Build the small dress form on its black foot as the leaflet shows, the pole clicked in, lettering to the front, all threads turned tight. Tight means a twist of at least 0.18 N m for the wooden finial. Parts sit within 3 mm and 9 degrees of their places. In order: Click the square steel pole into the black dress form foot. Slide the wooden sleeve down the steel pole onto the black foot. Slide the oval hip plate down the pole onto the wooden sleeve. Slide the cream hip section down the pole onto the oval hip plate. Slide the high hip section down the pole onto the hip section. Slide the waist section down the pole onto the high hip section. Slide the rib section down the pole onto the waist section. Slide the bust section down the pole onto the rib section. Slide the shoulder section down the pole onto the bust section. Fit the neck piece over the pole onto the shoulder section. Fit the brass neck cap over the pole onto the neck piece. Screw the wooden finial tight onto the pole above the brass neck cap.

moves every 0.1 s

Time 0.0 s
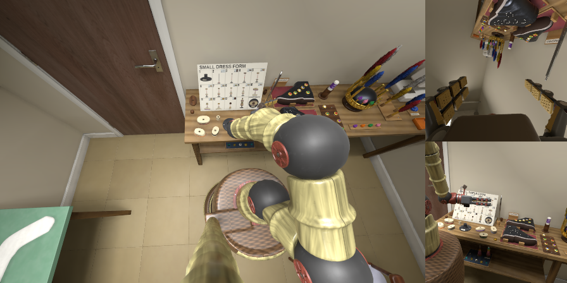C566 R590655354590507542458527586132e543563269

R501499499
hold
R503499497501502502500
R506499493503504506500
R508498489504507510500
R509499484506510514500
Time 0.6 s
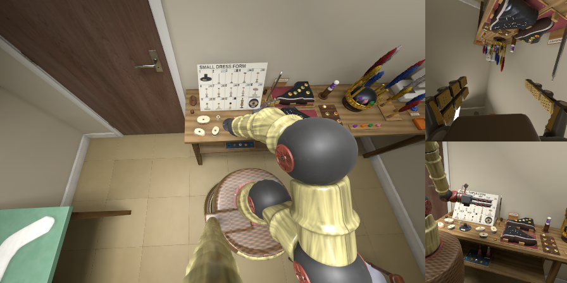C567 R591655352592513538460521589132e544562267

R509500481508513517500
R508502478510515521500
R504503475513518524500
R498503474515520527500
R491503475517522529500
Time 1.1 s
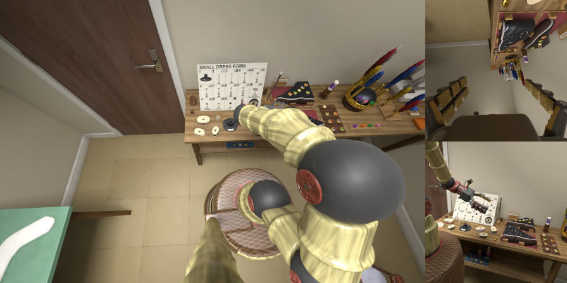C566 R593657340587546516489487598132e547556255

R483502477520524531500
R475501480522526532500
R469498486523527533500
R463493494524527533500
R460487501525528532500
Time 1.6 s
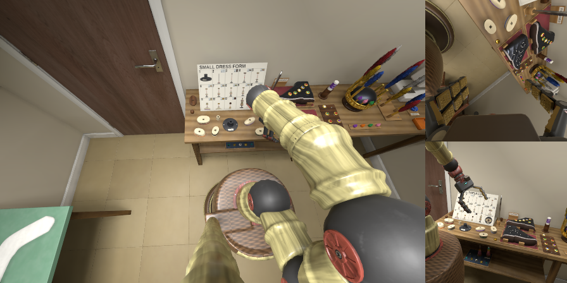C566 R577656333555583510548459578132e549552236

R459481507526528532500
R461475512525527531500
R464470516524525529500
R468467518523524527500
R473465518521522525500
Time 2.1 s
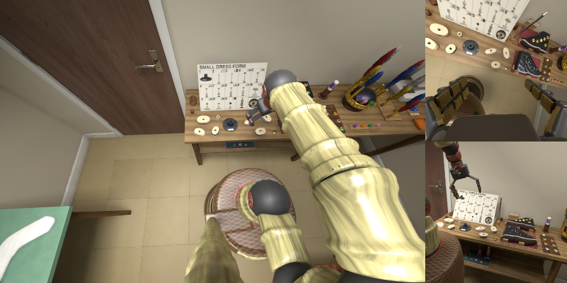C566 R559642341518593533592472527132e549553219

R479465517519519522500
R484467516517517519500
R489471513514514516500
R493477510510510513500
R496483507507506509500
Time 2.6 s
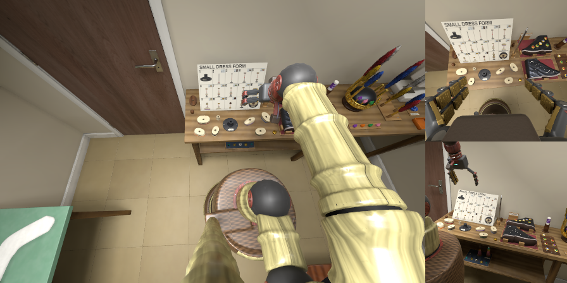C566 R552628348503585552600498498132e546556209

R499491503504503504500
R500496501502501501500
hold
hold
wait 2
R502499499
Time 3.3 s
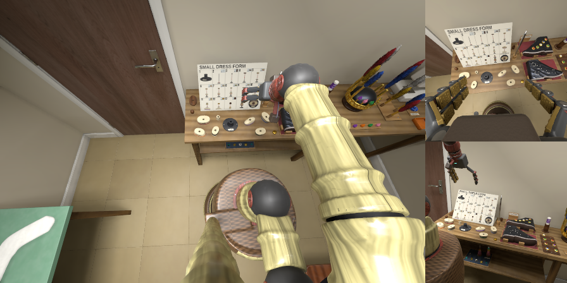C566 R551627348502584555600500496132e546556208

R503499499
hold
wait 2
R501500500
R501505500e500506500
R501511499e500513500
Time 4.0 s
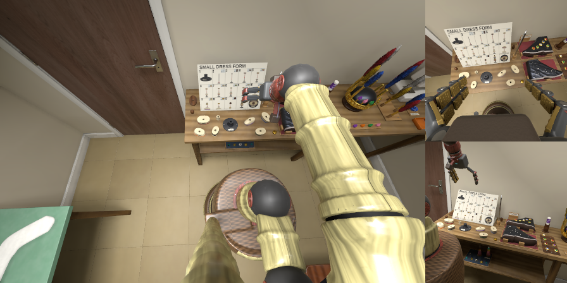C566 R552627348502584555600500496132e546557208

R501517499e500519500
R501520500e500520500
R502525500e500521501
R502524499e500521500
R501520499e500521500
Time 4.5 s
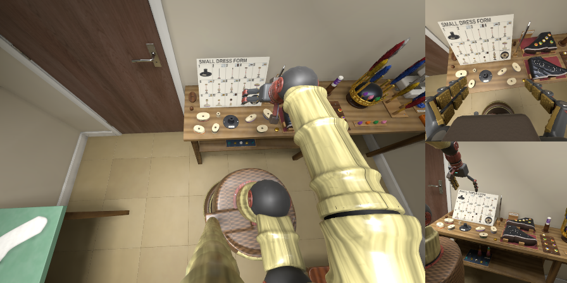C566 R552629348502584554600500496132e546557208

R501517500e500520500
R501517500e500520500
R501518500e500520500
R501519500e500520500
R501519499e500520500
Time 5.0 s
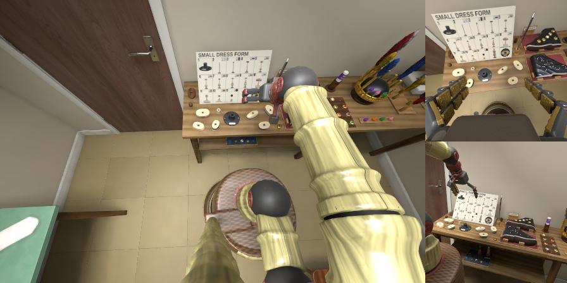C566 R552628348502584554600500496132e546558208

R501518499e500520500
R501517499e500519500
R501517500e500518500
R501517500e500518500
R501517500e500518500
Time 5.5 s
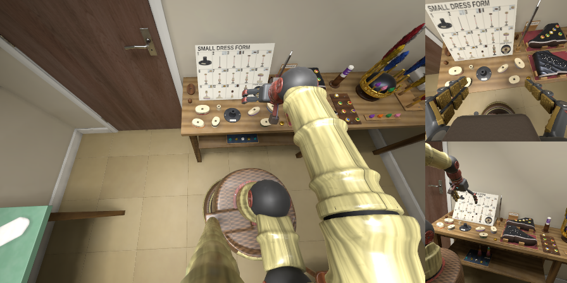C566 R552629348502584554600500496132e546558208

R501516499e500518500
R501515499e500517500
R501515499e500517500
R501515500e500517500
R501515500e500517500
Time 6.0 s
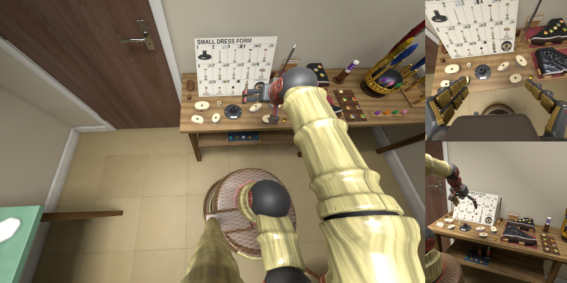C566 R552629348502584554600500496132e546557208

R501516500e500517500
R501515499e500517500
R501511499e500517500
R501505500e500512499
hold
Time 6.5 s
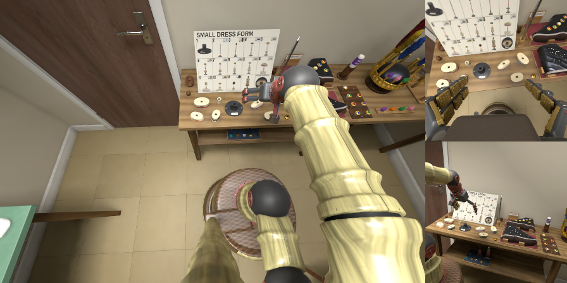C566 R552627348502584555600500496132e546557208

hold
hold
hold
R506502506500500500460
R513505513500500500460
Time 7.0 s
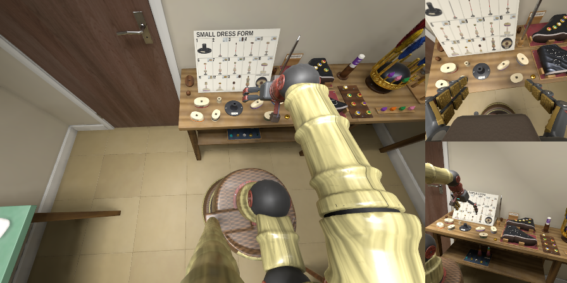C566 R553628350502584555600500496132e545557209

R523509524500499501460
R531512533
R537514539500499500460
R539515541501498499460
R540515540501498500460
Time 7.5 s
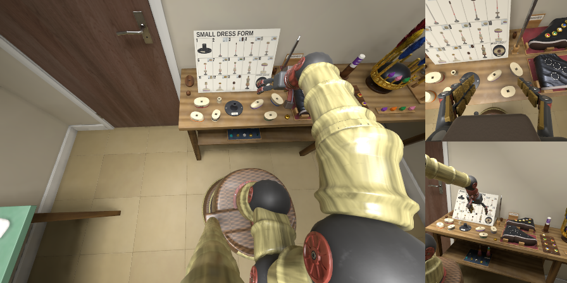C566 R569635368500584554600500500101e542551231

R540515540501499500460
R540514540501499499460
R539514540501499499460
R538514541502499499460e520508551
R536515541e522511550
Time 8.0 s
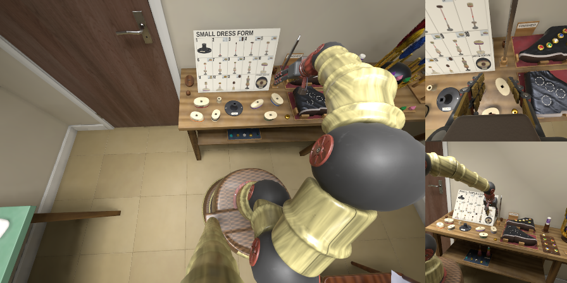C566 R587641387498584554600501502059e550551258

R529516541501499500500e522512548
R521515539501499500500e520511544
R511513532
R504509523
R499504514
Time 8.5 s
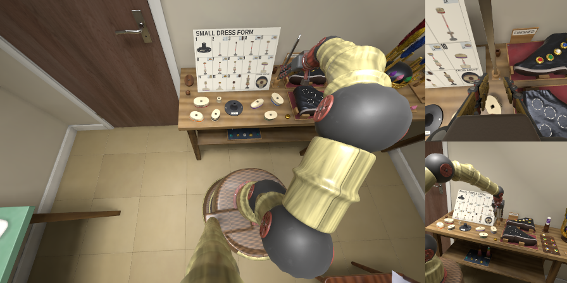C567 R597649404497584554600501503038e559555277

R498502508
R498500504
hold
hold
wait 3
R498497498
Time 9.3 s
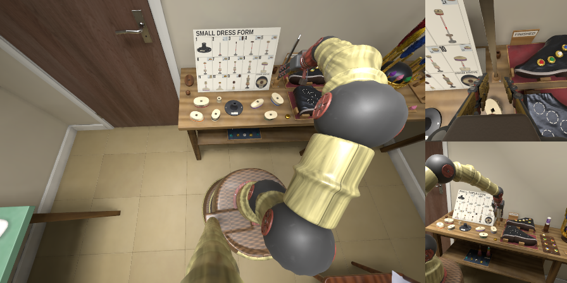C567 R596650407498584554600501503038e560555279

hold
R498497498
hold
hold
R500499500
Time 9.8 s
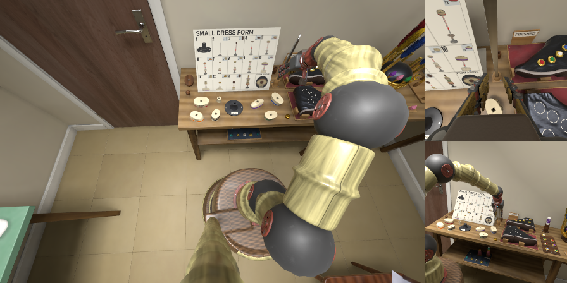C567 R596649407498584554600501503038e559555279

R500502506500499500500
R500505512500498500500
R500508518
R500509520501499499463
R499507517501500499500
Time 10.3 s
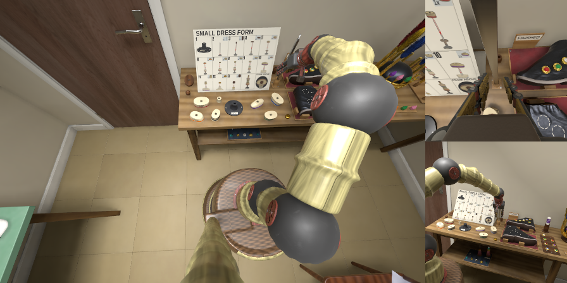C567 R596653414497584554600500505038e561558285

R499504511
R499500504
R499499500
hold
hold
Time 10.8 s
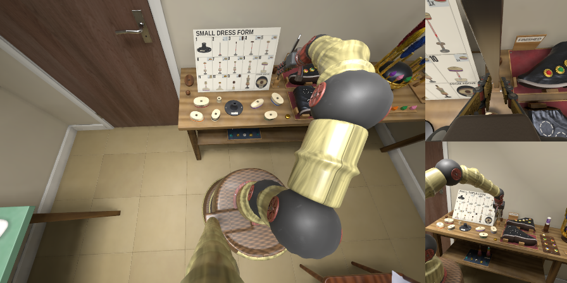C567 R596654417498584555600500505022e562559288

hold
hold
hold
R500490499
R500481499
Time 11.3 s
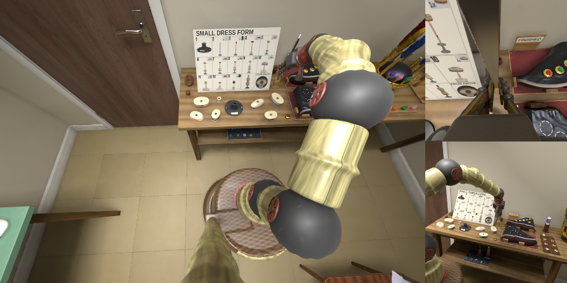C567 R596653417497584555600500505009e562559288

R500466499
R499457498
R496456497
R491463494
R481474488
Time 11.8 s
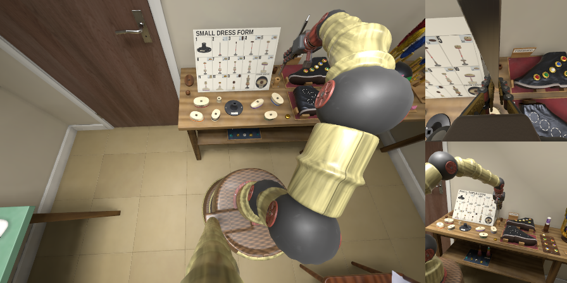C567 R593634415498584555600500505009e560552283

R470483480
R461492474
R455496470
R453499469
R453500469
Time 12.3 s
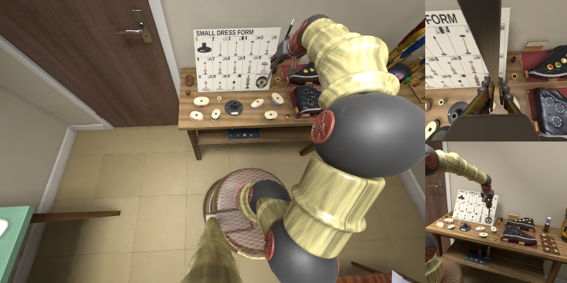C567 R573632402498583555600499504009e552548267

R454500470
R454501470
R454501470
R454502470
R454502470
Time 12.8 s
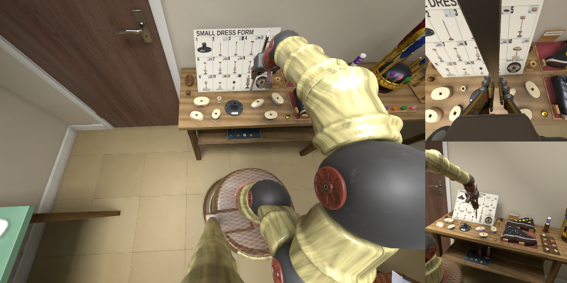C566 R549633387498583555600499504009e548546250

R455503470
R460505473
R467508478
R479512486
R490513493
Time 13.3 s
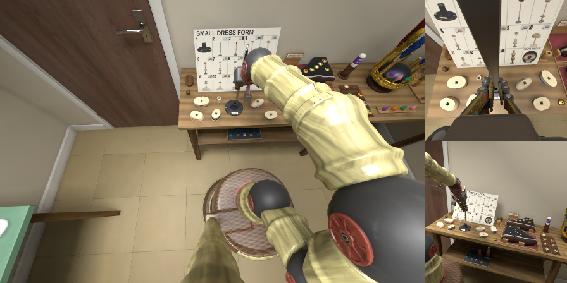C566 R533637376498584555600500504009e550547241

R497511497
R500506499
R501503499
R501501499
R501500499
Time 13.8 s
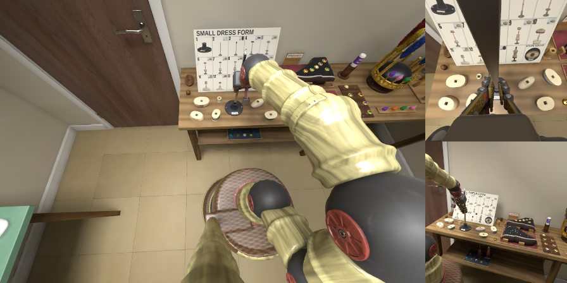C566 R532642376497584554600500505009e549548241

hold
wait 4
R502498499
R503498499
hold
hold
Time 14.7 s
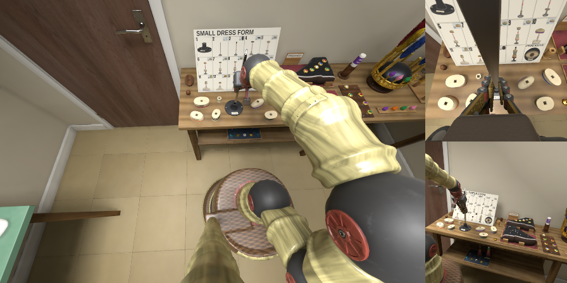C566 R532642376497584555600500505009e549548241

Re500512499
Re500512499
hold
R501500499
R500505500
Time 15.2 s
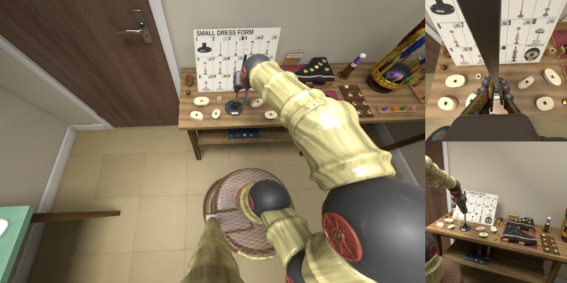C566 R532642376497584554600500505009e549550241

R499510500
R499512499
R500510499
R501506498
hold
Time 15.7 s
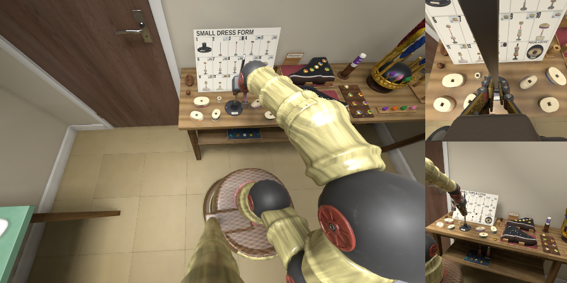C566 R531647376497584554600500505009e549551243

hold
hold
R501502499
R501507499
R501511499
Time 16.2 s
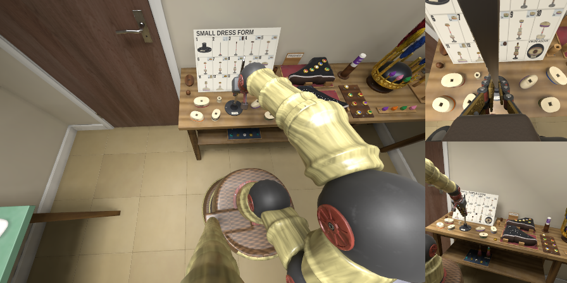C566 R532649376497584555600500505009e549551243

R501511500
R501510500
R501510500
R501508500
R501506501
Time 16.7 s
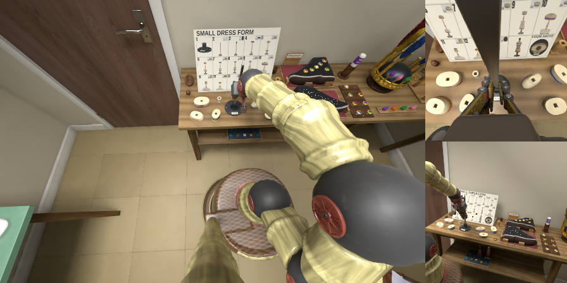C566 R532655376497584554600500505009e549552246

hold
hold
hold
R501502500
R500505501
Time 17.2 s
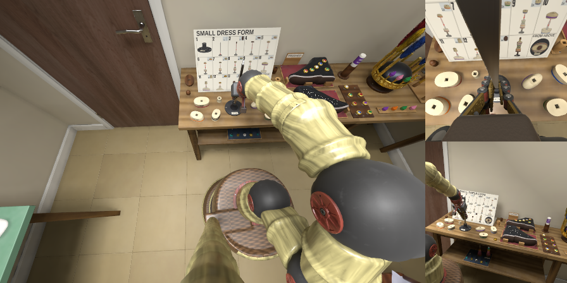C566 R532656377497584555600500505009e549552247

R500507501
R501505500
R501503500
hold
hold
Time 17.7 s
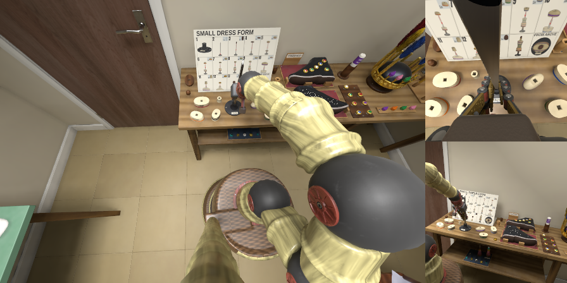C566 R531658378498584554600500504009e548553249

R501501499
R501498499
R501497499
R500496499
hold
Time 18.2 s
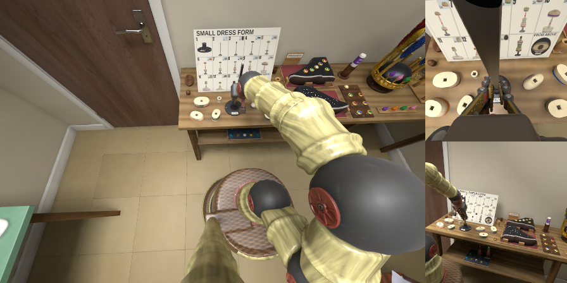C566 R531658377498584554600500504009e548552248

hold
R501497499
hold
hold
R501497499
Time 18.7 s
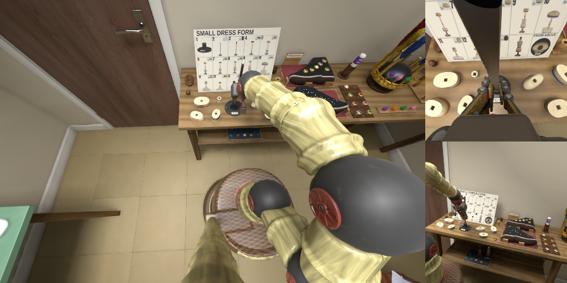C566 R532657377497584555600500505009e548552248

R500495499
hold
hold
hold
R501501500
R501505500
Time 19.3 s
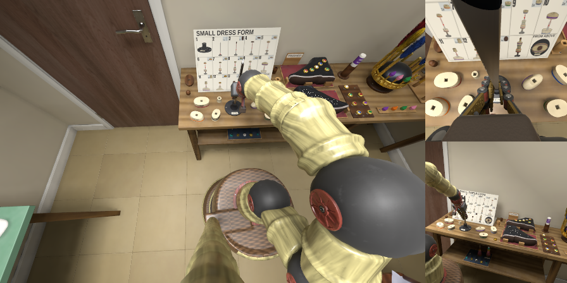C566 R531657377498584554600500505009e548552248

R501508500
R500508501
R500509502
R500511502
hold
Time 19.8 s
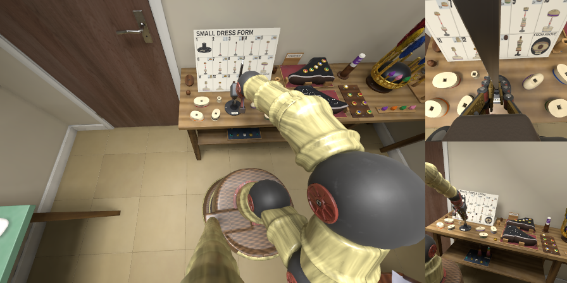C566 R531658378498584555600500504009e548553250

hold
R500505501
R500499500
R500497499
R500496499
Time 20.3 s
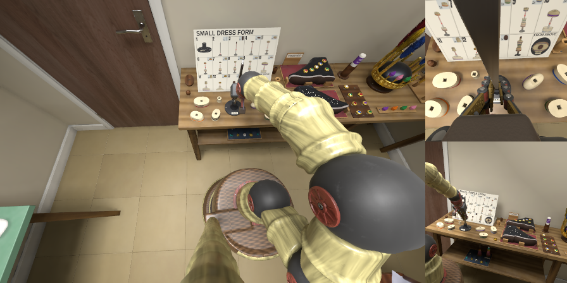C566 R531658377498584555600500504009e548552248

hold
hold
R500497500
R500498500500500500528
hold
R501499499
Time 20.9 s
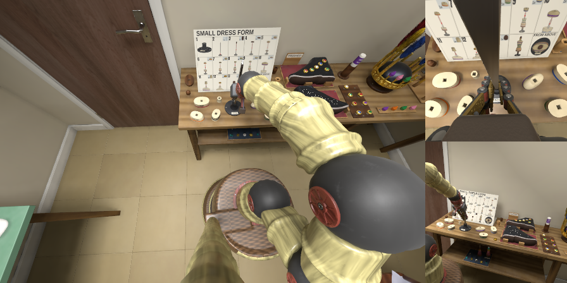C566 R531658377498584555600500504009e548552248

hold
hold
hold
hold
hold
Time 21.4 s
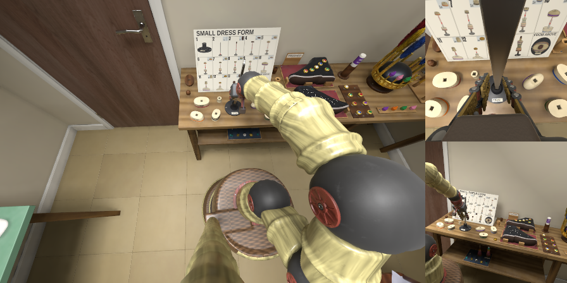C566 R531658377498584555600500504037e548552248

hold
hold
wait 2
R501496492
R501494484
R503490473500499500500
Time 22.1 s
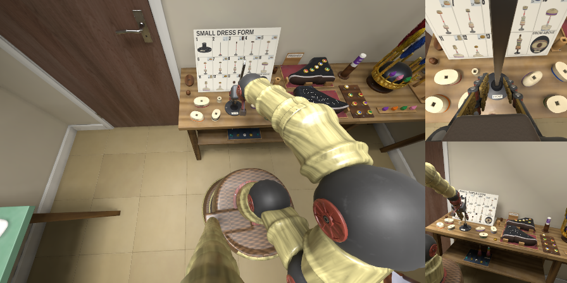C567 R532657373498584555600500504037e549552244

R507489469500498500500
R516489475500498501500
R526492487499497501500
R539495500
R548496510499498500500
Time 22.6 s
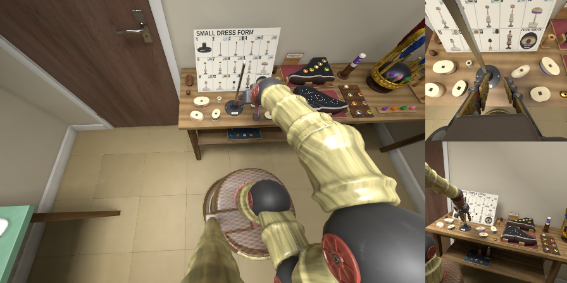C566 R544653366495584554600501509037e548551234

R552497516
R553497520
R552497523500500500500
R550497526
R547497530
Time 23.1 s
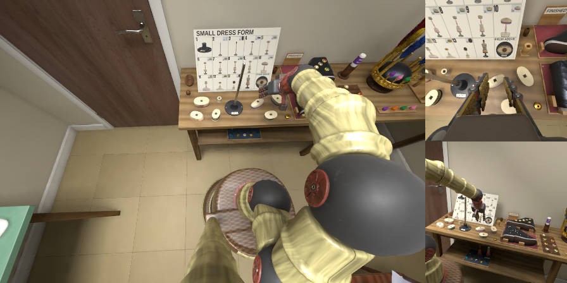C566 R570652378493584554599502510037e547551248

R545497533
R543498535501501499500
R540499537
R536499541501502500500
R532500545
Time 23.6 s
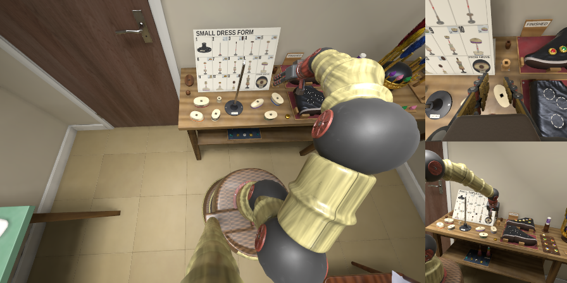C567 R588651395493584554600502509037e555553269

R526502548501501499500
R521505550
R514507552
R509510552
R504514546
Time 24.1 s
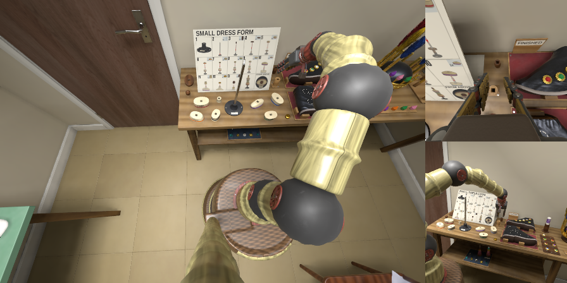C567 R599656423494584554600502509037e565560293

R502518538502500498500
R499517526
R497514516
R496509508
R497506504
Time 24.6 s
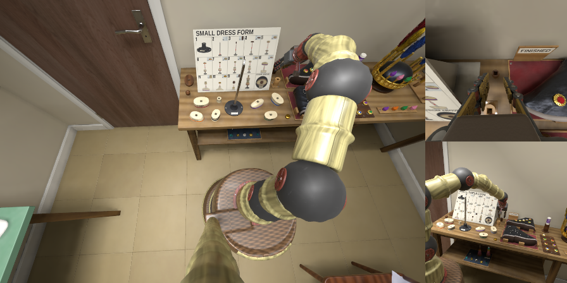C567 R599664434495583555600500509037e568567304

R499502502
R499500500500500500500
hold
R499498499
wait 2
R498498499
hold
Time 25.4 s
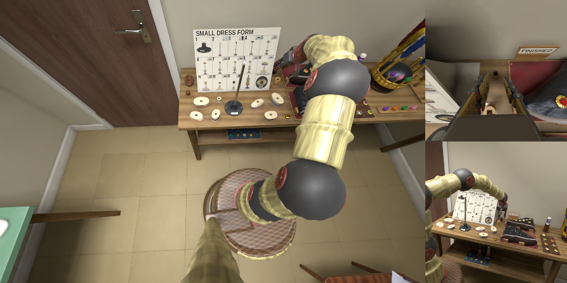C567 R599665434495583555600500509037e568567305

R498498499
hold
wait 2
R499505503
R499512508
R498519513
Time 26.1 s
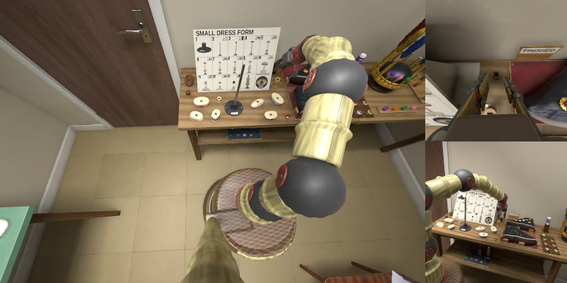C567 R599668436495584555600500509037e569569308

R498520514500500500484
R498516511
R499510507
hold
R499500500
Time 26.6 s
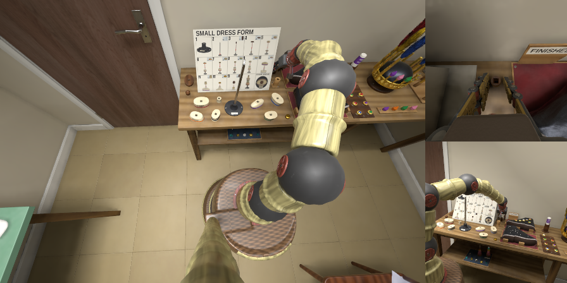C567 R598675441495584554600500509037e570574313

R499498499
hold
hold
hold
R499490499
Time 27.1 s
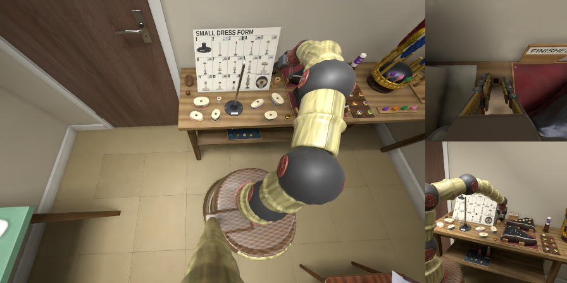C567 R598675441495584555600500509025e570574313

R499479498
R500464494
R499456488500501500500
R499450479
R497450470
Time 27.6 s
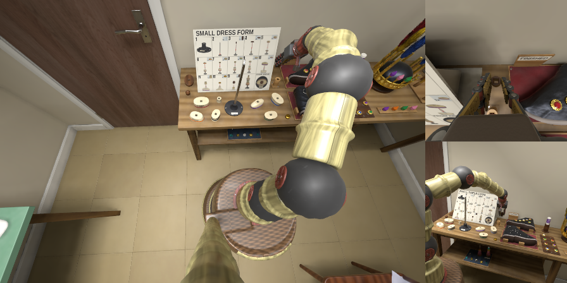C567 R598656435496583555600500508025e567565305

R495452464
R491454462499499500500
R487455462
R482457462499499500500
R476459463499498500500
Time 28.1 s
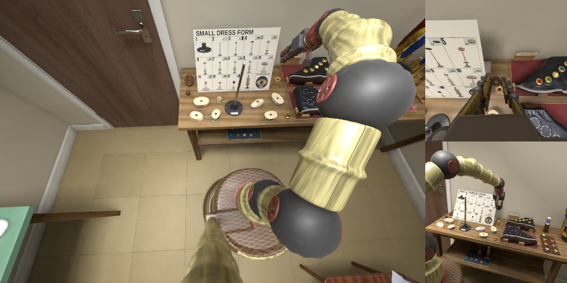C567 R592634416495583555600500509025e560551285

R470461465
R466462467499498501500
R463464468499497501500
R461466469499497500500
R459467470499497500500
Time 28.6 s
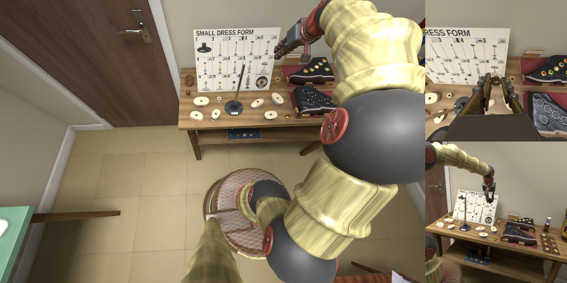C567 R574616400493583555599499513025e551544265

R458468471
R457469471499497501500
R456470472499497501500
R456471472499497501500
R455472472499497501500
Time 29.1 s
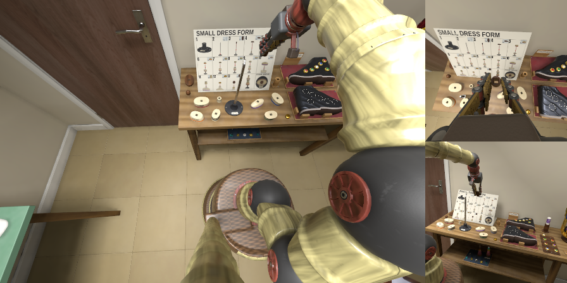C566 R552601386491584554599500517025e547541246

R455474472499496501500
R458476475500496501500
R463482478500496501500
R473492484499496500500
R482502489499497500500
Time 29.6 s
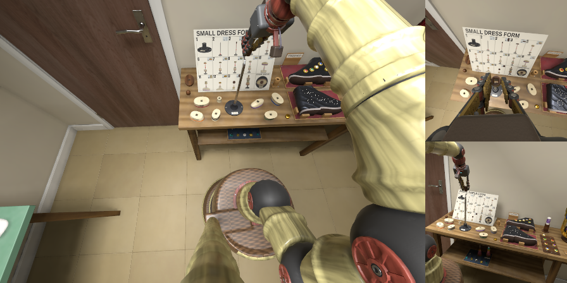C566 R534593375488584553597499523025e549540235

R492507495499498501500
R497507498
R501504499
R501503499
hold
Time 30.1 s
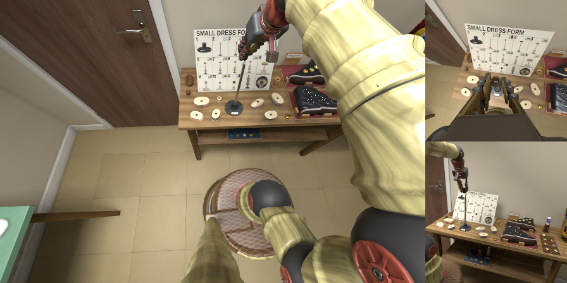C566 R532596374487584553597501524025e549541234

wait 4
R503499499
hold
hold
R501498499
hold
R501499499
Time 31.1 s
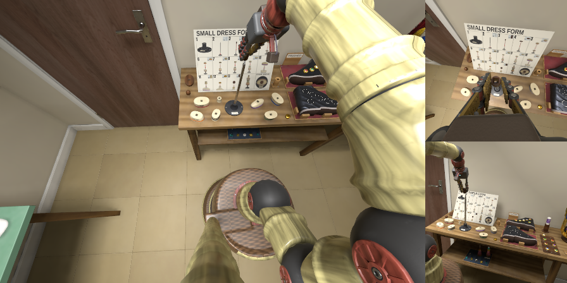C566 R532596374487584552597501524025e549541234

R501504499
R501510499500501500500
R501515499
R501516499
R501520500
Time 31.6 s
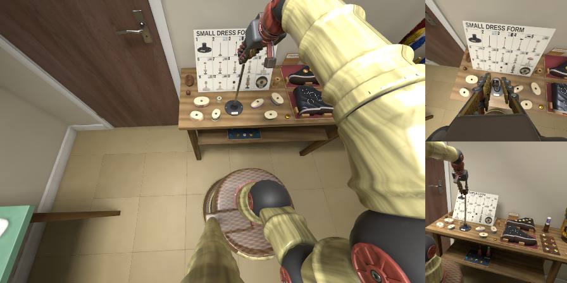C566 R532601374487584553597500523025e549541235

R501515501
R502507499
hold
R501504499
hold
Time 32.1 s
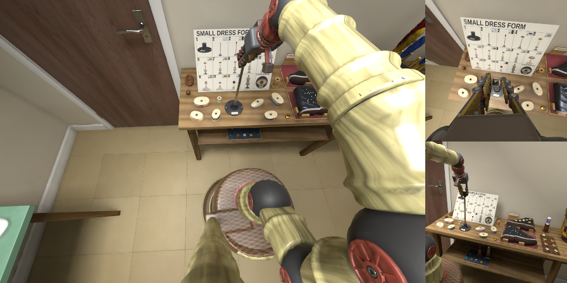C566 R532604375487584553597500523025e549542235

hold
R501502499
R501500499
hold
R501499500
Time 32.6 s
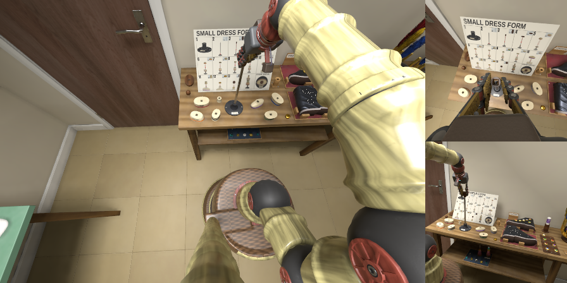C566 R532604375487584553597500523025e549542235

R500499499
R500499498
hold
R502499497
R503499499
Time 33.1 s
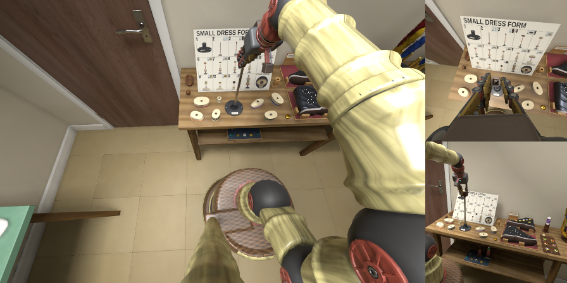C566 R532605374487584552597501523025e549542234

R503498500
R501498501
R500498501
hold
R501499499
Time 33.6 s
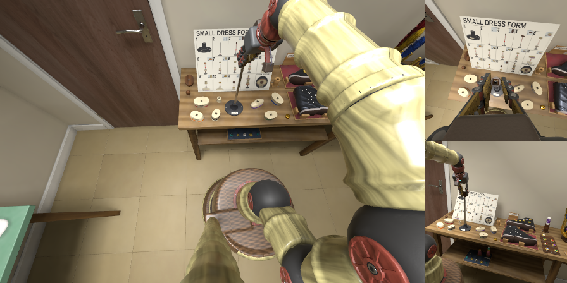C566 R532604375487584552597500523025e549541235

R501501499
R501503499
R501503499
hold
hold
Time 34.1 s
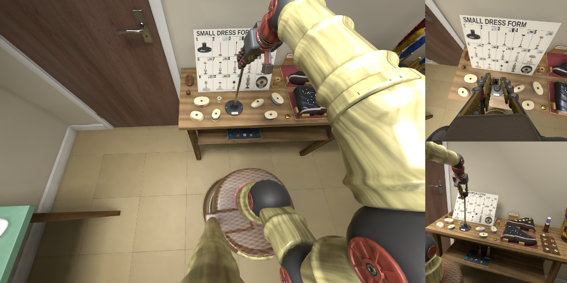C566 R532606375487584552597501523025e549542235

hold
R502506499500499500500
R502514497499498500500
R502527497
R502539497499499500500
R502547497
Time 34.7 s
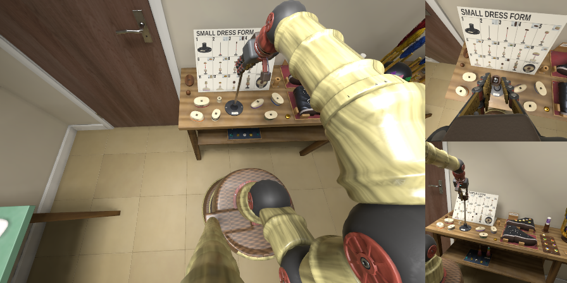C566 R532615374486585551597501525025e549543236

R502547498
R502548498
R502549498
R501548498
R501548498
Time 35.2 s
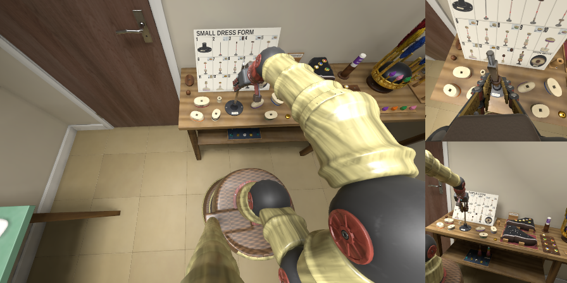C566 R532640374486585551597501525025e549546241

R502547499
R502544499
R501537498
R501529498
R501519499
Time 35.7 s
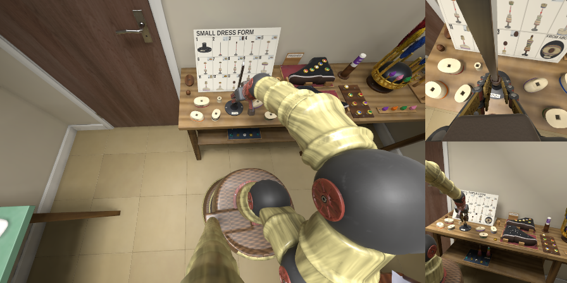C566 R532661374486585551597501525025e548549249

R502512499500500500516
R502505499
hold
hold
hold
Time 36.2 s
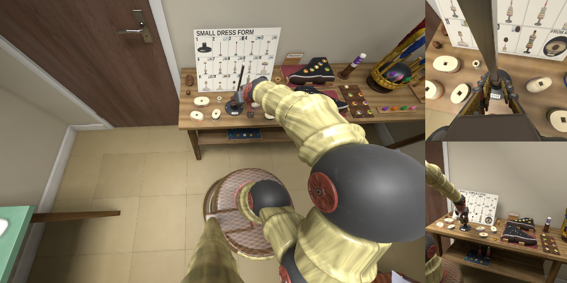C566 R533664374486585551597501525025e548550251

R501499499
hold
hold
hold
hold
R500492500500503500500
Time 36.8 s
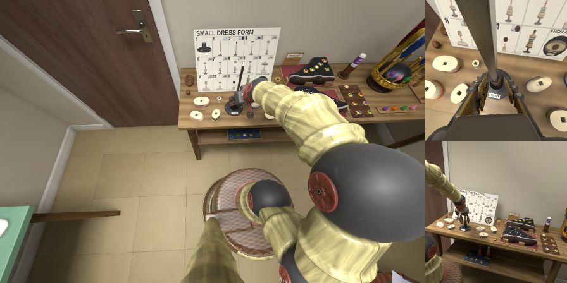C566 R533665374486585551597501525041e548550251

R500485501501506500500
R500475503501509500500e501495491
R500471504501511500500e502496490
R500472504501510500500e502497492
R500478503501508500460
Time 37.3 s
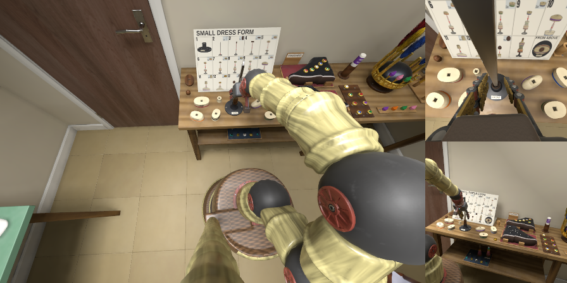C566 R532653376494584554599500510041e548547247

R500487501501506500500
R500491501
R501495500
hold
R501499499500501500500
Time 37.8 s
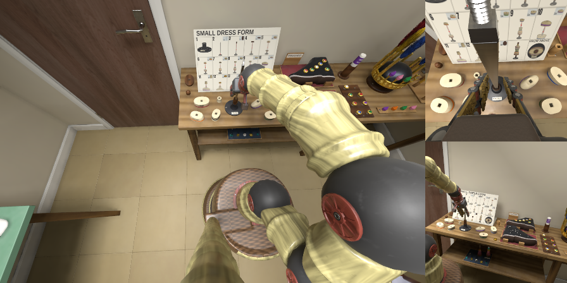C566 R532650376497584555600500505037e549547246

hold
hold
hold
hold
R501497499
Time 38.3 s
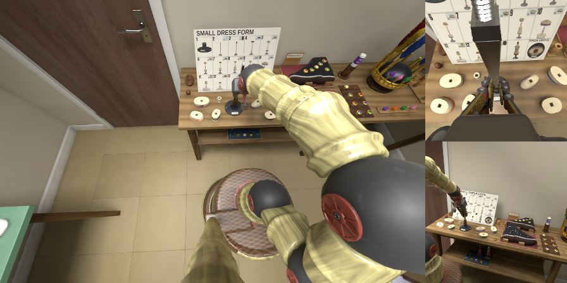C566 R532650376498584555600500504010e549547245

R501495499
hold
hold
R501497499
R501498499500500500528
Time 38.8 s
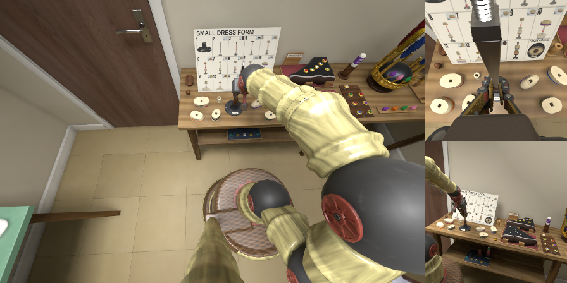C567 R532650376498584555600500504009e549547245

hold
hold
hold
hold
hold
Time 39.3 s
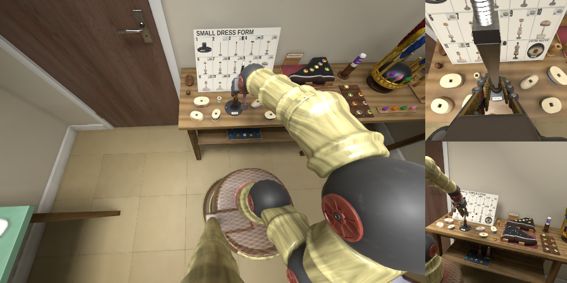C566 R532650376498584555600500504029e549547245

hold
hold
hold
hold
R502497492
R502494483
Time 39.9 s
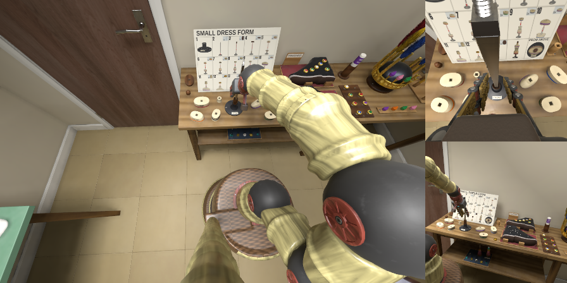C567 R532650374498584555600500504037e549547244

R501490474500503500500
R499489470500508501540
R494491478499513501540
R488495490499517500540
R479498505499518500540
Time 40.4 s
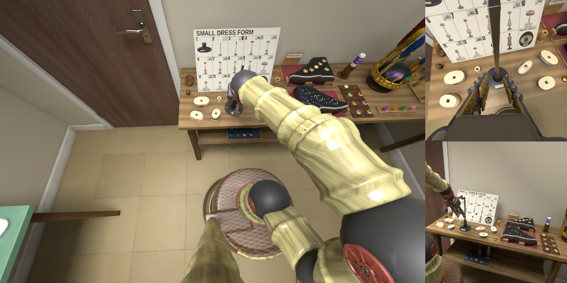C566 R529646365506584554599501488037e553549236

R471501514499519501540
R464502522499519502540
R460504527499519502540
R459505530499518502540
R458504531500517502540
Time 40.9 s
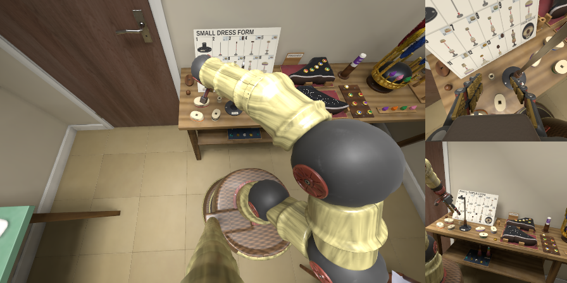C566 R511648376522586547589502455072e544550259

R459504532500517503500
R459504533500517503500
R460505534500516503500
R461506534501516502500
R463506533501516502500
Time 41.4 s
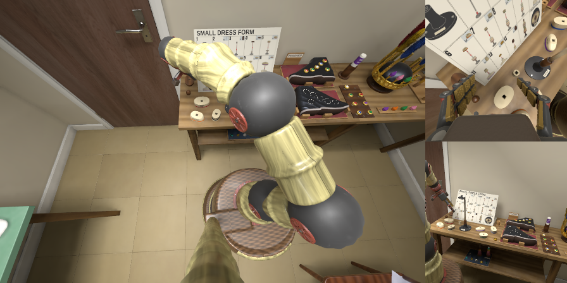C567 R487652395533587536569504428103e524558286

R464505533501515502500
R467505532501515503500
R469505531501515503500
R471505529501514502500
R474506527501514502500
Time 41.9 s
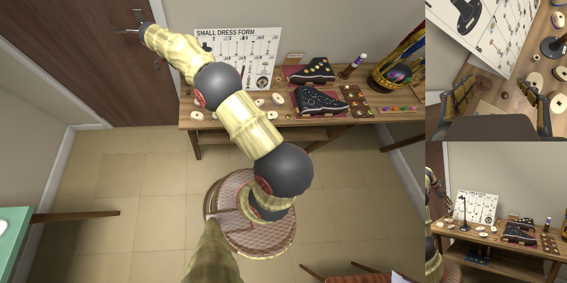C567 R470656411539588526546505412103e507571308

R477507526501514502500
R481507524501515501500
R483508522501516501500
R489512517501517501500
R496515513501517501500
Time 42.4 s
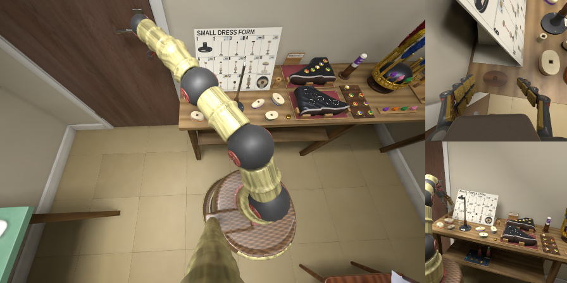C567 R462660421543589515522506403103e494591326

R503516507501513501500
R507514503501508501500
R508510500
R506507500500501500500
R504504499
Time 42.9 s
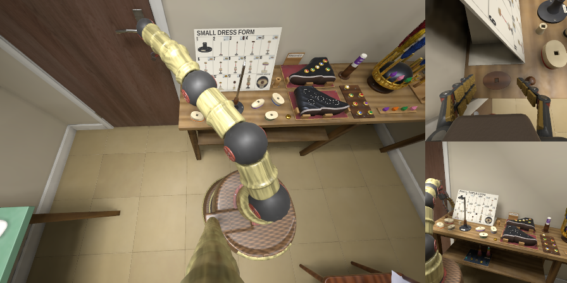C567 R463668424544589509508506400103e493598331

hold
hold
hold
hold
R504505499
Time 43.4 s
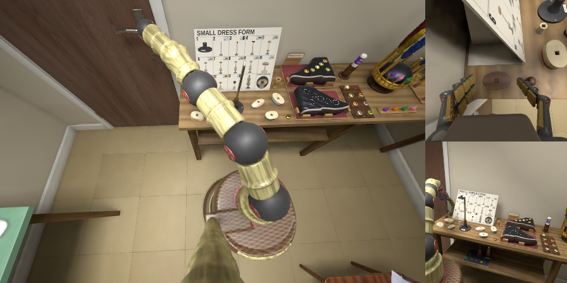C567 R464669424544589509508506400103e493598331

R507512500500499500500
R511518500500498500500
R512518501500499501476
R510514500
R507510500
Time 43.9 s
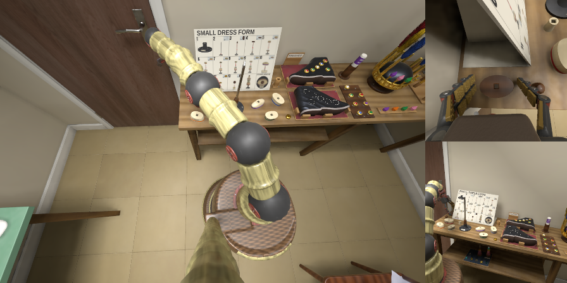C567 R468677424544589509509506401103e496599331

R504505499
hold
hold
R501498499
hold
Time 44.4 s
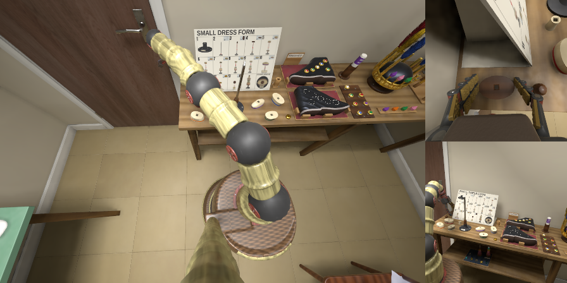C567 R469679425544589509509506401088e496599331

hold
R501490499
R501481499500499500500
R501466497501495500500
R501457493500490500500
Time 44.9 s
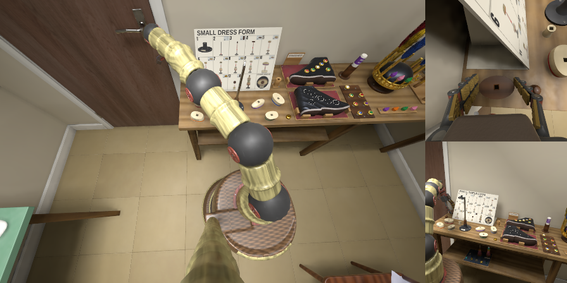C567 R469673424544589511512506401088e497595329

R499449486500486500500
R499449480500483500500
R500449476500482500500
R504448474500483500500
R509449474499484500500
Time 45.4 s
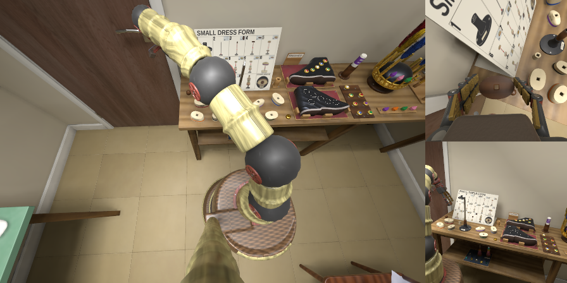C567 R469645414538589525543507410088e504573314

R514451474499484500500
R520453476499484500500
R526454476499484500500
R531457477499485500500
R534460477500485500500
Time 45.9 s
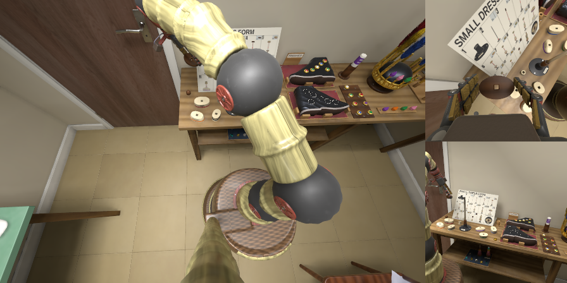C567 R479624403530589534565507424088e519553294

R537463478500485500500
R540464478499485500500
R542467479499486500500
R544469479499486500500
R545472479499485499500
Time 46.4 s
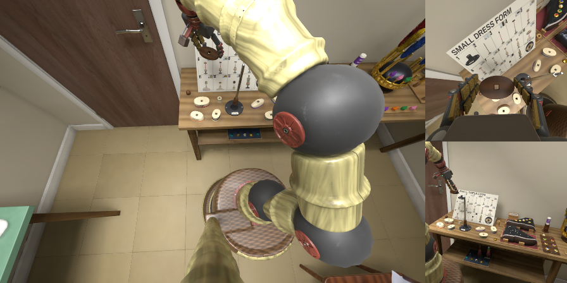C567 R501606391518589541585507447088e536543273

R546474478500484499500
R547477478500483499500
R547480478499483500500
R544484480499482500500
R539489483500482499500
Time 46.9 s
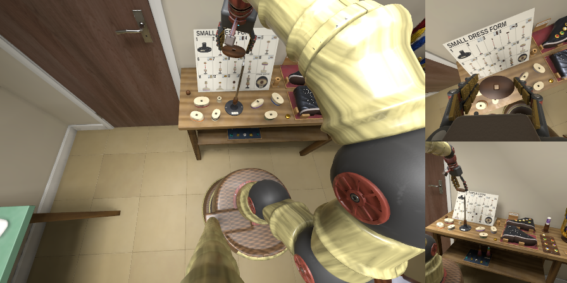C566 R524596381504589545597508477088e548539251

R531494487500482499500
R522499490500483499500
R513504494499486499500
R507507496500490499500
R503507498500494500500
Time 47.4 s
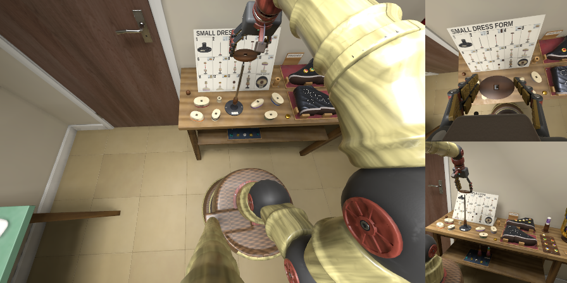C566 R532598378494589545600506501088e549539243

R502505498500497500500
R501502499
R501502499
hold
hold
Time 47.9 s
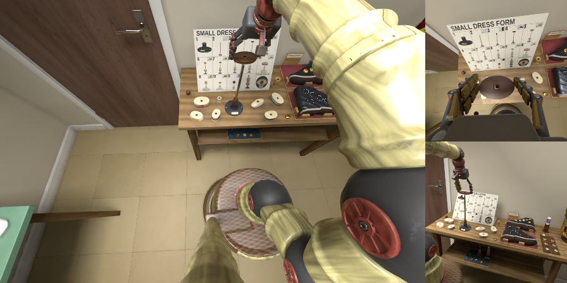C566 R532600378493589545600506503088e549540243

hold
R501504499
R501510499
R501514499501500500500
R501515499
R501516499
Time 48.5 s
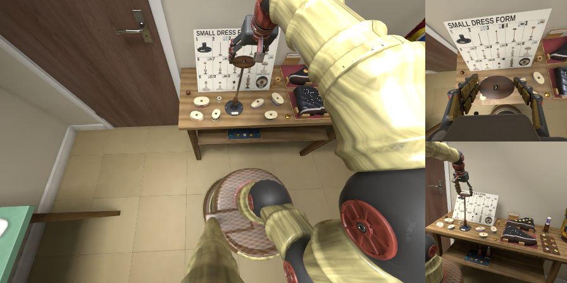C566 R532605378493589546600506503088e549541243

R501518499
R501526499
R501535498
R501543499
R501547499
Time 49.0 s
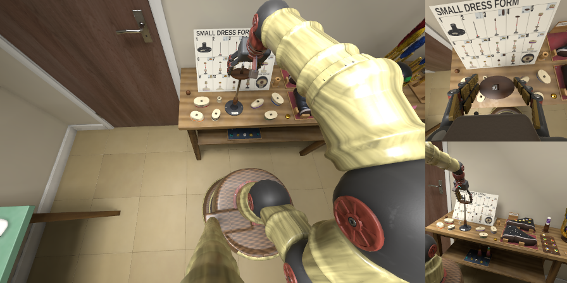C566 R532619378493589546600506502088e549543244

R501548499
R501548499
R501547499
R501546499
R501538499
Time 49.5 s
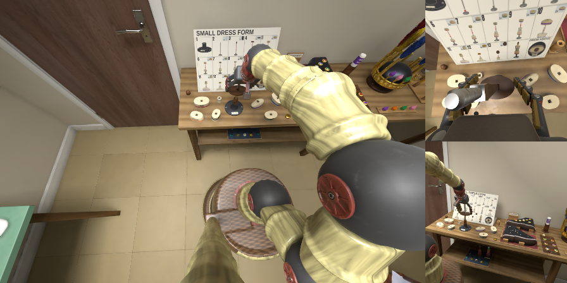C566 R532644378494589546600506502088e548546251

R501530499
R501519499
R501512499500500500515
R501505499
hold
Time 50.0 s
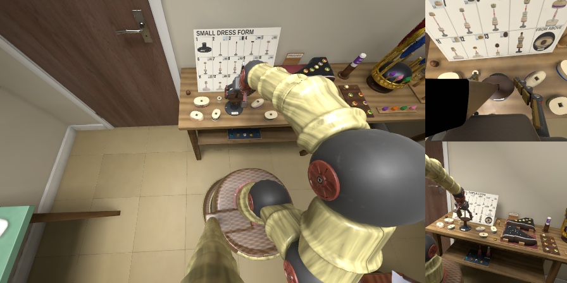C566 R532657378494589546600506502088e547548255

hold
hold
hold
hold
hold
R501493492
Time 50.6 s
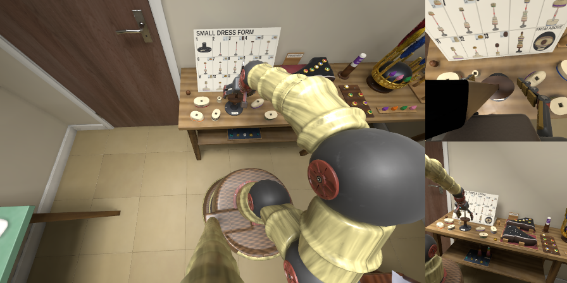C566 R532657378494589546600506502103e547548255

R501487484
R500480475
R497477470500499500500
R489480475
R478488484500499499500
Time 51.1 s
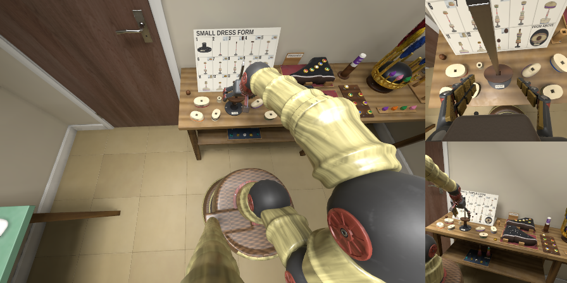C566 R530649367493588546600506503103e549547241

R463498495501499498500
R451504501502499498500
R445508504502499499500
R445510506503499499500
R446513508503498499500
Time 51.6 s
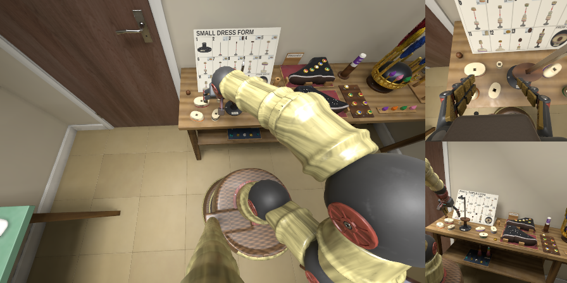C566 R506651367497587549600502504103e550548248

R449517510503498500500
R459522513502498501500
R472525515501498501500
R486523514501498501500
R495519511
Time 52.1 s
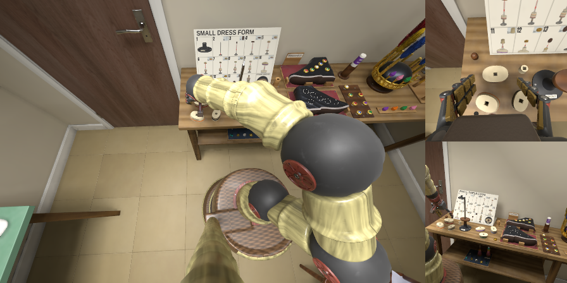C567 R487663374497586551600500507103e541552263

R500512508
R502508504
R501503502
hold
hold
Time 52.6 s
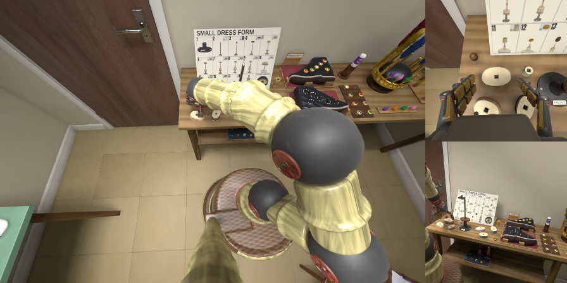C567 R487667376495586552600501507103e539554266

hold
R502505503
R501511507
R501518511
R500519511500500500479
R500515508
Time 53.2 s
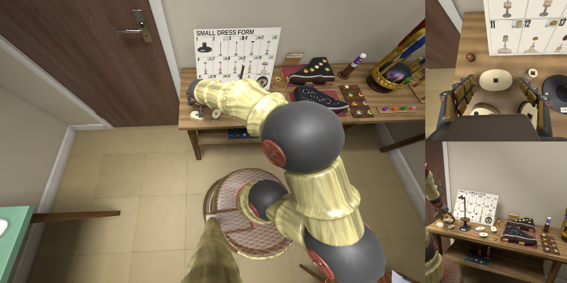C567 R487674381496586551600501507103e536557271

R500508506
R501503502
hold
hold
hold
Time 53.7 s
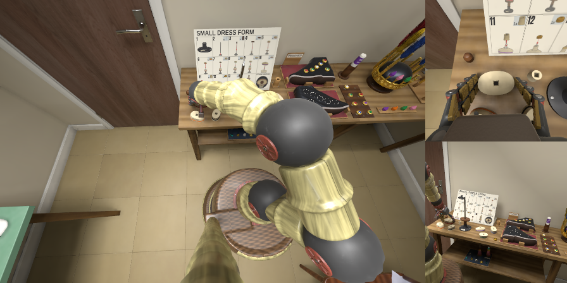C567 R487677382496586551600501507087e535558273

R501499500
hold
hold
hold
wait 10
R501491499
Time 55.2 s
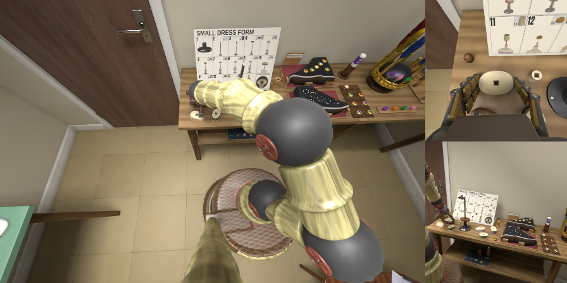C566 R486677382496586551600501507083e535558274

R501481499
R502465499
R505454499
R509446499
R512444499
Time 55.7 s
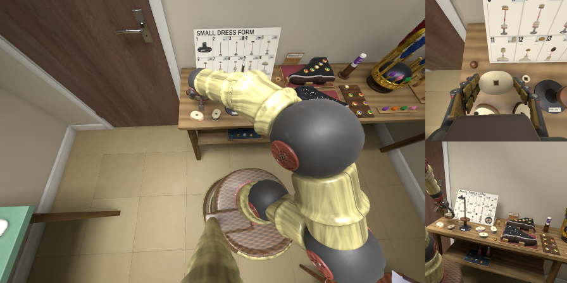C567 R488660382495585552600501507082e539551267

R514443498500499500500
R515443498
R516443498
R517445498
R519444498
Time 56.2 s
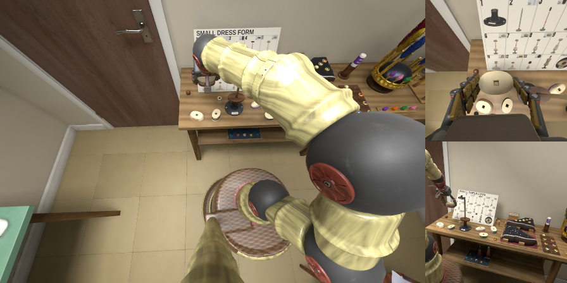C567 R495632381494585552600501509082e546543256

R521445498
R523446497
R525447496
R530449495500501500500
R535453494
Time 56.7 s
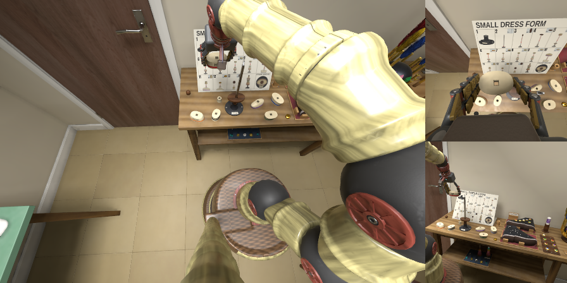C566 R507605379494585552600501509082e550538247

R542462493
R546471492500501500500
R545483491500502500500
R539492492
R527503494500502499500
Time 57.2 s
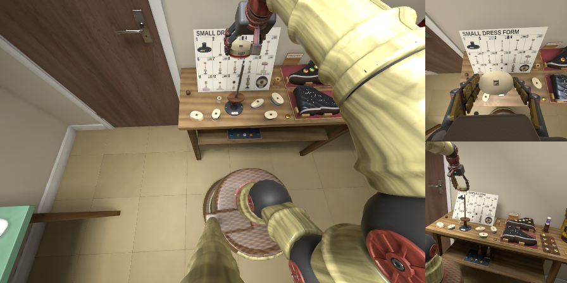C566 R528593376494585552600502507082e550537238

R515509497500502499500
R506511499
R503507499
R502504498
hold
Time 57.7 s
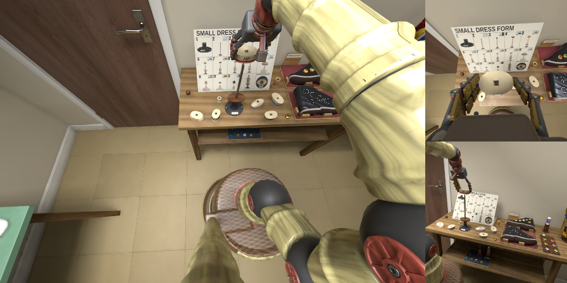C566 R532597375496585552600501505082e550538236

R501500499
hold
hold
Re499514503
Re499514503
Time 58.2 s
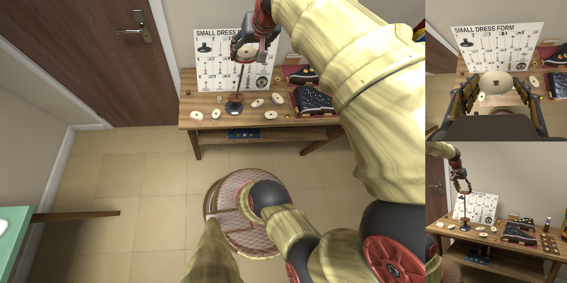C566 R532598375496585552600501505082e550538236

R501498499
hold
R501499499
R501504499500501500500
R501510499
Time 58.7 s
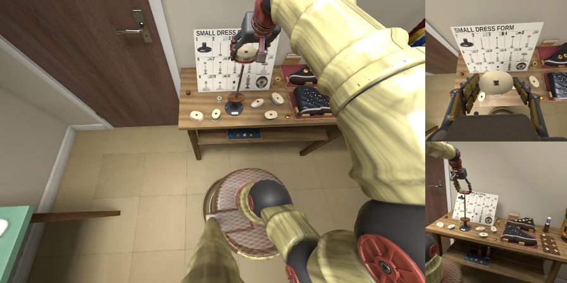C566 R532598375496585552600501505082e550540237

R501514499
R501514499500500500500
R501515498
R501517499
R501523499
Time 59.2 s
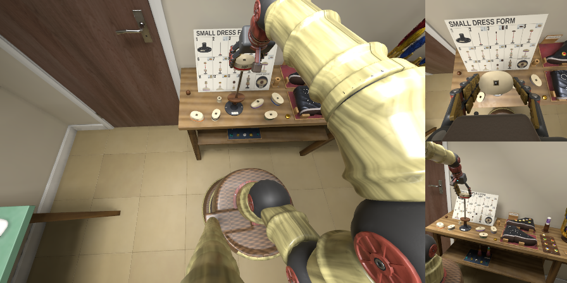C566 R532607375497585552600501504082e550541237

R501531499
R501540499
R501544499
R501547499
R501547499
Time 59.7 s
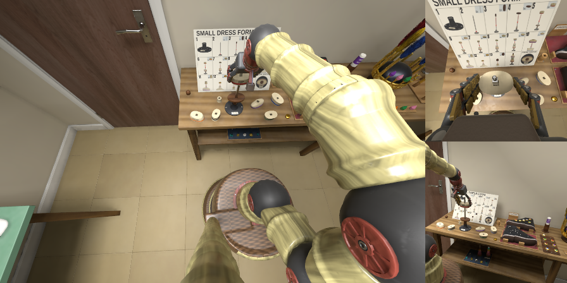C566 R532628376497586552600501504082e550543240

R501547499
R501545499
R501538498
R501528499
R501519499
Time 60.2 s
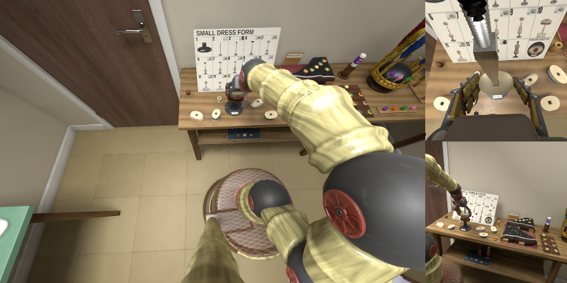C566 R532649376497585552600501504082e549546247

R501512499500500500520
R501505499
hold
hold
hold
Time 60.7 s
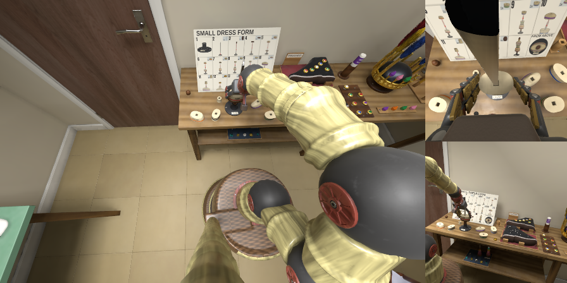C566 R532653376497585552600501504083e548547248

hold
hold
hold
hold
hold
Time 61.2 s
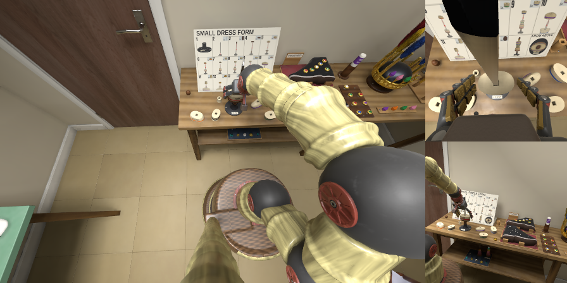C566 R532653376497586552600501504102e548546248

R501494492
R501488485
R501480475500501500500
R498477469500503500500
R488483470499505500500
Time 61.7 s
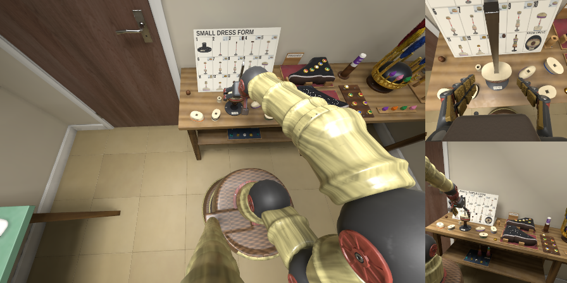C566 R531647367498585552600501502102e550546237

R476491476499506500500
R462502482498507500500
R452508484499508500500
R447511486499507500500
R446511487499507501500
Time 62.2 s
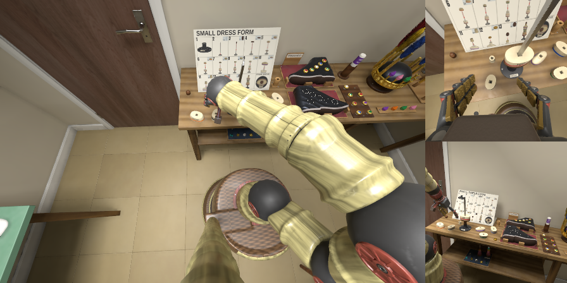C566 R509648357506586551599500488102e555548239

R446512488499507501500
R446514488499507501500
R448516489499507502500
R452517491499507502500
R465519497499506501500
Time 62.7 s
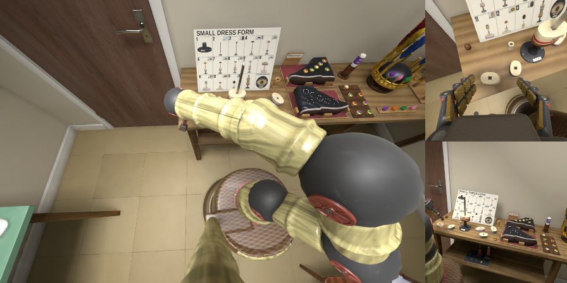C566 R482657351512587548597500475102e545550254

R478521502499506501500
R491522506
R499518508500502502500
R503512507
R503507504
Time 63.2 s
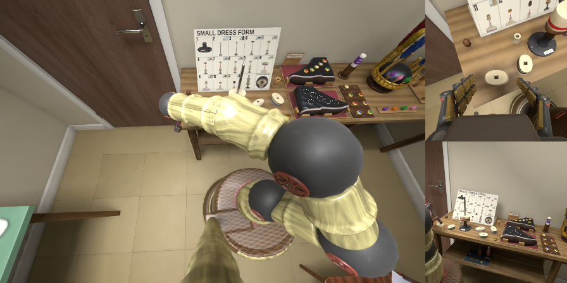C566 R479666355514587547595501469102e537553262

R501503501
R501500500500500500500
hold
hold
R502505502
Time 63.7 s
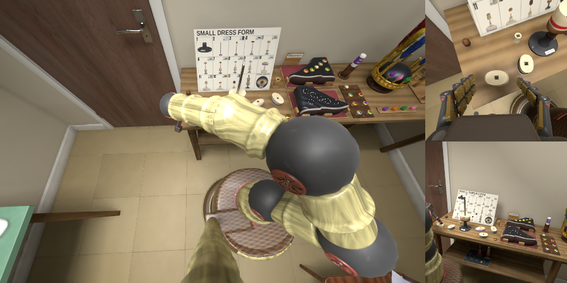C566 R479667355514587547595501470102e536554263

R503511506
R504518509
R504518510500500500473
R505516508
R503509506
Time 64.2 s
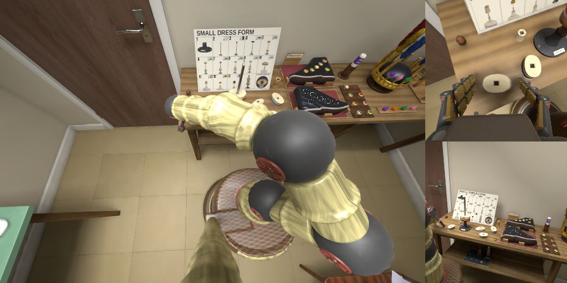C567 R480676359514588546595500469102e533556267

R502504502
hold
hold
hold
hold
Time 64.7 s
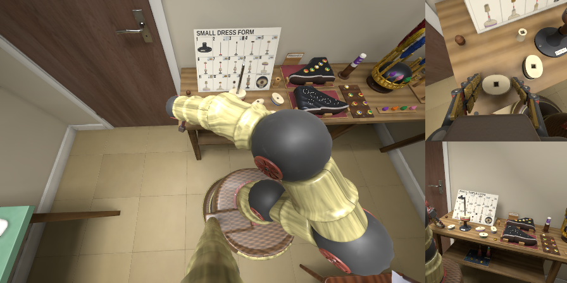C566 R481677360514587546595501469079e532557268

hold
hold
hold
hold
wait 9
R501490499
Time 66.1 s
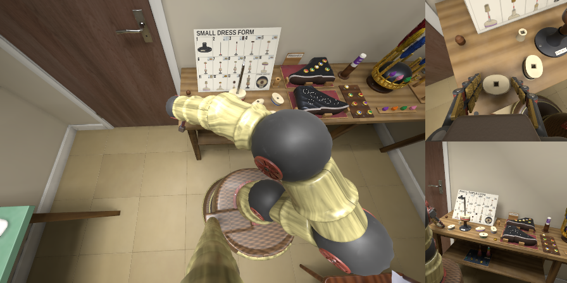C566 R481677360514588546595501470076e532557268

R501480499500499500500
R503464500500498500500
R507454501500496500500
R511446502500495500500
R516444503500495500500
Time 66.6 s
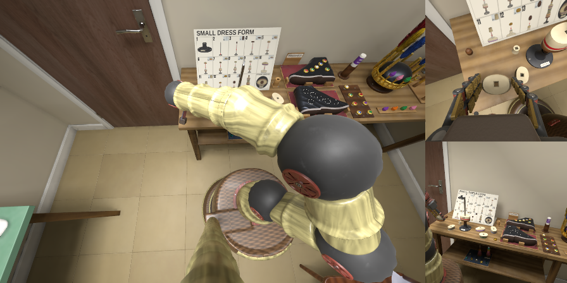C566 R484657361511587547597501476076e539551261

R520444504500495500500
R521444505500496500500
R522445505500496500500
R523445506500496500500
R525446506500496499500
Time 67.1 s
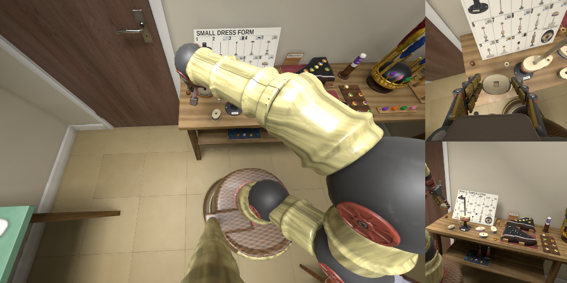C566 R494629364506587548599502484076e549543250

R525447506500497499500e509494485
R527448506500497499500e507496486
R529449507500496500500
R533451509500495500500
R536456511500495500500
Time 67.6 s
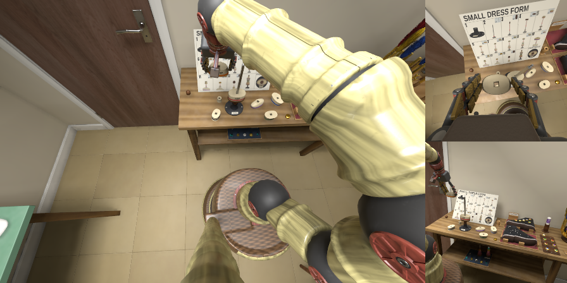C566 R509603368502588548600502492076e553540242

R542463513500495499500
R545470515500494499500
R545480514500494499500
R539490513501494500500
R527502509501494499500
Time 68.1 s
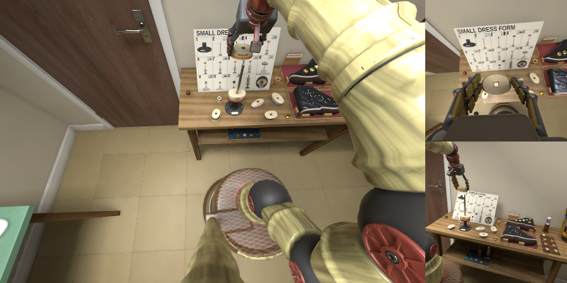C566 R529593375497587548600502504076e550538239

R515508504501495499500
R506510501
R502507499
R501505498
R501502499
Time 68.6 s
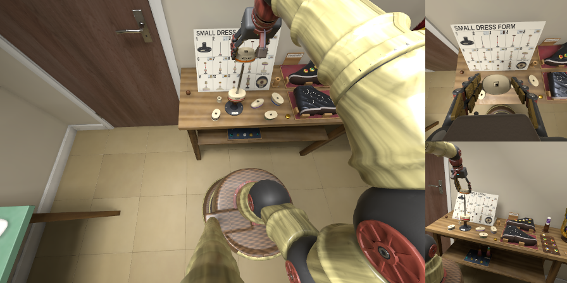C566 R532597376496587549600501507076e550538239

hold
hold
hold
R502504498
R502510498
R502515498
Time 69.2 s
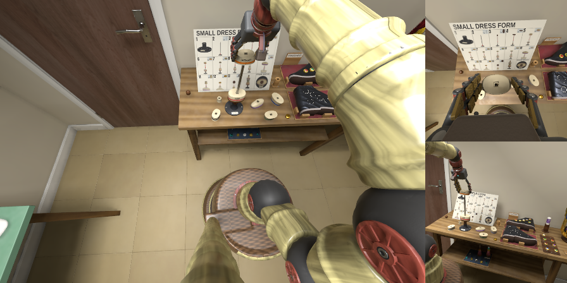C566 R532600376496587549600501507076e550539239

R501516499
R501517499
R501517499
R501525499
R501536499
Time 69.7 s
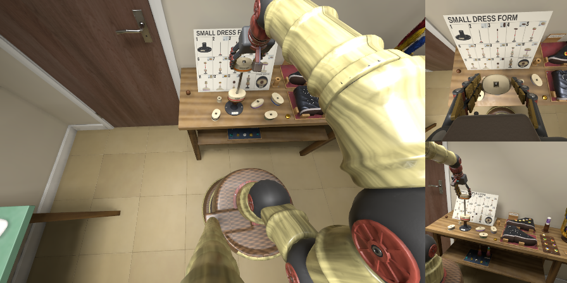C566 R532609376496587549600501507076e550540240

R501546499
R501548499
R501549498
R502548498
R501540499
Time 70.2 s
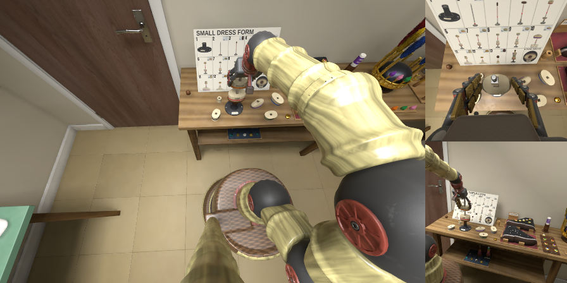C566 R532634376496587549600501507076e549543244

R501531499
R501521498
R501513498500499500525
R501506499
hold
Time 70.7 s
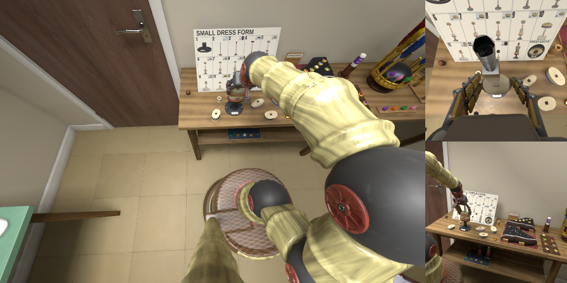C566 R532645376496587549600500507076e548544247

Re501506498
hold
hold
hold
hold
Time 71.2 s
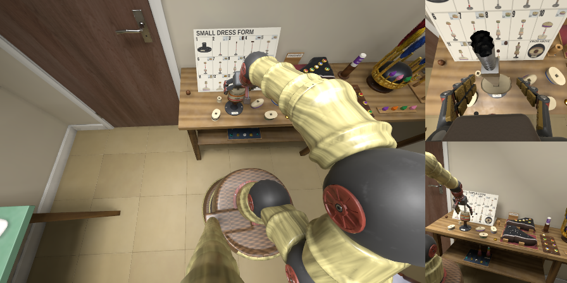C566 R532646376496587549600500507101e548545247

hold
hold
R502493493
R502488485
R501481475501496500500e504502470
R500479468500491500482e504503464
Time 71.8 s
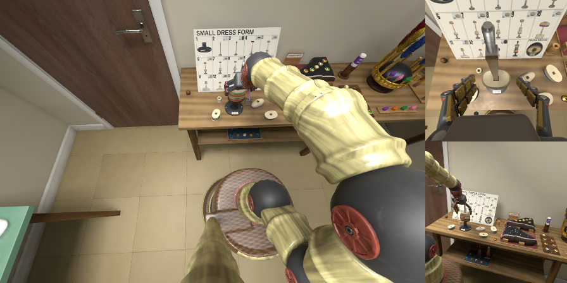C567 R532642371495587549600500509101e549545240

R496484469500486500500e503504468
R491492473500482500500e501503476
R484503475499480500500
R479508475499480500500
R475513474499480499500
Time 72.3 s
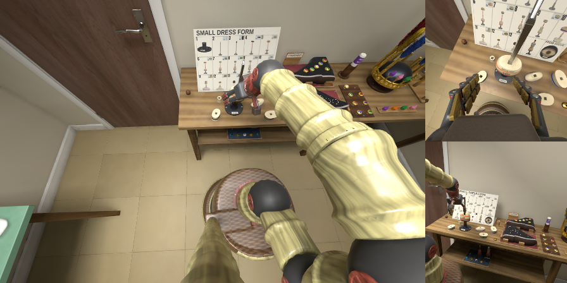C566 R526639357481587546592500538083e551547227

R473515474500480499500
R473516475500480500500
R474516477500480500500
R477516480500480499500
R480515485501480499500
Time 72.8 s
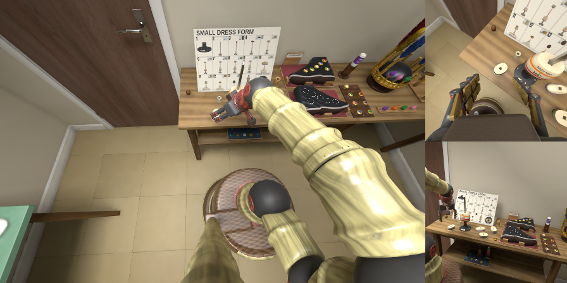C566 R513647346470587539576497565083e553550224

R488514495501481499500
R496513504501481499500
R507511518501482499500
R514511528502485499500
R514514531502492498500
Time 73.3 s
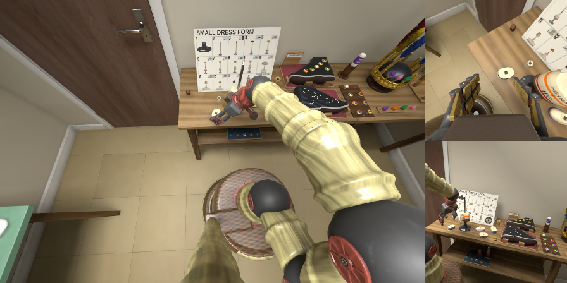C566 R510654348461588529550494586083e550551237

R508518526502500498500
R501518517502504499500
R496516509502504500500
R496511504
R497507502
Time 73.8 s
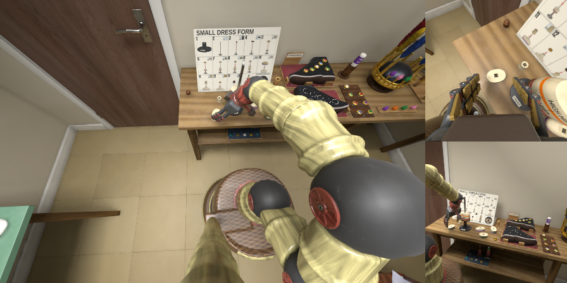C566 R512664359463588530550491586083e548552247

R499502501
hold
hold
R498505501
R495512503
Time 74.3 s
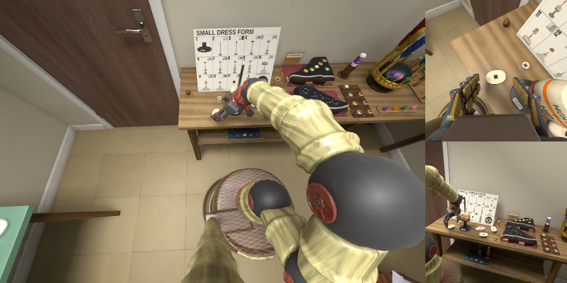C566 R510667360463588531550491586083e548553249

R493518505
R492518506500500500473
R494516505
R496510503
R499503501
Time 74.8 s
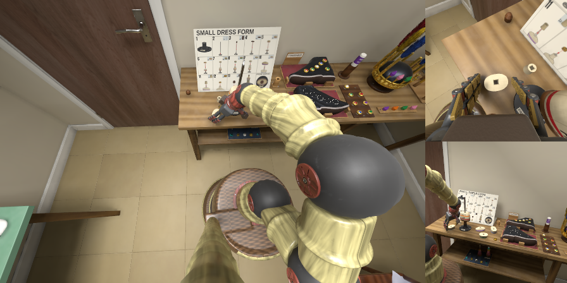C567 R507675362463588531550491586075e547555256

hold
hold
hold
hold
hold
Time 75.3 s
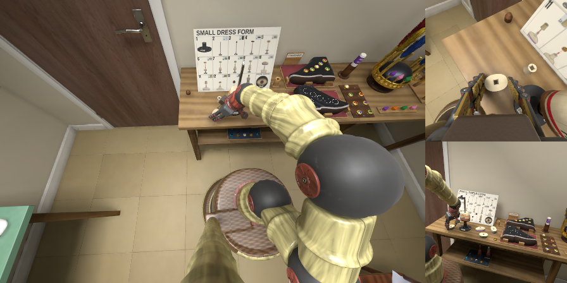C566 R507675362463588531550491586057e547555256

hold
hold
R501499499500500500497
R501499499500500500496
R501499499500500500509
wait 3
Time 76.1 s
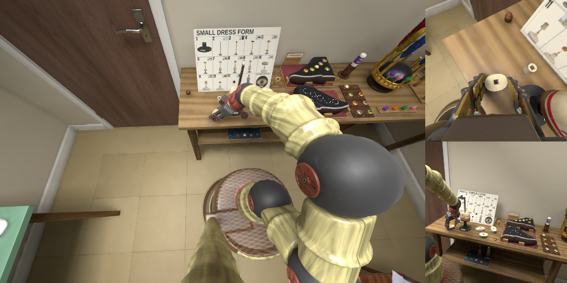C566 R507675362463588530550491586056e547555256

hold
hold
R501494500
R501488500
R501486500
hold
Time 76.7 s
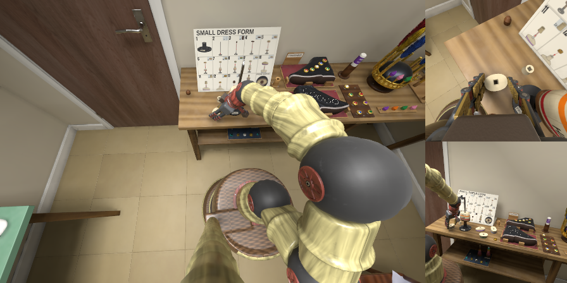C566 R507671362463588531550491586056e547554255

hold
hold
hold
R501498499
R501496499
R501492499
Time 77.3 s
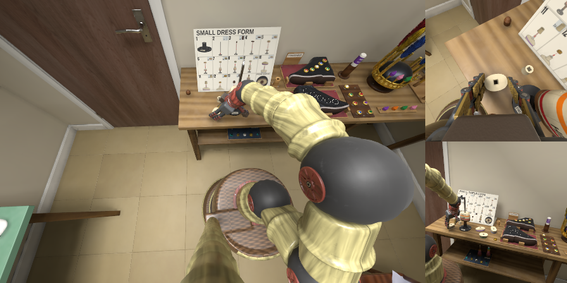C566 R507671362463588530550491586056e547554255

R501487499
R501483499
R501483500
R501490500
hold
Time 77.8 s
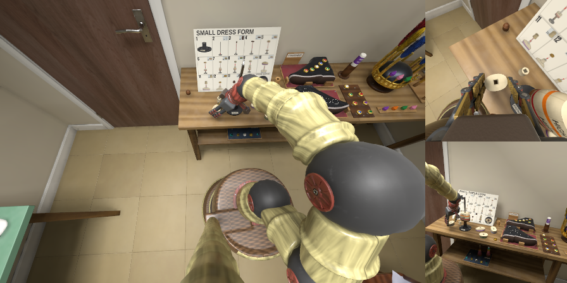C566 R507665362463588530550491586056e548552252

hold
R501498499
hold
R501496499
R501490500500501500500
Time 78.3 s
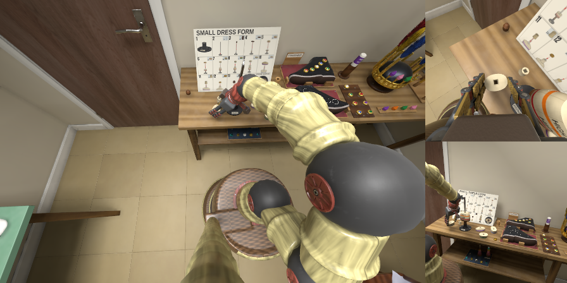C566 R507664362463588530550491586056e548552252

R501481500500504500500
R501470499500509500500
R501462498500514500500
R501453498500516500500
R501448499500517500500
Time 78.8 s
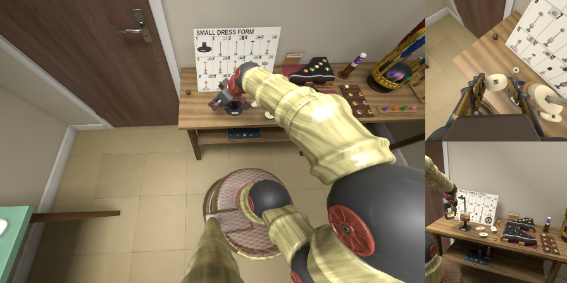C566 R507647362470588538567491574056e550547243

R502444500500516500500
R503444500499515500500
R504444501499515500500
R507445502499515500500
R509445504500515501500
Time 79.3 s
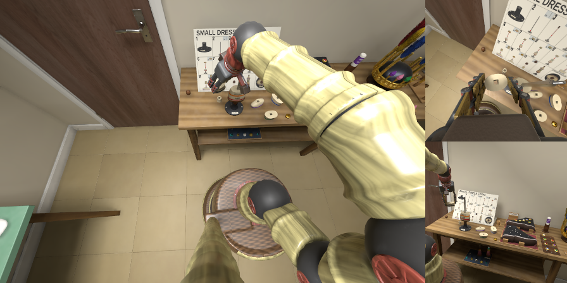C566 R509619362481588543584492553056e553541235

R513446506500516501500e502495497
R517448508499517500500e500496502
R522452511499517500500
R527460515500518500500
R530469516500519500500
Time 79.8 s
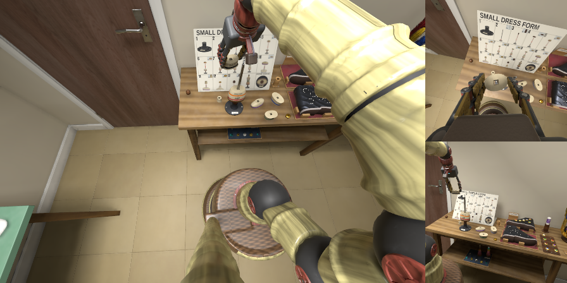C566 R519595368494588547596493525056e553538235

R531478516500519500500
R529486515500518500500
R524495512500518500500
R517501508500517499500
R509506504501513499500
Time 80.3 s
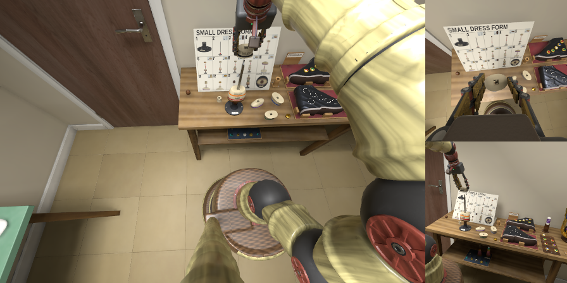C566 R531591374508589545600493494056e550536241

R504508501501508500500
R502508499
R502505499500501500500
R502503499
R501501499
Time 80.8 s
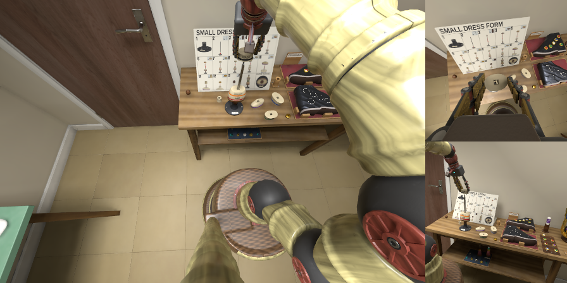C566 R531595375511588545599493489056e550536243

R501500499
hold
hold
R501504499
R501509499501501500500
R501513499
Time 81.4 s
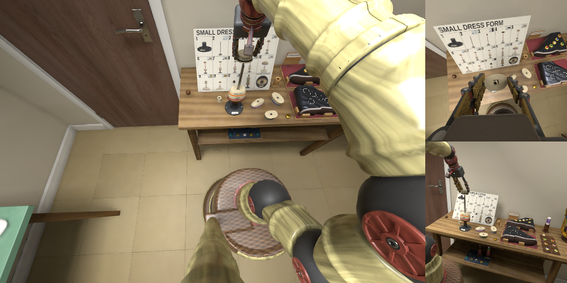C566 R531597375511588546599493489056e550537242

R501513499
R501514499
R501515499
R501520499
R501526499
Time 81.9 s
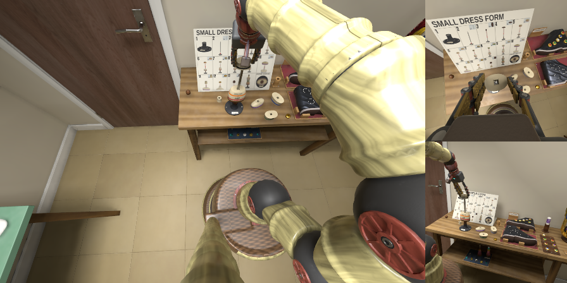C566 R531606375511588546599493488056e550538243

R501535499
R501540499
R501544499
R501541499
R501534499
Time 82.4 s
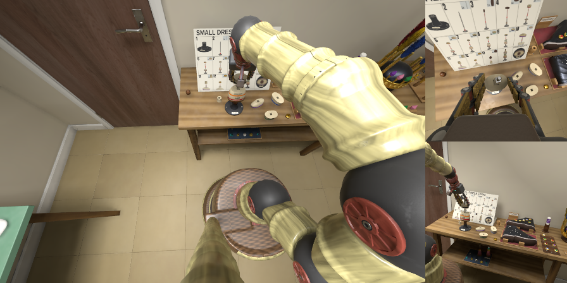C566 R531627375511588546599493488056e549540246

R501526499
R501517499
R501511499500500500527
R501505499
hold
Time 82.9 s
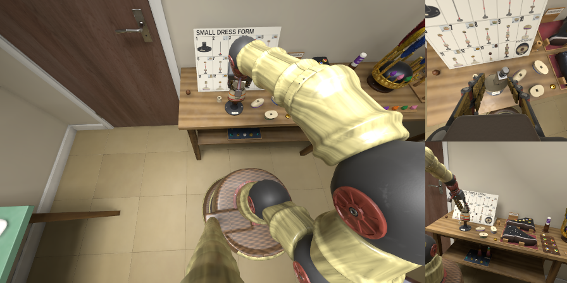C566 R531636375512588546599493488056e549542248

hold
hold
hold
R501498499
hold
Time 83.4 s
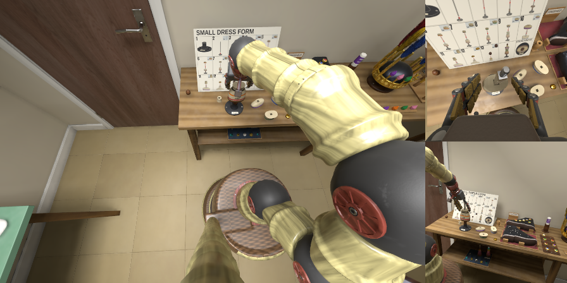C566 R531636375512588546599493488083e549542248

hold
hold
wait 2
R500494493
R500489486
R499482477500499501500
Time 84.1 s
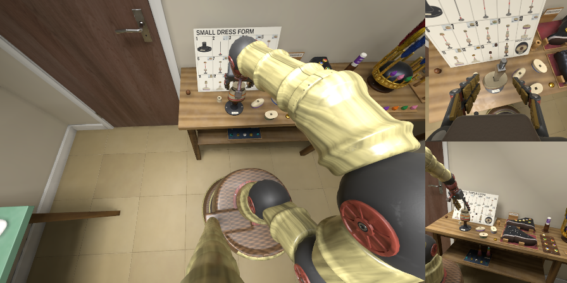C567 R531634371511588546599493488083e550542245

R501480472500498501500
R506484473500496501500
R515494477499495500500
R527506483499495501500
R537515487500494501500
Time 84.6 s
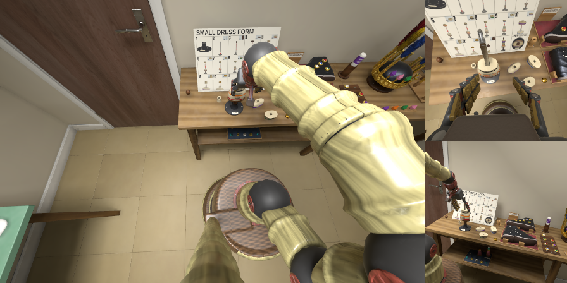C566 R538631360506588547600495496083e552542231

R544521488500494502500
R546523489500494502500
R547524490500494501500
R547525490500494501500
R547525490500494501500
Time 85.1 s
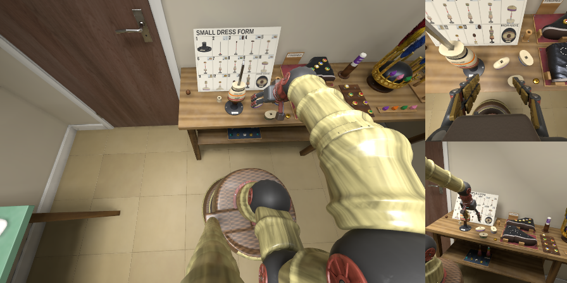C566 R562644356497588548600499508083e543544228

R546526489500494501500
R544527491500493500500
R541528493500493500500
R530528499500494500500
R518528504499495500500
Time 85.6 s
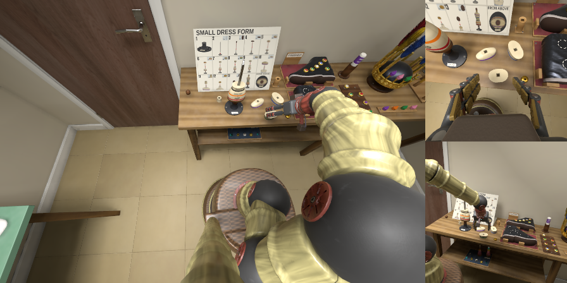C566 R580657353491588547598501518083e541547241

R507523506499496499500
R502517507500498499500
R499510505
R498506503
R499503501
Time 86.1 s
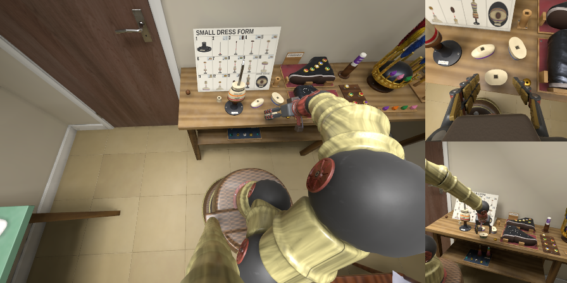C566 R581666356489588546598500522083e546549248

hold
hold
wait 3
R499498500
hold
hold
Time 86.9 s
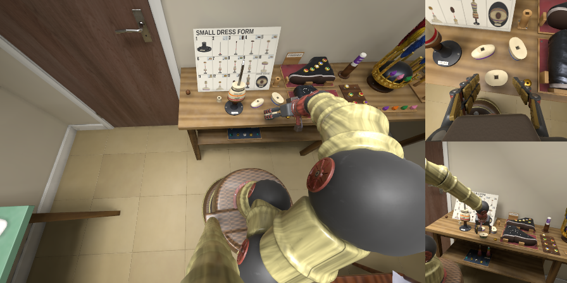C566 R581666357490588546598500522083e546549249

hold
R500505502
R499512505
R498518508
R498519510500500500481
R498515508
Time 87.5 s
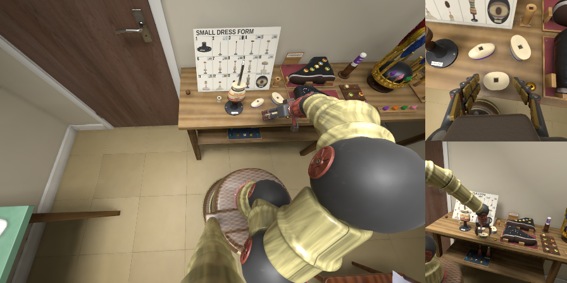C566 R580673360490588546598500522083e549550254

R499510505501500500500
R500503502
hold
R500499499
hold
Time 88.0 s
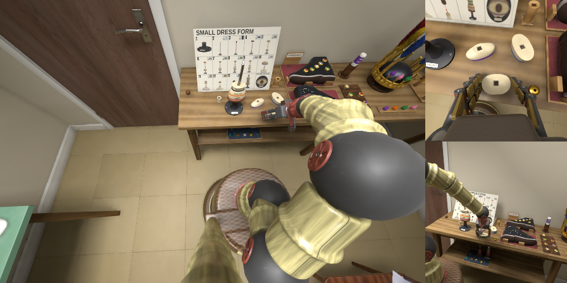C566 R580676362490588547598500522069e550552256

hold
R500499499
hold
hold
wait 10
R500491499
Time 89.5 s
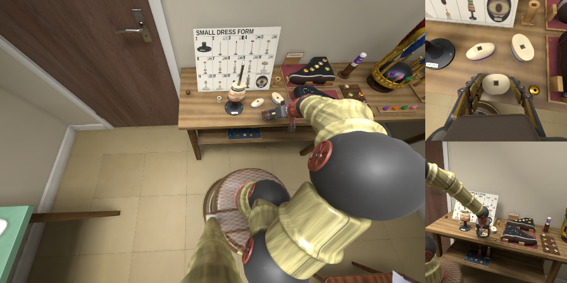C566 R580676361490588547598500522065e550552256

R500481499
R499465500500501500500
R496454500500502500500
R491447502500502500500
R487445503500502500500
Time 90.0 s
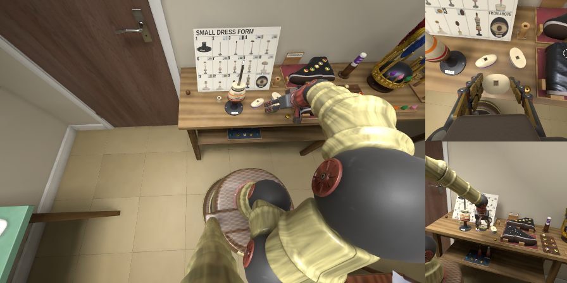C566 R577656362491588547598500519065e546546248

R484444503500502500500
R481445503500502500500
R480445504500502501500
R480445505500502501500
R479446505499502501500
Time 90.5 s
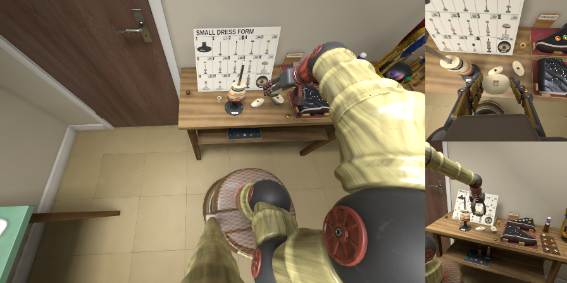C566 R569631364492588547599500516065e542540236

R478447505499502500500
R476448506500502500500
R474449507501502501500
R470452509500502501500
R466456511500502501500
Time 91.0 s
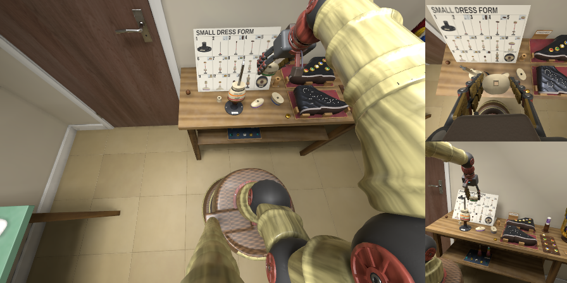C566 R553603368495588547599500511065e545537232

R461463514500503501500
R458469515
R460479514500502500500
R466489512501502501500
R477500507501502501500
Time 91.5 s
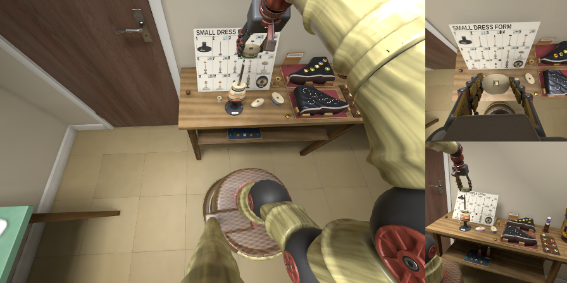C567 R534592374497588547600500506065e549534238

R488506503501502501500
R497509500
R500508500
R501505499
R501502499
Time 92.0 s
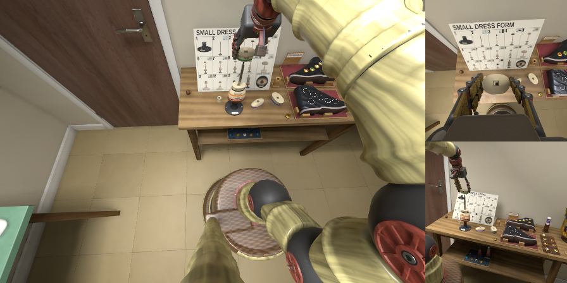C566 R531596375497588547600501505065e550534239

hold
hold
Re499511503
R501499499
hold
R501500499
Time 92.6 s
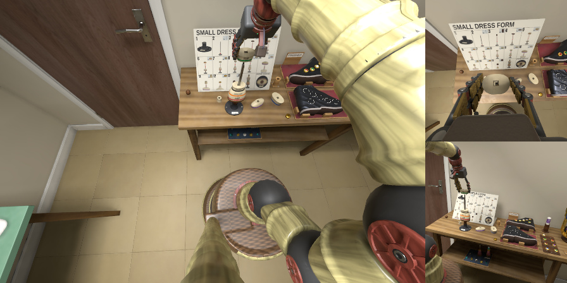C566 R531597375497588547600501505065e550535240

R502504500
R502509499
R502513499
R502514499501500500500
R501515499
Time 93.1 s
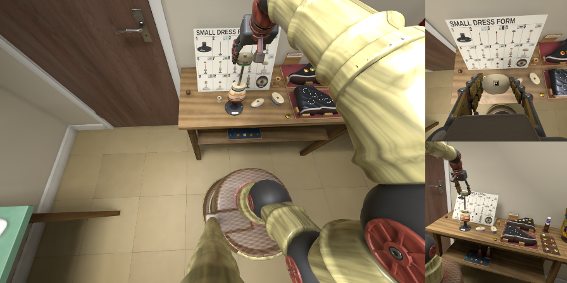C566 R532602375497588548600501505065e550536240

R501516499
R501523499
R501530499
R501538499
R501542499
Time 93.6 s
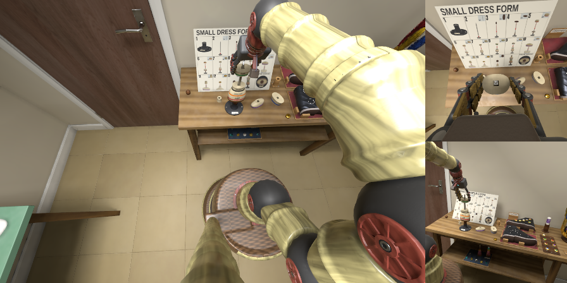C566 R532616376497588548600501505065e549538241

R501537499
R501529499
R501519498
R501512498500500500520
hold
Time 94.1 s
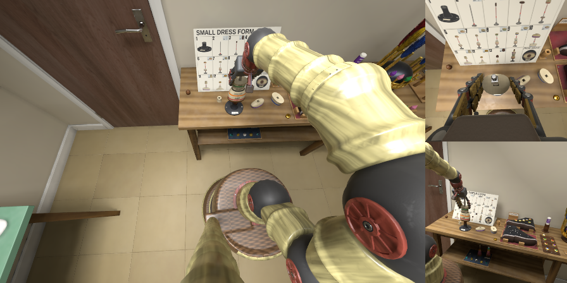C566 R532631375497588548600500505065e549539244

R501501499
hold
hold
hold
hold
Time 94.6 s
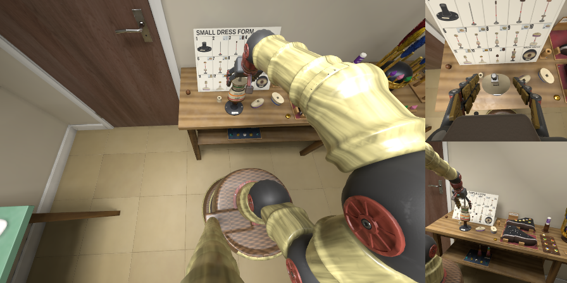C566 R532631376497588548600500505085e549539244

hold
hold
hold
R502498499
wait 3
R501494493
R502489486
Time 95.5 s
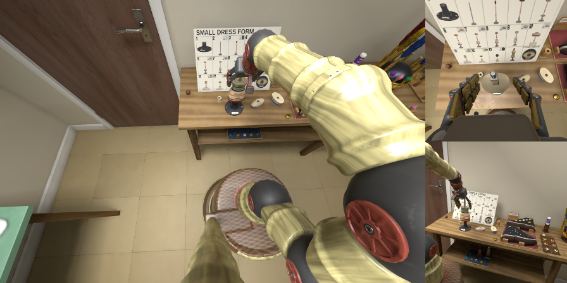C567 R532630374497588548600500505085e549539243

R503481476500498500500
R506479471500496500485
R514483474500493501500
R525493481500490501500
R537502490500489501500
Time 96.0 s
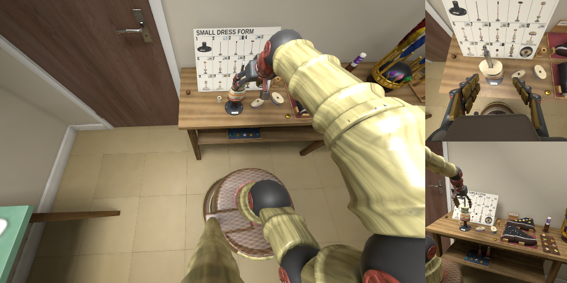C566 R539624363491587548599501517082e549540229

R547510496500489501500
R551516501500490500500
R552520506501492500500
R550523509501493499500
R549525511501493499500
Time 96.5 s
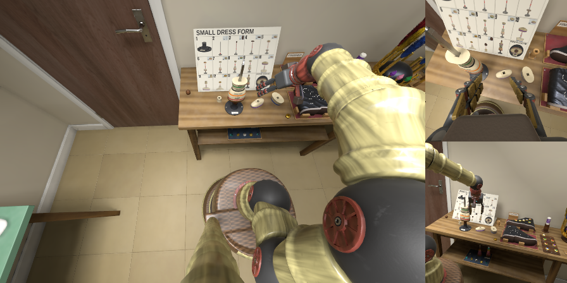C566 R564633366482587547595502532070e543540239

R547525513501493499500
R546526514501494499500
R545527515501494498500
R544528515501494498500
R542530517501494498500
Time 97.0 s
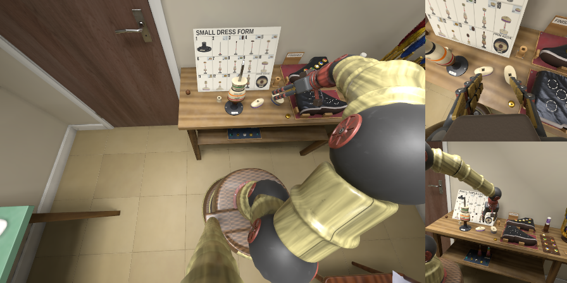C567 R588648373477586545590501543070e552543260

R539531518501495498500
R529532518501495499500
R517530516500496499500
R505525513500497499500
R498517509
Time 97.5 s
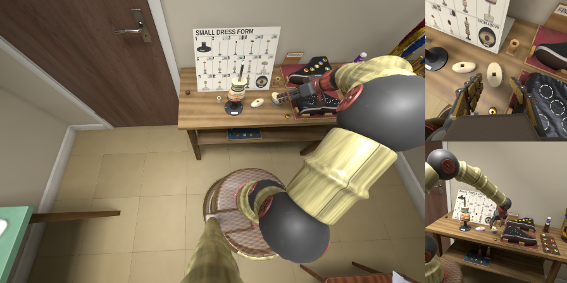C567 R598662381474586544587501550070e565550276

R495511505
R496506503
hold
R499500500
hold
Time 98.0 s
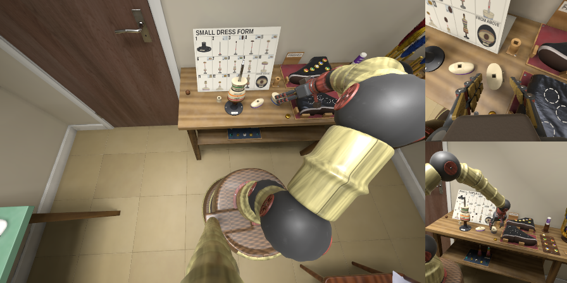C567 R597666383475586544587500550070e566552279

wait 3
R498498499
hold
R498498499
hold
hold
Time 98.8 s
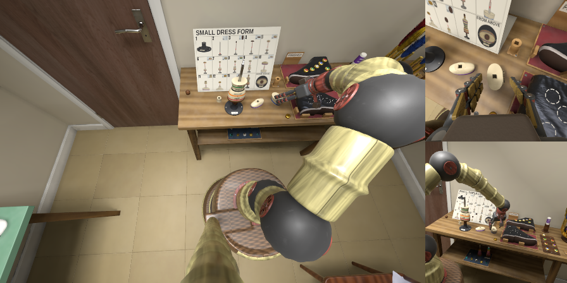C567 R597666383475586544587500550070e565551278

hold
R497504502
R495511505
R493517508
R494518509500500500482
R495515507
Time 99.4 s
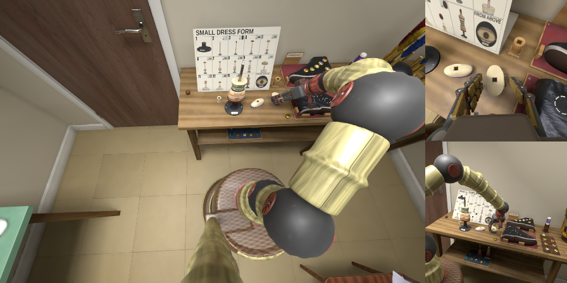C567 R595671386475586544587500550070e567554283

R496510504
R498503502501500499500
hold
hold
R499498499
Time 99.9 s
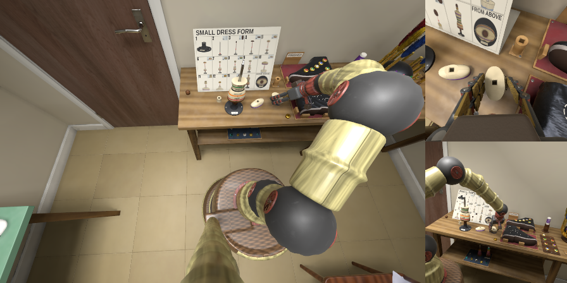C567 R594675388475586544587499550054e567555284

hold
hold
hold
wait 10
R499490499
R499481499500502500500
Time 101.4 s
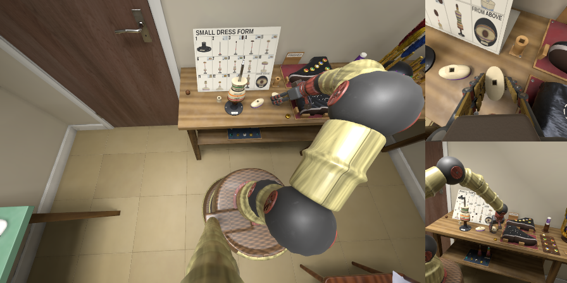C567 R594675388475586544587500550052e567555284

R499470499500507500500
R497467498500513500500
R494467498500517500500
R491468498500519500500
R489467498500519500500
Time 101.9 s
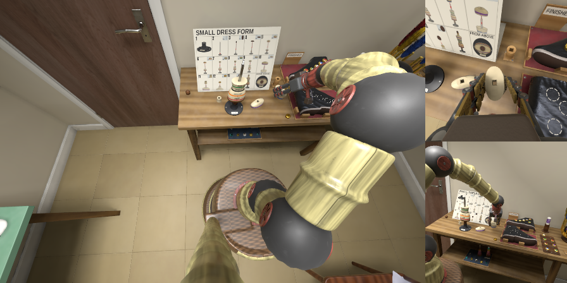C567 R592661387484586548595500532052e560547274

R486465497500519500500
R483462496500520500500
R481460496500520500500
R479457496500520500500
R478456496500520501500
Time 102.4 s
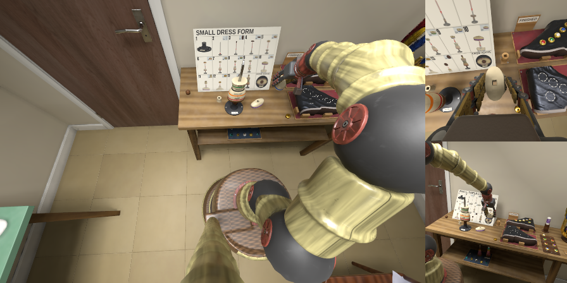C567 R583641386504586551600499494052e551538260

R477455495500520501500
R476456495500520501500
R476457494499520500500
R475458494499520500500
R475459495500520501500
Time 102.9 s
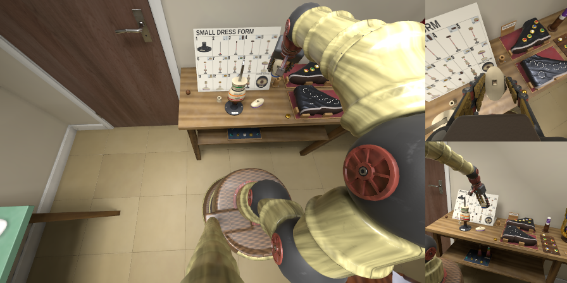C566 R572621383519586547593499463052e548534250

R474461495500520501500
R473464494500520501500
R471467494500520501500
R470470493500520501500
R469474493499519501500
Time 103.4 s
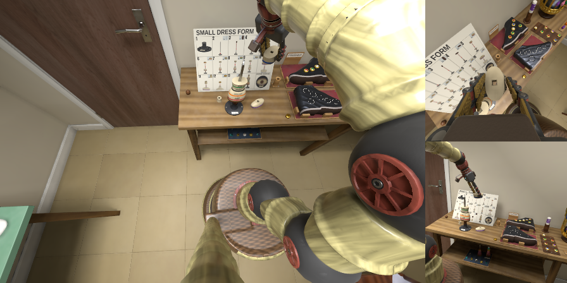C567 R556601380535586537572501431052e548532252

R468479492499519500500
R468483493499520500500
R469487493499520501500
R471490493499520501500
R474494493499520501500
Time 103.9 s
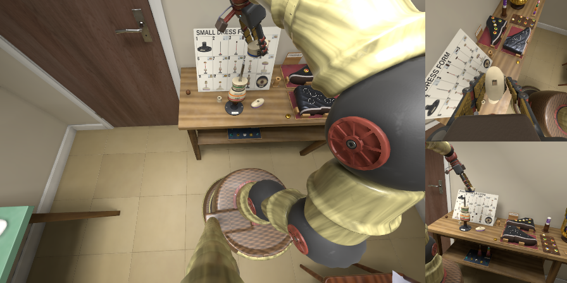C567 R540592377545586522544500410052e544532263

R478497494499520501500
R483501495499520501500
R487504496500519501500
R493507496500516500500
R497507497500511500500
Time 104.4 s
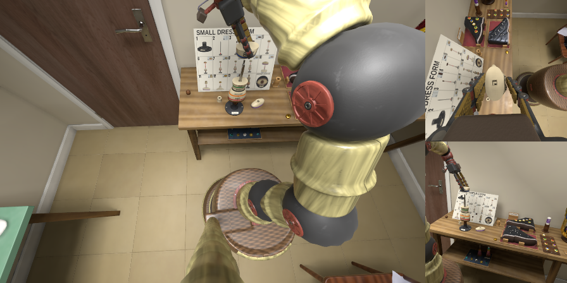C567 R531593374549587506512500401052e538533274

R500507498499507501500
R501505499
R501504499500501500500
R501503499
hold
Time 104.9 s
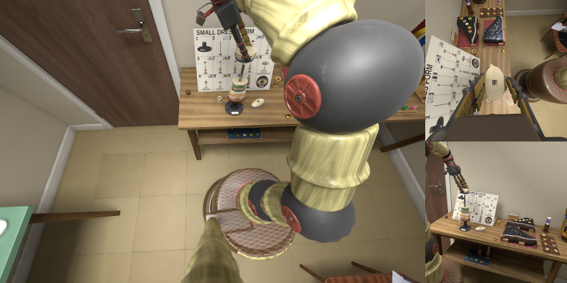C567 R530596374549587502505499400052e537534276

hold
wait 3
R503498499
hold
hold
hold
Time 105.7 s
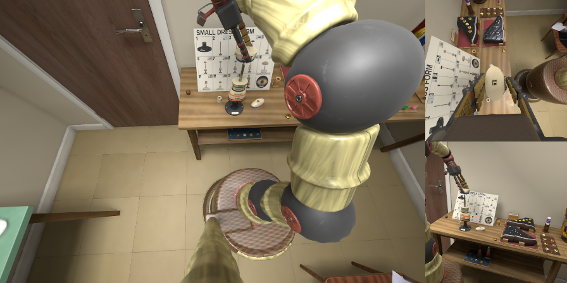C567 R531597374549587502505499400052e538534276

R502505499
R502511498
R502515498
R501515499
R501517499
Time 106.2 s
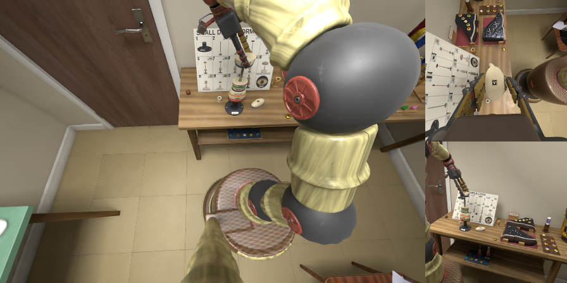C567 R531603374549587502505499400052e538535276

R501519499
R501526499500500501500
R501534499
R501536499
R501531499
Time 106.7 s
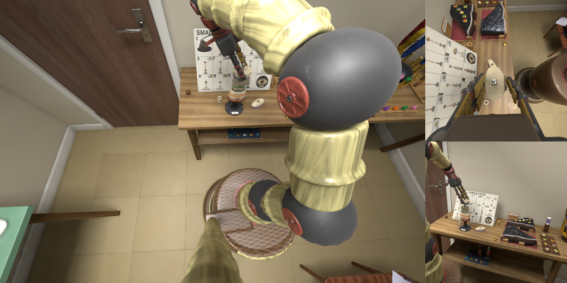C567 R531618374549587502505499400052e537537278

R501522498
R501514498500500500517
R501506499
hold
hold
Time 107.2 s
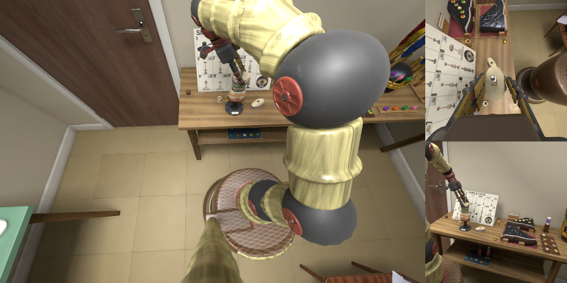C567 R531625374549587502505499400052e536538280

hold
hold
hold
hold
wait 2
R495493498
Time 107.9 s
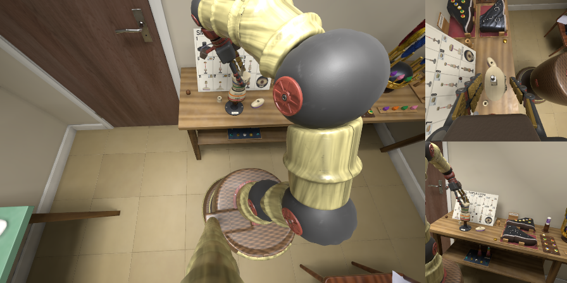C567 R531625374549587502505499400069e536538280

R488488498
R481482498500502500500
R479480498500504501531
R490483500499507501500
R506488501499510502500
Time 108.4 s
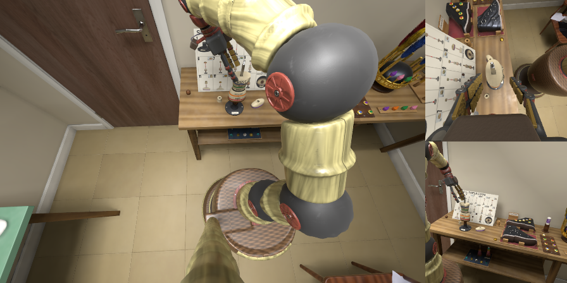C567 R524617374549587498498498400071e534538282

R528495503499513503500
R542499505499514504500
R551504508499514504500
R552509511499514503500
R551515513499514502500
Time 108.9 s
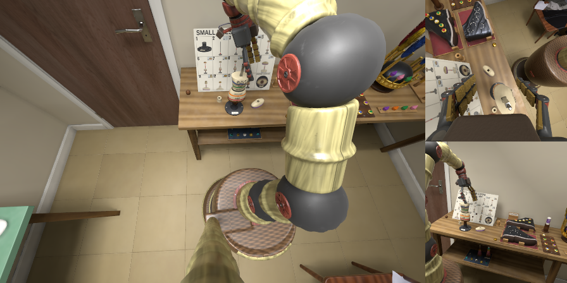C567 R545619379540590485474495404100e539539287

R549520515500515501500
R545525518500516500500
R540529520500517499500
R531534519500518498500
R522536517501518497500
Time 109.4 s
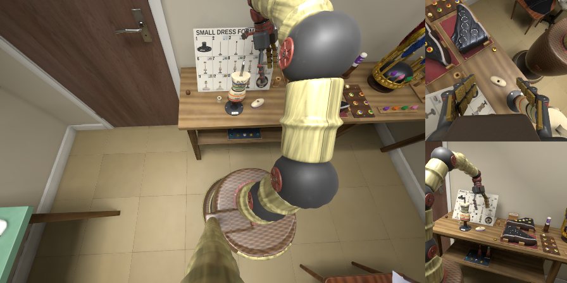C567 R565634388534590472445494416100e545546304

R509537512501518497500
R499537507500518496500
R489538502500518496500
R484539498500518496500
R486537493500516496500
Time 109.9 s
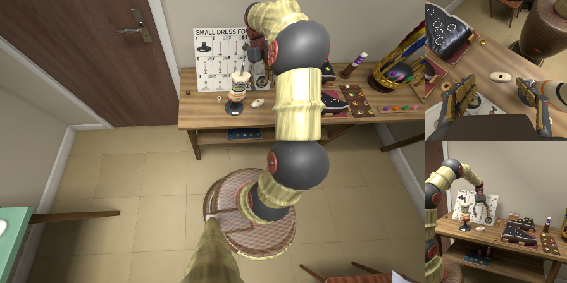C567 R562655391528588461421498439100e546557318

R491534490500513497500
R498527489500508499500
R503518491501504500500
R504511493
R502507494
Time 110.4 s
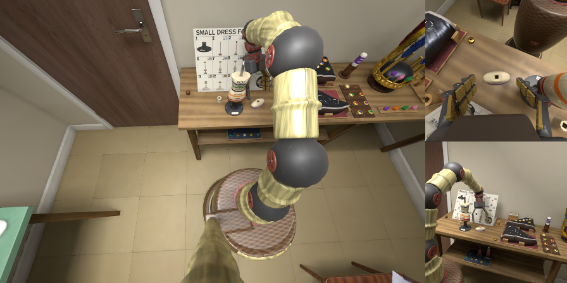C567 R561666387526587458415500448100e546561320

R501503497500500500500
hold
hold
hold
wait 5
R501504496501500501500
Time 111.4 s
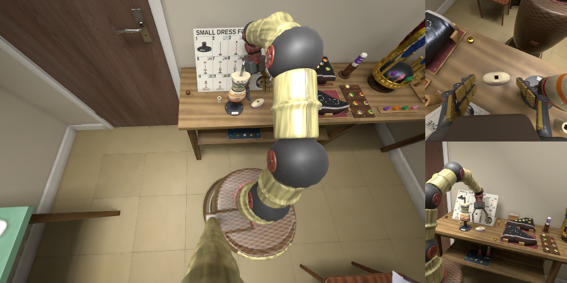C567 R562667386526587458415500448100e546561320

R503511493
R505517490501500501500
R506519489501500501481
R506516491
R504510494
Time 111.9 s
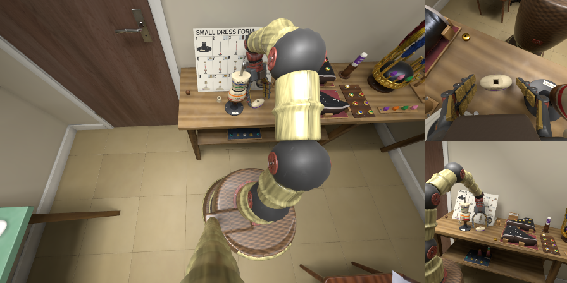C567 R564675382524588459415499448100e548562319

R502504497
R500500498
hold
hold
hold
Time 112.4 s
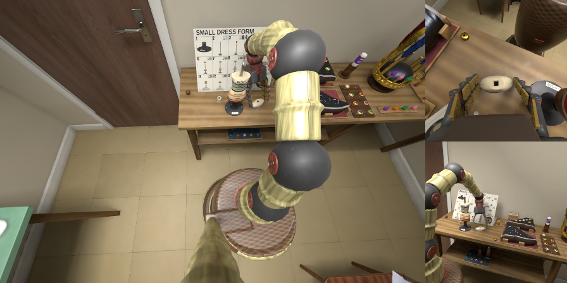C567 R564677382525588459415500448084e548562319

hold
hold
hold
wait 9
R501491499
R501481499500499500500
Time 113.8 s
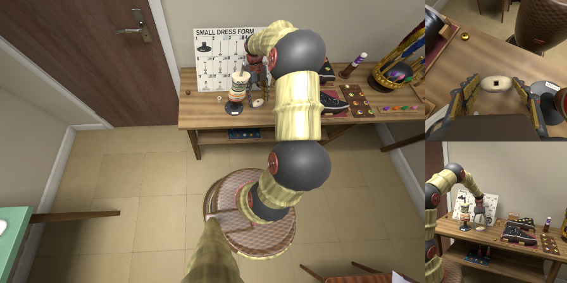C567 R564676382525588459415500448082e548562319

R501470500500493500500
R500465501500487500500
R500465503500483500500
R501467504500482500500
R501468506500481499500
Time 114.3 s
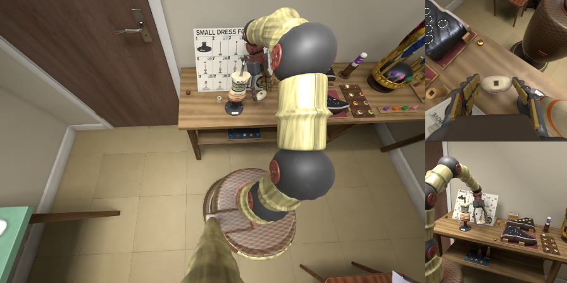C567 R564660383533588466429500430082e546554312

R501466507500480499500
R500465507500480500500
R499464507500480500500
R498464507500481500500
R497464506500481500500
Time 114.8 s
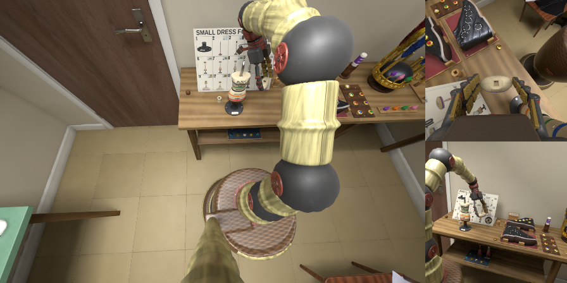C567 R564645387543588479455501411082e543547302

R496465505500480500500
R495465504500480500500
R493467502500481500500
R491468500500481500500
R490469499500481500500
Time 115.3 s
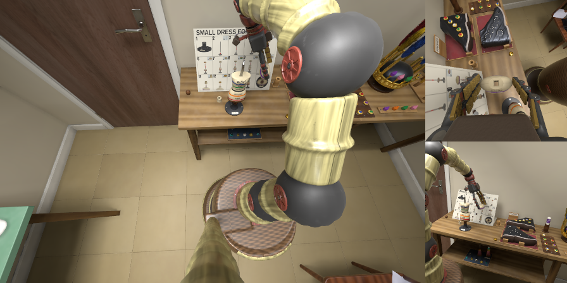C567 R560626389548588497492501400082e542540290

R489470498500481500500
R488471497500480500500
R488472496500480500500
R488473495500481500500
R487475494500481500500
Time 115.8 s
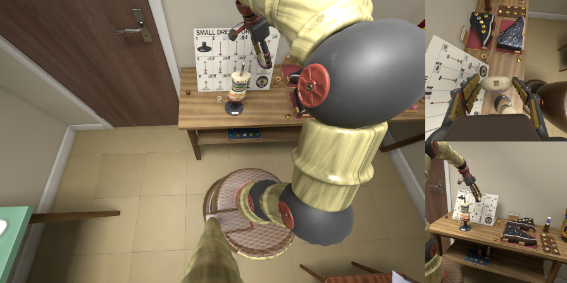C567 R554612388546588514527501404082e543535277

R486476493500481501500
R485478492500481501500
R485480492500480500500
R485481491500480500500
R486482491500481501500
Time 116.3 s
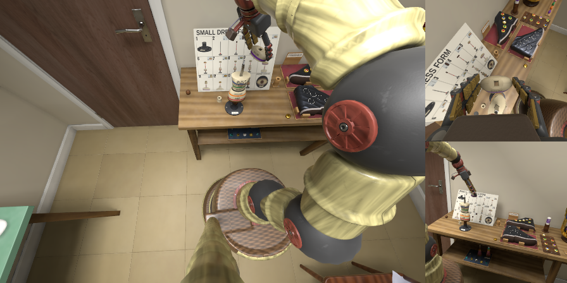C567 R547602385540587528556501417082e545531263

R486484490499481501500
R486486490500480500500
R487488490500480500500e506502478
R488489490500481500500
R489491491500481501500
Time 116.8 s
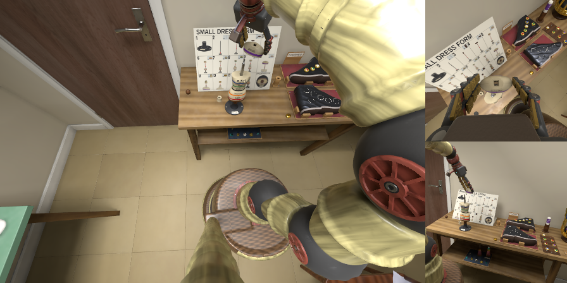C567 R538594380526587541583501445082e548530251

R489491492500481501500
R491494492500480501500
R492496493500480500500
R494498494500481500500
R495500495500481500500
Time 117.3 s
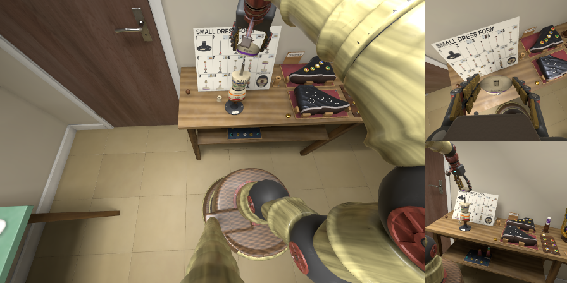C566 R533592377511587547597501477082e550530242

R497502496500481500500
R498504497500484500500
R499505498500488500500
R500506499500492500500
R501505499500496500500
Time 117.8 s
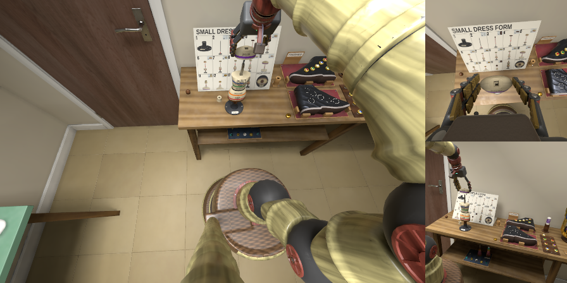C566 R531594376499587549600500502082e550531239

R501503499
R501501499500499500500
R501500499
hold
hold
hold
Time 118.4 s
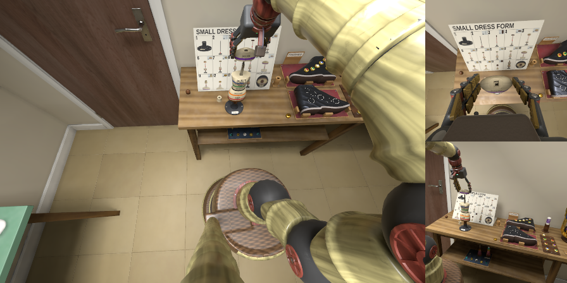C566 R531596376498587549600500504082e550531239

R502503498
R503509498
R503513498
R502514499
R501513499501500501500
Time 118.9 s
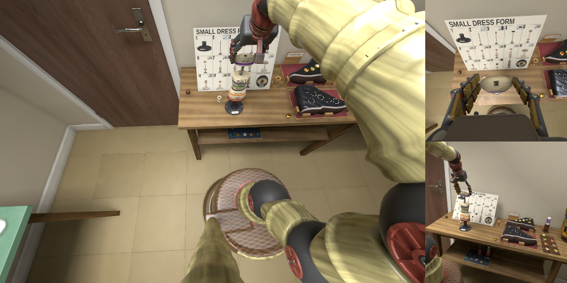C566 R532601376498587549600500504082e550531239

R501514499
R501517499
R501520499
R501522499
R501521499
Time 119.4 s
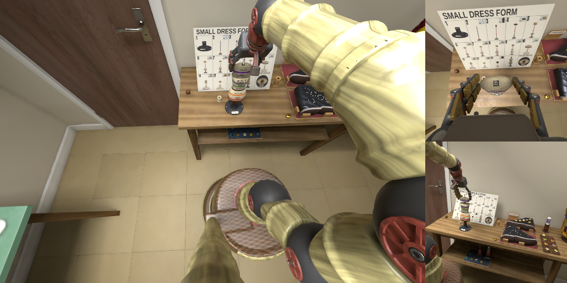C566 R532612376497587549600501504082e550532240

R501516499
R501510499500500500519
R501504499
hold
hold
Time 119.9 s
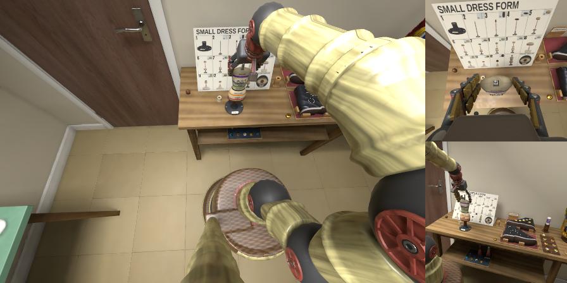C566 R532617376497587549600501504082e549533241

hold
hold
hold
hold
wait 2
R501494493
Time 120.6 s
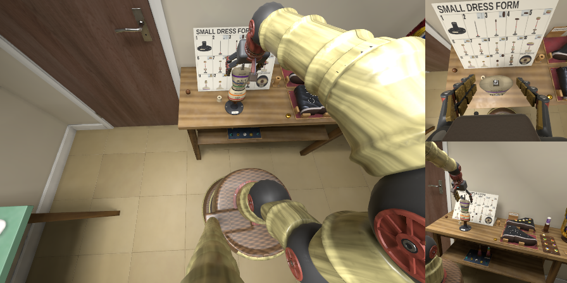C566 R532617376497587549600501504101e549533241

R502489486
R502482476500502500500
R500480470500504500460
R495486472500507500460
R489498478499509500460
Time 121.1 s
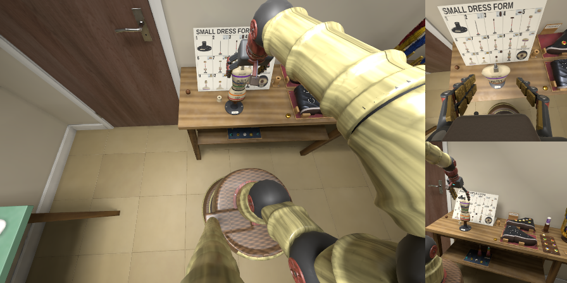C566 R531610366499587550600501500101e552534230

R479514485498511500500
R470527490499512501460
R466535495499511501460
R467538501500510501465
R470539509500509501500
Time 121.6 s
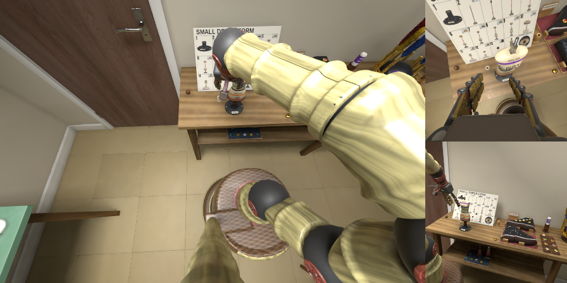C566 R516624361510588547598501479061e554534239

R473541514500509501500
R478542519501508501500
R484543522501508500500
R492543525502507500500
R498542527502507500500
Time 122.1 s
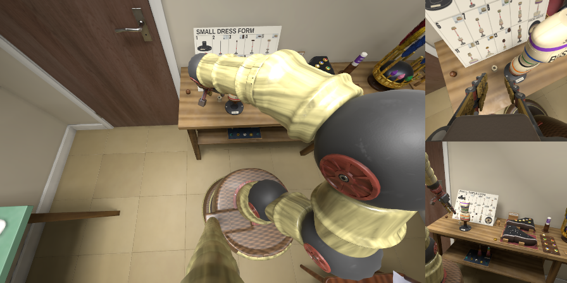C567 R506646371517587546593500464044e543537261

R504538524501506501500
R506532520501505501500
R507524514
R506517510501501500500
R505510506
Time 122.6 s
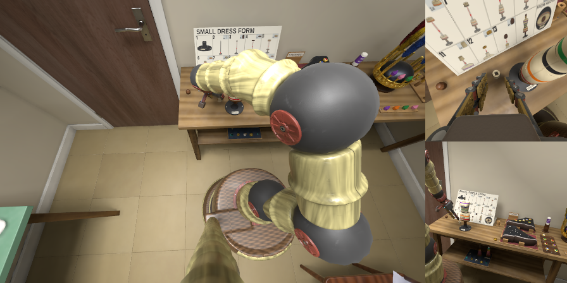C567 R507663380521587545591500458044e535543274

R504505504
R503502501
R502500500
hold
hold
R503504503
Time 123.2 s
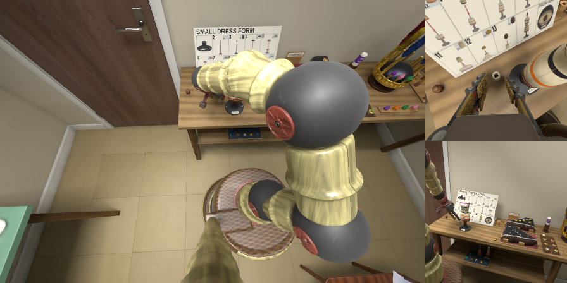C567 R508665382521587545591500458044e535544276

R505511506
R506518509
R506518510501500501478
R505515508
R504509505
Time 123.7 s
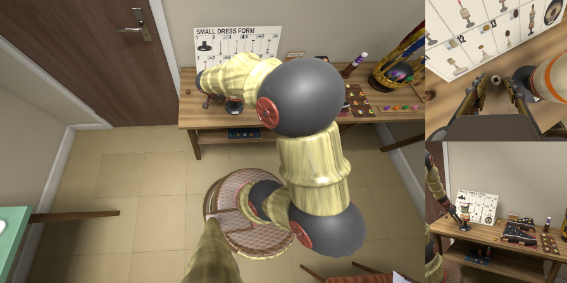C567 R510673386521587545590501457044e533548281

R502503502
hold
hold
hold
hold
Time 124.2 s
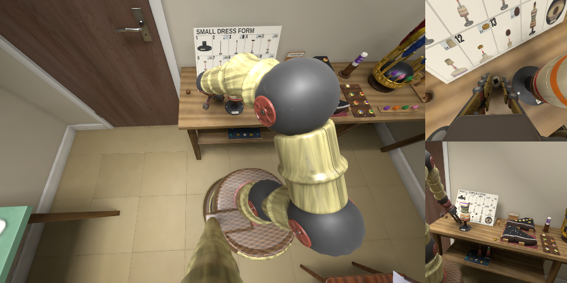C567 R511674387520587546590501457023e533548282

hold
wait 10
R501490499
R501479500
R500464500500499500500
R499453501
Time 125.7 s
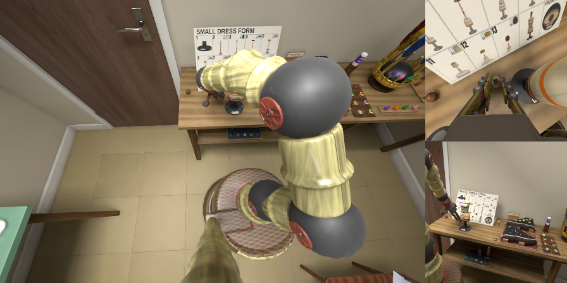C567 R511669387520586546591501458023e534545279

R498445503500497500500
R497443505500496500500
R498442505500496500500
R499441504500496500500
R502441502500495500500
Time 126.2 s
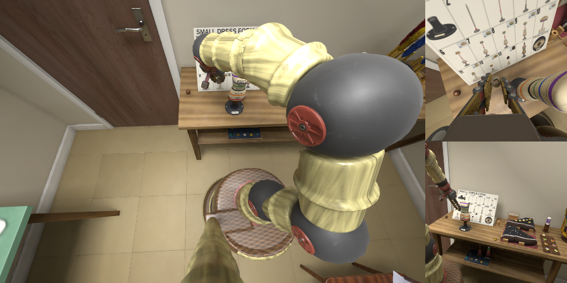C567 R509642389517586547593501463023e539537270

R506442499500495500500
R512443495500495500500
R516444492500495500500
R521446488500496500500
R524449484500496500500
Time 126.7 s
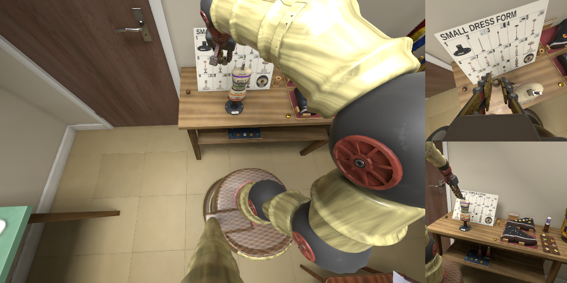C567 R515610386512586549596502473023e546532257

R529454480500496500500
R531460477500496500500
R530469478499496500500
R526479480499496499500
R518493487
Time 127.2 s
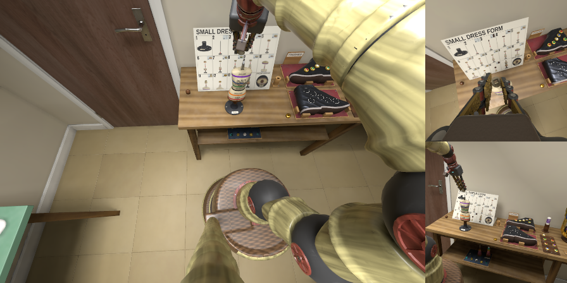C566 R529592376508586550598502481023e551530241

R511503492500498500500
R505508496
R503506498
R502504499
R502503499
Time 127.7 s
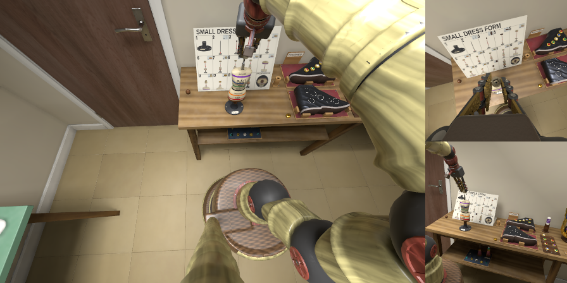C566 R531595374507586550599502483023e551531238

hold
R501499499
hold
hold
R501503499500500499500
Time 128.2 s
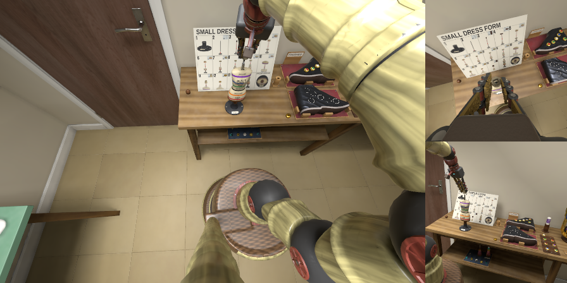C566 R531595374507586550598502483023e551531239

R501508499
R501512499
R501513499
R501513499
R501513499
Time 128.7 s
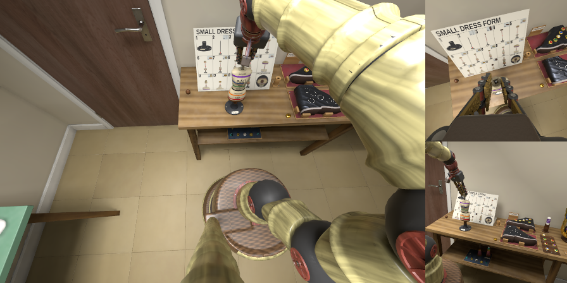C566 R531602374508586550598501483023e551531239

R501513499
R501513499
R501514498
R501510499500500500521
R501503499
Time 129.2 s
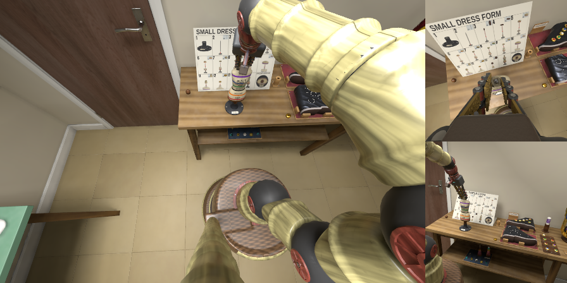C567 R531609374508586550598500483023e551532240

hold
hold
hold
hold
hold
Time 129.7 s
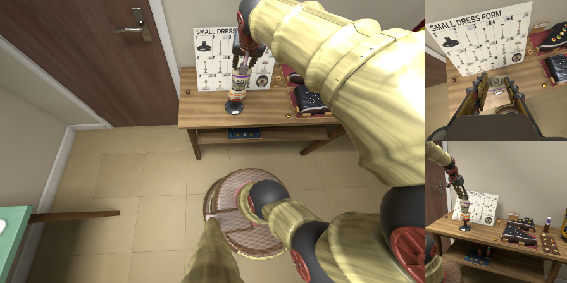C566 R531609374508586550598500483042e551532240

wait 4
R502499499
hold
hold
hold
R500494493
R499488485
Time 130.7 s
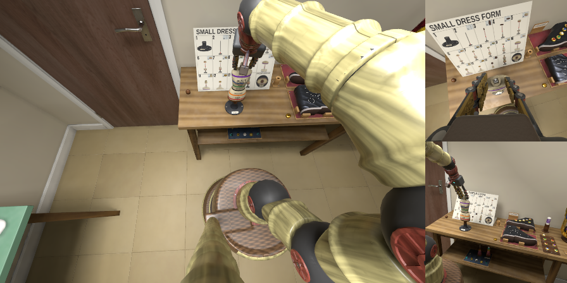C567 R531608373508586550598500483044e551532239

R499481476500501501500
R501481471499503501500
R510488474497505501500
R520499481496507501500
R533513487494508501500
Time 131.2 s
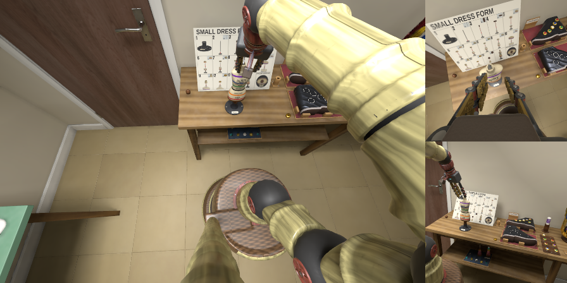C566 R533602363510587548598501478044e554533229

R543522490492508502500
R548527493492507502500
R549529495492507502500
R548530496492507502500
R547531498492506503500
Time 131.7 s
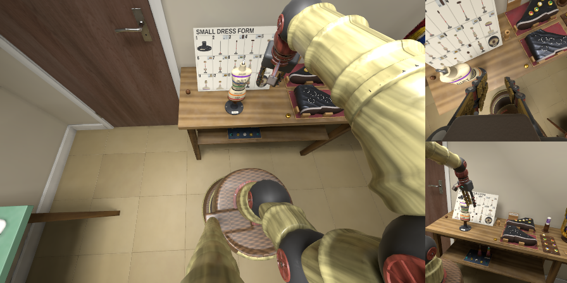C566 R557616359511594533593502464044e547533234

R547533499492506503500
R547534500492506502500
R546534501493507502500
R545534501493507502500
R544535501493506503500
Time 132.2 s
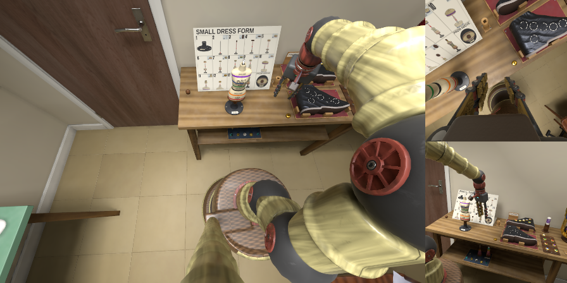C566 R580634360508598519589502454044e548532252

R543536502493506503500
R542537502493507503500
R540538502494508502500
R532538502495508502500
R523536502497507501500
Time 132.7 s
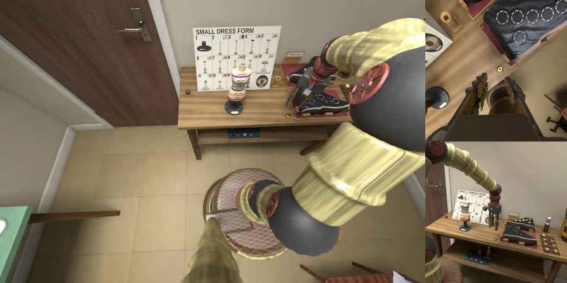C567 R599652361503600508583501444044e558536273

R512529501499505500500
R504522500500503499500
R500513500
R499509500
hold
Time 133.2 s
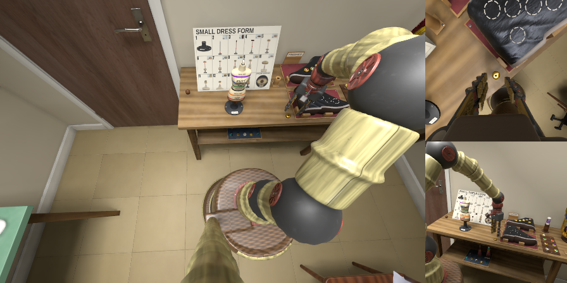C567 R604665361503600505579501439044e562539280

R499500499500500500500
R500498499
hold
hold
hold
R498498499
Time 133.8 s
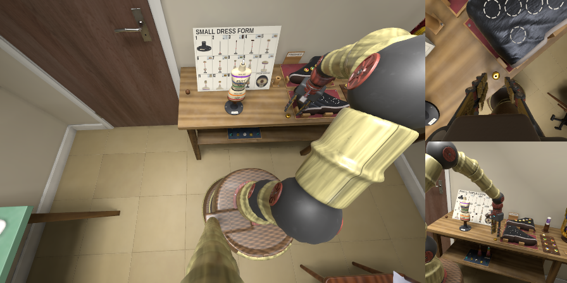C567 R604666361503600505579501439044e562539280

hold
R498498499
hold
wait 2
R500506499
R500513500
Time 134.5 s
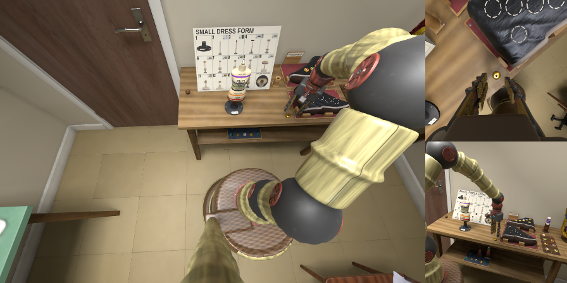C567 R604666362503600505579501439044e562540280

R500520500
R500521500500500500474
R500518499
R500512499
hold
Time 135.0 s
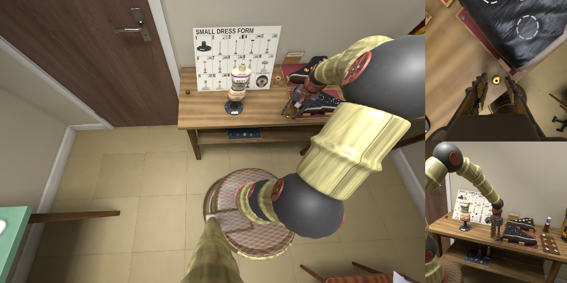C567 R604676362503600505579501439044e565543285

R499500499
hold
hold
hold
hold
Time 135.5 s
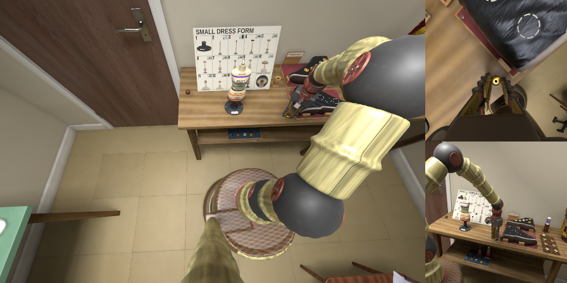C567 R604677362503600505579501439025e565543285

R500491499
R499481499
R496466500500498500500
R490456500500496500500
R481450501500494500500
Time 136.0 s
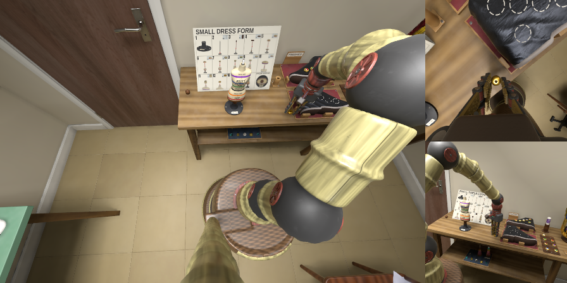C567 R602665362503600505581501441024e562539280

R474450501500494500500
R469452502500494500500
R466453502500495501500
R465454502500495501500
R464454503500495501500
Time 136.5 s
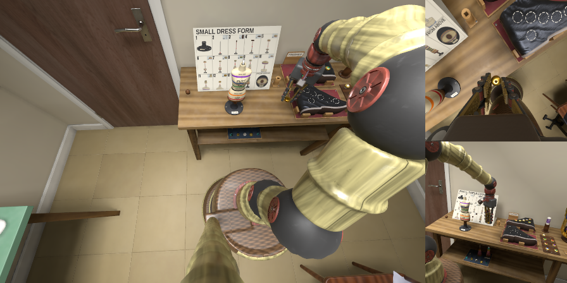C567 R587641363503600506586501450024e553533268

R464454503499496501500
R463455504499496501500
R463456504500496501500
R462457505500496501500
R461457506500496501500
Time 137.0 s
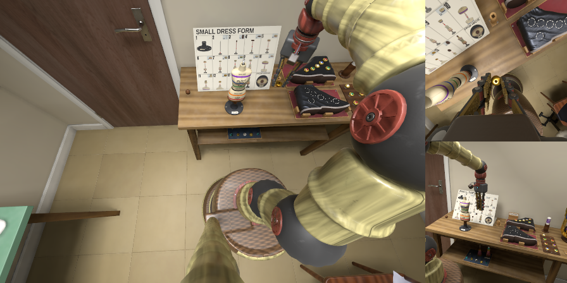C567 R568619365502600506590501456024e549530260

R460459507500495501500
R459461509500496501500
R458463511500496501500
R456467513500496501500
R456471515500496501500
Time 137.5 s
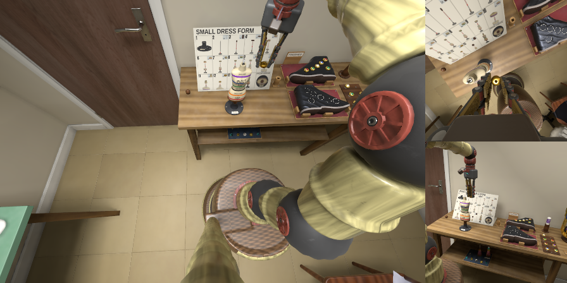C567 R547600370501600505593501463024e548528262

R460477514500496501500
R466485512500496501500
R477496508500497501500
R488504504500498501500
R496507501
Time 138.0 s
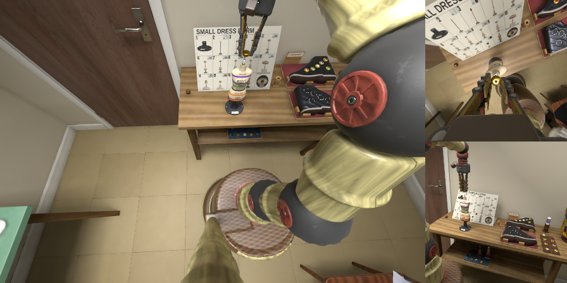C567 R532594375501600505595501468024e546529268

R500506500
R501504499
R501502499
hold
hold
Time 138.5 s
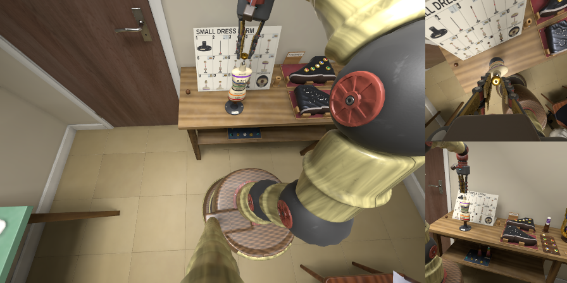C567 R531597375500600505595501469024e546529268

hold
hold
R502499499
R503499499
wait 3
R502503499
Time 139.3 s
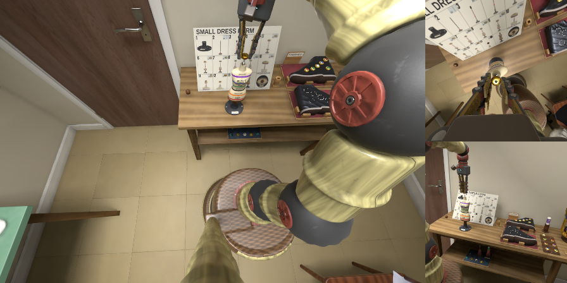C567 R531597375500600505595501469024e546529268

R502508499500499500500
R502511499
R502511498
R502510498
R501508499
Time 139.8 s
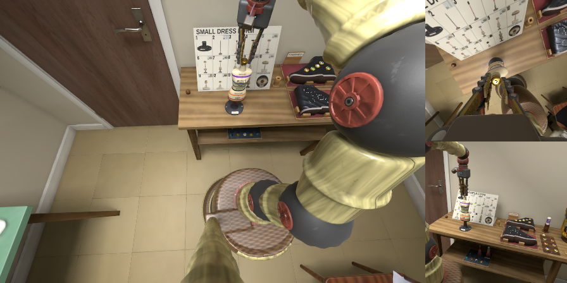C567 R532603375500600505595501470024e546529268

R501504499
hold
hold
R501499499501500500518
hold
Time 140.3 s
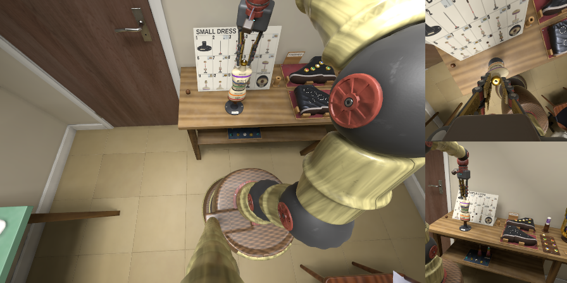C567 R532605375500600505595501470024e546529268

R501498499500500500500
hold
hold
hold
hold
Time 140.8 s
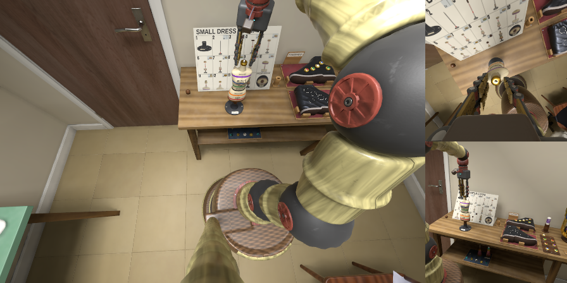C567 R532604375501600505595501470042e546529268

hold
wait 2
R501490499
R501481499500499500500
R500471499500496500500
R497470501500493500500
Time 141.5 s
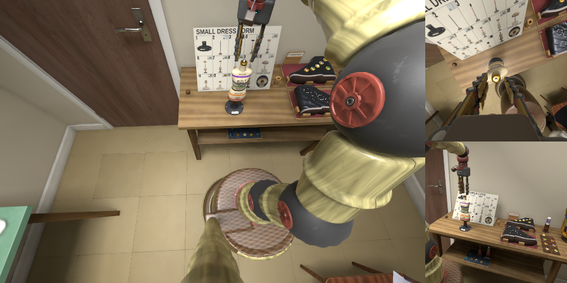C567 R531598375501600505596501472042e546529268

R489480505500488500500
R480495510500484500500
R469513516500483500500
R461523520500483500500
R457531520499484500500
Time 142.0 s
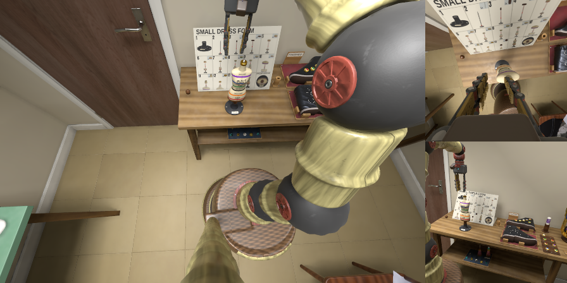C567 R519598382500600505600500498042e542530276

R458532518500486500500
R460535516500487500500
R461536514500487501500
R462539513500488501500
R462540512500488501500
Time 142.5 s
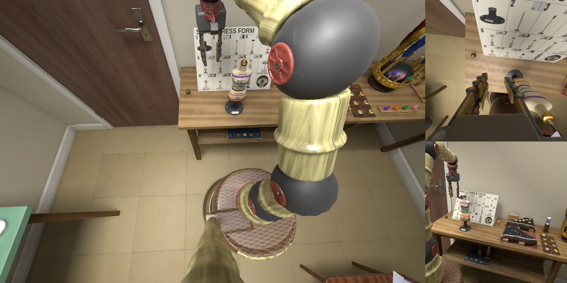C567 R498617390500600503598500521042e534536290

R463540511499488501500
R464540511499488501500
R464542511500488500500
R464543510500488500500
R465543509500488501500
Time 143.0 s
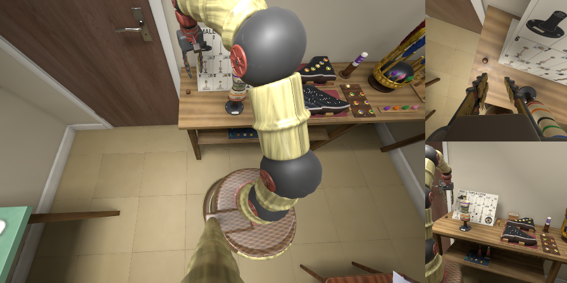C567 R479639396500600501591499542042e523545303

R468543509500487501500
R476541507500486501500
R483537504500486501500
R492530502500490501500
R497522500500495501500
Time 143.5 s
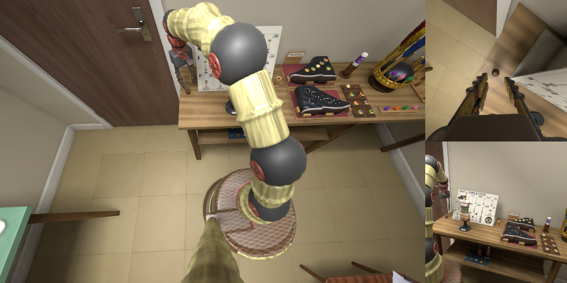C567 R467660399500600500579500561042e515555312

R500513500501498501500
R501508499501499500500
R501503499
hold
hold
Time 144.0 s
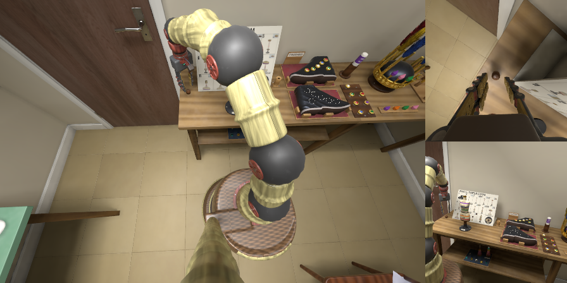C567 R466664400500600501578500563042e514557313

hold
R501505499
R501513498
R501521498
R501521499500500501472
R501517499
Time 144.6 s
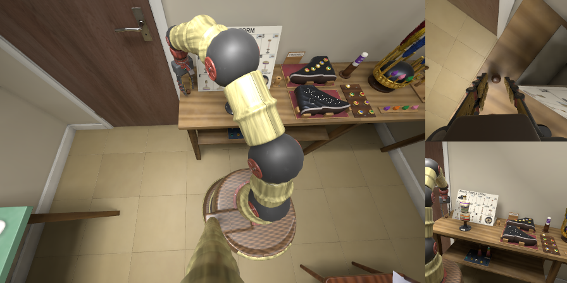C567 R466672399499600500578500563042e513559315

R501511499
hold
R501500499
hold
hold
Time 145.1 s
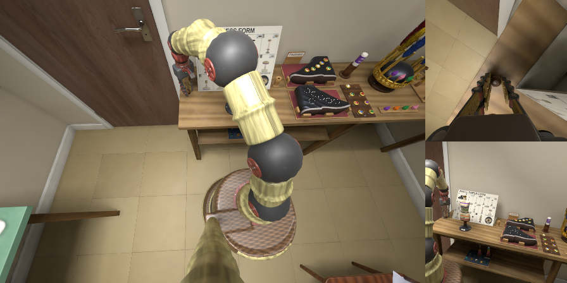C567 R467676399499600500578501563026e513560316

hold
hold
R501490500
R501481499500499500500
R502470499500494500500
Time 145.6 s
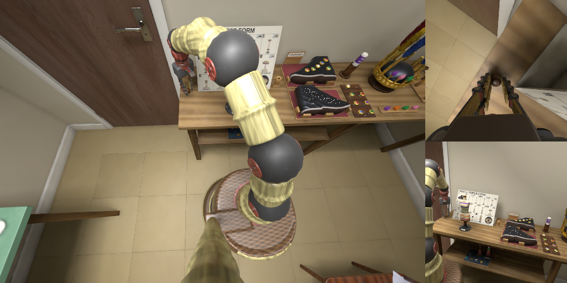C567 R467672399499600501578500563025e514559315

R505465497500488500500
R509463497500484500500
R513464494500482500500
R518463492500481500500
R522460491500481500500
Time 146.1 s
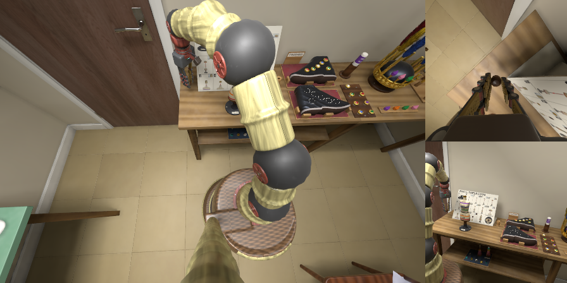C567 R471655397499600501557500582025e519551308

R526456490500481499500
R529454489499481499500
R531453488499481499500
R532453487499481500500
R532453487500481500500
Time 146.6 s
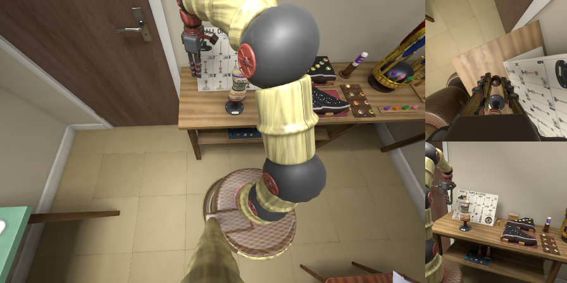C567 R486633392499600501526500596025e528541297

R533454487500481500500
R534455487500481499500
R535456486499481499500
R536458486499481499500
R537461486499481499500
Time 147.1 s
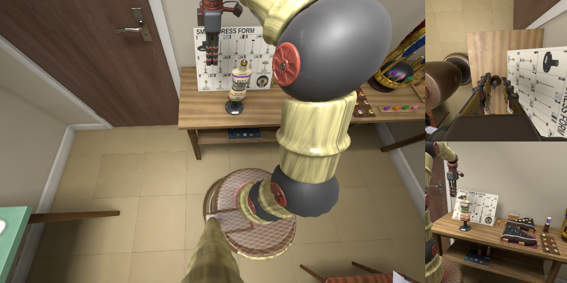C567 R502610386499600501492499600025e537534286

R538465486500481499500
R539468486500481500500
R538473486500481500500
R536478487500481499500
R533483488500481499500
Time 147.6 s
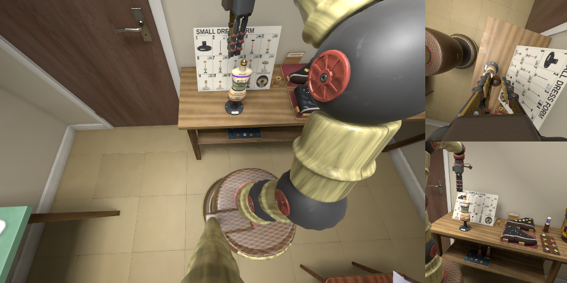C567 R519597380498600501462498593025e543530276

R529487490499481499500
R523493492499481499500
R516499494500482499500
R510504496500486500500
R506506497500490500500
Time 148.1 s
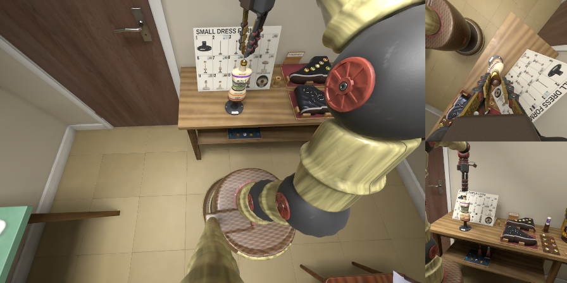C567 R531594376499600500433499574025e545529272

R503506499500494500500
R501505499500497500500
R501504499
R501502499
R501500499
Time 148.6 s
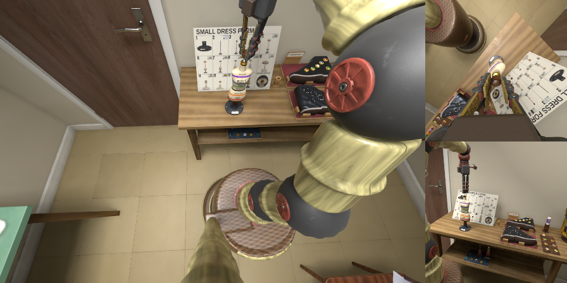C567 R532597376499600500428500570025e545529272

hold
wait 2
R501502499500502500500
R501505500500503500500
R501508500501503500500
R501507499
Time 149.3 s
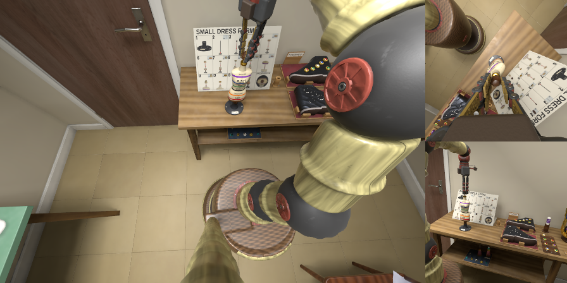C567 R532599376499600500431499572025e545529272

R501504498
hold
hold
hold
R501499499500522500500
R501499499500544500500
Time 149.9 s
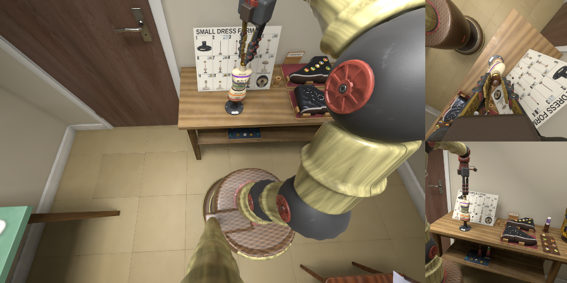C567 R532600376500600501439499579025e545529272

R501499499500554501500
R501499499500555501500
R500499499500555500500
R500499500500555500500
R500500500500555500500
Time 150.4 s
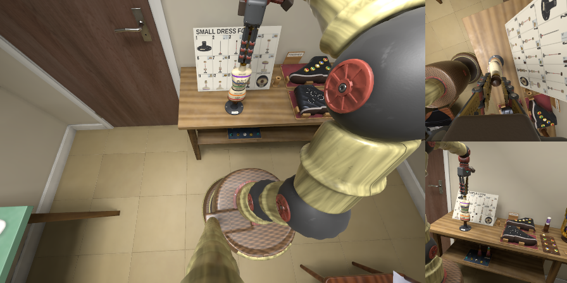C567 R532600376500600500531500595025e545529272

R500500500500556500500
R500499500501556500500
R501499500501555500500
R501499500501555500500
R501499500501555500500
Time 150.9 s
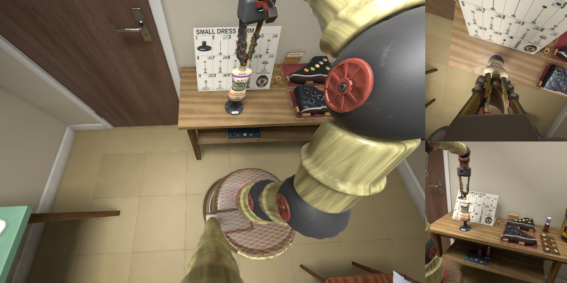C567 R532600376499600500593500536025e545529272

R501499500501555500500
R501499500500556500500
R501499500500556500500
R501499500501555500500
R501499500501555500500
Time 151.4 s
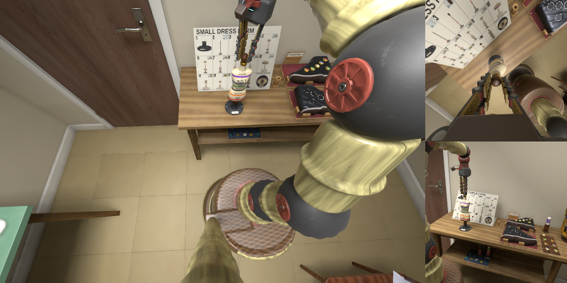C567 R531600376499600500581501442025e545529272

R502499500500555500500
R502499500500556500500
R502499500501556500500
R502499500500555500500
R502499500500555500500
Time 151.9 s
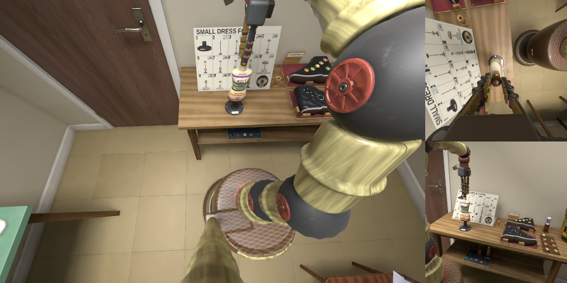C567 R532601376499600500487500401025e546529272

R502499500500555500500
R502499499500555500500
R502499499500556500500
R502499499500552500511
R502499499500534500500
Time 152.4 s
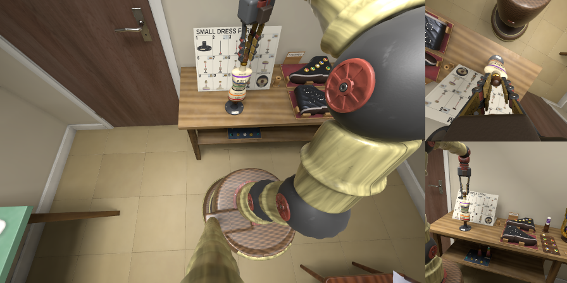C567 R532601376499600501411499455025e546529272

hold
hold
R501499499
hold
hold
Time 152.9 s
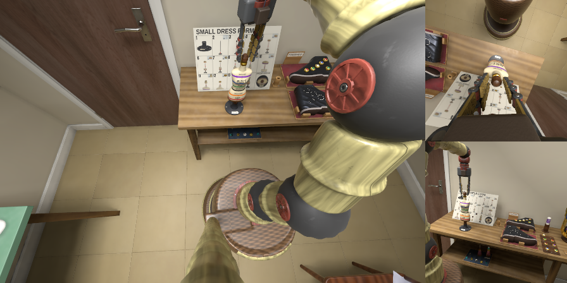C567 R532601376499600501406499465036e545529271

hold
R501498499500477500500
R501499499500454500500
R501499499500442500500
R501499499500442500500
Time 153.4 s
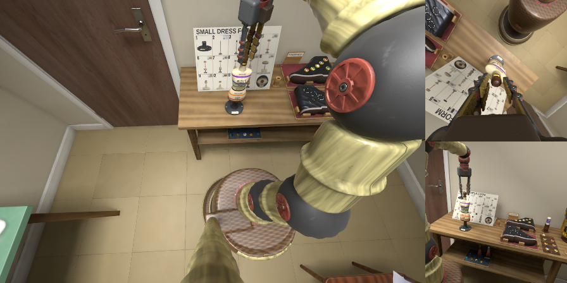C567 R532601376499600500436500423036e545529272

R501498499500442500500
R501498499500442500500
R501498499500442500500
R501498499500441500500
R502499499500441500500
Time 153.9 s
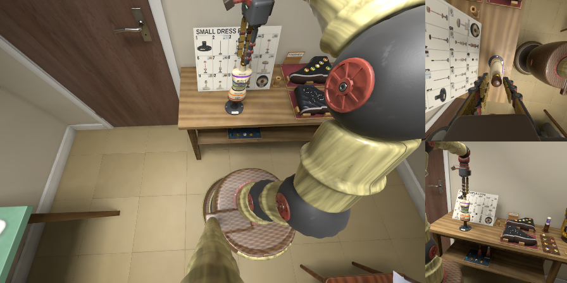C567 R531601376500600500533501406036e545529272

R502499499500442501500
R501499499500442501500
R501498499500442500500
R501498499500442500500
R501498499500442500500
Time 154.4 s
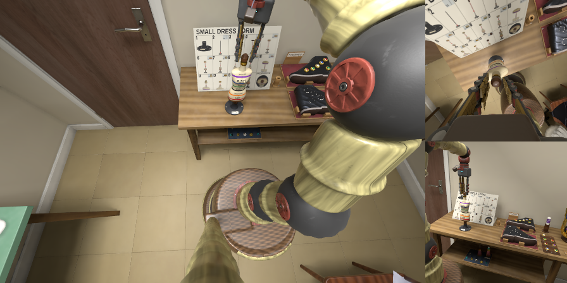C567 R532601376499600500596501471036e545529272

R501499499500441500500
R501499499501441500500
R501498499500442500500
R501498499500442500500
R501499499500442500500
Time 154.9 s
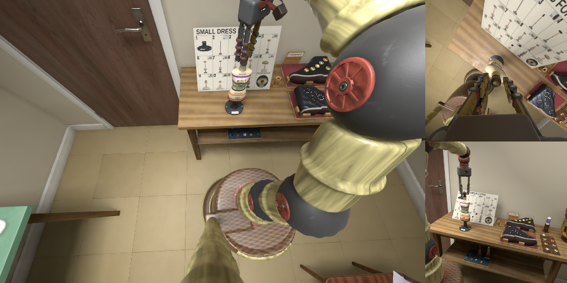C567 R531601376499600500566500575036e545529272

R501499499500442500500
R501498499500441500500
R501498499500441500500
R501499499500442501500
R501499499500442501500
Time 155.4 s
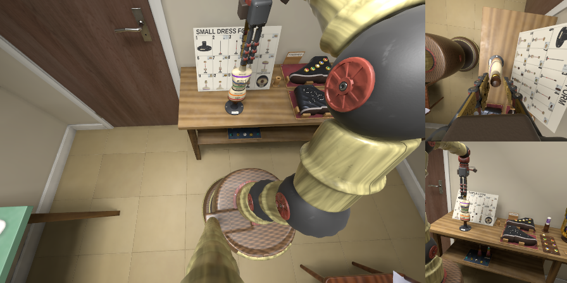C567 R531601376499600500469500595036e545529272

R502499499500442500500
R502498499501442500500
R501498499501442500500
R501498499500445500500
R501499499500464500500
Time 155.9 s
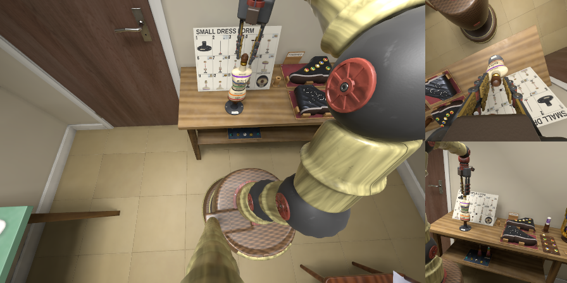C567 R532601376500600501403499523036e545529272

hold
hold
R501498498500500500478
hold
hold
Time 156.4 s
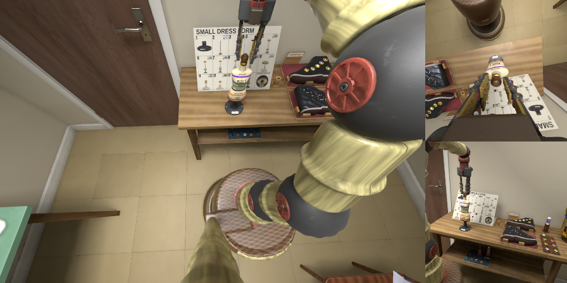C567 R532601376500600501401499510036e545529272

hold
hold
hold
hold
hold
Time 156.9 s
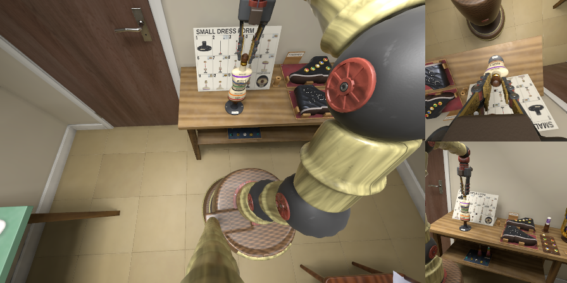C567 R532601376500600501401500510026e545529272

hold
hold
hold
hold
R501499499500523500500
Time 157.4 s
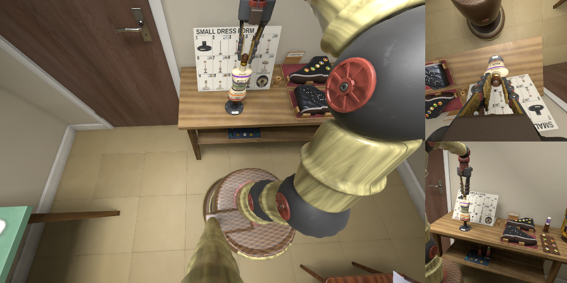C567 R532601376500600501401500510025e545529272

R501499499500546500500
R501499499500558500500
R501499499500559500500
R501499499500559500500
R501499499500558500500
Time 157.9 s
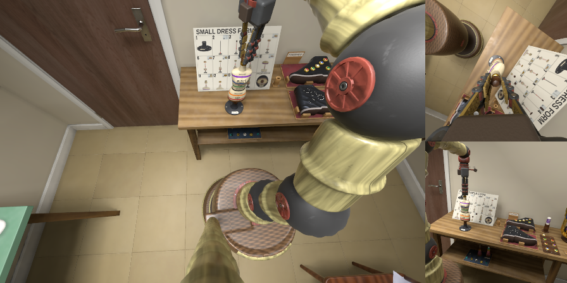C567 R532601376500600500441500581025e545529272

R501499499500558500500
R501499499501558500500
R501499499501559500500
R501499500500559500500
R501499500500558500500
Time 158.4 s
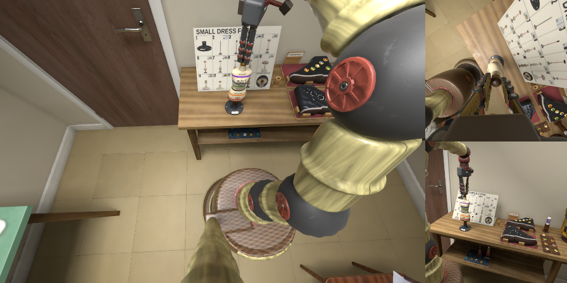C567 R532601376499600500549500587025e545529272

R501499500500558500500
R501499500501558500500
R501499500501559500500
R501499500500559500500
R501499500500558500500
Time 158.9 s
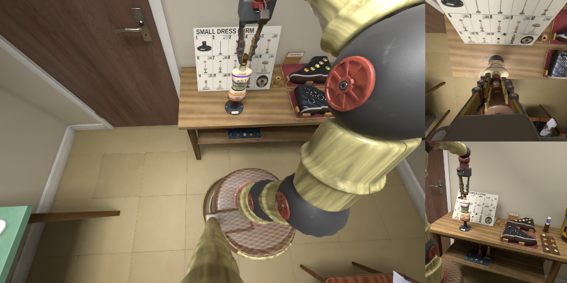C567 R532601376499600500600501502025e545529272

R501499500500558500500
R501499500501559500500
R501499500500559499500
R501499500500558499500
R501499500500558500500
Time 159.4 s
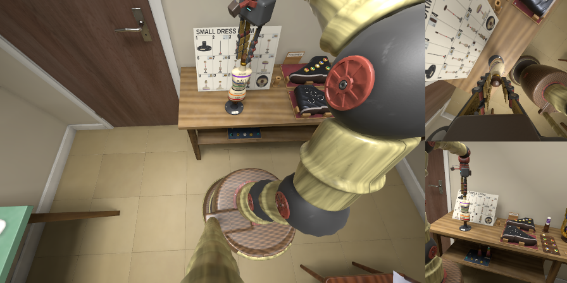C567 R531601376499600500552500415025e545529272

R501499500501558500500
R501499500500559500500
R501499500500559500500
R502499500500558500500
R502499500500558500500
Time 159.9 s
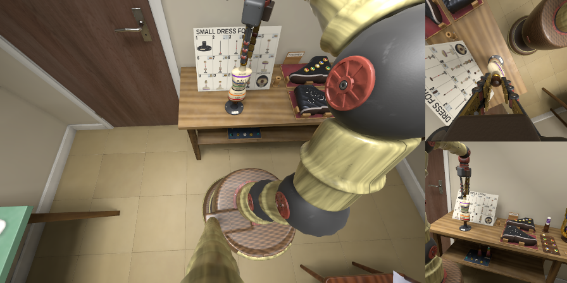C567 R531601376499600500462500407025e545529272

R502499500500559500500
R501499499500555499511
R501499499500535500500
R502498499500514500500
hold
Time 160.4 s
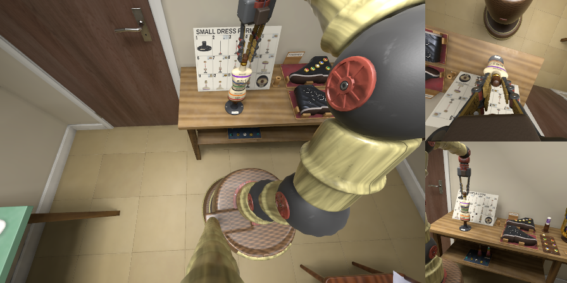C567 R532601376499600500406499466029e545528272

R501498499
hold
hold
hold
R501499499500477500500
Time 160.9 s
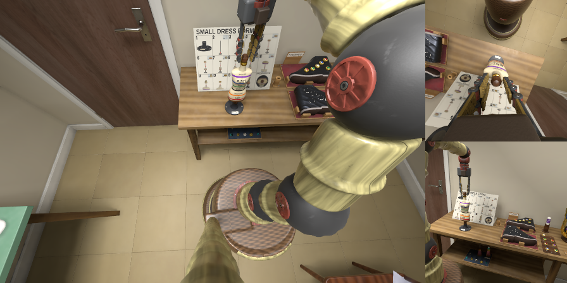C567 R532601376499600500406499466036e545528272

R501499499500454500500
R501499499500442500500
R501498499500442500500
R501498499500442500500
R501498499500441501500
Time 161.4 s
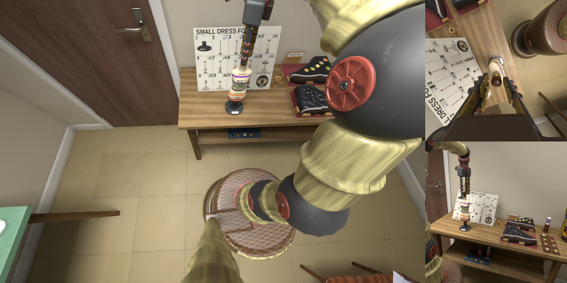C567 R531601376500600500471500404036e545528272

R501499499500441501500
R502499499500442500500
R502499499500442500500
R501498499500442500500
R501498499500441500500
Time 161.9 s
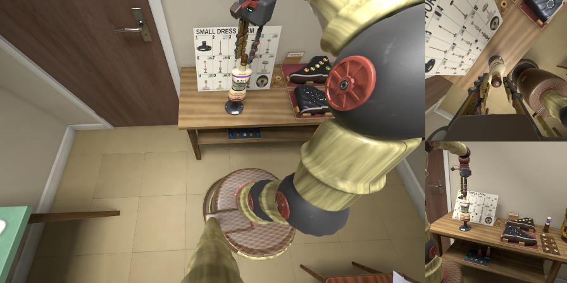C567 R532601376500600500576501434036e545528272

R501498499500441500500
R501499499500442500500
R501499499500442501500
R501499499500442501500
R501498499500442500500
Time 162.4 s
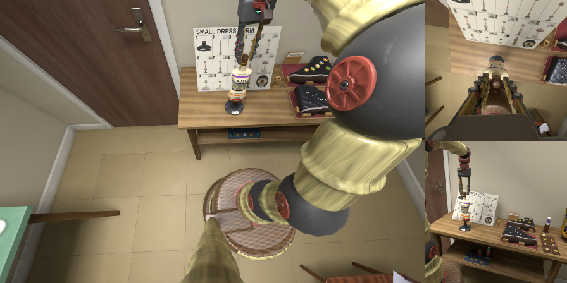C567 R532601376499600500595501532036e545528272

R501498499501441500500
R501498499500441500500
R502499499500442500500
R501499499500442500500
R501499499500442500500
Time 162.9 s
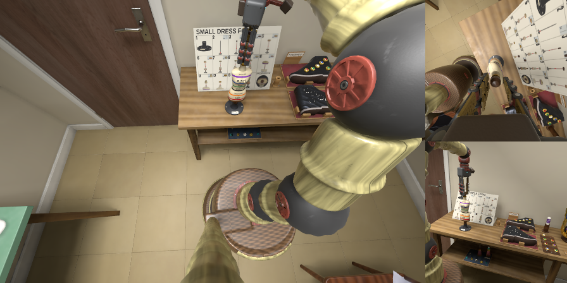C567 R532601376499600500520500598036e545528272

R501498499500441500500
R501498499500441500500
R501498499500442501500
R501499499500442501500
R501499499501442500500
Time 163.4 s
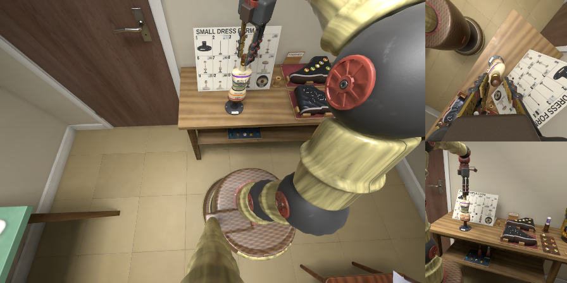C567 R532601376499600500426499567036e545528272

R501499499501441500500
R501498498500445500500
R501498499500465500500
R501498499500486500500
hold
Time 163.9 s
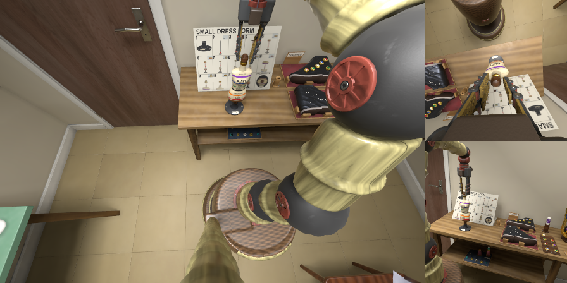C567 R532601376500600500400500510036e545528272

R501499499500500500478
hold
hold
hold
hold
hold
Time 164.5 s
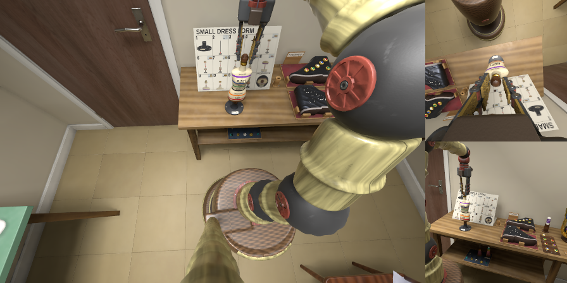C567 R531601376500600500400500510029e545528272

hold
hold
R501498499
hold
hold
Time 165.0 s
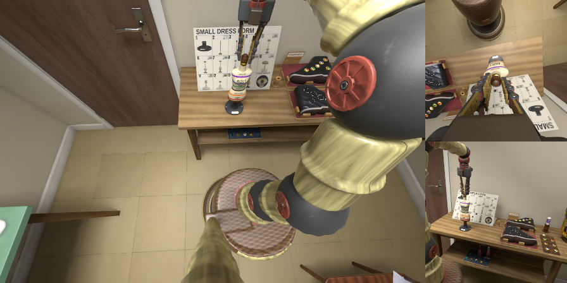C567 R531601376500600500400500510025e545528272

hold
R501498499500523500500
R501498499500547500500
R501498499500558500500
R501498499500558500500
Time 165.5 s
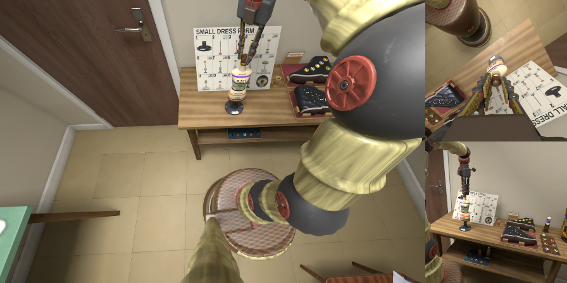C567 R532601376499600500419499558025e545528272

R501498499500558500500
R501498499500559500500
R501498499500559500500
R501498499500558500500
R500498499500558500500
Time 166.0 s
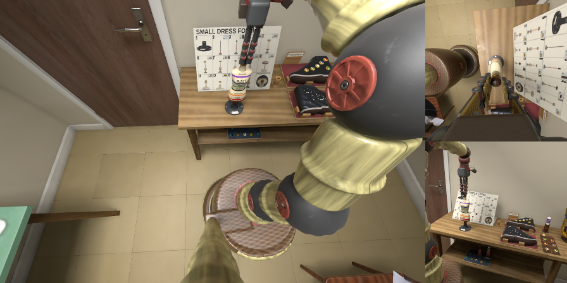C567 R532601376499600500509500600025e545528272

R500498500500559500500
R500498500500559500500
R500498500500558500500
R500498500500558500500
R501498500500559500500
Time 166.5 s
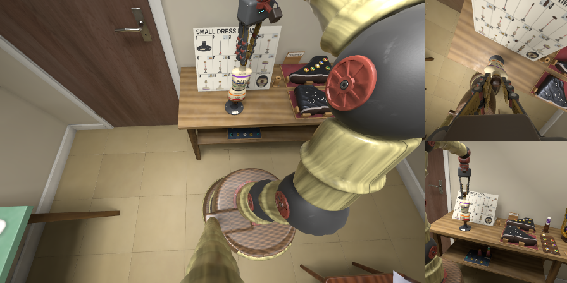C567 R532601376499600500590501543025e545528272

R501498500500559500500
R501498500501558500500
R501498500501558500500
R501498500500559500500
R501498500500559500500
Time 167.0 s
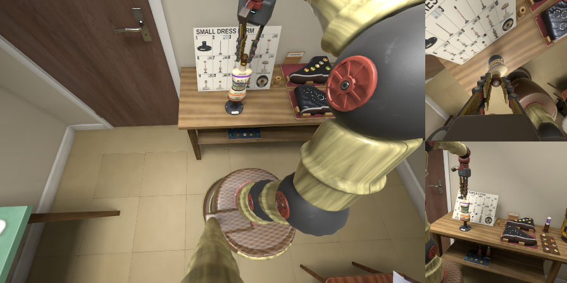C567 R532601376499600500582501443025e545528272

R501498500500558500500
R501498500500558499500
R502498500500559499500
R502498500500559500500
R502498500500559500500
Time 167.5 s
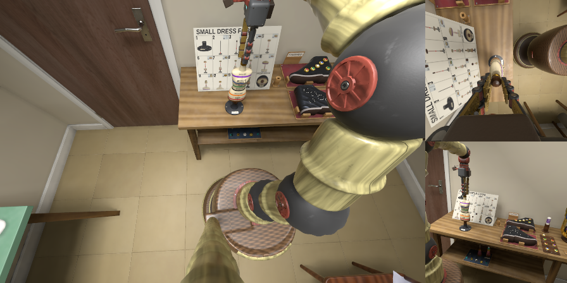C567 R532601376499600500493500400025e546528272

R502498500500558500500
R502498500500558500500
R502498499500558500500
R502498499500555500511
R501498499500536500500
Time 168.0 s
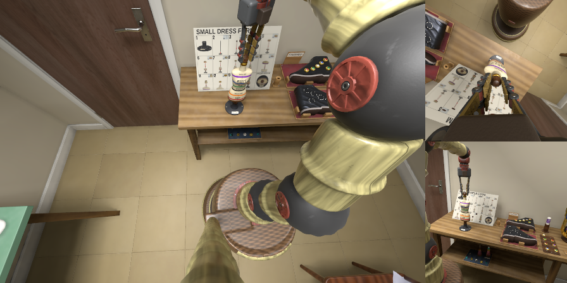C567 R532601376499600501416500446025e546528271

hold
R501498499500502500500
hold
hold
hold
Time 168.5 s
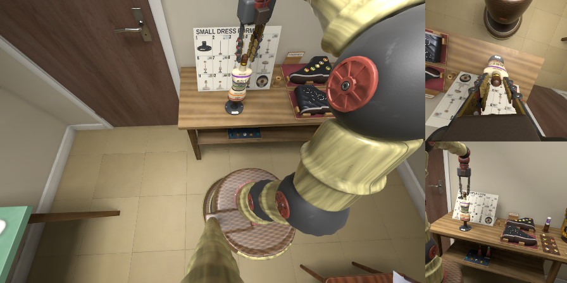C567 R531601376499600501406500466036e545528272

hold
hold
hold
R502499499500477500500
R501498499500454500500
R501498499500443500500
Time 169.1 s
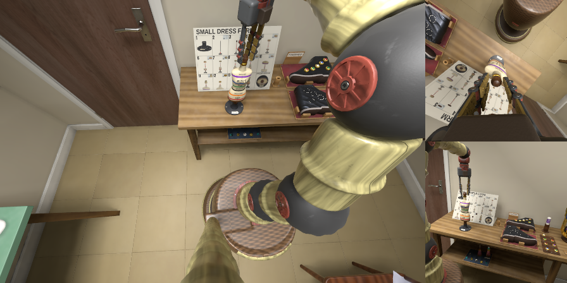C567 R532601376499600501421500439036e545528272

R501498499500442500500
R501499499500441500500
R501499499500441500500
R501499499500442500500
R502498499500442500500
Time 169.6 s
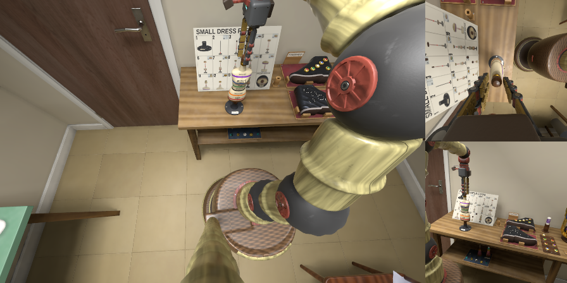C567 R531601376500600501523501403036e545528272

R501498499500442501500
R501498499500441501500
R501499499500441500500
R502499499500442500500
R501499499500442500500
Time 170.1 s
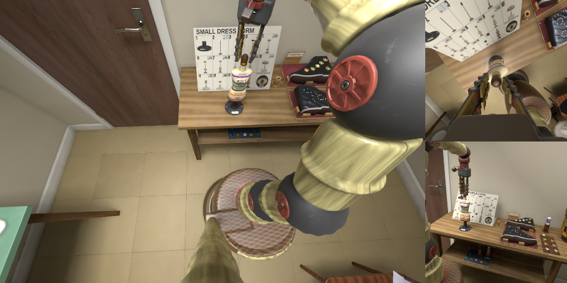C567 R532601376499600500596501471036e545528272

R501498499500442500500
R501498499500441500500
R501498499500441500500
R501499499500442500500
R501499499500442500500
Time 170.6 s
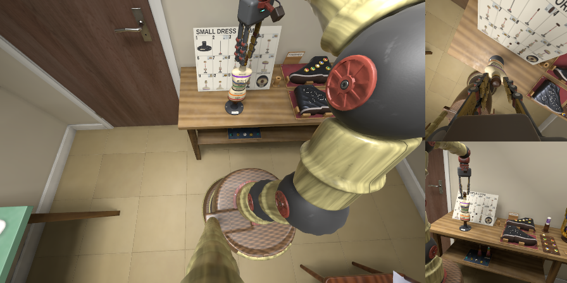C567 R532601376499600500574500568036e545528272

R501499499500442500500
R501499499500442500500
R501498499501442500500
R501498499500441501500
R501498499500441501500
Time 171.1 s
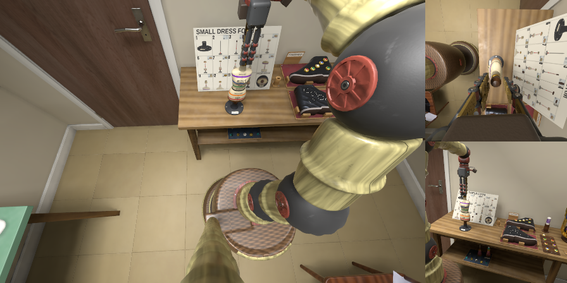C567 R531601376499600500479500598036e545528272

R502499499500442500500
R502499499501442500500
R501498499500442500500
R501498499500441500500
R501499499500445500500
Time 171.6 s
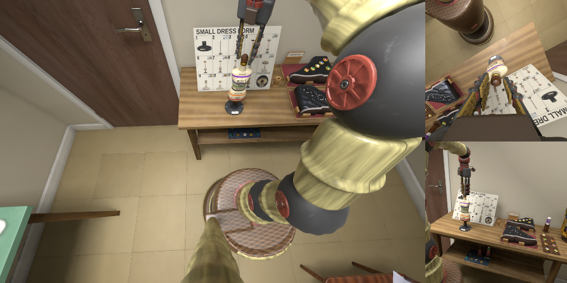C567 R532601376500600500405499531036e545528272

R501499499500465500500
R501498499500486500500
hold
R501499499500500501478
hold
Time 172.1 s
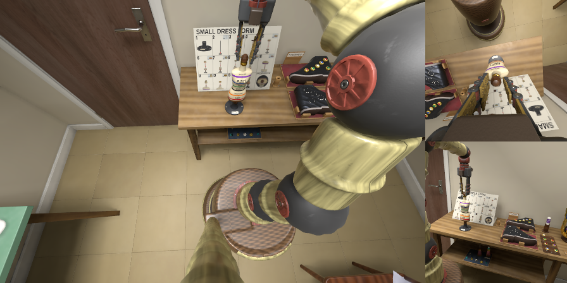C567 R532601376499600500401499510036e545528272

hold
hold
hold
hold
hold
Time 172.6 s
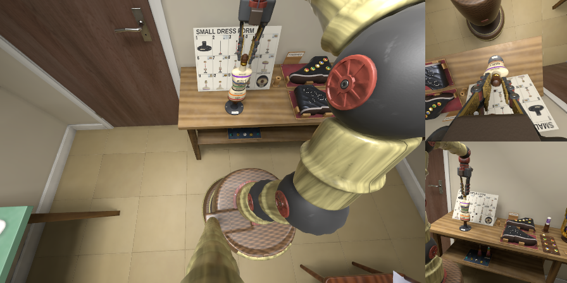C567 R532601376499600500401499510026e545528272

hold
hold
hold
hold
hold
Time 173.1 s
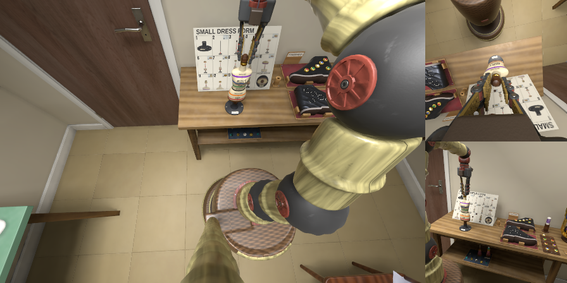C567 R532601376499600500401499510025e545528272

R501498499500523500500
R501498499500547500500
R501498499500558500500
R501498499500558500500
R501498499500558500500
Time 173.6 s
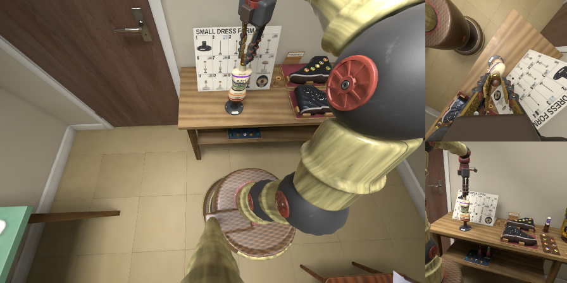C567 R532601376499600501440499580025e545528272

R501498499500559500500
R500498499500559500500
R500498499500558500500
R500498499500558500500
R500498500500559500500
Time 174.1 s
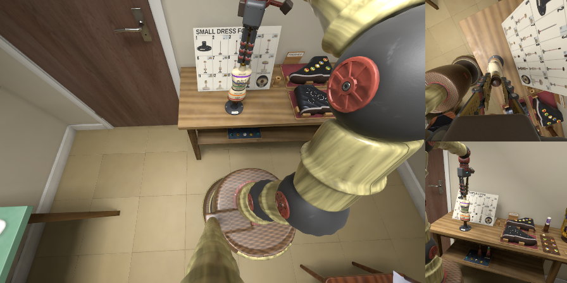C567 R532601376499600501539499592025e545528271

R500498500500559500500
R500498500500558500500
R500498500500558500500
R501498500500559501500
R501498500500559501500
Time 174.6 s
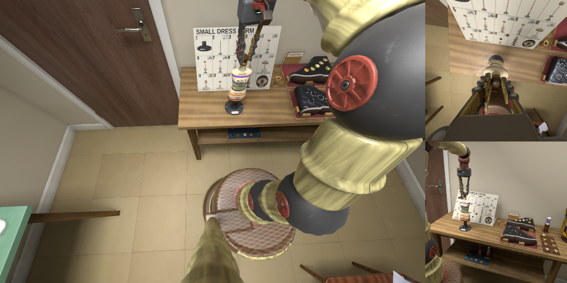C567 R532601376500600500599500512025e545528272

R501498501500558500500
R501498501500558500500
R501498501501559500500
R501498500501559500500
R502498500501558500500
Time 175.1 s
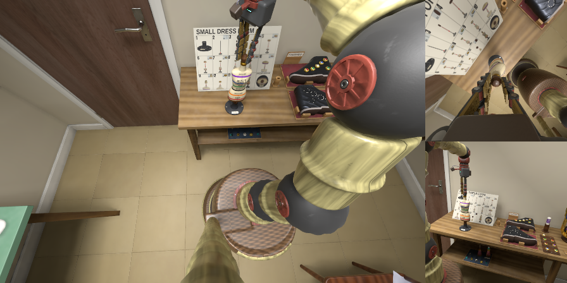C567 R531601376499600500561501421025e545528272

R502498500501558500500
R502498500501559500500
R502498500500559500500
R502498500500559499500
R502498500500558499500
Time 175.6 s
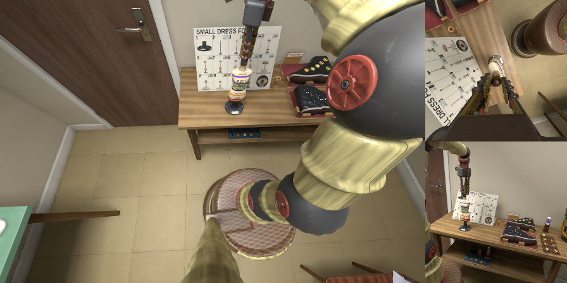C567 R532601376499600500462500408025e546528272

R502498499500558500500
R502498499500559500500
R502498499500555500511
R502498499500535500500
R501498499500514500500
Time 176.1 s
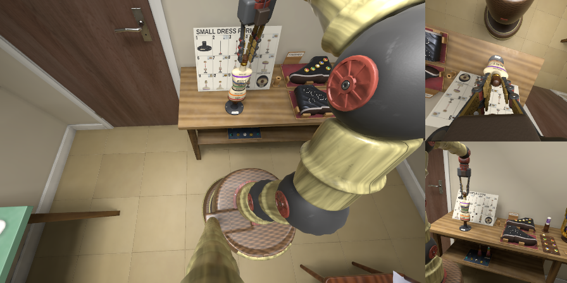C567 R532602376499600500406499465025e546528272

hold
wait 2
R501499499
hold
hold
R501499499500479500500
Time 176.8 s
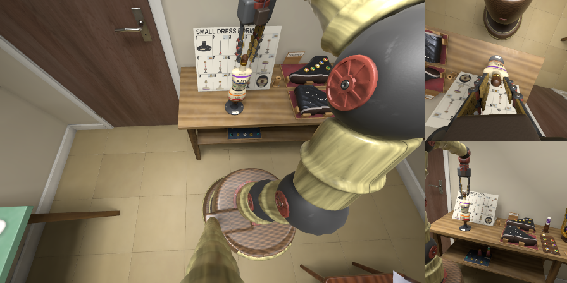C567 R532601376499600500406499466037e545528272

R501499499500457500500
R501498499500446500500
R501498499500446500500
R501498499500446500500
R501499499500446500500
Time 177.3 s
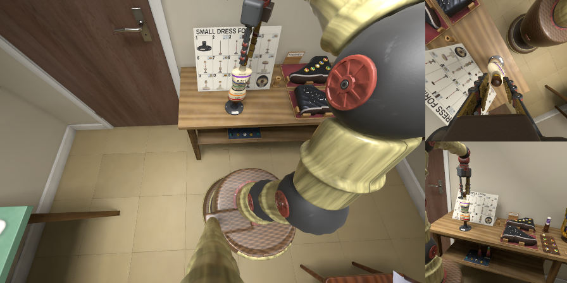C567 R531601376500600500465500406036e545528272

R501499499500446501500
R502499499500445501500
R502498499500445500500
R501498499500446500500
R501498499500446500500
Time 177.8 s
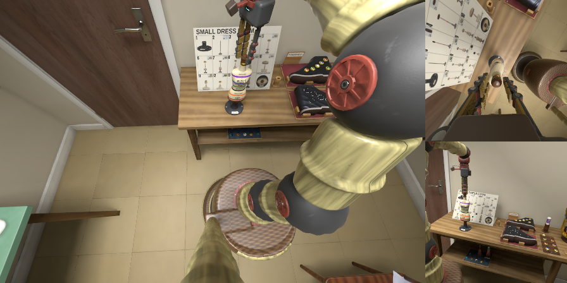C567 R532601376499600500558501418036e545528272

R501499499500446500500
R501499499500446500500
R501499499500446500500
R501498499500445501500
R501498499500445501500
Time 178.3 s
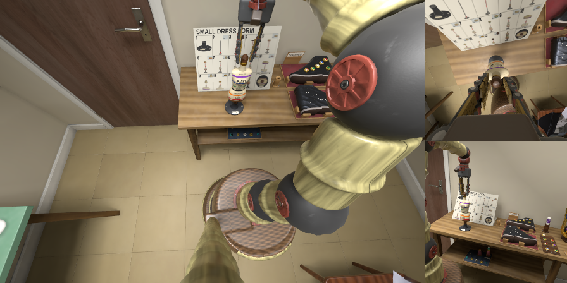C567 R532602376499600500600501501036e545528272

R501498499500446500500
R501499499501446500500
R501499499500446500500
R502499499500446500500
R501498499500446500500
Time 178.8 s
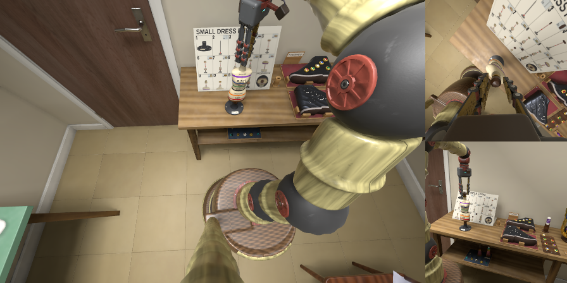C567 R532601376499600500564500577036e545528272

R501498499500445500500
R501498499500445500500
R501499499500449500500
R501499499500468500500
R501499499500487500500
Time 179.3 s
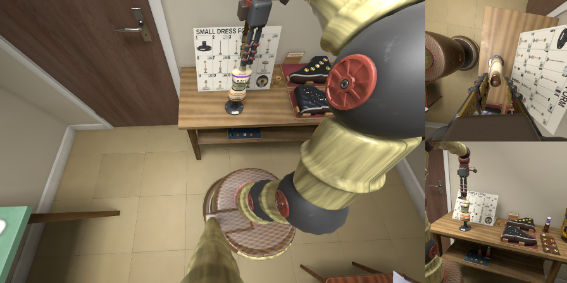C567 R532602376500600500474500596036e545528272

hold
R501498499501500501478
hold
hold
hold
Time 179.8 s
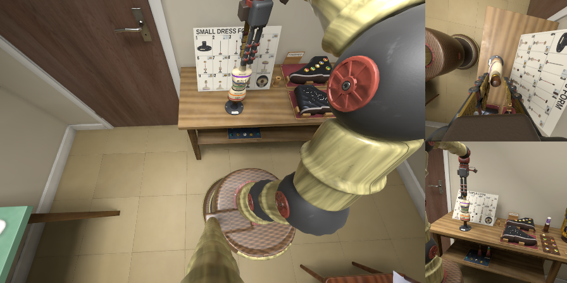C567 R532601376499600501472499596034e545528271

hold
hold
hold
hold
hold
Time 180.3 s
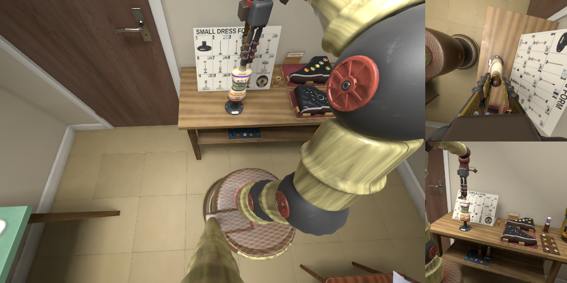C567 R532601376499600501472499596025e545528272

hold
R501499499500522500500
R501499499500544500500
R501499499500555500500
R501499499499556500500
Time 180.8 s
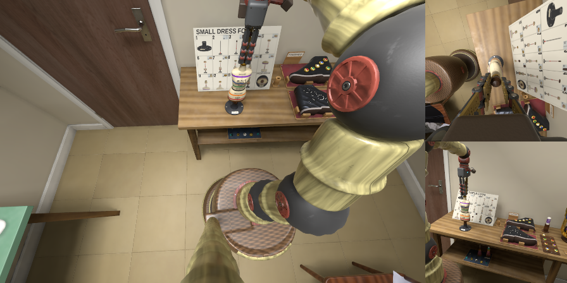C567 R532601376499600501511499599025e545528271

R501499499499556500500
R501499499500556500500
R501499499500556500500
R501499500500556500500
R501499500500556501500
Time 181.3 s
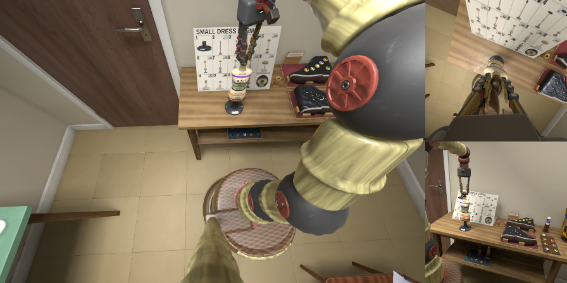C567 R532601376500600501593500536025e545528272

R501499500500556501500
R501499500500556500500
R501499500500556500500
R501499500500556501500
R501499500500556500500
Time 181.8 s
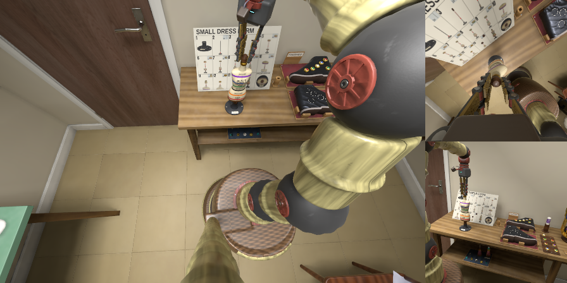C567 R532602376500600500586500449025e545528272

R501499500501556500500
R501499500501557500500
R501499500501557500500
R501499500500558500500
R503499500500558500500
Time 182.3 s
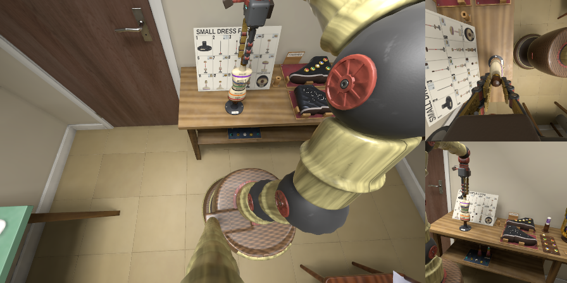C567 R532602376500600500495500400026e545528272

R502499500501555500500
R501499500501546500500
R501498500501536500500
R502498499500526500500
R501498500500517500500
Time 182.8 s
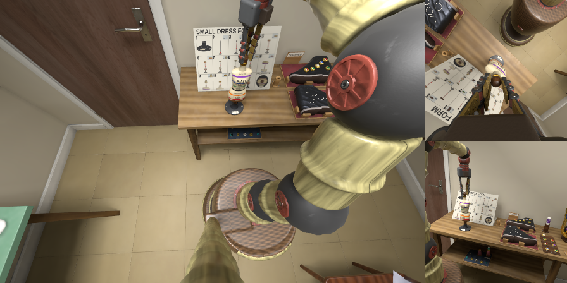C567 R531602376499600500430500429026e545528272

R501498500500511500500
R502498499501508500500
R502498499501506500500
R502498499501506500500
R502498499500504500500
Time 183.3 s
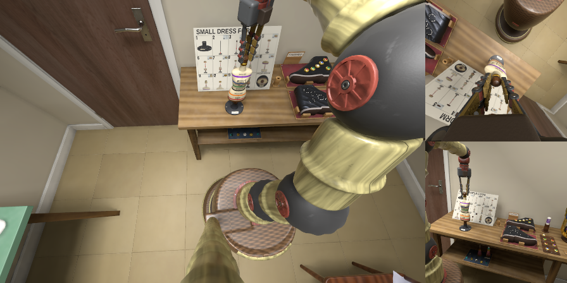C567 R532602376499600501421500439025e545528272

hold
hold
R501498500500503500500
R501498500500504500500
hold
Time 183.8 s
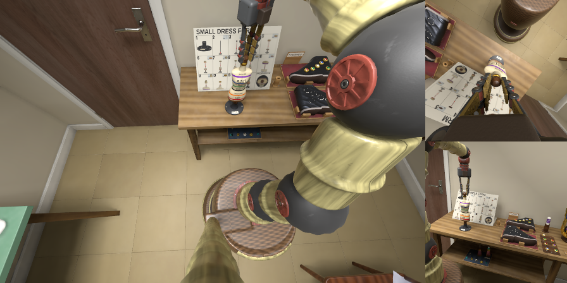C567 R532602376499600500419500442025e545528272

hold
R501498500501502500511
hold
hold
hold
R502499499500500500500
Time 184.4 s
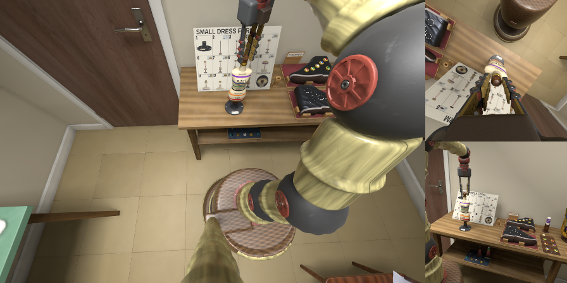C567 R531602376499600501418500443031e545528272

hold
hold
hold
R500491499
R501482499
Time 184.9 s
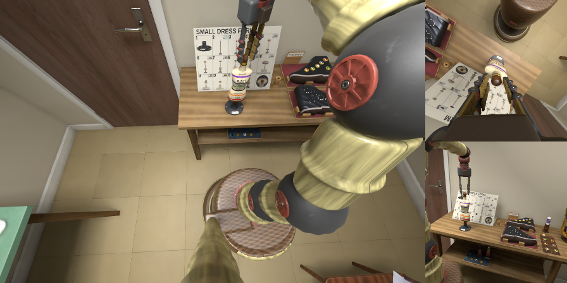C567 R531600376499600501418500443036e545528272

R501470498
R502463497
R502464494
R502472489
R503482477
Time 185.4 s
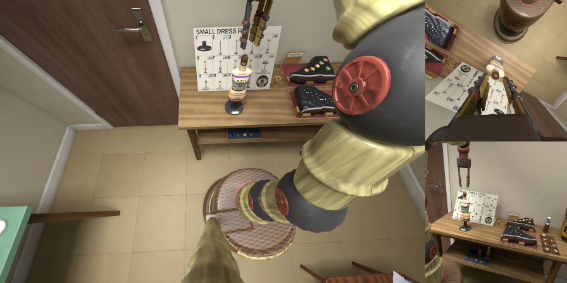C567 R532585373499600501418500443036e546527270

R505489466
R506494459
R506496460
R505499469
R504499479
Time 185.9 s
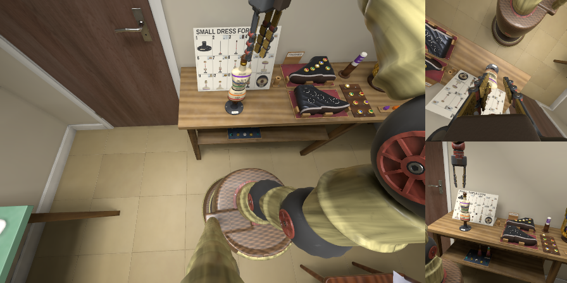C566 R534583356499600501418500443036e548525253

R503499490
R502499496
hold
hold
hold
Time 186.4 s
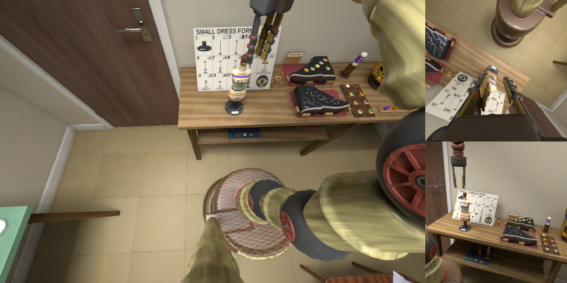C567 R535583354499600501418500443036e548525250

hold
hold
hold
hold
hold
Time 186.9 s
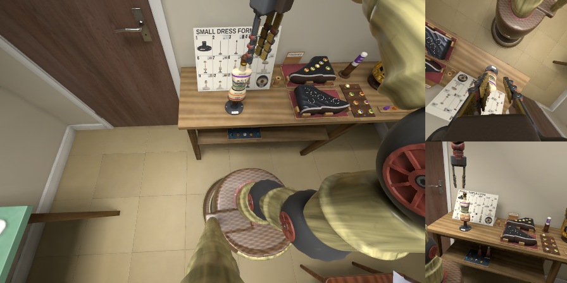C567 R535583354499600501418500443036e548525250

done
